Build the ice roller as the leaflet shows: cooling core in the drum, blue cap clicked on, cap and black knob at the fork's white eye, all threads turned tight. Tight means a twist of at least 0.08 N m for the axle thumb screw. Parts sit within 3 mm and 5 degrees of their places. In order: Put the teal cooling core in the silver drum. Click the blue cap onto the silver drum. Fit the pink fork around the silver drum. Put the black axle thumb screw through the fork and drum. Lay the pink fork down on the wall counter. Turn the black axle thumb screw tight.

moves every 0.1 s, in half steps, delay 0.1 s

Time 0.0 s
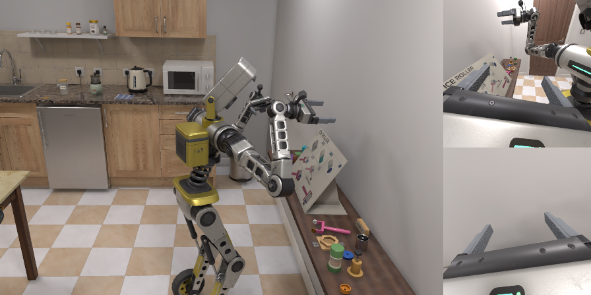C522 R608603600598507521518528406110e558662553 L561636708518507402405526485110e515694755

hold
L499506506
L496514517500500500497
L495520525503500495500
L494526529510502488492
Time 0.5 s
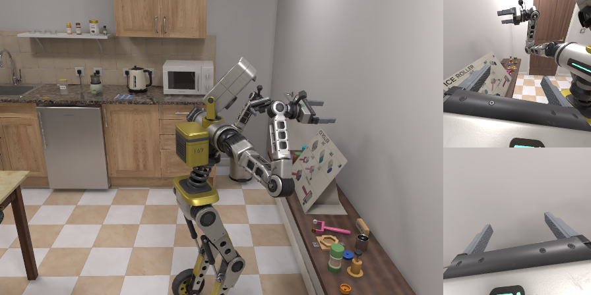C522 R608603600598507521518528406110e558662553 L560638711518507402405526485107e513695755

L493532535519504479500
L490538546530504469491e475484538
L486546561540508458500e457468567
L482556575549516449492e439452583
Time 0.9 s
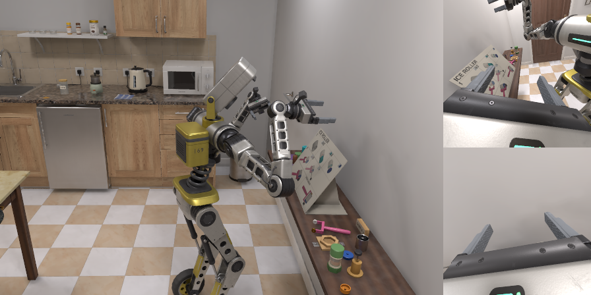C522 R608603600598507521518529406110e558662553 L559645719518521404412546494090e509693760

L480560586553522446500e431442583
L478556590553526448493e429436573
L478554590554530450500e434432562
L478550590552534454493e438434549
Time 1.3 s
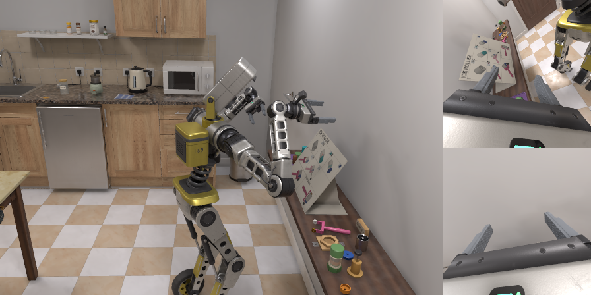C522 R608603600598507521518528406110e558662553 L554658738516551415438572531075e495682777

L478548590551538458500e443436538
L477548592549542461494e444434532
L475546594550546465500e449442523
L475542596548548467496e456448516
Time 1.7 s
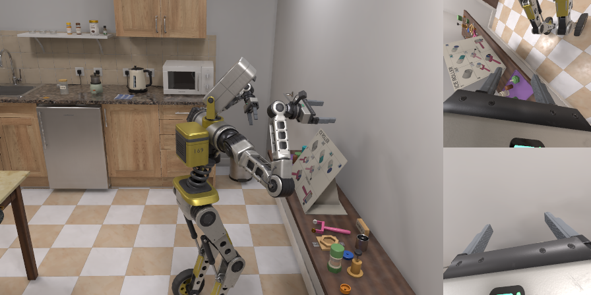C522 R608603600598507521518528406110e558662553 L549669758514575435475566571062e482667786

L476542598548552471500e461454512
L474542605549556475500e469456508
L473540607550560479500e472472504
L471538609550562483500e476488501
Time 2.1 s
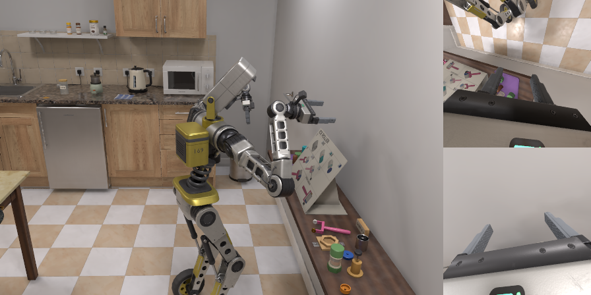C522 R608603600598507521518528406110e558662553 L543678781510591461520537591058e474657789

L471538609549564491500e482494501
L473534609550566495500
L473530609549568501500
L471528609549570507500
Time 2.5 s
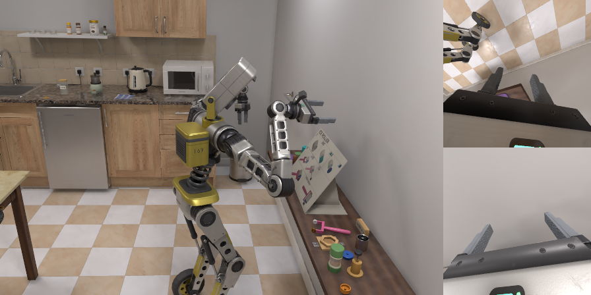C522 R608603600598507521518528406110e558662553 L536686805504600493564503577058e469655790

L474526605548570511500
L475522596545568516500
L481516579539560519500
L488510556533548520500
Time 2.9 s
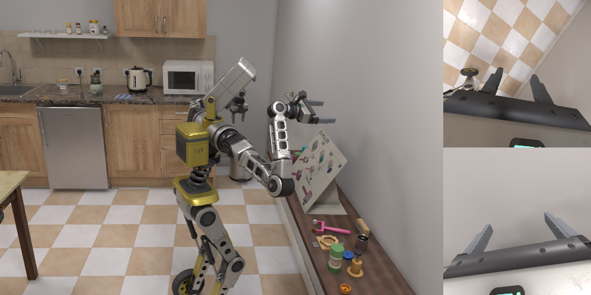C522 R608603600598507521518528406110e558662553 L530691827499597525594492534058e465654789

L495506535525536517500
L497502519516524512500
L499500508509514507500
hold
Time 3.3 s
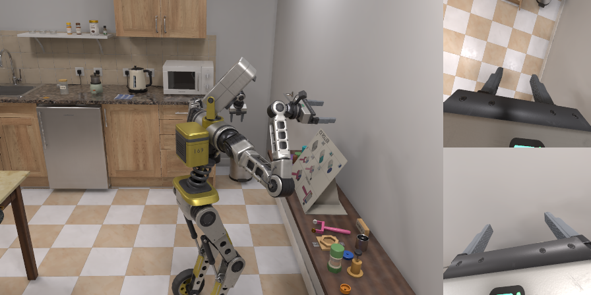C522 R608603600598507521518528406110e558662553 L529692834496591540599499511058e463655789

hold
B500500499
B501500492
B502500479
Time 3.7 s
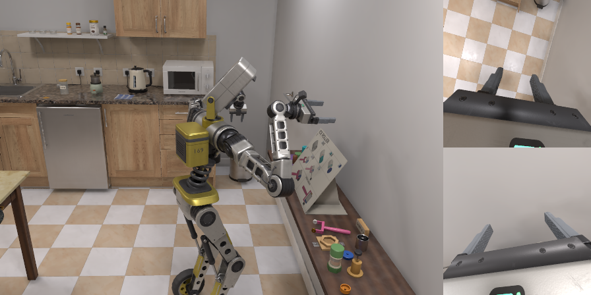C522 R607603599598507521518528406110e558662553 L529692834496591542600500509058e463655789

L504500499 B504500465
R500500498 B505500453
R500500498 B506500443
L502500500 B507499435
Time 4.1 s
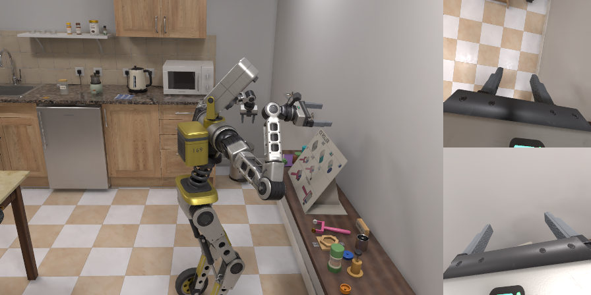C522 R601603586599507509507528404110e548662547 L551692828501591542600500497058e478655791

R499500498 B508499430
B508499427
R499500498 B508500427
B507500429
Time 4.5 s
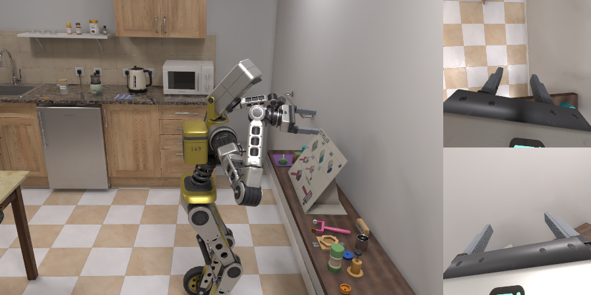C522 R586603563599507488486528405110e526662537 L589692810510591541597500475058e509655790

L500500500 B507500434
B506499442
R501500502 B505500453
R501500502 L498500501 B504500465
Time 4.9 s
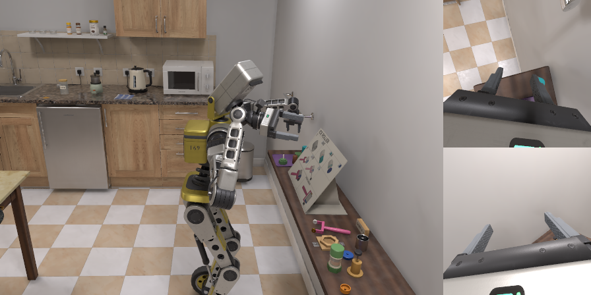C522 R569603548595507471470529409110e504663532 L616692791517591538591500459058e537655784

B503500478
R501500502 L498500501 B501500491
R503500500 L497500503
hold
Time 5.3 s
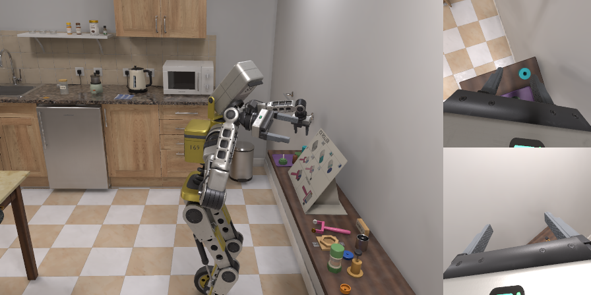C522 R562603542593507463463529412110e495662531 L627692781520591537588500452058e547655780

hold
hold
hold
R499500501
hold
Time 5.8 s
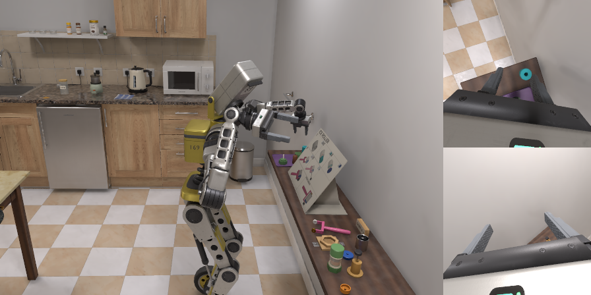C522 R563603542593507464463528412110e495662531 L626692782520591537588500452058e547655780

hold
E502500
E517499
E546496
E581494
E610492
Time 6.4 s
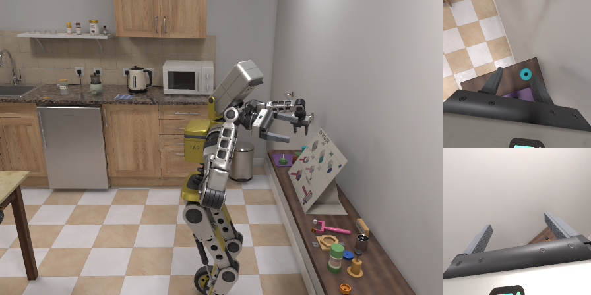C522 R562603542593507464463528412110e495662531 L626692782520591537588500452058e547655780

E628490
E630490
E616491
E588493
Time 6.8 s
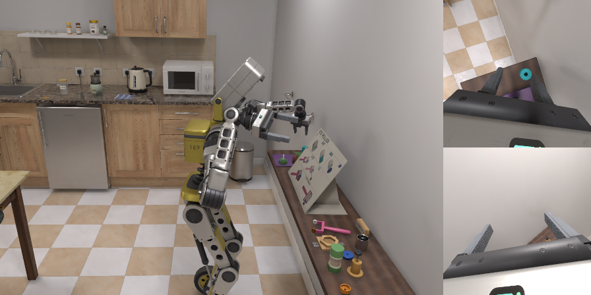C522 R562603542593507464463528412110e495662531 L626692782520591537588500452058e547655780

E553496
hold
hold
hold
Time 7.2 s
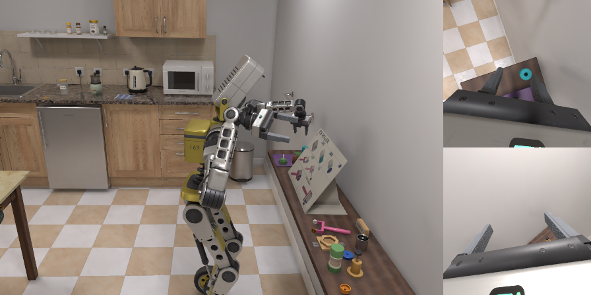C522 R562603542593507464463528412110e495662531 L626692782520591537588500452058e547655780

hold
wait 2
L494500497500498500500
L490500496
L492500499500498500500
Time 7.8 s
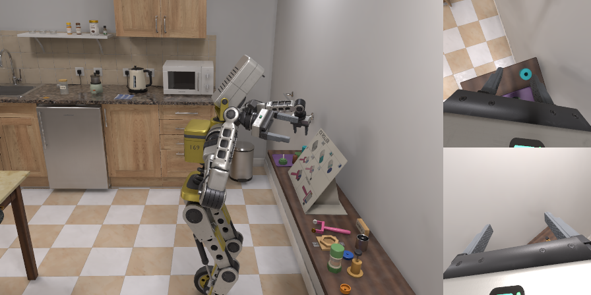C522 R562603542593507464463528412110e495662531 L626692781520591537588500453058e547655780

hold
L500500500
hold
hold
L511514498
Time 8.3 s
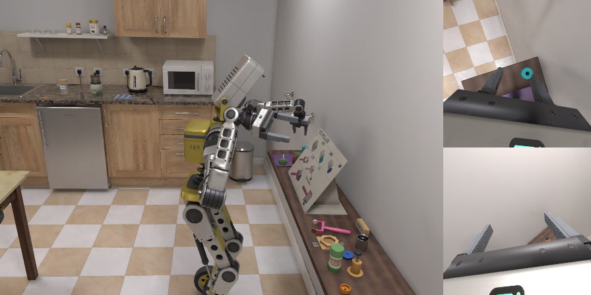C522 R562603542593507464463528412110e495662531 L625692781519591537589500454058e546655781

L521528493
L528542489
L530548489
L530554489
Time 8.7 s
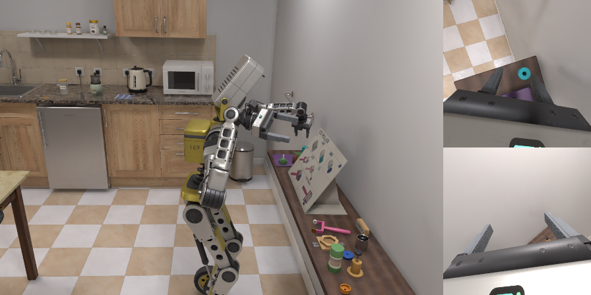C522 R563603542593507464463528412110e495662531 L629697780519591537589500454058e549657779

L526554488
L517548493
L508540499
L503534505
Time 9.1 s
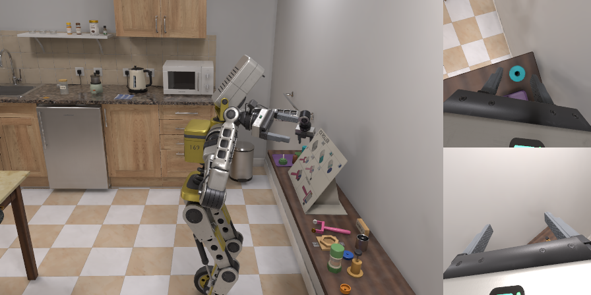C522 R563603542593507464463528412110e495662531 L634709778519591537589501454058e554661775

L503528505
L502514502
L500504500
hold
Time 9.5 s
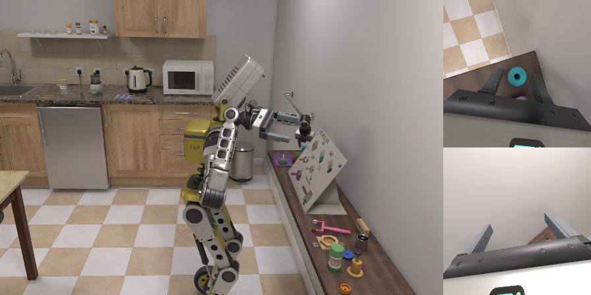C522 R563603542593507464463528412110e495662531 L635715778519591537589500454058e554663774

L500500500500500500460
L500500500500500500460
L500500500500500500460
L500500500500500500490
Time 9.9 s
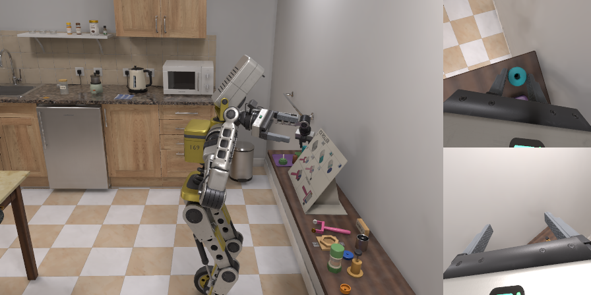C522 R563603542593507464463528412110e495662531 L635715778519591537589500454037e554663775

L500500500500500500490
L500500500500500500490
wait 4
L500482500
L500460498
L497440491
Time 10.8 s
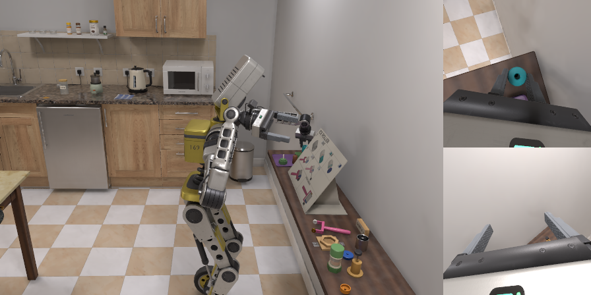C522 R563603543593507464463528412110e495662531 L635714778519591537589500454037e554662775

L493426483
L489412470
L486406461
L484406453
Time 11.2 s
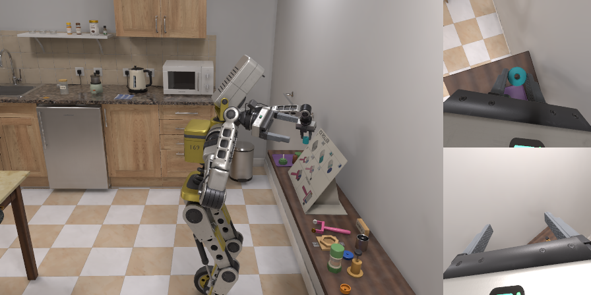C522 R563603543593507464463528412110e495662531 L633698775520591537589500454037e554658775

L481410446
L480418440e520470487
L478426437e521468485
L479438444500502502500e518468489
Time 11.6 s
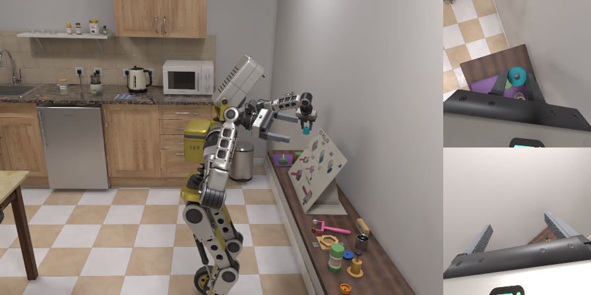C522 R562603542593507463463528412110e495662531 L629676761520591537589500454037e558653773

Re502500500 L482452448500506502500e510460491
L481458446498510502500e503450494
L478458439497516504500e501450494
L475460431495524503500e504456490
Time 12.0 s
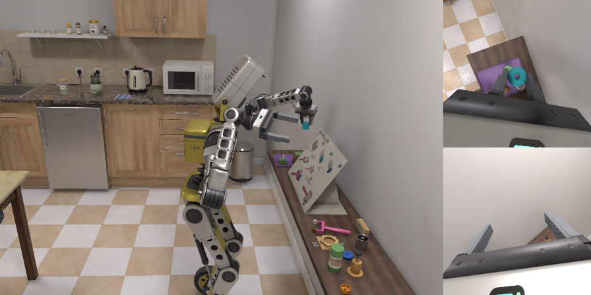C522 R563603542593507463463528412110e495662531 L624665749521591536586501449037e560644771

L476466427495530505500e506468489
L477472429495534505500e504466488
L477478431495536503500e499464492
L477484431495538503500e497468493
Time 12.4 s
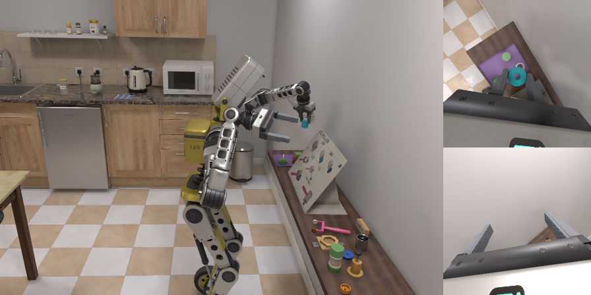C522 R563603542593507463463528412110e495662531 L619658734525593528571501430037e561635769

L479490434497538504500e495466493
L478492436498536502500e495466491
L478494437496536499500e497474491
L480498438496536499500
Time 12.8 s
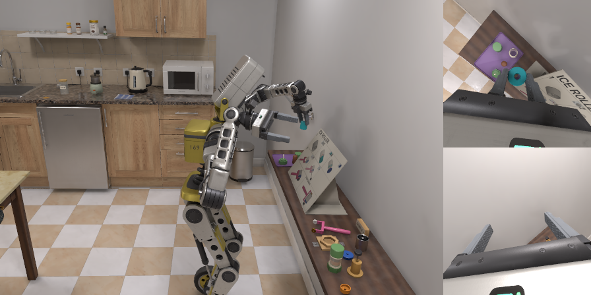C522 R563603542593507464463528412110e495662531 L614656719530594518549501413037e560628767

L480502438498536500500
L478506436498538500500
L478508437498538498500
L478510437499536496500
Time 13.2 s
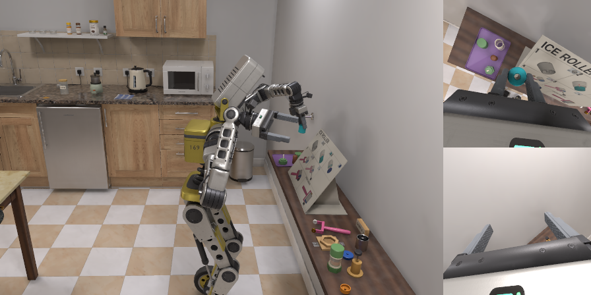C522 R563603542593507464463528412110e495662531 L609656705535594507523499403037e562626764

L476514435499536496500
L477518431501536496500e515494480
L475522429501536494500
L475524431501532494500
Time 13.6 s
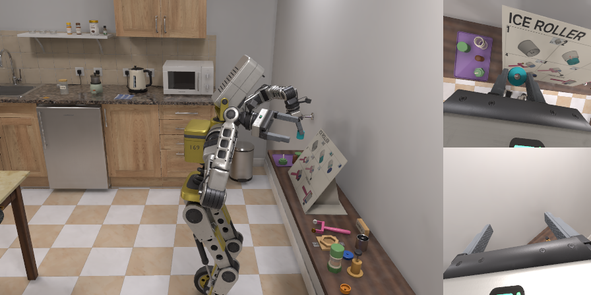C522 R563603542593507464463528412110e495662531 L604660690539592498495500400037e565626761

L474526435499526494500
L479526444499516496500
L484524453500508498500
L486520463500504500500
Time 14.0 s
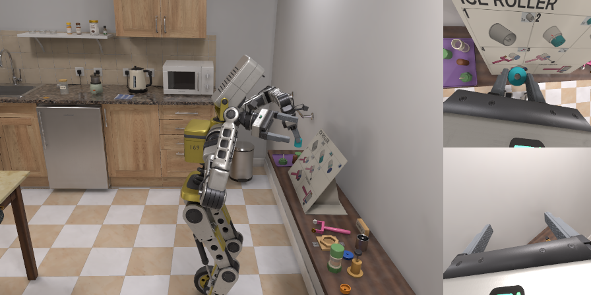C522 R562603542593507463463528412110e495662531 L599665677541591491479500402037e570626754

L489516472
L492510485
hold
hold
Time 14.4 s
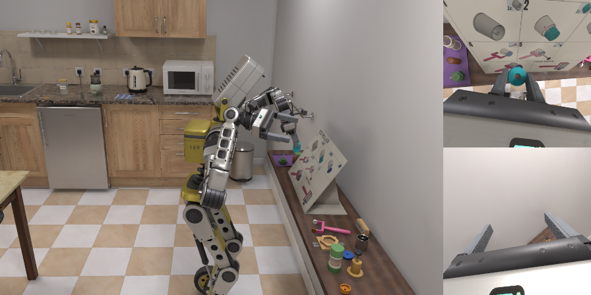C522 R563603542593507464463528412110e495662531 L597668672541591490478500403037e574626749

L500500500
hold
B500500496
B500500489
B500500481
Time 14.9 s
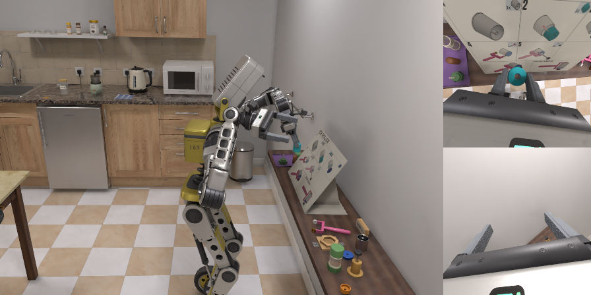C522 R562603542593507463462528412110e495662531 L597669671541591490477500403037e574626749

B500500473
L500498498 B500500465
R498500498 B500500458
B500500451
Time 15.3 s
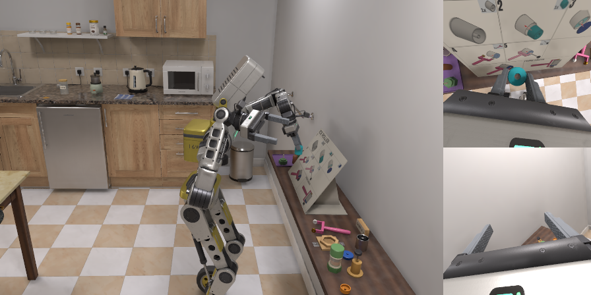C522 R552603537590507456456528415110e485662531 L598668663540591487470500405037e581626742

R498500500 B500500445
B500500439
B500500434
L500500498 B500500430
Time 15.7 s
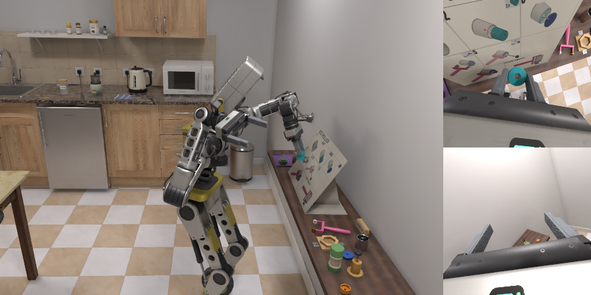C522 R527603528580507440441529425110e463662534 L596668643537591480452500412037e593626726

B500500426
R498500498 B500500423
B500500420
B500500419
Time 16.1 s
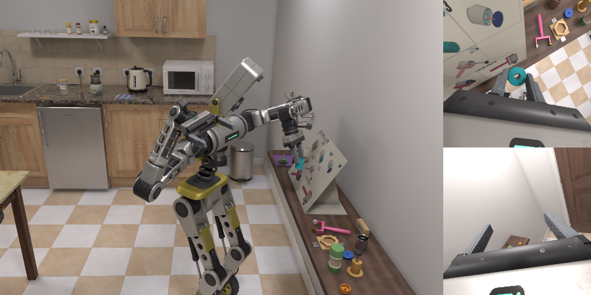C522 R496603523564507423425528440110e436663544 L589668619531591472433500426037e605626701

B500500418
B500500418
B500500419
B500500420
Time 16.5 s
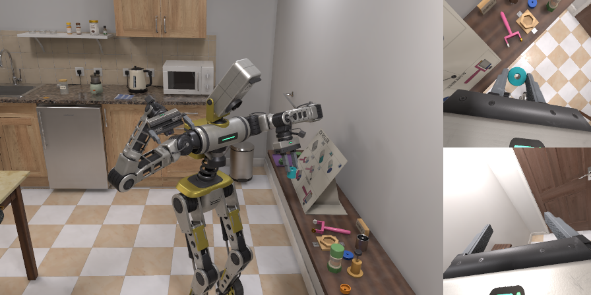C522 R465603526545507411414529458110e408663561 L578668599524591466419500442037e611626672

B500500422
B500500426
B500500430
B500500434
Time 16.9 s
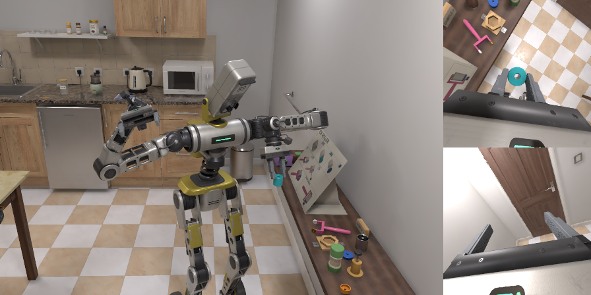C522 R431603537520507402406529482110e387663584 L558668578515591461406500465037e610626643

R503500500 B500500439
B500500446
B500500452
L502500501 B500500458
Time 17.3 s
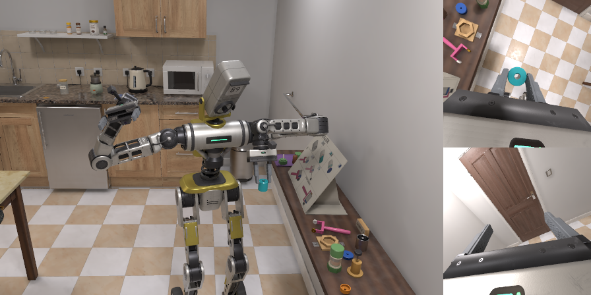C522 R410603550503507400404529499110e375663605 L542668568507591459402500483037e605626622

B500500465
B500500473
R501500498 B500500481
B500500489
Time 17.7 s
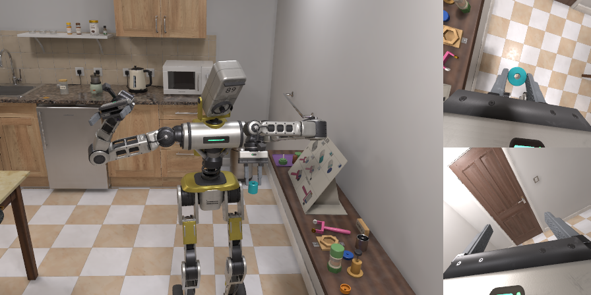C522 R399603559493507401405528509110e369663618 L533668563503591458400500493037e600626609

R503500499 L502500501 B501500496
B508500500
B520500501
B533500500
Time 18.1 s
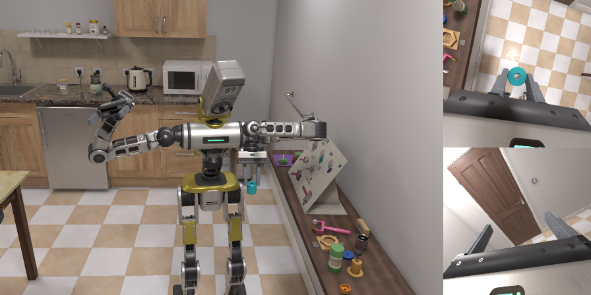C522 R399603558491507401405528510110e368662620 L532668562503591458400500494037e599626606

B544500500
B552500500
B558500501
R499500497 B562500501
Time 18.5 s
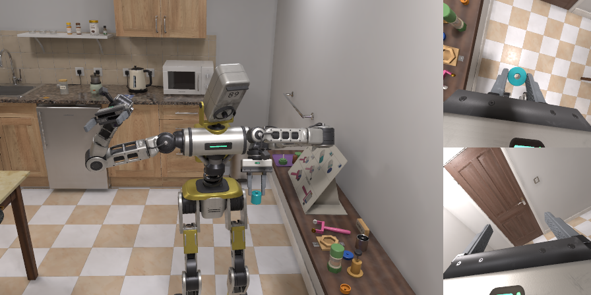C522 R402603538491507401405528510110e371662602 L536668541503591458400500494037e602626589

B563500500
B562500500
B558500501
B551500501
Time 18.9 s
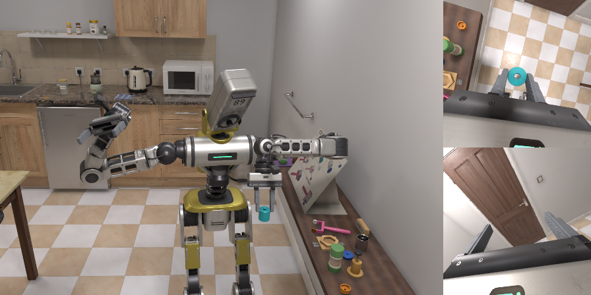C522 R406603510492507401405528510110e376662575 L540668514503591458400500494037e607626562

B542500500
B532500500
B521500500
B509500500
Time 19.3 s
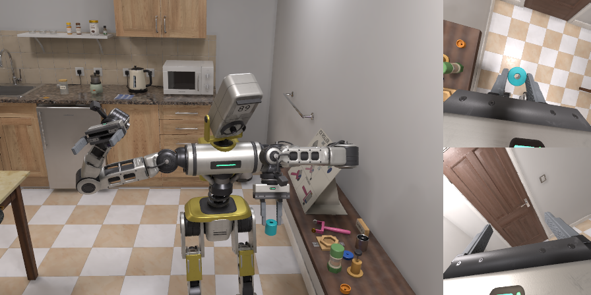C522 R409603494492507401405528510110e379662555 L543669498503591458400500493037e610626543

B502500504
B499500512
B499500521
B500500530
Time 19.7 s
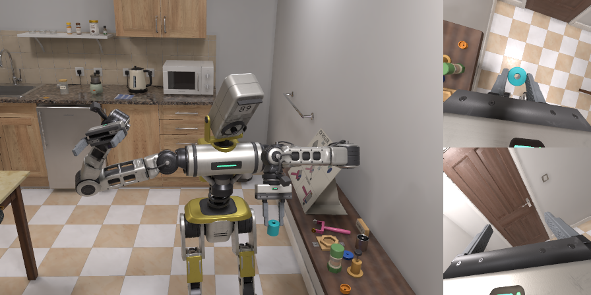C522 R411603490494507400404528508110e380662551 L545668497504591458400500491037e611626542

R503500499 L502500501 B501500538
B501500546
B501500553
R501500498 B500500560
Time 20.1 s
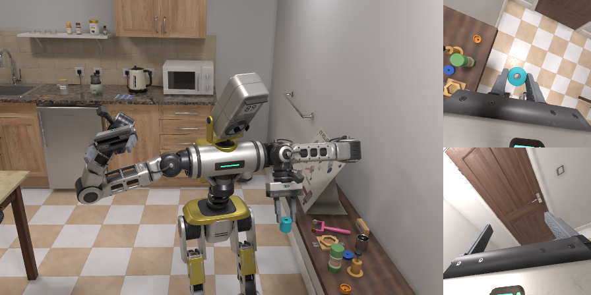C522 R425603479507507400404528496110e385662538 L557668503509591459402500479037e616626555

L502500501 B500500566
B500500571
B500500574
B500500577
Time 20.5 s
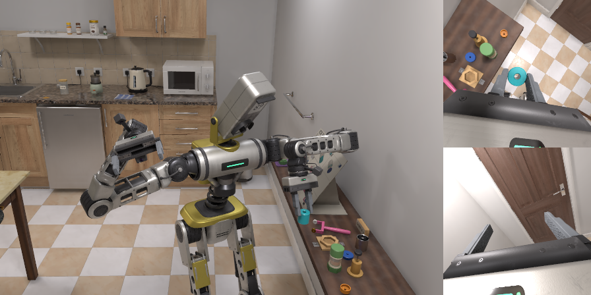C522 R451603465527507404407528476110e399662515 L575668516517591461409500459037e622626578

B500500580
R501500502 L500500500500498500500 B500500581
B500500580
B500500579
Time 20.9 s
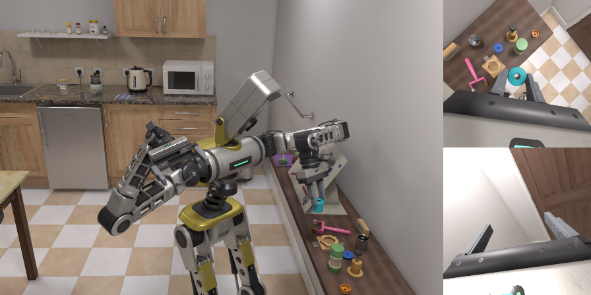C522 R484603457549507413416528454110e420662493 L592669536526591467422500438037e622626607

B500500577
B500500574
B500500570
B500500565
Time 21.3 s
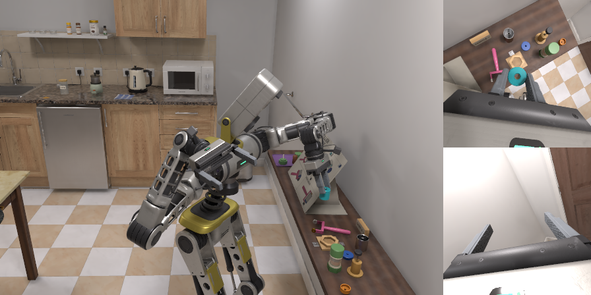C522 R516603456568507427429528436110e446662476 L603669558533591474438500421037e615626635

B500500559
B500500553
R498500498 B500500545
B500500537
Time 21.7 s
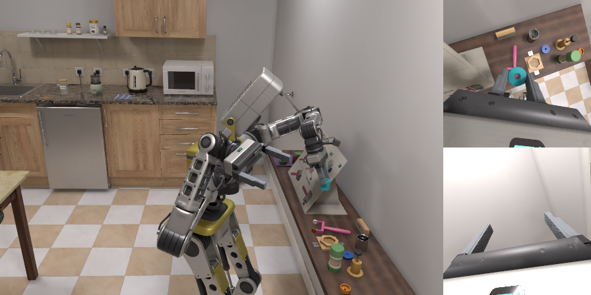C522 R540603461580507440441528425110e469662468 L607668576537591480453500412037e606626655

L500500498 B500500529
R498500500 B500500520
B500500511
R498500500 L500498498500502500500
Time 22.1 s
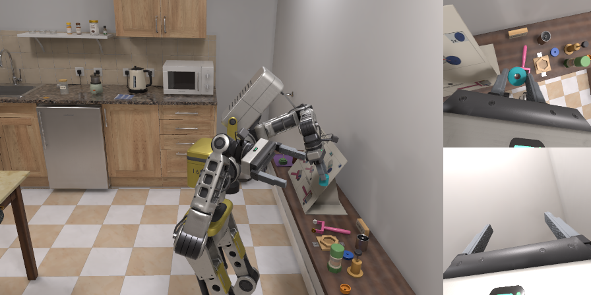C522 R550603464584507447447528420110e481662465 L608669584539591483460500408037e600626664

hold
hold
hold
L512510490500506500500
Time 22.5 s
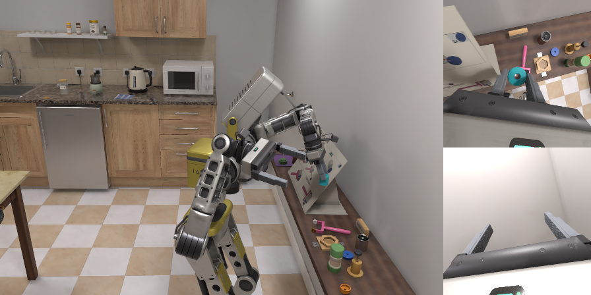C522 R550603464584507447447528420110e482662465 L608668584538591483460500409037e599626665

L523520475500512500500
L539532459500516500500
L549540445500522500500
L557548435500524500500
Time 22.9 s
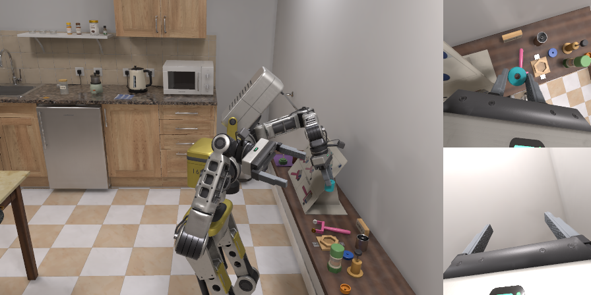C522 R550603464584507447447528420110e482662465 L615674578536591479451500413037e601629662

L558550429500522500500
L558552427500520498500
L558554429498520498500
L555552435498518498500e507526446
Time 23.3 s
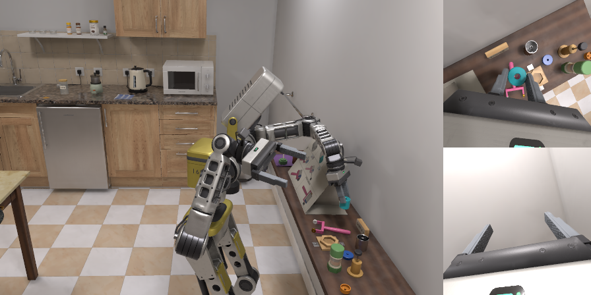C522 R550603464584507447447528420110e482662465 L627685562532591474437500422037e605636650

L547548445498514498500
L535536459498508498500
L521526474500506500500
L512512488
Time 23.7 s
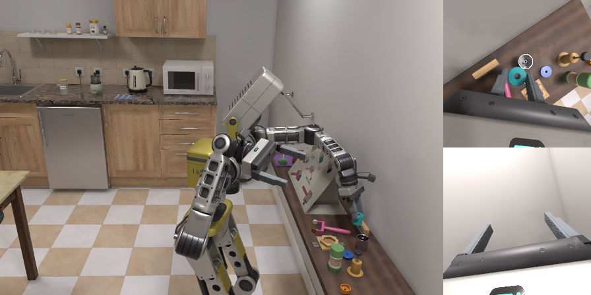C522 R550603464584507447447528420110e482662465 L637694552530591471431500428037e606642639

hold
L500500500
hold
hold
L506506484
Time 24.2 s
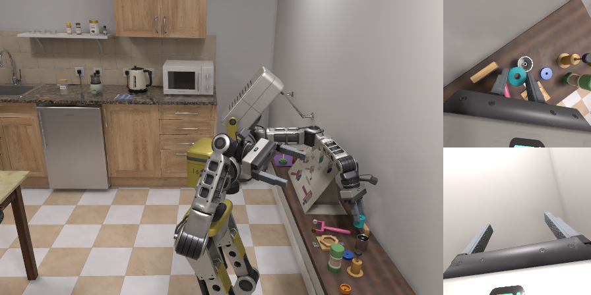C522 R550603464584507447447528420110e482662465 L637695551530591471430500429037e606643638

L509512468498500498500
L509518456
L507520454
L503524470
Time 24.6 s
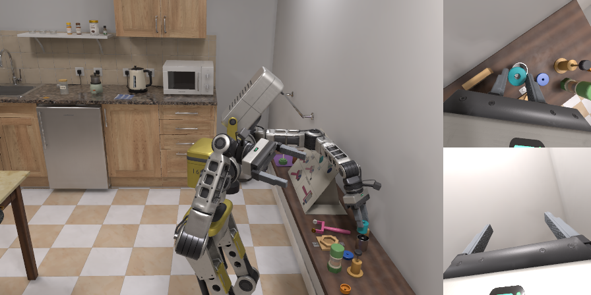C522 R550603464584507447447528420110e482662465 L639698545530591470430500429037e606645632

L500526488
L500528498
L500526500
L500526500
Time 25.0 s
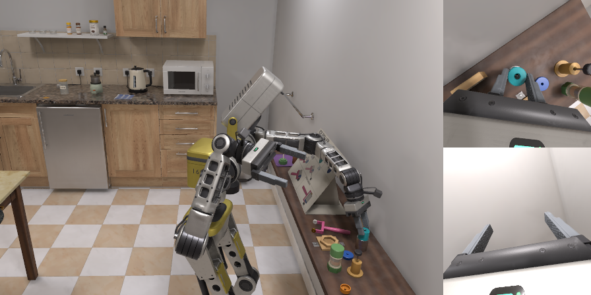C522 R550603464584507447447528420110e482662465 L639704541530590470430500429037e605649627

L500524500
L500514500
L500504500500500500515
hold
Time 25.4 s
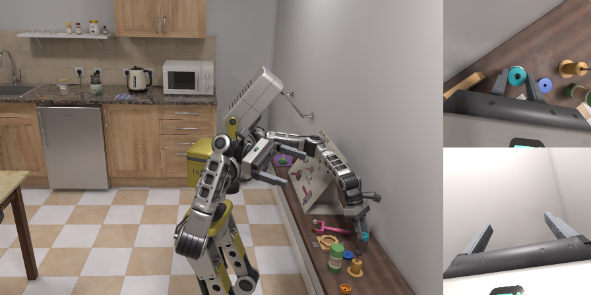C522 R550603464584507447447528420110e482662465 L639708541530590470430500429037e605651627

hold
hold
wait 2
L498482504
L494464508
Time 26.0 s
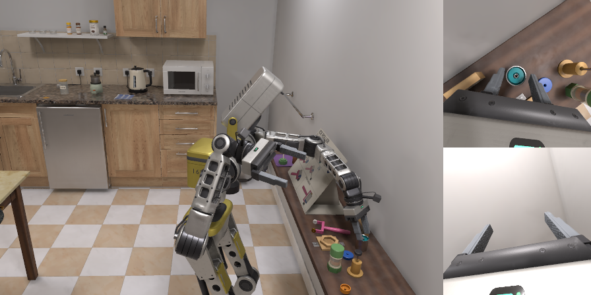C522 R550603464584507447447528420110e482662465 L639708541530590470430500429052e605651627

L486458516
L477462529500504500492e505468536
L463466551502510500500e507474558
R500502500 L449468569502516500488e506482580
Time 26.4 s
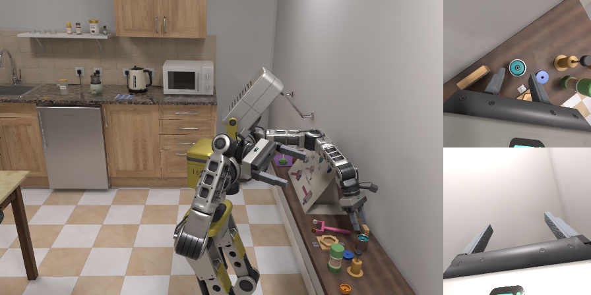C522 R550603464584507447447528420110e481662465 L636700544530590469429500430050e606646632

R504516496 L442470579500520502500e500482594
R512534488 L438472583500524502500e492482600
R522554482 L438468585500524502500
R528572479500500500492 L440468585502522502500
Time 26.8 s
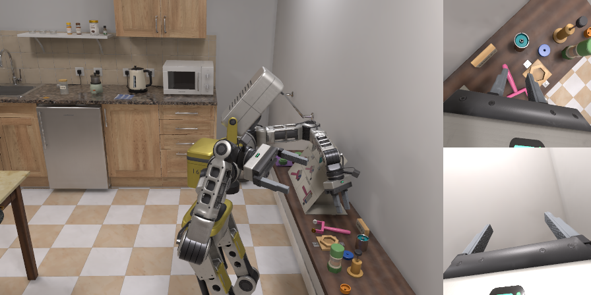C522 R552608462584507447447529420110e483667466 L622692563525590465418500442038e606642652

R532580481502500504500 L444468579502522500500
R536582483502502506494 L449472569500520500497
R538584489504502510500 L463478553500514502500
R540586493506502514493 L477486537500508502500
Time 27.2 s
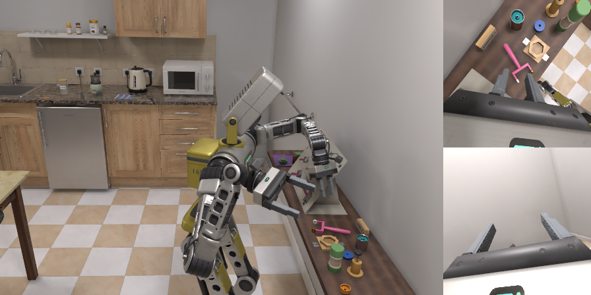C522 R558623459584509447446528420096e487684472 L612686578520590462411501454035e600640671

R546590497508502518500 L488492518
R550592505510500522493
R552592515511500524500
R554588521511502524495
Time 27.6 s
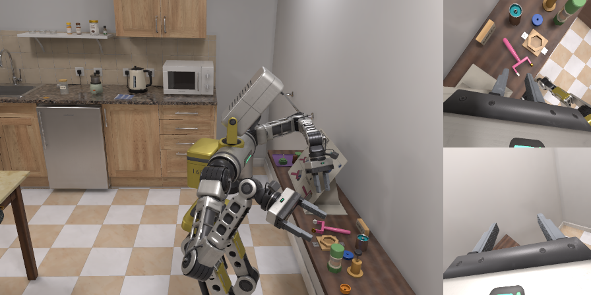C522 R569645459581525447442525423082e486691476 L609684583518590461410500457035e598640676

R553578527513502524500e508466478
R549568531513502524494e519458472
R547560535511500524500e535464475
R545554539510500522496
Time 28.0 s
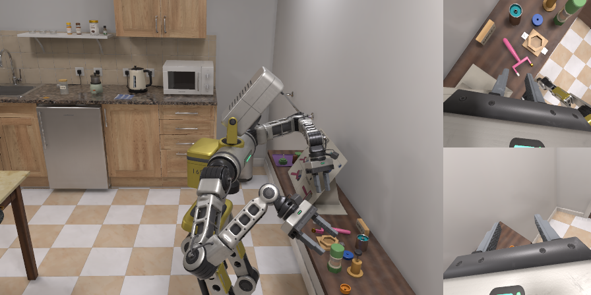C522 R581662465574544449436520426071e488685472 L609684583518590461410500457035e598640676

R543550543510500522500
R543546547510500522496
R547544555512498522500e582496504
R549544563513498524500e584480502
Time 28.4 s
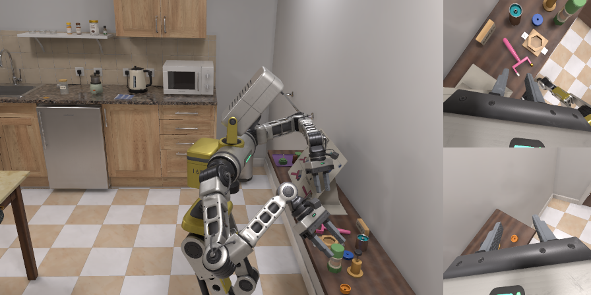C522 R590673474565559452433515427063e502683471 L609684583518590462410500457035e598640676

R552542573513500526500e592472508 L500500500
R554540583513500526500e598470518
R552536587513498526500e597468524
R550534587513498524500e591466530
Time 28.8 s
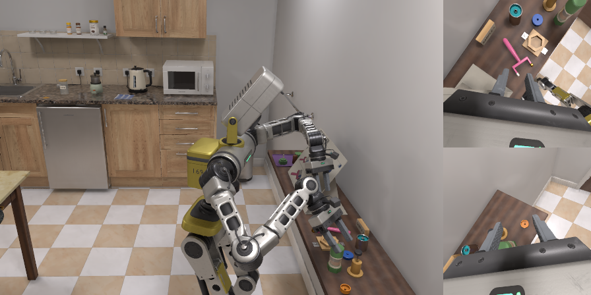C522 R600681488554573457431509428063e522677473 L609684583518590462410500457035e598640676

R548532589512500522500e585460534
R546532591512500522500e579456538
R542532587512498520500e571460542
R536532581510498518500e559458539
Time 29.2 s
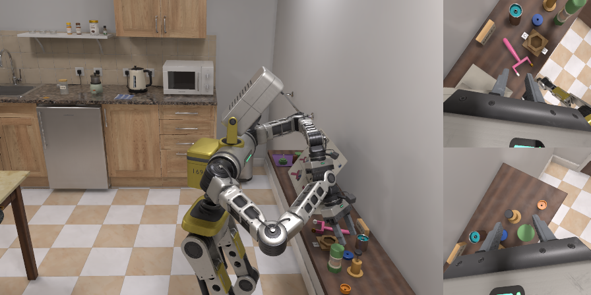C522 R611688508540585465430503429063e542669481 L609684583518590462410500457035e598640676

R529532567508498512500e547464535
R523532554506500508500e535480531
R519544546
R517554540
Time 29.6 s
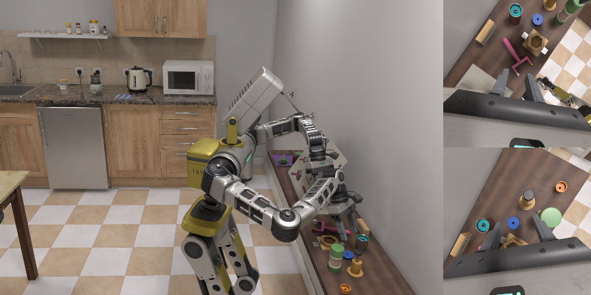C522 R618695523531590470430500429063e552662489 L609684583518590462410500457035e598640676

R513550528
R506536514500498500500
R502520506
hold
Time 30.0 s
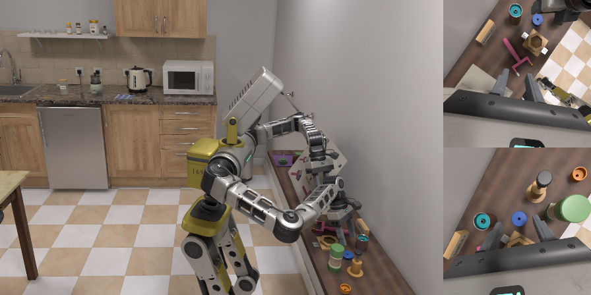C522 R621706529530591470430500429063e555666493 L609684583518590461410500457035e598640676

hold
hold
hold
R500512498
R502526498
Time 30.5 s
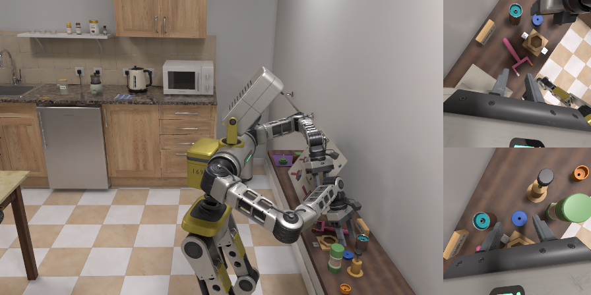C522 R621706529531591470430500428063e555667494 L609684583518590461410500457035e598640676

R502538496
R500544496
R500538496
R502532496
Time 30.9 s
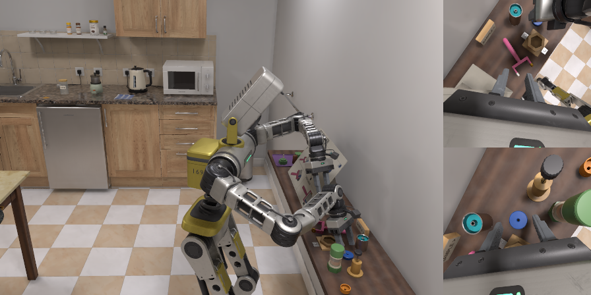C522 R621715529530591470430500428063e554670494 L609684583518590461410500457035e598640676

R504526496
R502522498
R500512500
hold
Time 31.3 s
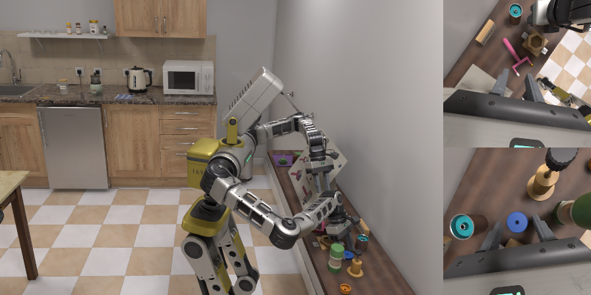C522 R621720528530591470430500428063e553672494 L609684583518590461410500457035e598640676

hold
R500500500502500500460
R500500500502500500460
R500500498500500500460
R500500500500500500490
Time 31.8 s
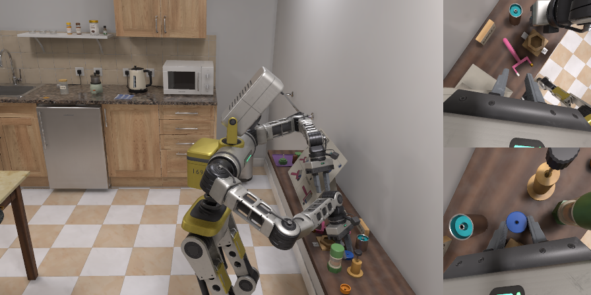C522 R621720528530591471430501428043e553673494 L609684583518590461410500457035e598640676

R500500500500500500490
R500500500500500500490
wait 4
R500482500
R502464500500498500500
R504452502500486502500
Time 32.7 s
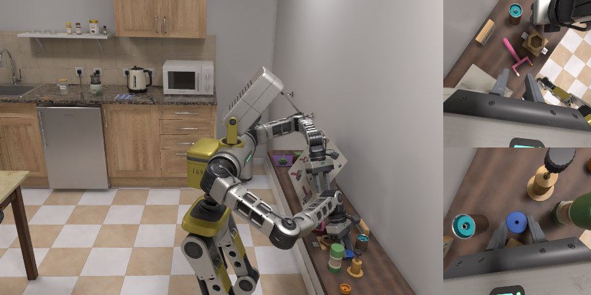C522 R621718528531591471430501428043e553672494 L609684583518590461410500457035e598640676

R506450506500472504500
R514452510502456502500
R520456516504444500500
R520462518502444500500
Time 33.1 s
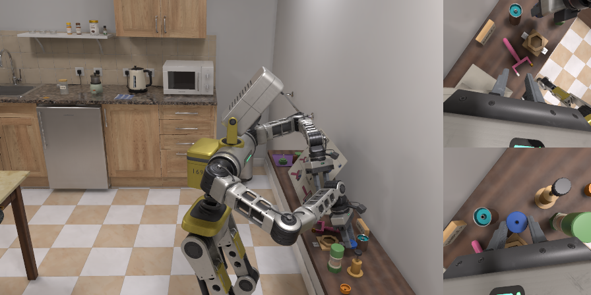C522 R624707530535591480451500413043e553667491 L609684583518590461410500457035e598640676

R520468518500450498500
R518480516500462498500
R514492510500476498500
R508500506500488498500
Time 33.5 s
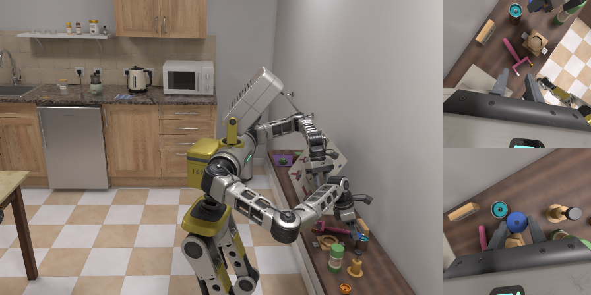C522 R628701533541591494482501402043e552663489 L609684583518590461410500457035e598640676

hold
hold
hold
hold
R512504508
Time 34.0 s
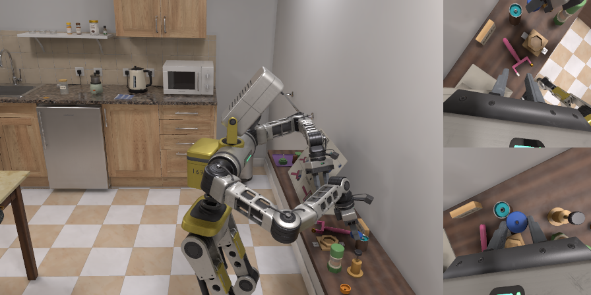C522 R628702534542591495486501401043e552663489 L609684583518590461410500457035e598640676

R526508517
R539512527
R543514531
R533516527
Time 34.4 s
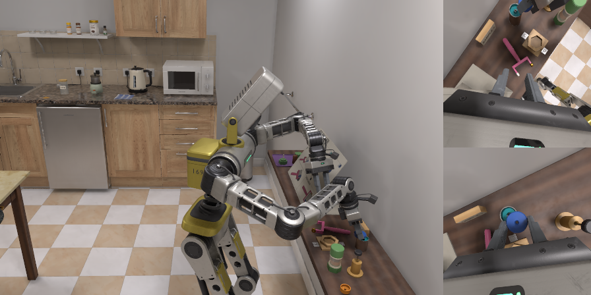C522 R633703537541591495486501401043e556663494 L609684583518590461410500457035e598640676

R520518520
R510520510
R504520504
R500520500
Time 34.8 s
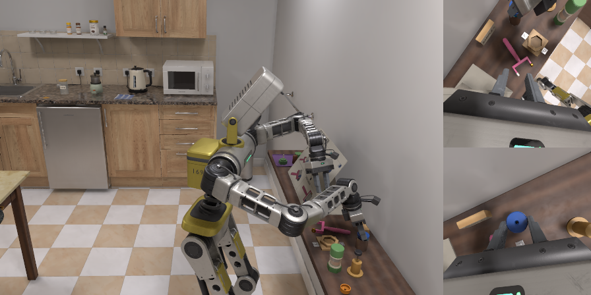C522 R639708542541591495486501401043e560665500 L609684583518590461410500457035e598640676

R500520500
R498522500
R498528500
hold
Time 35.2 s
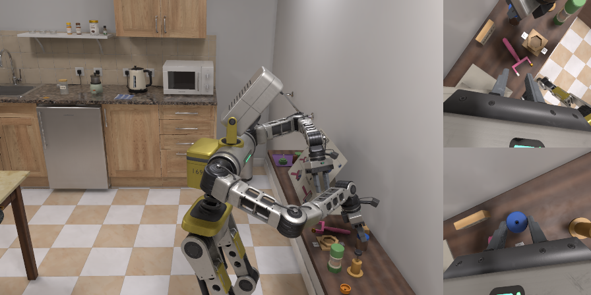C522 R639709542543590494486501401043e559666500 L608684583518590461410500457035e598640676

hold
hold
R498512500
R498498500
R498482500
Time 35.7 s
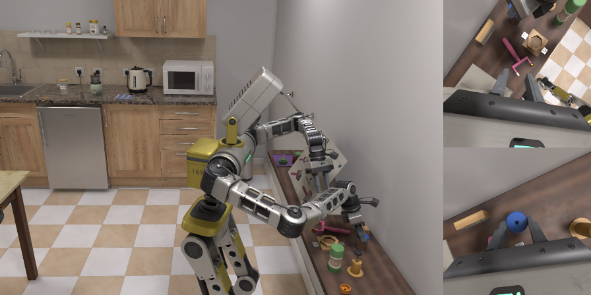C522 R639709542543590495486501401043e559666500 L609684583518590461410500457035e598640676

R500464498
R498454492
R494452482
R487444462 L500500500498490504500
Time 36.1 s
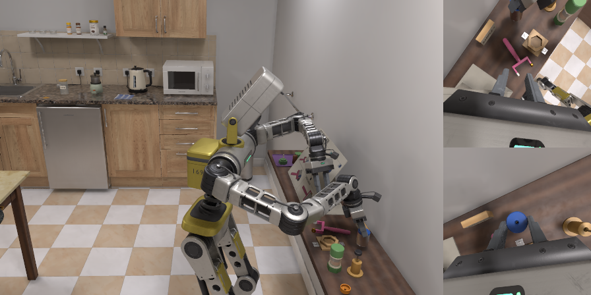C522 R639703541541591495486501401043e560663499 L609684583518590461410500457035e598640676

R483434444 L500502500496478508500
R479430432 L500504498496464512500
R478428428 L500504498494450516500
R476430426 L502506496490436520500e504492492
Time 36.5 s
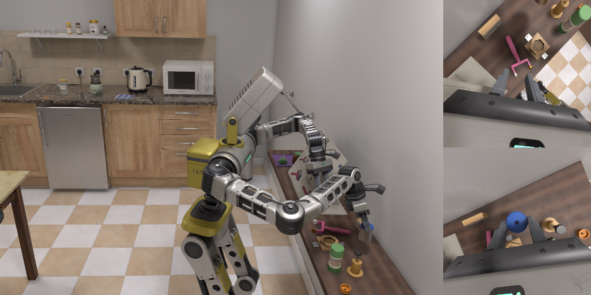C522 R634688528542591495486501401043e555657491 L609685583520591463421492439035e598640675

R474430427 L502508496489428524500
R474428427 L502510494487422524500
R476430426 L502512492485418524500
R477438432 L502514492485416524500
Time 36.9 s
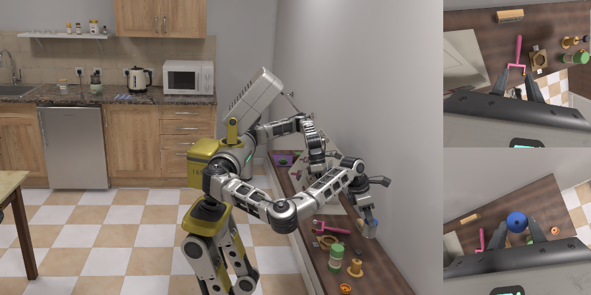C522 R629672512542591495486501401043e548650483 L609687582523591467467475409035e599639673

R479446440 L504514492483416524500
R485458454 L504514492482416522500
R489472470 L502514490482418520500e510504478
R494486486 L502514490480418520500e507500476
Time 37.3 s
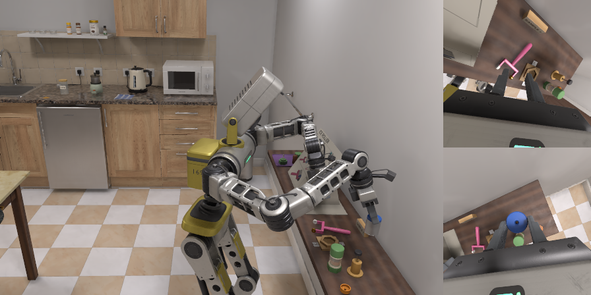C522 R625661500542591495486501401043e543645479 L610690580527592471532463413035e602641668

L504516488478416520500
L504516488478416518500
L504516488478416518500
L502516488476416517500
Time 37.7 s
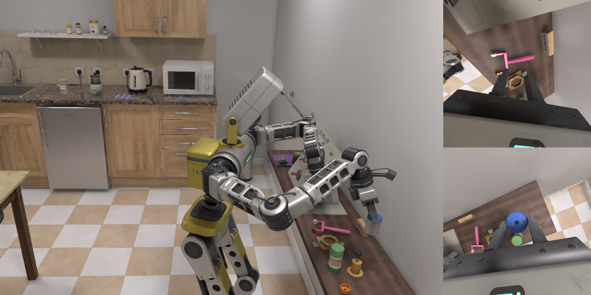C522 R624660499541591495486501401043e542644478 L611693578531592474576460449035e603643663

L502518488476416517500
L502518488476416515500
L504518486474416515500e505516470
L504520486472416513500
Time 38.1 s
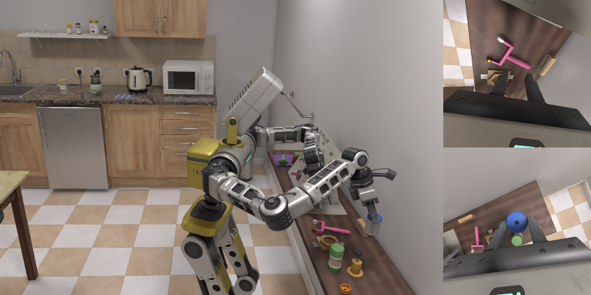C522 R624660499541591495486501401043e542644478 L611697574535591480593469520035e605648657

L504522488472418513500
L504524490474420511500
L502526490474424509500
L502524490476434507500
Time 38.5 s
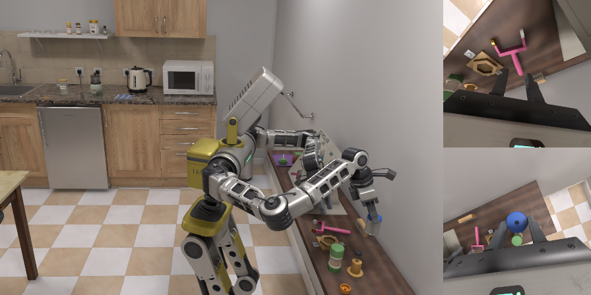C522 R624661499541591495486501401043e542644478 L612702572538591484565486575035e606653652

L504520494480446506500
L502516498486462504500
L500510498492474502500
L500506498496488500500
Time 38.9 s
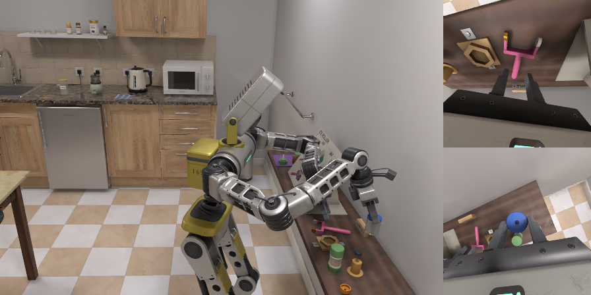C522 R624661499541591495486501401043e542644478 L612706571540591487534499594035e606659649

L502502500498496500500e500496500
Le500494500
hold
hold
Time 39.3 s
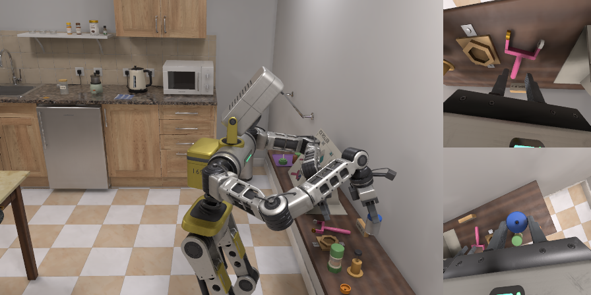C522 R624660499541591495486501401043e542644478 L613706570541590487530500595035e606660648

L502514500500502500500
L504528500
L506538498
L506542498
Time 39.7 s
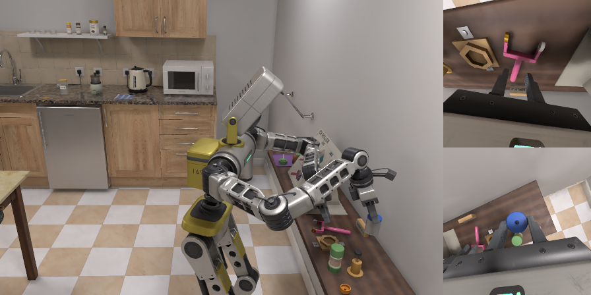C522 R624661499541591495486501401043e542644478 L613710570541590487530500595035e605661648

L506540498
L506532500
L504526498
L502524498
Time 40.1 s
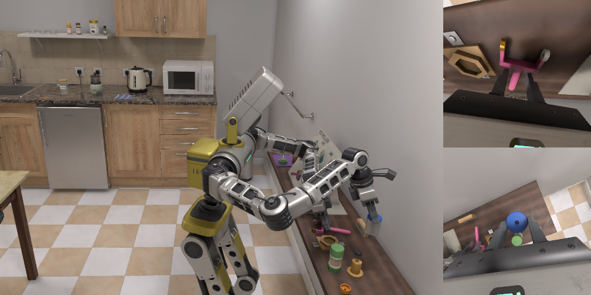C522 R624661499541591495486501401043e542644478 L615718570541590487531500595035e605665648

L500514500
hold
hold
L500500500500502500465
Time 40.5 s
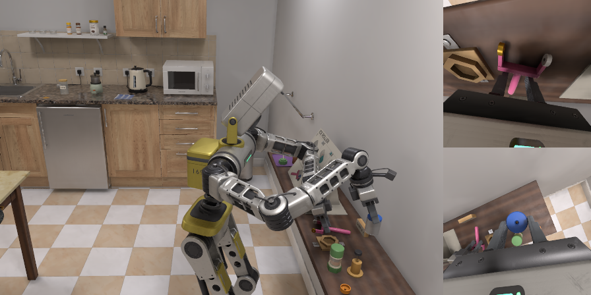C522 R624661499541591495486501401043e542644478 L615721570541590487531500595035e604667648

hold
hold
hold
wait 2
L500482500e504484498
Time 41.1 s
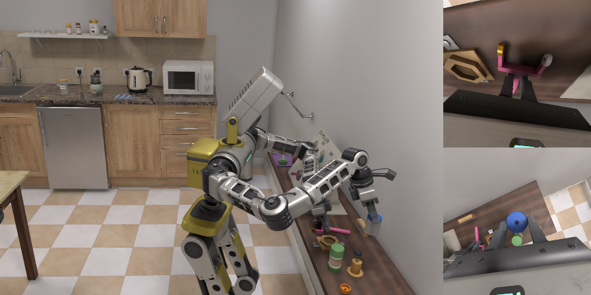C522 R624661499541591495486501401043e542644478 L615721570540590487531500595015e604667648

L500464498500502500500
L500452490500516492500
L502450478500534482500
L499452460499550470500
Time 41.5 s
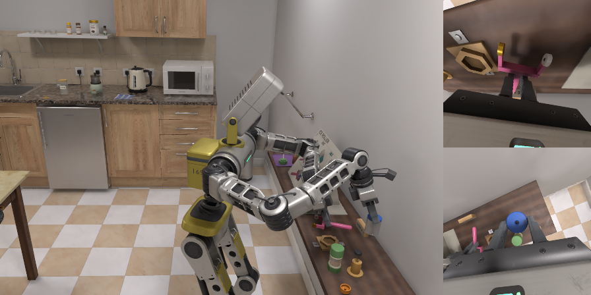C522 R624661499541591495486501401043e542644478 L615713568543589483539499592015e605663648

L499454444501560460500
L497458432503564452500e506468478
L494460426507562448500
L494462426509560444500
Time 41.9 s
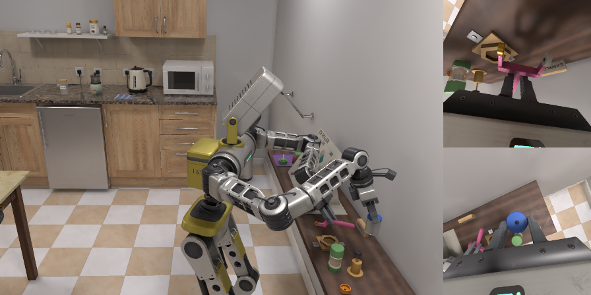C522 R624661499541591495486501401043e542644478 L615704556556573462572479566015e606657646

R502500500 L496464428509556440500
R508502508 L497464432511552436500
R518506518500498500500 L495462434513546434500e497472460
R527510529498490502500 L497462438513540432500e497472456
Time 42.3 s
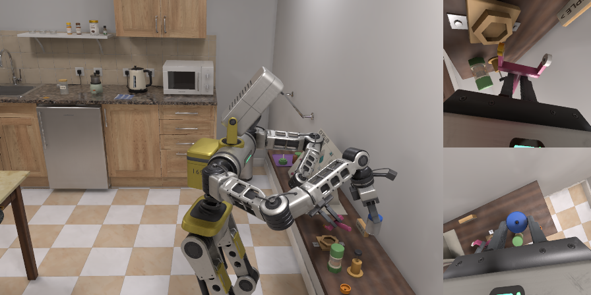C522 R626661500541591495486501401043e543644479 L614695540565548441573439530015e606652637

R531514543498480504500 L497462444512536430500e493476456
R537520561500466504500 L497464452514530428500e493476460
R540526579500454504500 L497466458513524432500e491480460
R530528591500446504500 L497470468509518442500e491482466
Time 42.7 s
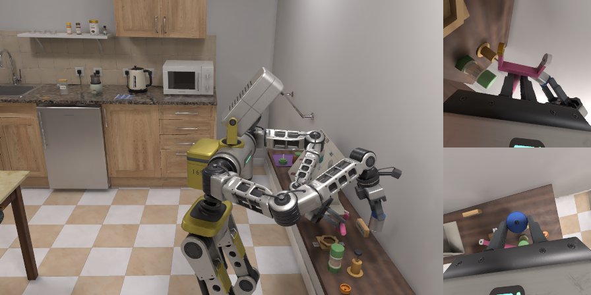C522 R633665511539592502506500400043e550645485 L613687528567519428535407507015e605646628

R518532600500442504500 L498480480507512452500
R502532602500440502500 L500486490505506464500
R486530602502438500500 L500494496503504476500
R470528595504438498500
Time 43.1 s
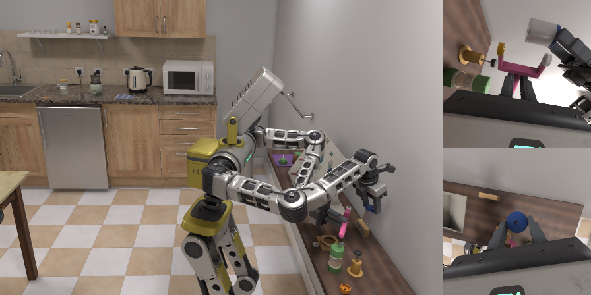C522 R636672533532593518548501412043e557647493 L613683524564502423503400500015e603644622

R458524583506440496500
R455518563506450494500
R461510537504464496500 L500498500
R470506509502480498500
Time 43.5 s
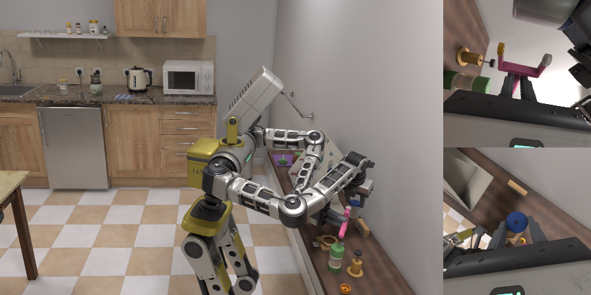C522 R627677549525591533579500439043e558653494 L613683524563500423500400500015e603644621

R476502487502492500500 L500500500
R481500474
R487500474
R494500484
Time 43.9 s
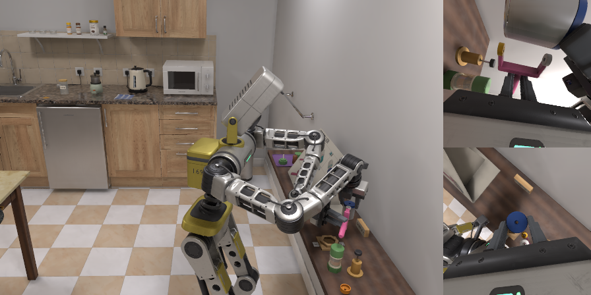C522 R622677546523591535583501444043e555655490 L613683524563500423501400500015e603644622

hold
hold
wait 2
R496498494
R494498490
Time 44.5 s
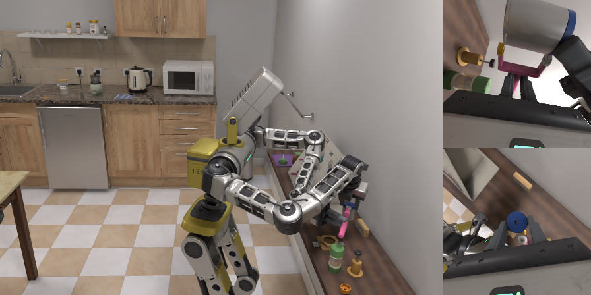C522 R622678545523591535583501444043e554655489 L613683524563500423501400500015e603644621

R492498486
R492498484
R492498480
R492500480
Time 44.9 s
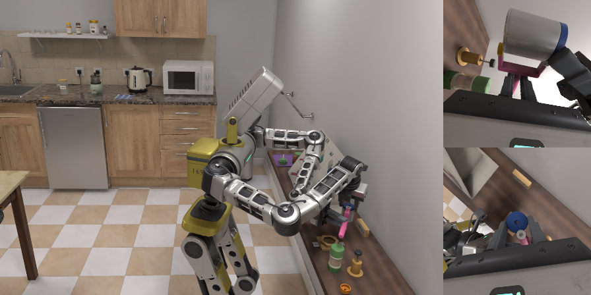C522 R620677542523591535583501444043e552655487 L613683524563500423500400500015e603644621

R490500478
R490500480
R494498486
hold
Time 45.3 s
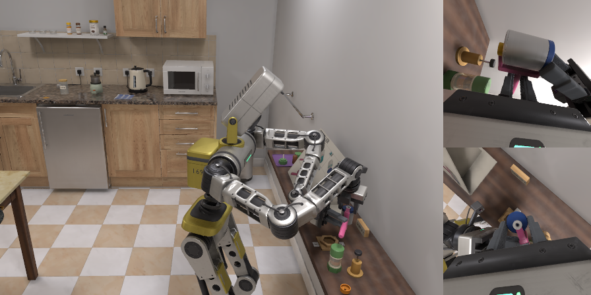C522 R618677537523591535583501444043e549656484 L613683524563500423501400500015e603644621

hold
hold
hold
R500500500500500500516
hold
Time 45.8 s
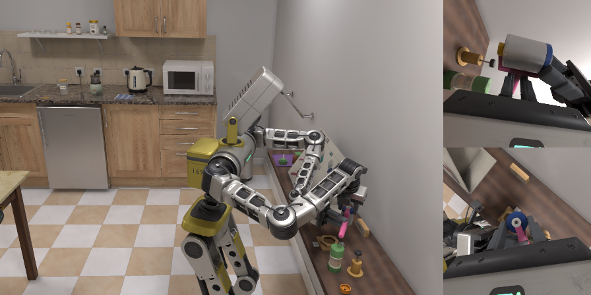C522 R618677537523591535583501444043e549656484 L613683524563500423501400500015e603644621

hold
L500498500500500498500
hold
hold
R500484500
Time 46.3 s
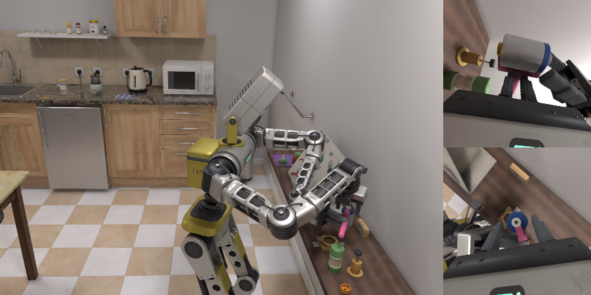C522 R618677537523591535583501444059e549656484 L613683524563500423500400500015e603644621

R500464500
R500452500498496498500
R502448498496492498500
R510446490490480496500
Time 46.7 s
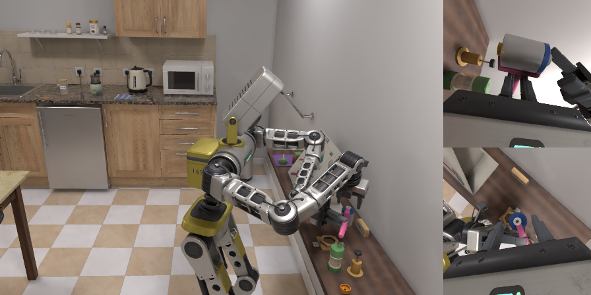C522 R618669537523591535584500446059e550652485 L613683524563500423500400500015e603644621

R520452480484466492494
R529474465478452492500
R535500453474440493488
R535524445474434491500
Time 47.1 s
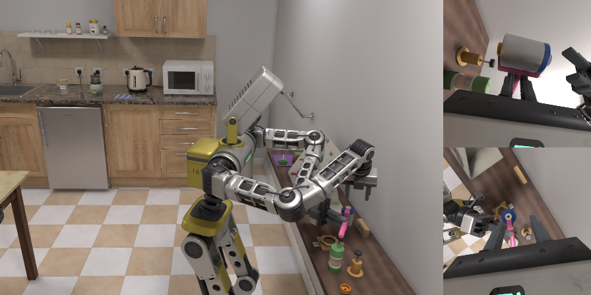C522 R623661531518594528596490473047e554644489 L613683524563500423500400500015e603644621

R527542441472428493495
R513556440472424495500
R501562444472420497500
R487566448474420499500
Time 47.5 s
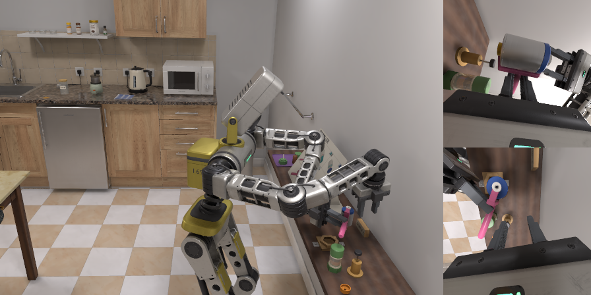C522 R628672518510598516594486530042e557643493 L613683524563500423500400500015e603644621

R477564456478424502500
R473554467482436504500
R474542479486448504500
R482528488490462504500
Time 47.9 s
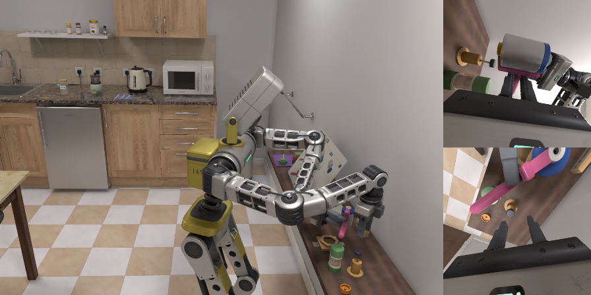C522 R623684510503600504566495575042e555647490 L613683524563500423500400500015e603644621

R490518494494474504500
R496508498
hold
R500500500500500500500
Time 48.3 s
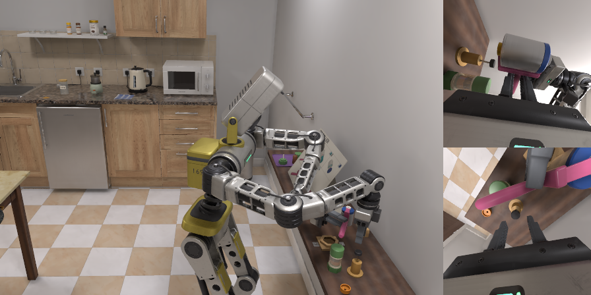C522 R621688508500600500553500585042e553649488 L613683524563500423500400500015e603644621

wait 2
R500512496
R500526494
R500538492
R500542494498500500500
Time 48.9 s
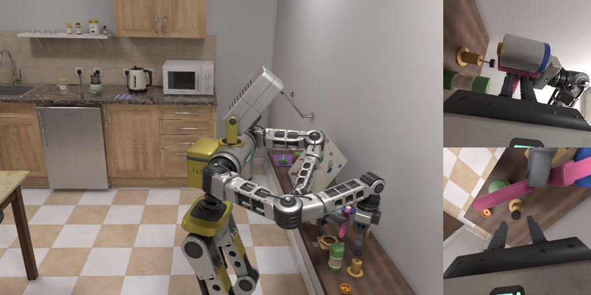C522 R621691508500600500553500585042e553650488 L613683524563500423500400500015e603644621

R500538496
R500530500
R500524500
R500522500
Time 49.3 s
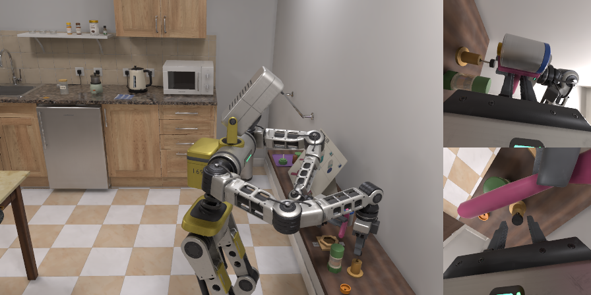C522 R621698507500600499553500585042e552654487 L613683524563500423500400500015e603644621

R500514500
hold
hold
R500498500500500500460
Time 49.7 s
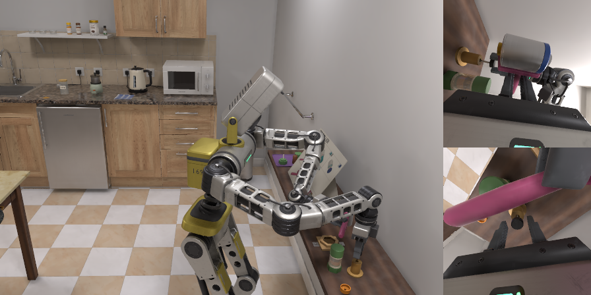C522 R621702507500600499553500585042e552655487 L613683524563500423500400500015e603644621

R500498500500500500460
R500500500500500500470
R500500500
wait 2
R500482500
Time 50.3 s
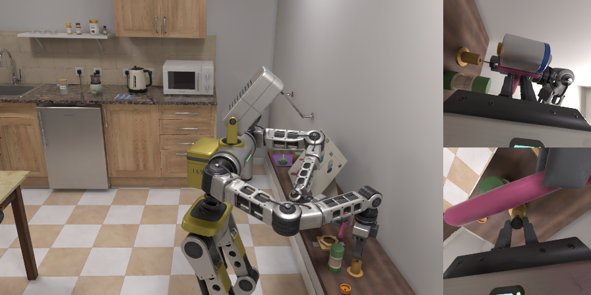C522 R621702507500600499553500585023e552655487 L613683524563500423500400500015e603644621

R500462500
R500450502
R498448502
R500442500
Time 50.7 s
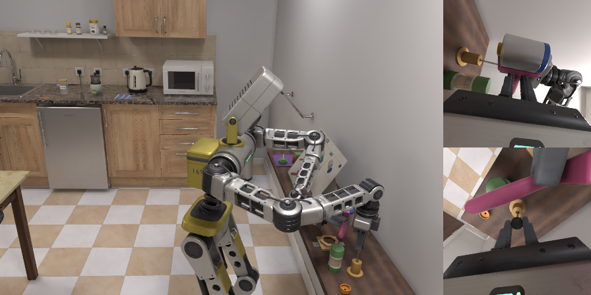C522 R621693507500600499553500585023e553652487 L613683524563500423500400500015e603644621

R500434500
R498418502e502448508
R498402506e502424514
R498398508500498500500e500414520
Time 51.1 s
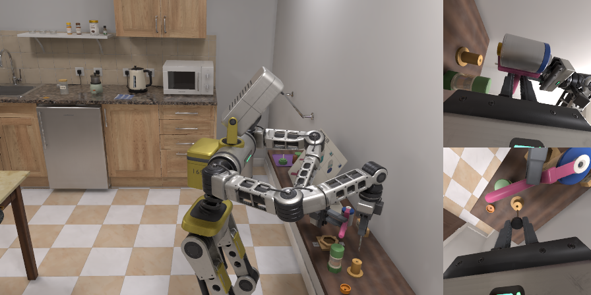C522 R621677507500600499553500585023e554644489 L613683524563500423500400500015e603644621

R496406510e499416524
R496420510500496500500e497434524
R496426514500492500500e499446528
R494422520500486500500e501444534
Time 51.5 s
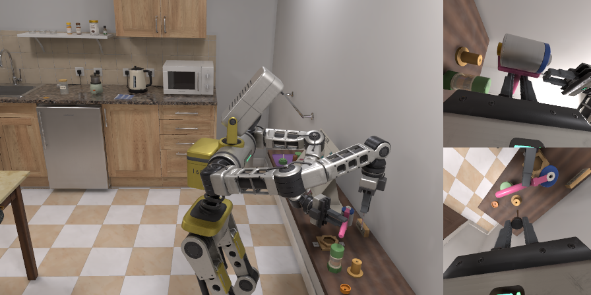C522 R620658509500600500551500586023e553627494 L613683524563500423500400500015e603644621

R495412528500480500500e503442546
R493408538500472500500e507448556
R493412544500466500500e509454564
R495426548500464500500e505456564
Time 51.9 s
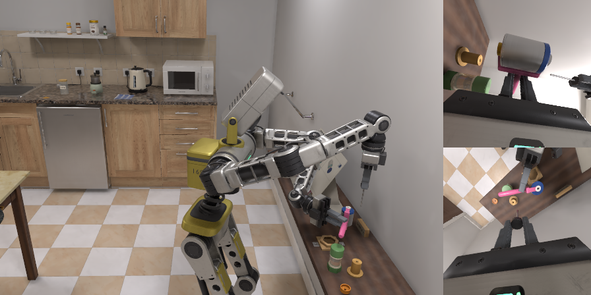C522 R619638516500600500535500594023e554615503 L613683524563500423500400500015e603644621

R495444550498464500500e499456564
R497464552498462500500e499470554
R499484554500462500500e501484536
R499514550500466500500e498496506
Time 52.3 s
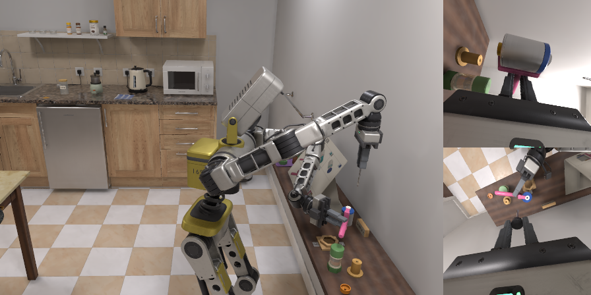C522 R618628528500600499507501600023e554606517 L613683524563500423500400500015e603644621

R499540544500470500500e498506482
R501558532500478500500
R500564520502488500500
R500556510
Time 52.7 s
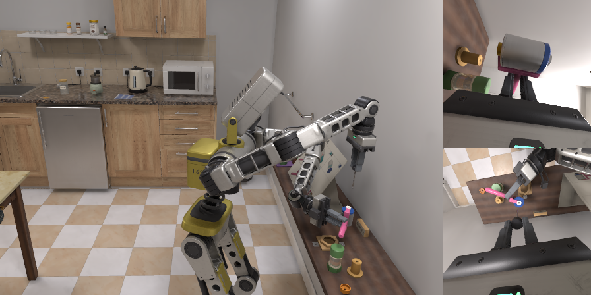C522 R618637536500600499487501599023e554607515 L613683524563500423500400500015e603644622

R500542504
R500522502
R500506500
hold
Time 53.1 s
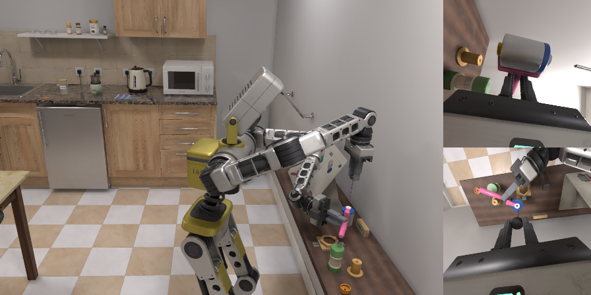C522 R618645537501600500486500599023e554610510 L613683524563500423500400500015e603644622

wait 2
R502518498498500500500
R502534498498500502500
R502542498
R500538500
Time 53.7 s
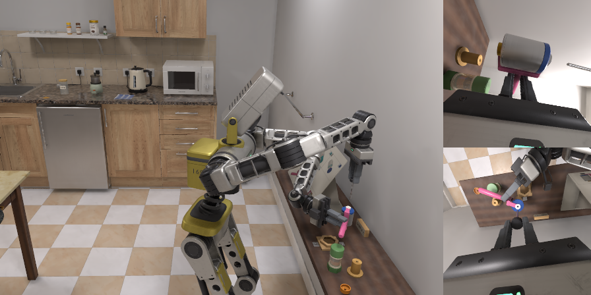C522 R618648537500600499486501599023e555611509 L613683524563500423500400500015e603644622

R498532500
R500524500
R500522500
R500524500
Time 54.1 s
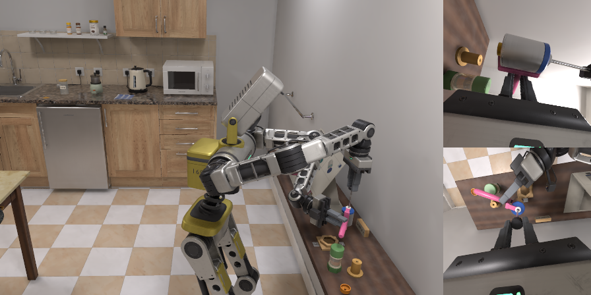C522 R618655537500600499486501599023e555614506 L613683524563500423500400500015e603644622

R500530500
R500534500e500506494
R500540500
R500542500
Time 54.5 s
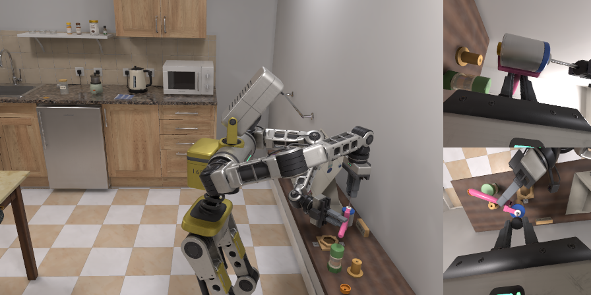C522 R618662537500600499486501599023e555616504 L613683524563500423500400500015e603644622

R500542500
R500538500
R500528500
R500518500
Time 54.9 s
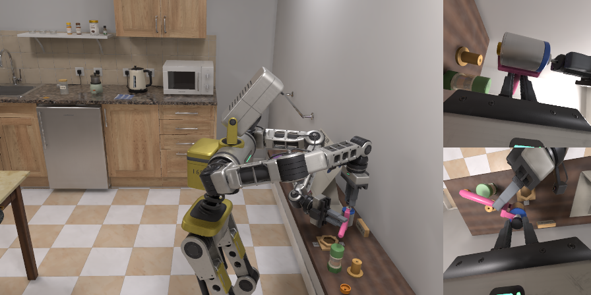C522 R618671537500600499486501599023e556619502 L613683524563500423500400500015e603644622

R500508500
hold
hold
R500502500500548500500
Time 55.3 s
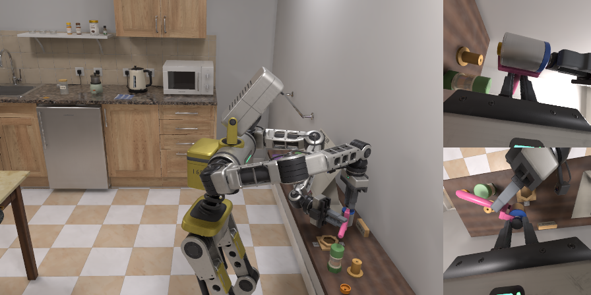C522 R618673537500600499486501599023e556620502 L613684524563500423500400500015e603644622

R500502500498598498500
R500502500498616498500e492480506
R498502500500616498500
R498502500500616498500
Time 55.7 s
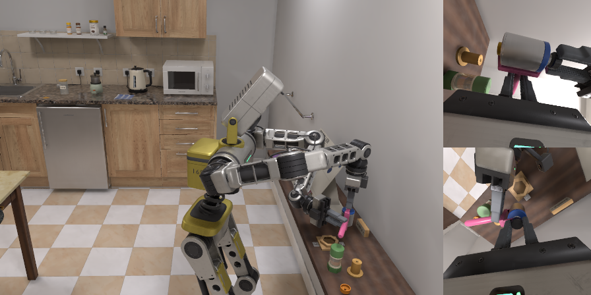C522 R618673537499600498552502586023e556618503 L613683524563500423500400500015e603644621

R500504500500618498500
R500502500500618498500e494480510
R500502500500616498500
R498502500500616498500
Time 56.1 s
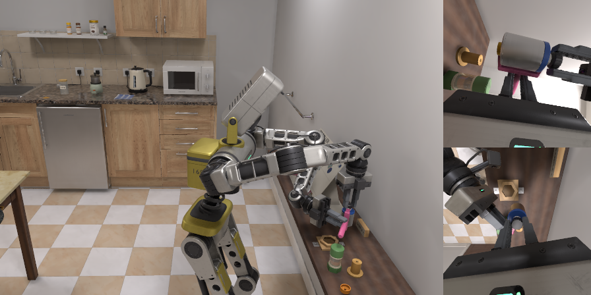C522 R618673537499600498599501515023e555615505 L613683524563500423500400500015e603644621

R500502500500616498500e494482512
R500502500498616498500
R500502500498618498500
R498502500500616498500
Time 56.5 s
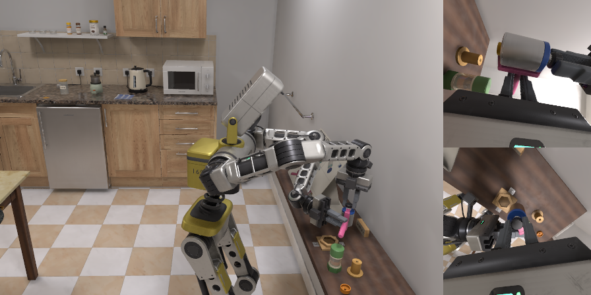C522 R619673537499600499582500442023e554611508 L613684524563500423500400500015e603644621

R498502500500616498500
R498502500498616498500e500500500
R500502500498616498500
R500502498500616498500e500504496
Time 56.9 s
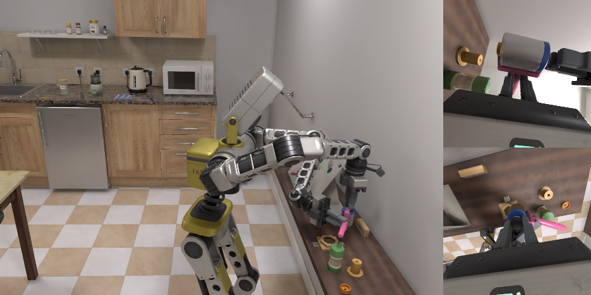C522 R618673537500600498496498400023e553608509 L613683524563500423500400500015e603644621

R500502498500616498500
R498502500500616498500e500502498
R500502500500616498500e502504494
R500502500500616498500
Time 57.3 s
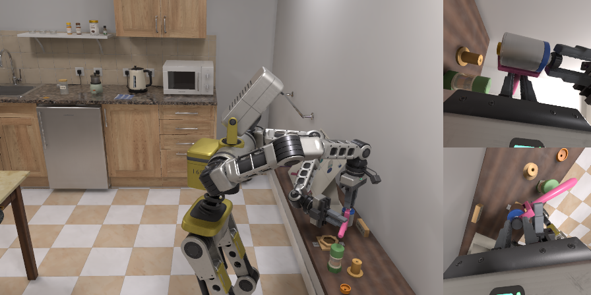C522 R618673537500600498421499439023e553608510 L613683524563500423500400500015e603644621

R500502498500616498500e500502496
R498502500500616498500
R498502498500616498500
R500502500500616498500
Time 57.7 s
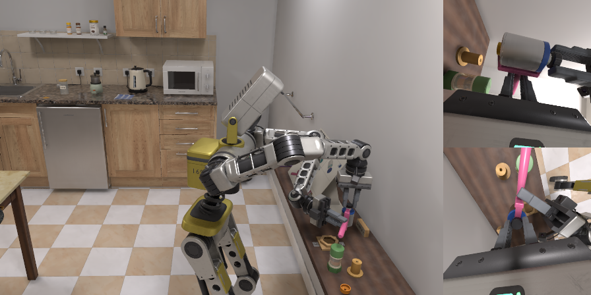C522 R618673537500600498402500522023e553608510 L613684524563500423500400500015e603644621

R500502500500608498500
R500502500500568500500
hold
hold
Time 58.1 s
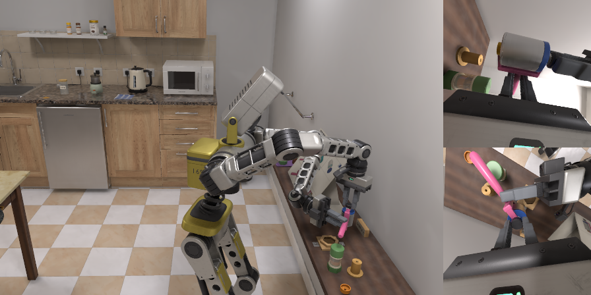C522 R619673537499600499434501575023e552605513 L613684524563501423501400500015e603644621

R498500500500500500500
hold
hold
R500502498500498500510
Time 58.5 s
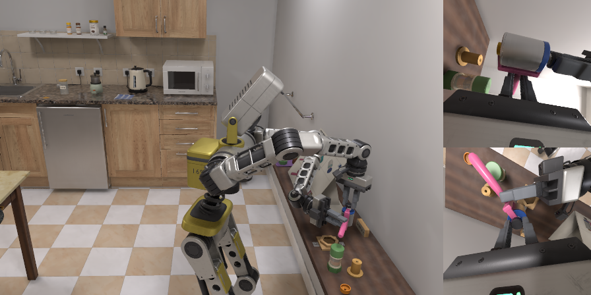C522 R618673537500600498435501576023e552605513 L613683524563500423500400500015e603644621

hold
hold
hold
R500498502500492500500
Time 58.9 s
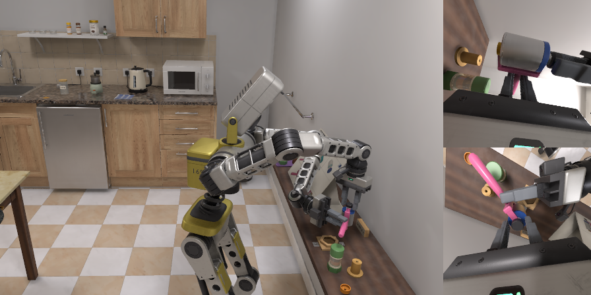C522 R618674537500600498434501575033e552605513 L613683524564500423500400500015e603644621

R500498502500454502500
R500500500500414502500
R500502500502394502500
R498500500502390502500
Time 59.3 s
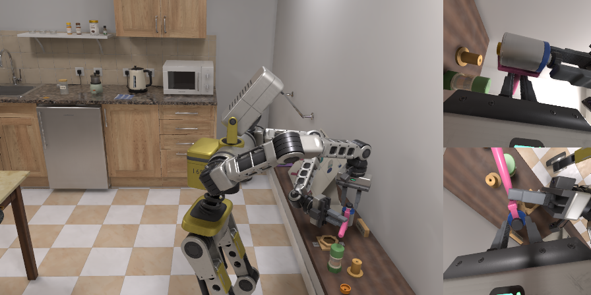C522 R618673537499600498408500540033e553607511 L613683524563500423500400500015e603644621

R500500500500392502500
R500500500500392500500
R500500500502390500500
R500500500500390502500
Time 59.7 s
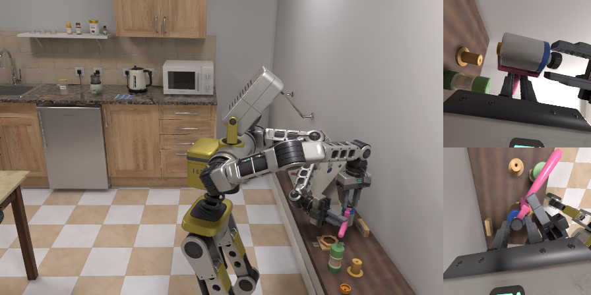C522 R618673537500600499409499459033e554611507 L613683524563500423500400500015e603644621

R500500500500390502500e504514494
R500500500500392502500
R500498500500392502500
R500500500502390502500
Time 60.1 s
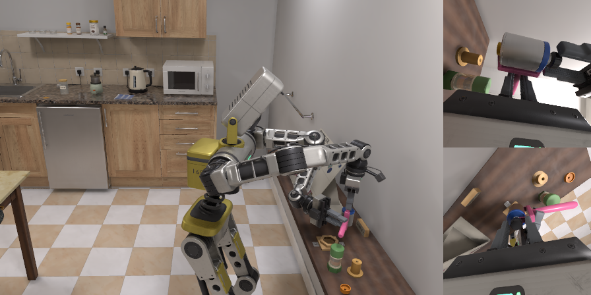C522 R618673537499600498468498405033e555615505 L613683524563500423500400500015e603644621

R500502500502390502500
R500500500500392500500
R500500500500392500500e502508494
R500500500500390502500
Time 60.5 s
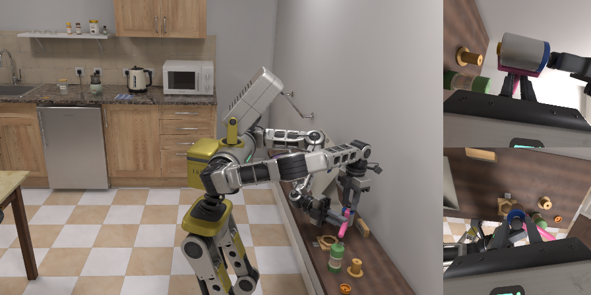C522 R618673537500600498548499412033e556619502 L613683524563500423500400500015e603644622

R500500500500390502500
R500500500502390502500
R498500500502390502500
R498500500500392502500
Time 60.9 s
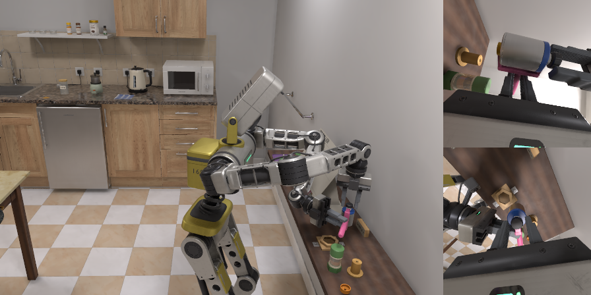C522 R618673537500600499597500477033e556622501 L613683524563500423500400500015e603644621

R500500502500392502500
R500500500500390502500e502506500
R500500500500390502500
R500500500500398502500
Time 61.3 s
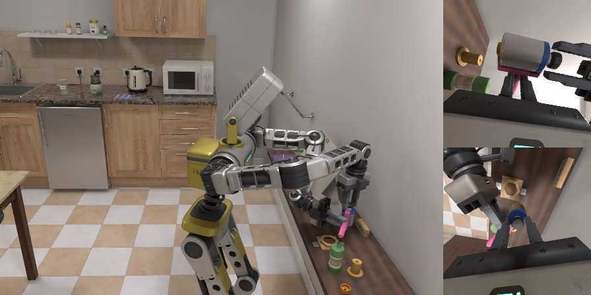C522 R618673537499600499588501547033e557624500 L613683524563500423500400500015e603644621

R500500500500436500500
hold
hold
hold
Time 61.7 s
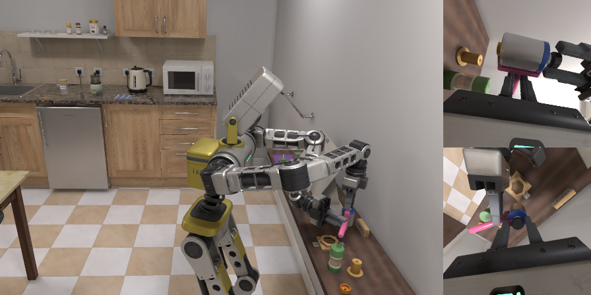C522 R618673537500600498556501583033e557626500 L613683524563500423500400500015e603644621

R500500500500500502466
hold
hold
hold
R500500500500526498500
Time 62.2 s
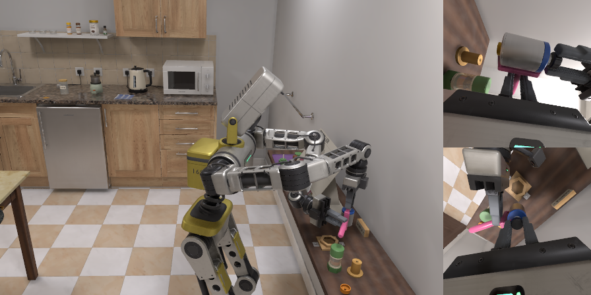C522 R618673537499600498556502583023e558626500 L613683524563500423500400500015e603644621

R500500500500568498500
R500500500500598498500
R500500500500608498500e496484504
R500500500500610498500
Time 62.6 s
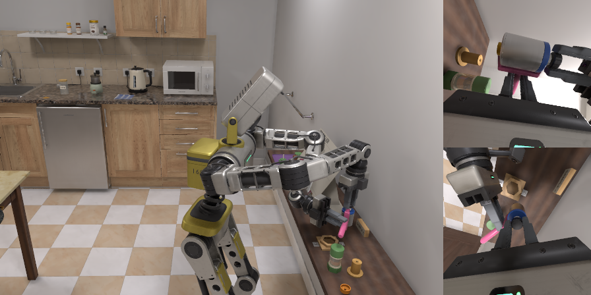C522 R618673537500600499586501551023e557625500 L613683524563500423500400500015e603644621

R498500500500610498500
R498500500500610498500
R500500500500610500500
R500500500500608500500
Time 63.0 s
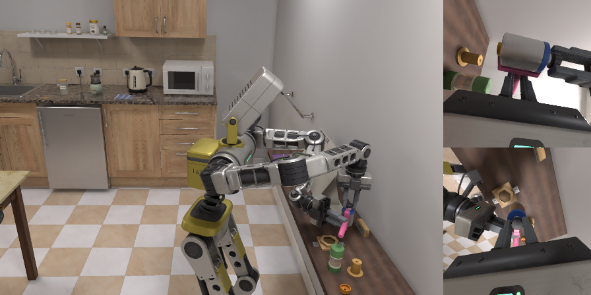C522 R618673537500600499596500471023e556622501 L613683524563500423500400500015e603644621

R500500500500608498500e496482506
R500500500500610498500
R500500500500610498500
R500500500500610498500
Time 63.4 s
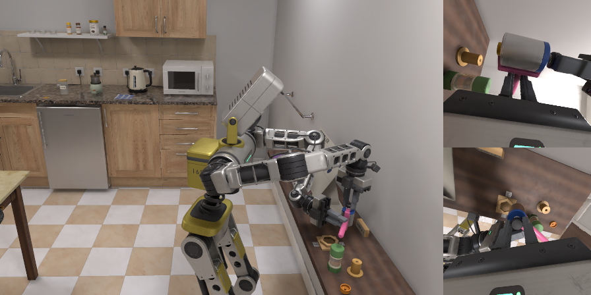C522 R618673537500600499544499410023e556619502 L613683524563500423500400500015e603644622

R500500500500610498500
R498500500500610498500e496478512
R500500500500608498500
R500500500500608498500
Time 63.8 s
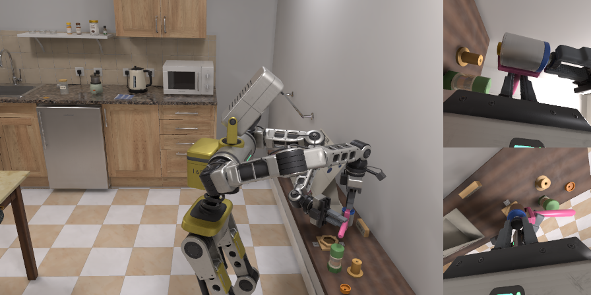C522 R618673537500600499473499404023e555615504 L613683524563500423500400499015e603644621

R500500500500610498500
R500500500500610498500
R500500500500610498500
R500500500500610498500
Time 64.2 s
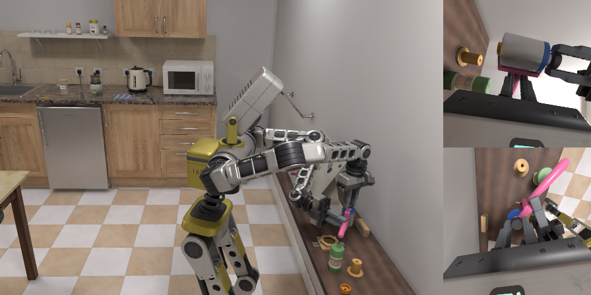C522 R618673537500600498407499464023e554611507 L613683524563500423500400500015e603644621

R500500500500608498500e494478518
R500500500500608498500
R498500500500610498500
R498500498500586500500
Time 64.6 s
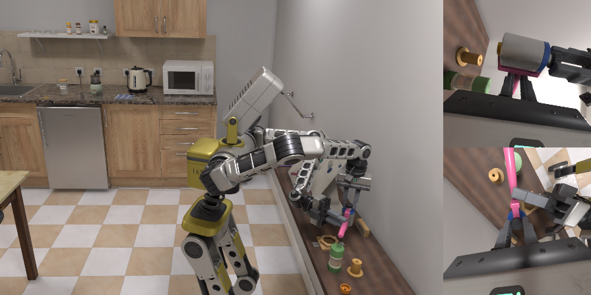C522 R619673537500600499410500544023e553607510 L613683524563500423500400500015e603644621

R500500498500540500500
hold
R500500500
R500500500500500500500
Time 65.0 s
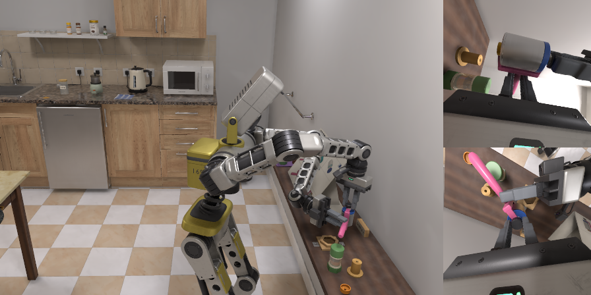C522 R618673537499600499434501575023e552606512 L613683524563500423500400500015e603644621

R498500500500500500510
hold
hold
hold
R500500500500476500500
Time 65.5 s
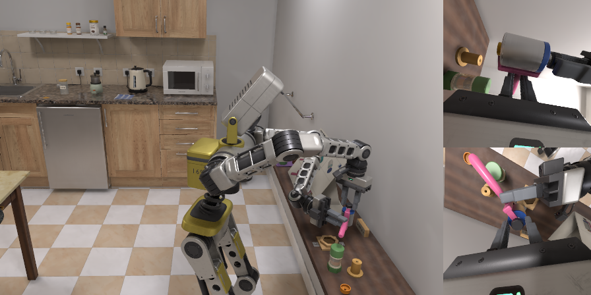C522 R618673537499600499434501575033e552606512 L613683524564500423500400500015e603644621

R500500500500432500500
R500500500500400502500
R500500500500392502500
R500500500500392502500
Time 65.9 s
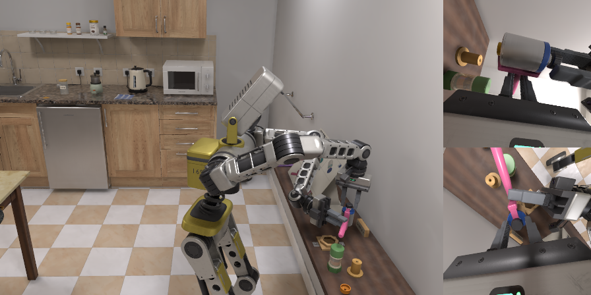C522 R618673537499600499408500540033e553608510 L613683524563500423500400500015e603644621

R500500500500390502500
R500500500502390502500e504514490
R500500500502390502500
R500500500500390500500
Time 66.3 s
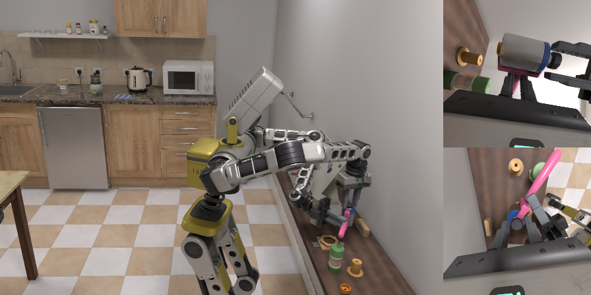C522 R618673537499600499409498459033e554612507 L613683524563500423500400500015e603644621

R500500500500392500500
R500500500500392502500
R500500500502390502500
R500500500502390502500
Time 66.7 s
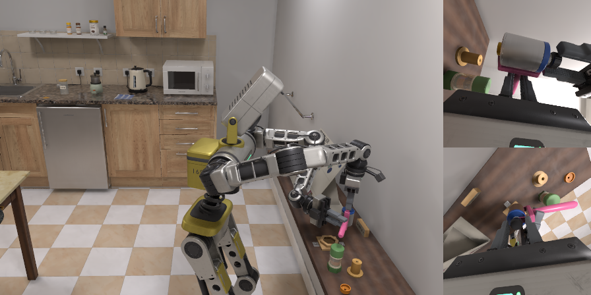C522 R618673537499600498468498405033e555616504 L613683524563500423500400500015e603644621

R500500500500392500500
R500500500500392500500e504510496
R500500502500390502500
R500500500500390502500
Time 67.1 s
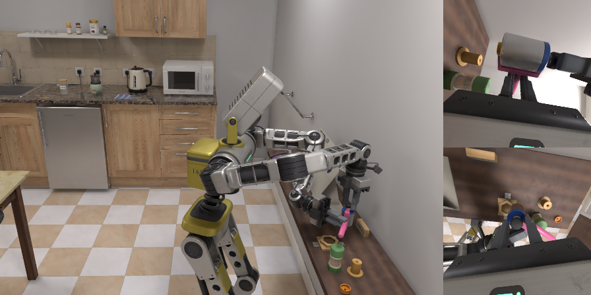C522 R618673537500600499548499412033e556619502 L613683524563500423500400500015e603644621

R500500500500390502500
R500500500502390502500
R500500500502392502500
R500500500500392502500e500506498
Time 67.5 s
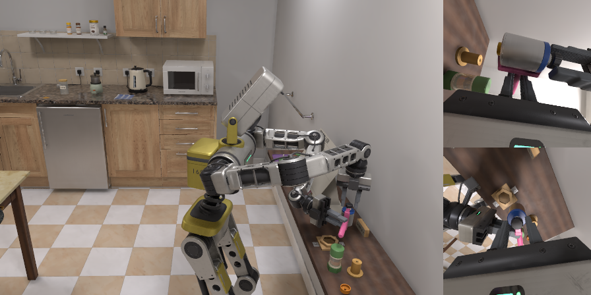C522 R618673537499600499597500477033e557623501 L613683524563500423500400500015e603644621

R500500500500390502500
R500500502500390502500
R500500500500392502500
R500500500500416500500
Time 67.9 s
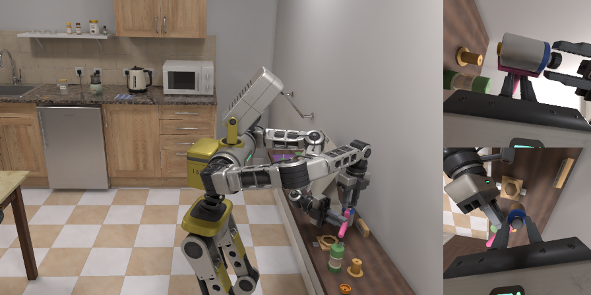C522 R618673537499600499583501556033e557625501 L613683524563500423500400500015e603644621

R498500500500458500500
hold
hold
hold
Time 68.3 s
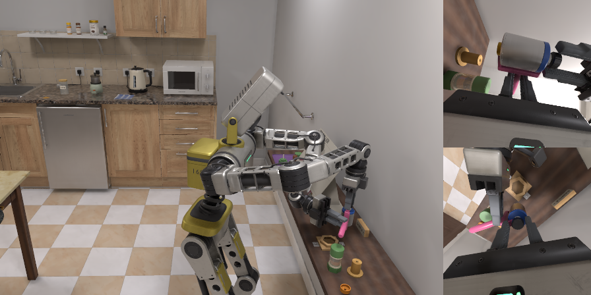C522 R618673537500600498555502583033e557626500 L613683524563500423500400500015e603644621

R500500500500502500466
hold
R500500500500500500500
hold
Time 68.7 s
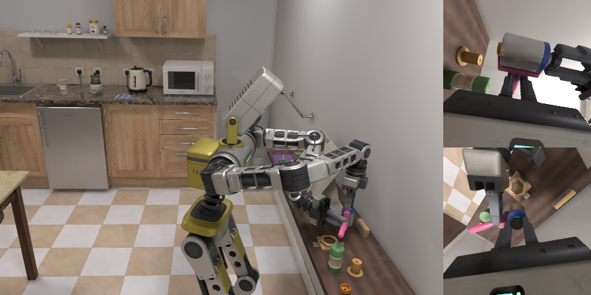C522 R618673537500600498556502583023e557626500 L613683524563500423500400500015e603644621

R500500500500524500500
R500500500500568500500
R500500500500600498500e496484504
R500500500500608498500
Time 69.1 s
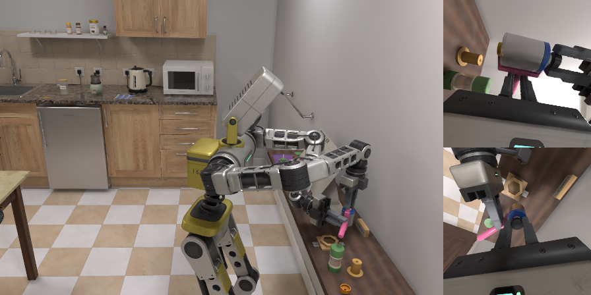C522 R618673537499600499580501560023e557626500 L613683524563500423500400500015e603644621

R500500500500608498500
R500500500500610498500
R500500500500610498500
R500500500500610498500
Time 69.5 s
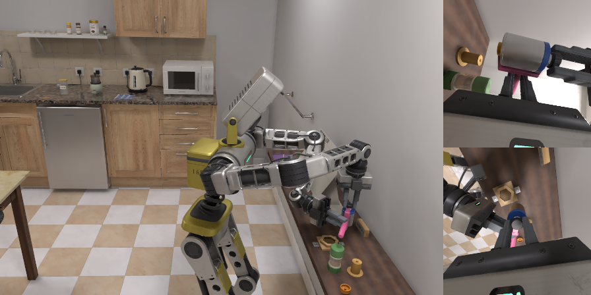C522 R618673537500600499600500492023e557623501 L613683524563500423500400500015e603644622

R500500500500610498500e496482506
R500500500500610498500
R500500500500610498500
R498500500500608498500
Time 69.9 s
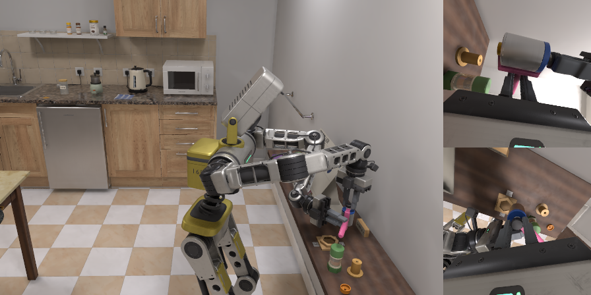C522 R618673537500600499552499415023e556620502 L613683524563500423500400500015e603644622

R500500500500608498500
R500500500500610498500
R500500500500610498500e496478512
R500500500500610498500
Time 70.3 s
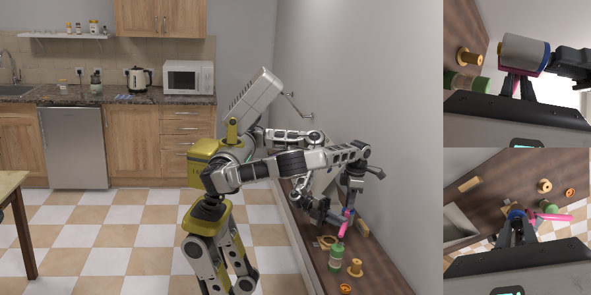C522 R618674537500600499473499404023e555617503 L613683524563500423500400500015e603644621

R500500500498610500500
R500500500500608500500
R500500500500608498500
R498498500498610498500
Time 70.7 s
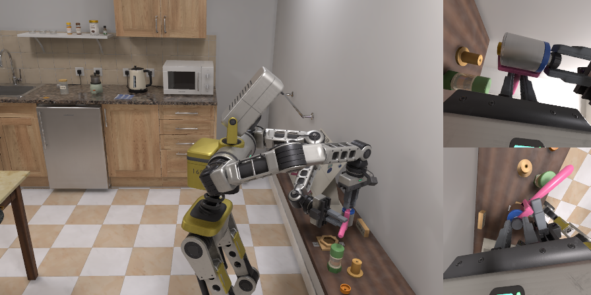C522 R619674537499600499411499455023e554613506 L613683524563500423500400500015e603644622

R498498500498610498500
R500500500500610498500e494478518
R500500500500610498500
R500500500500608498500
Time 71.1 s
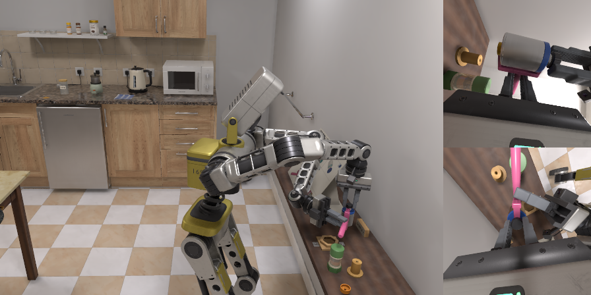C522 R618674537500600499407500536023e553609509 L613683524563500423500400500015e603644621

R500500500500584500500
R500500500500540500500
R500498500500510500500
hold
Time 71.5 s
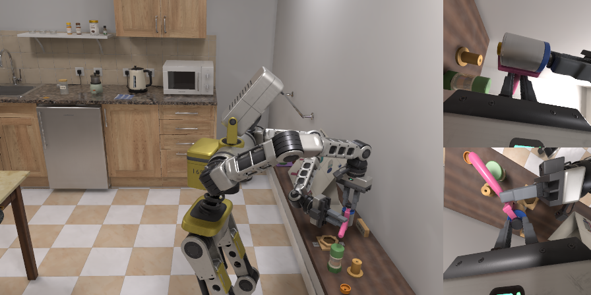C522 R618674537500600499434501575023e552606512 L613683524563500423500400500015e603644621

hold
R500500500500500500510
hold
hold
hold
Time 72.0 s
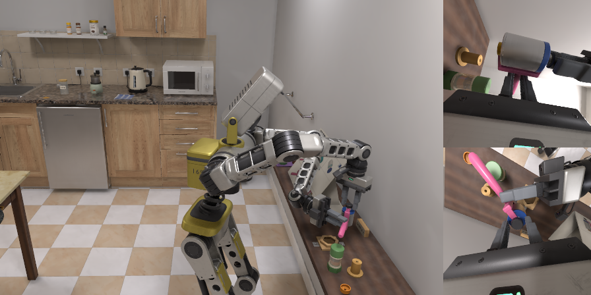C522 R619673537500600499434501575033e552606512 L613683524563500423500400500015e603644621

R498500500500474500500
R498500500500430502500
R500500500500402502500
R502500500500392502500
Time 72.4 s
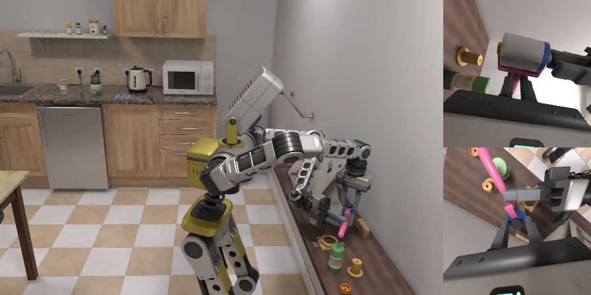C522 R618673537499600499418500557033e553607511 L613683524563500423500400500015e603644621

R500500500500390502500
R500500500502392502500
R500500500502392502500
R500500500500390500500e502512490
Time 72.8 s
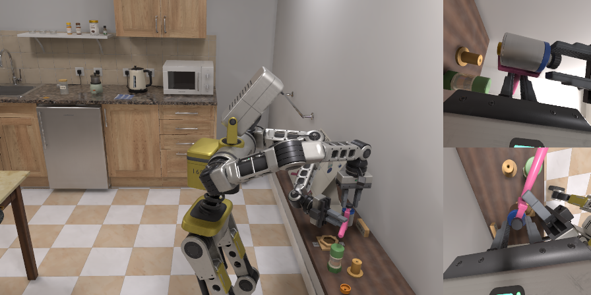C522 R618673537499600498401499489033e554612507 L613683524563500423500400500015e603644621

R500500500500390500500
R498500500500390502500
R500500500500392502500
R500500500502392502500
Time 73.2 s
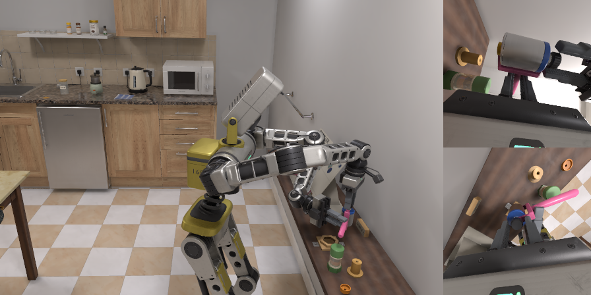C522 R618673537499600498450498414033e555615504 L613683524563500423500400500015e603644622

R500500500502390502500
R500500500500390502500e502510494
R500500500500392500500
R498500502500392502500
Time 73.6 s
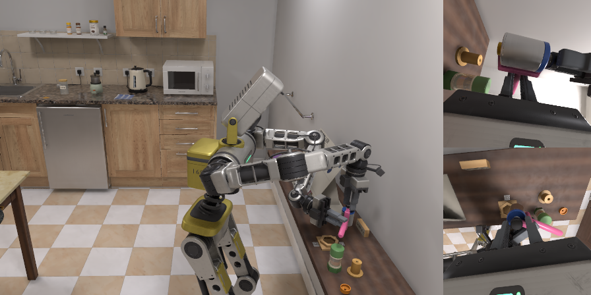C522 R618673537499600499520499402033e556619503 L613683524563500423500400500015e603644622

R500502500500390502500
R500500500502390502500
R500500500502390502500
R500500500500390502500e502508498
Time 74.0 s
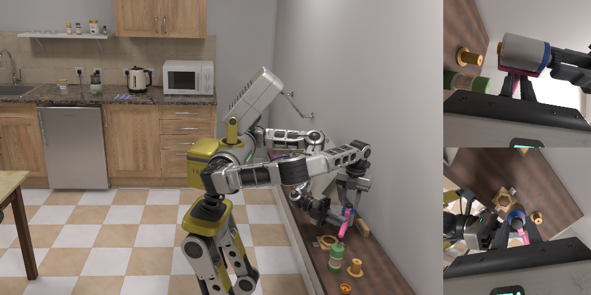C522 R618673537499600499590500457033e557622501 L613683524563500423500400500015e603644621

R500500500500392502500
R500500500500392502500
R500500500502390502500
R500500500502390500500
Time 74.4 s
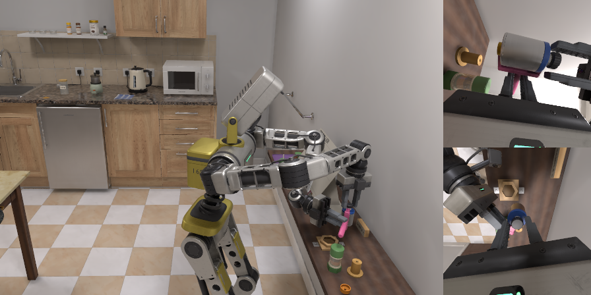C522 R618673537499600498593501537033e557624501 L613683524563500423500400500015e603644621

R500500500500416500500
R500500500498460500500
hold
hold
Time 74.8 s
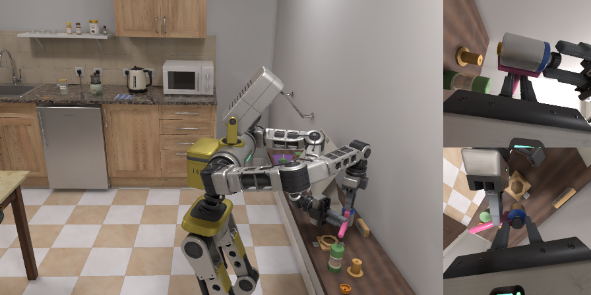C522 R618673537500600498556501583033e558626500 L613683524563500423500400500015e603644621

hold
R498500500500500500466
hold
hold
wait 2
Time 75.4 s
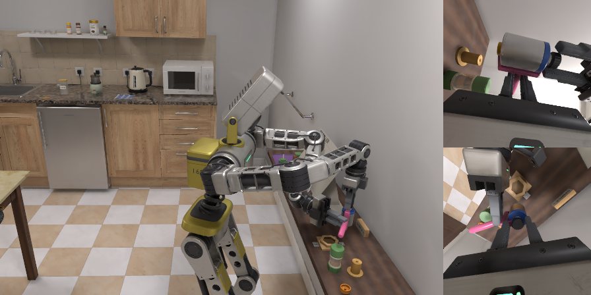C522 R618674537500600498556502583033e558626500 L613683524563500423500400500015e603644621

hold
hold
R500500500
R500500500500524500500
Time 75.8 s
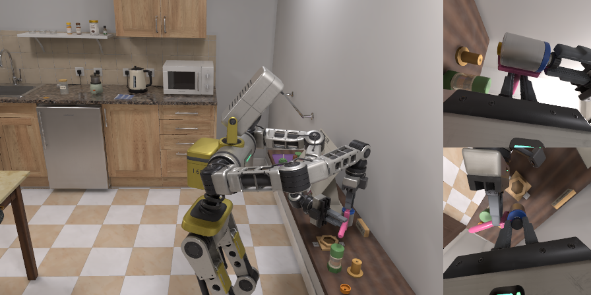C522 R618673537500600498556501583023e558626500 L613683524563500423500400500015e603644621

R500500500500568500500e498486506
R500500500500600500500
R500498500500608498500
R500500500500608498500
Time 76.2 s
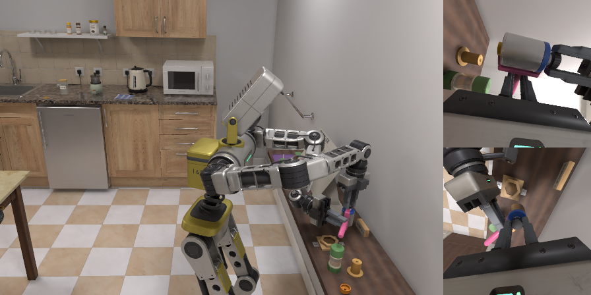C522 R618673537499600499586501551023e557624501 L613683524563500423500400500015e603644621

R500500500500610498500
R500500500500610498500
R498500500500610498500
R498500500500610498500e494482504
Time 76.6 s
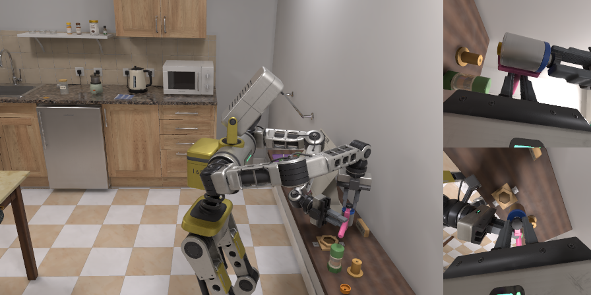C522 R618673537500600499592500462023e557623501 L613683524563500423500400500015e603644621

R500500500500608498500
R500500500500608500500
R500500500500610500500
R500500500498610498500
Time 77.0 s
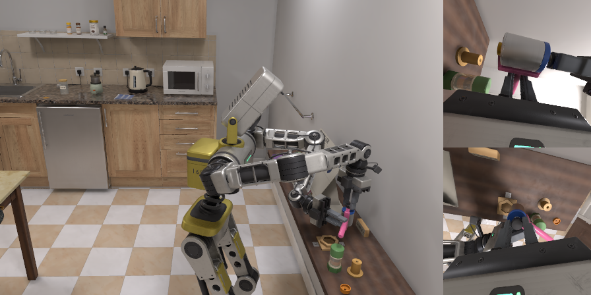C522 R618674537499600499534499406023e556619502 L613683524563500423500400500015e603644621

R500500500498610498500e494480510
R500500500500610498500
R500498500500610498500
R498498500498608498500
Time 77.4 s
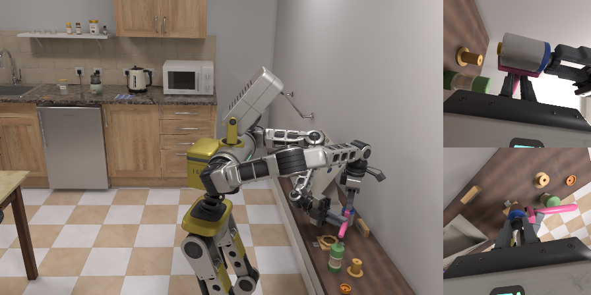C522 R618674537500600499453499411023e555616504 L613683524563500423500400500015e603644622

R498500500498608498500
R500500500500610500500
R500500500500610500500e496480516
R500498500500610498500
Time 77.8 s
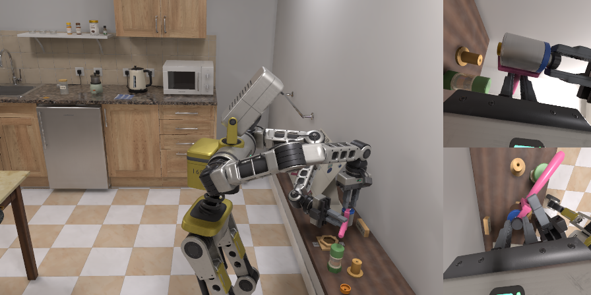C522 R618674537499600499403499474023e554613506 L613683524563500423500400500015e603644621

R500498500498610498500
R500500500498608500500
R500500500500608500500
R500498500500584498500
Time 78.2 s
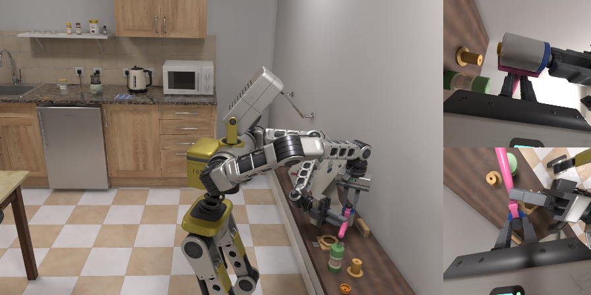C522 R618674537499600499415500553023e553608510 L613683524563500423500400500015e603644621

R498498500500542500500
hold
hold
R500498500500500500510
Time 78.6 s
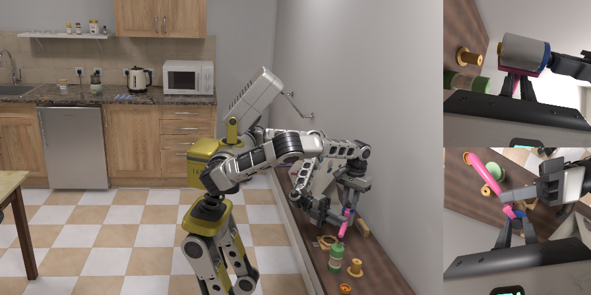C522 R618674537499600499434501575023e553607511 L613683524563500423500400500015e603644621

hold
hold
hold
R500502500500492500500
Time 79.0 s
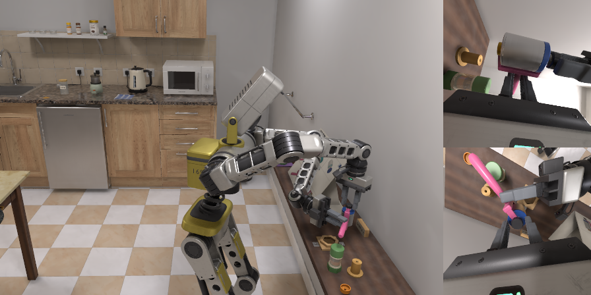C522 R618673537500600499434501575033e552606511 L613683524563500423500400500015e603644621

R500502500500452500500
R500500500500412502500
R500500500500394502500e504514488
R500500500500392502500
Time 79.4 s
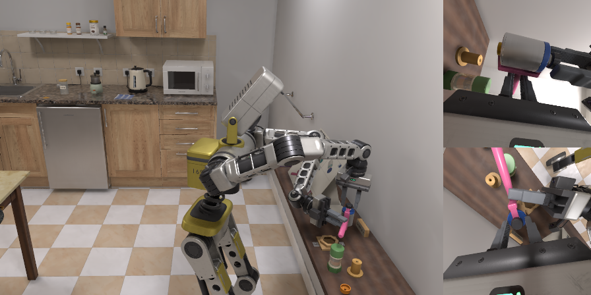C522 R618673537499600499408500540033e553608509 L613683524563500423500400500015e603644621

R498500500500392502500
R500500500500390502500
R500500500502390502500
R500500500502392502500
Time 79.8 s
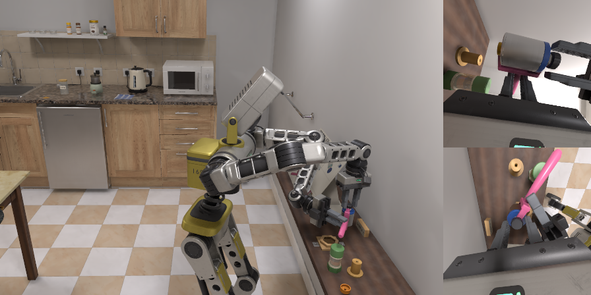C522 R618673537499600498409499459033e554612507 L613683524563500423500400500015e603644621

R500500500500390500500
R500500500500390500500
R500500500500392502500e502512494
R500500500500392502500
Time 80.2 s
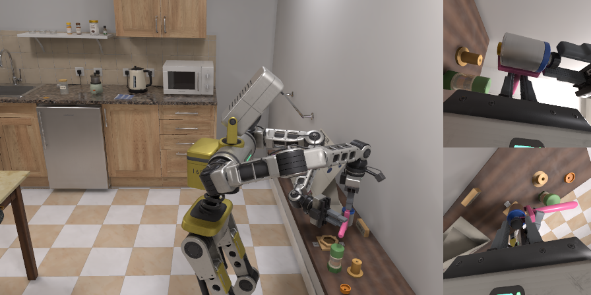C522 R618673537500600498459498409033e555616504 L613683524563500423500400500015e603644621

R500500500500390502500
R500500500502390502500
R500500500502390502500
R500500500500390502500
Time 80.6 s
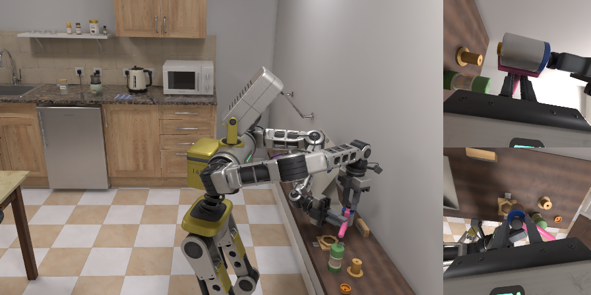C522 R618673537499600499548499413033e556619502 L613683524563500423500400500015e603644622

R500500500500392502500e500508496
R498500500502392502500
R500500500502390502500
R500500500500390500500
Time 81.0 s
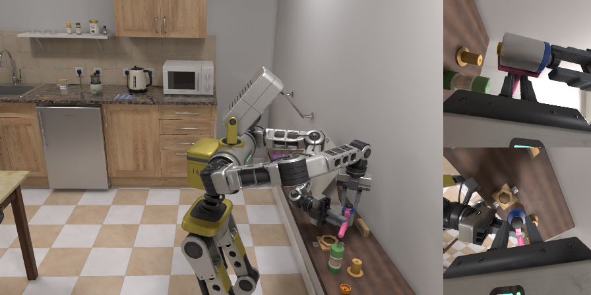C522 R618673537499600499594500466033e556622501 L613683524563500423500400500015e603644622

R500500502500390500500
R500500500500390502500
R500500500500392502500e502506500
R500500502500400502500
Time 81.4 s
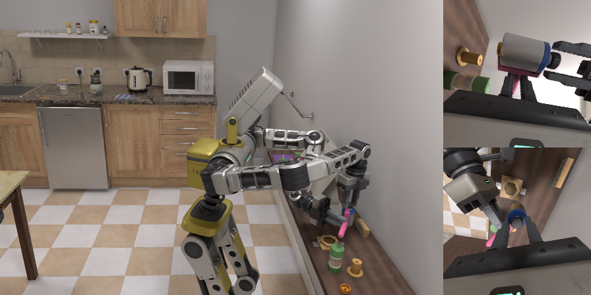C522 R618673537500600499583501556033e557625500 L613683524563500423500400500015e603644621

R500500500500436502500
hold
R500500500500496500500
hold
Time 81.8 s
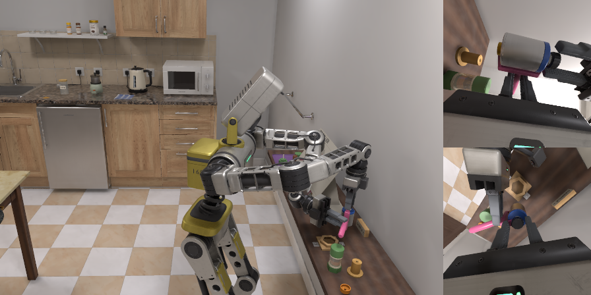C522 R618673537499600499556502583033e558626500 L613683524563500423500400500015e603644621

hold
R500500500500502500466
hold
hold
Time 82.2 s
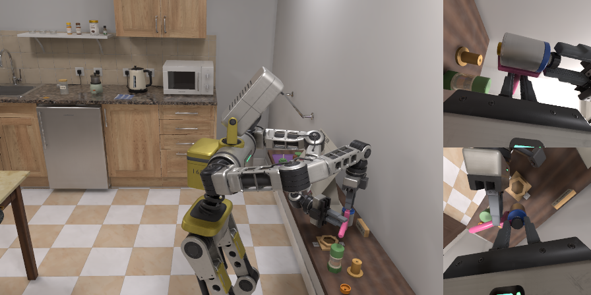C522 R618673537499600499556502583024e558626500 L613683524563500423500400500015e603644622

hold
R500500500500508500500
R500500500500546500500
R500500500500586498500
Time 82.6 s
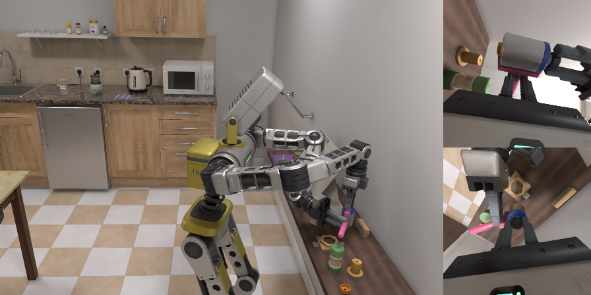C522 R618673537499600499558501581023e558626500 L613683524563500423500400500015e603644622

R498500500500604498500
R498500500500608498500
R500500500498610498500e494482504
R500500500498610498500
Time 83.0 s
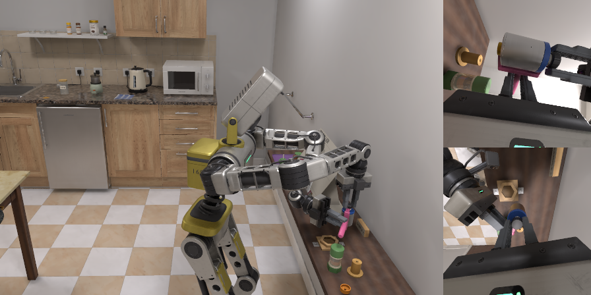C522 R618673537500600499599500513023e557625500 L613683524563500423500400500015e603644621

R500500500500610498500
R500500500500610498500
R500500500500610498500
R500498500500608498500e496482506
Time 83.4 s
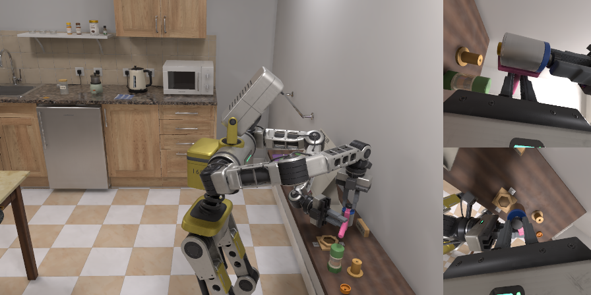C522 R618674537500600499576499435023e556622501 L613683524563500423500400500015e603644621

R500500500500608498500
R500500500500610498500
R500500500500610500500
R500498500500610500500
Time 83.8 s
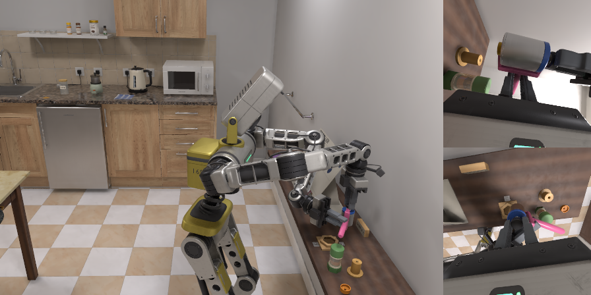C522 R618674537500600499504499400023e555618502 L613683524563500423500400500015e603644621

R498498500498610498500e494480510
R498500500498610498500
R500500500500608500500
R500500500500608500500
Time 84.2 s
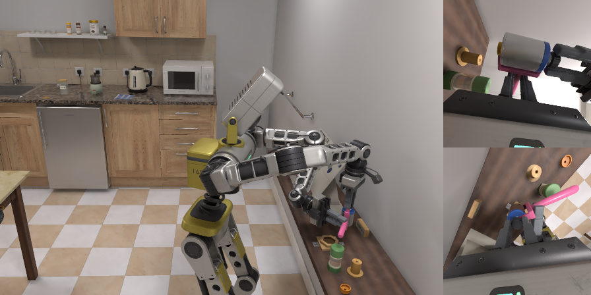C522 R618674537500600499429499430023e555615504 L613683524563500423500400500015e603644621

R500498500498610498500e494478516
R498498500498610498500
R498498500500610498500
R500500500500610500500
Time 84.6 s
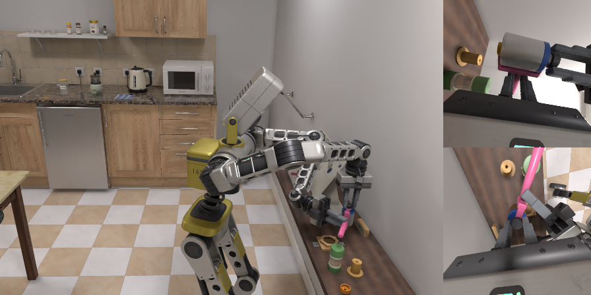C522 R618673537500600499400500505023e554611507 L613683524563500423500400500015e603644621

R500500500500610500500
R498500500498602500500
R496498500500564500500
R498500502500524500500
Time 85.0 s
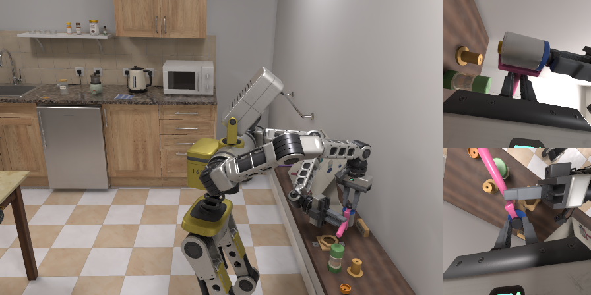C522 R619674537500600498431501572024e553607510 L612683524563500422500400500015e603644622

R498500502
hold
R498498502502500502518
hold
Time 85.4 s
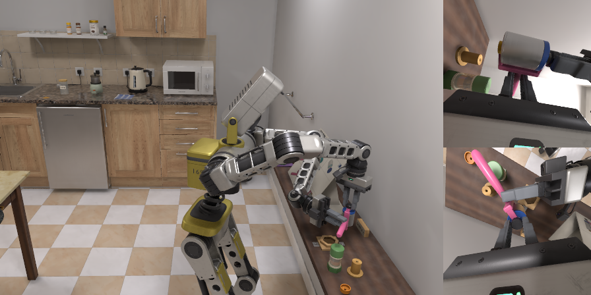C522 R619674537500600498434502575023e553607511 L612683524563500422500400500015e603644622

R500500500500500500500
hold
R500498500
R500484500
R498468500
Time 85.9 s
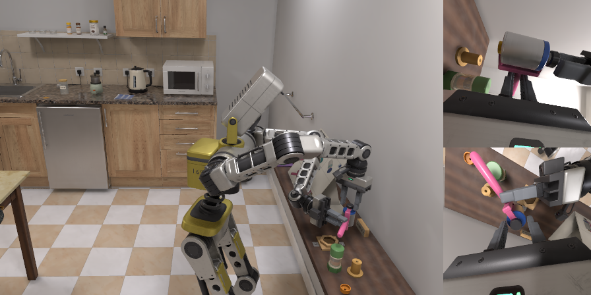C522 R618673537500600499434501575041e553607511 L613683524564500423500400500015e603644622

R498452496
R496444486
R489446464
R481456442e471480477 L498500500500500502500
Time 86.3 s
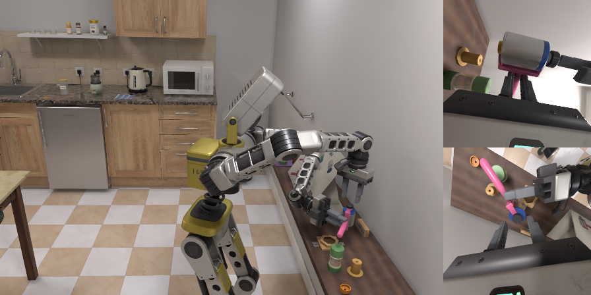C522 R618665536500600499434501575041e551604511 L613683524563500423500400500015e603644622

R478472430 L496502502500500510500
R479484434 L494506506500500520500
R483494452 L492512512499498536500e504494520
R487500470 L488516522499496550500e507490530
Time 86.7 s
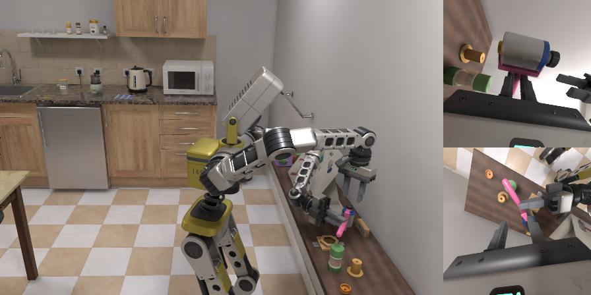C522 R614657524500600499434501575041e544601504 L612684524563504423506400500015e604644623

R494500486 L489522536499490564500e509492544
R498500496 L493530550500484572500e509494554
L497536560502480574500e507494562
L503536564504474572500e505496562
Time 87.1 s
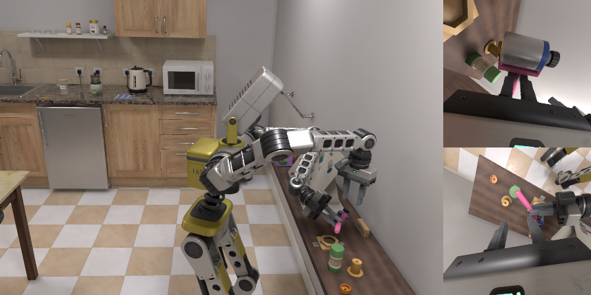C522 R612657518500600499434501575041e542601502 L610689532560534427552415504015e606643632

L509538568504470570500e501496558
L514540572505466566500
L520542576509464562500
L526544577511460558500
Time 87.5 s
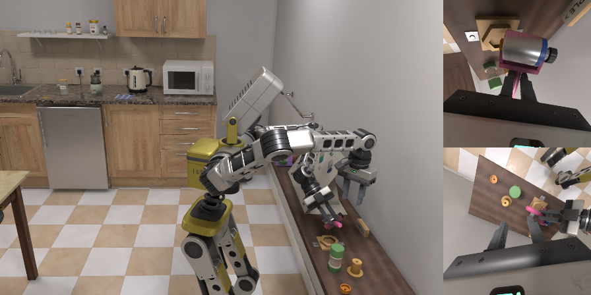C522 R612657518500600499434501575041e542601502 L612698547548565441586453518015e606642646

L530544577513456554500
L532546575515454552500e495500532
L527544565517458546500
L521538548515464536500
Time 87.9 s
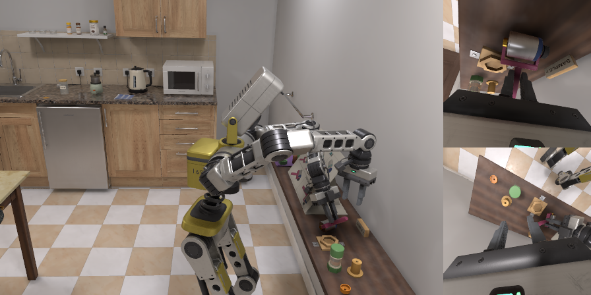C522 R612657518500600499434501575041e542602502 L618708564531586461589488545014e605642655

L511536528510476522500
L504534512506488510500
L502530502502496504500
R500500500 L500522500
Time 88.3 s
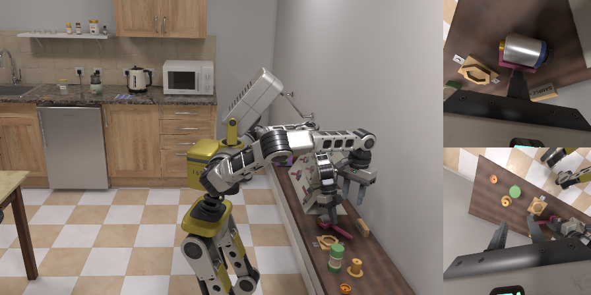C522 R612657518500600499434501575041e542602502 L621715571521594473579500561000e605645655

L498500502
hold
hold
hold
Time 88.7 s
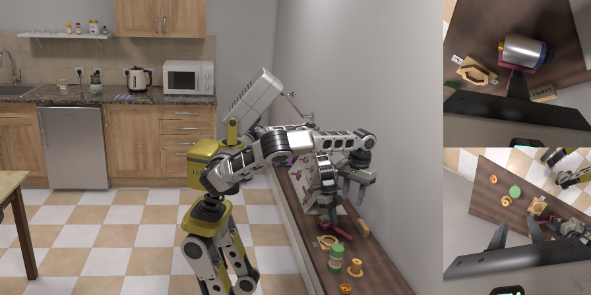C522 R612657518500600499434501575041e542602502 L621715571520594473579500561000e605645655

hold
hold
L498486502
L496468504
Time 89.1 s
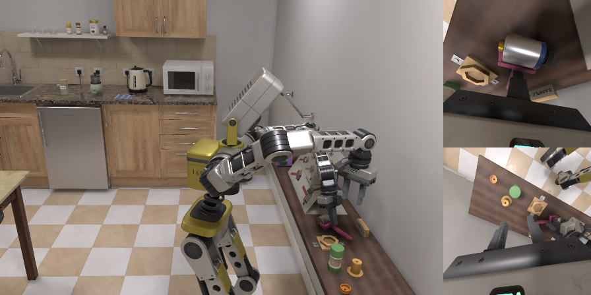C522 R612657518500600499434501575041e542602502 L621715571520594473579500561000e605645655

L494452506
L492442508500500500528
L484428514e490462520
L478420518500500500531e487454524
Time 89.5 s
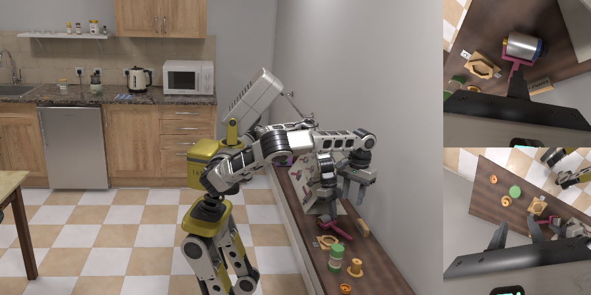C522 R612657518500600499434501575041e542602502 L619706572520594473579500561009e604641658

L474424517
L476436517
L482452512
L490470508
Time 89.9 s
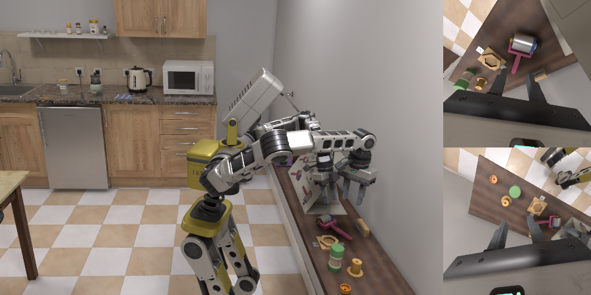C522 R612657518500600499434501575041e542602502 L614690576521594473579500561040e602633663

L494486502
hold
L500500500
hold
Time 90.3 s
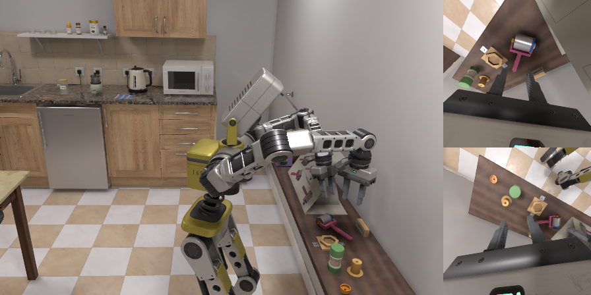C522 R612657518500600499434501575041e542602502 L613686577520594473579500561040e601631664

hold
hold
hold
hold
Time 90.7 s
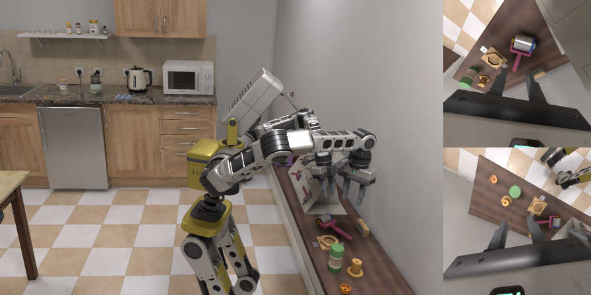C522 R612657518500600499434501575041e542602502 L613686577520594473579500561040e601631664

hold
hold
hold
hold
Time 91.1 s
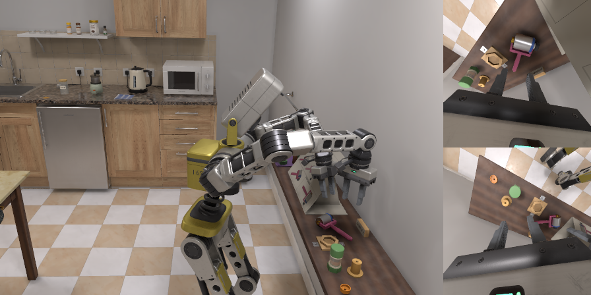C522 R612657518500600499434501575041e542602502 L613686577520594473579500561040e601631664

done
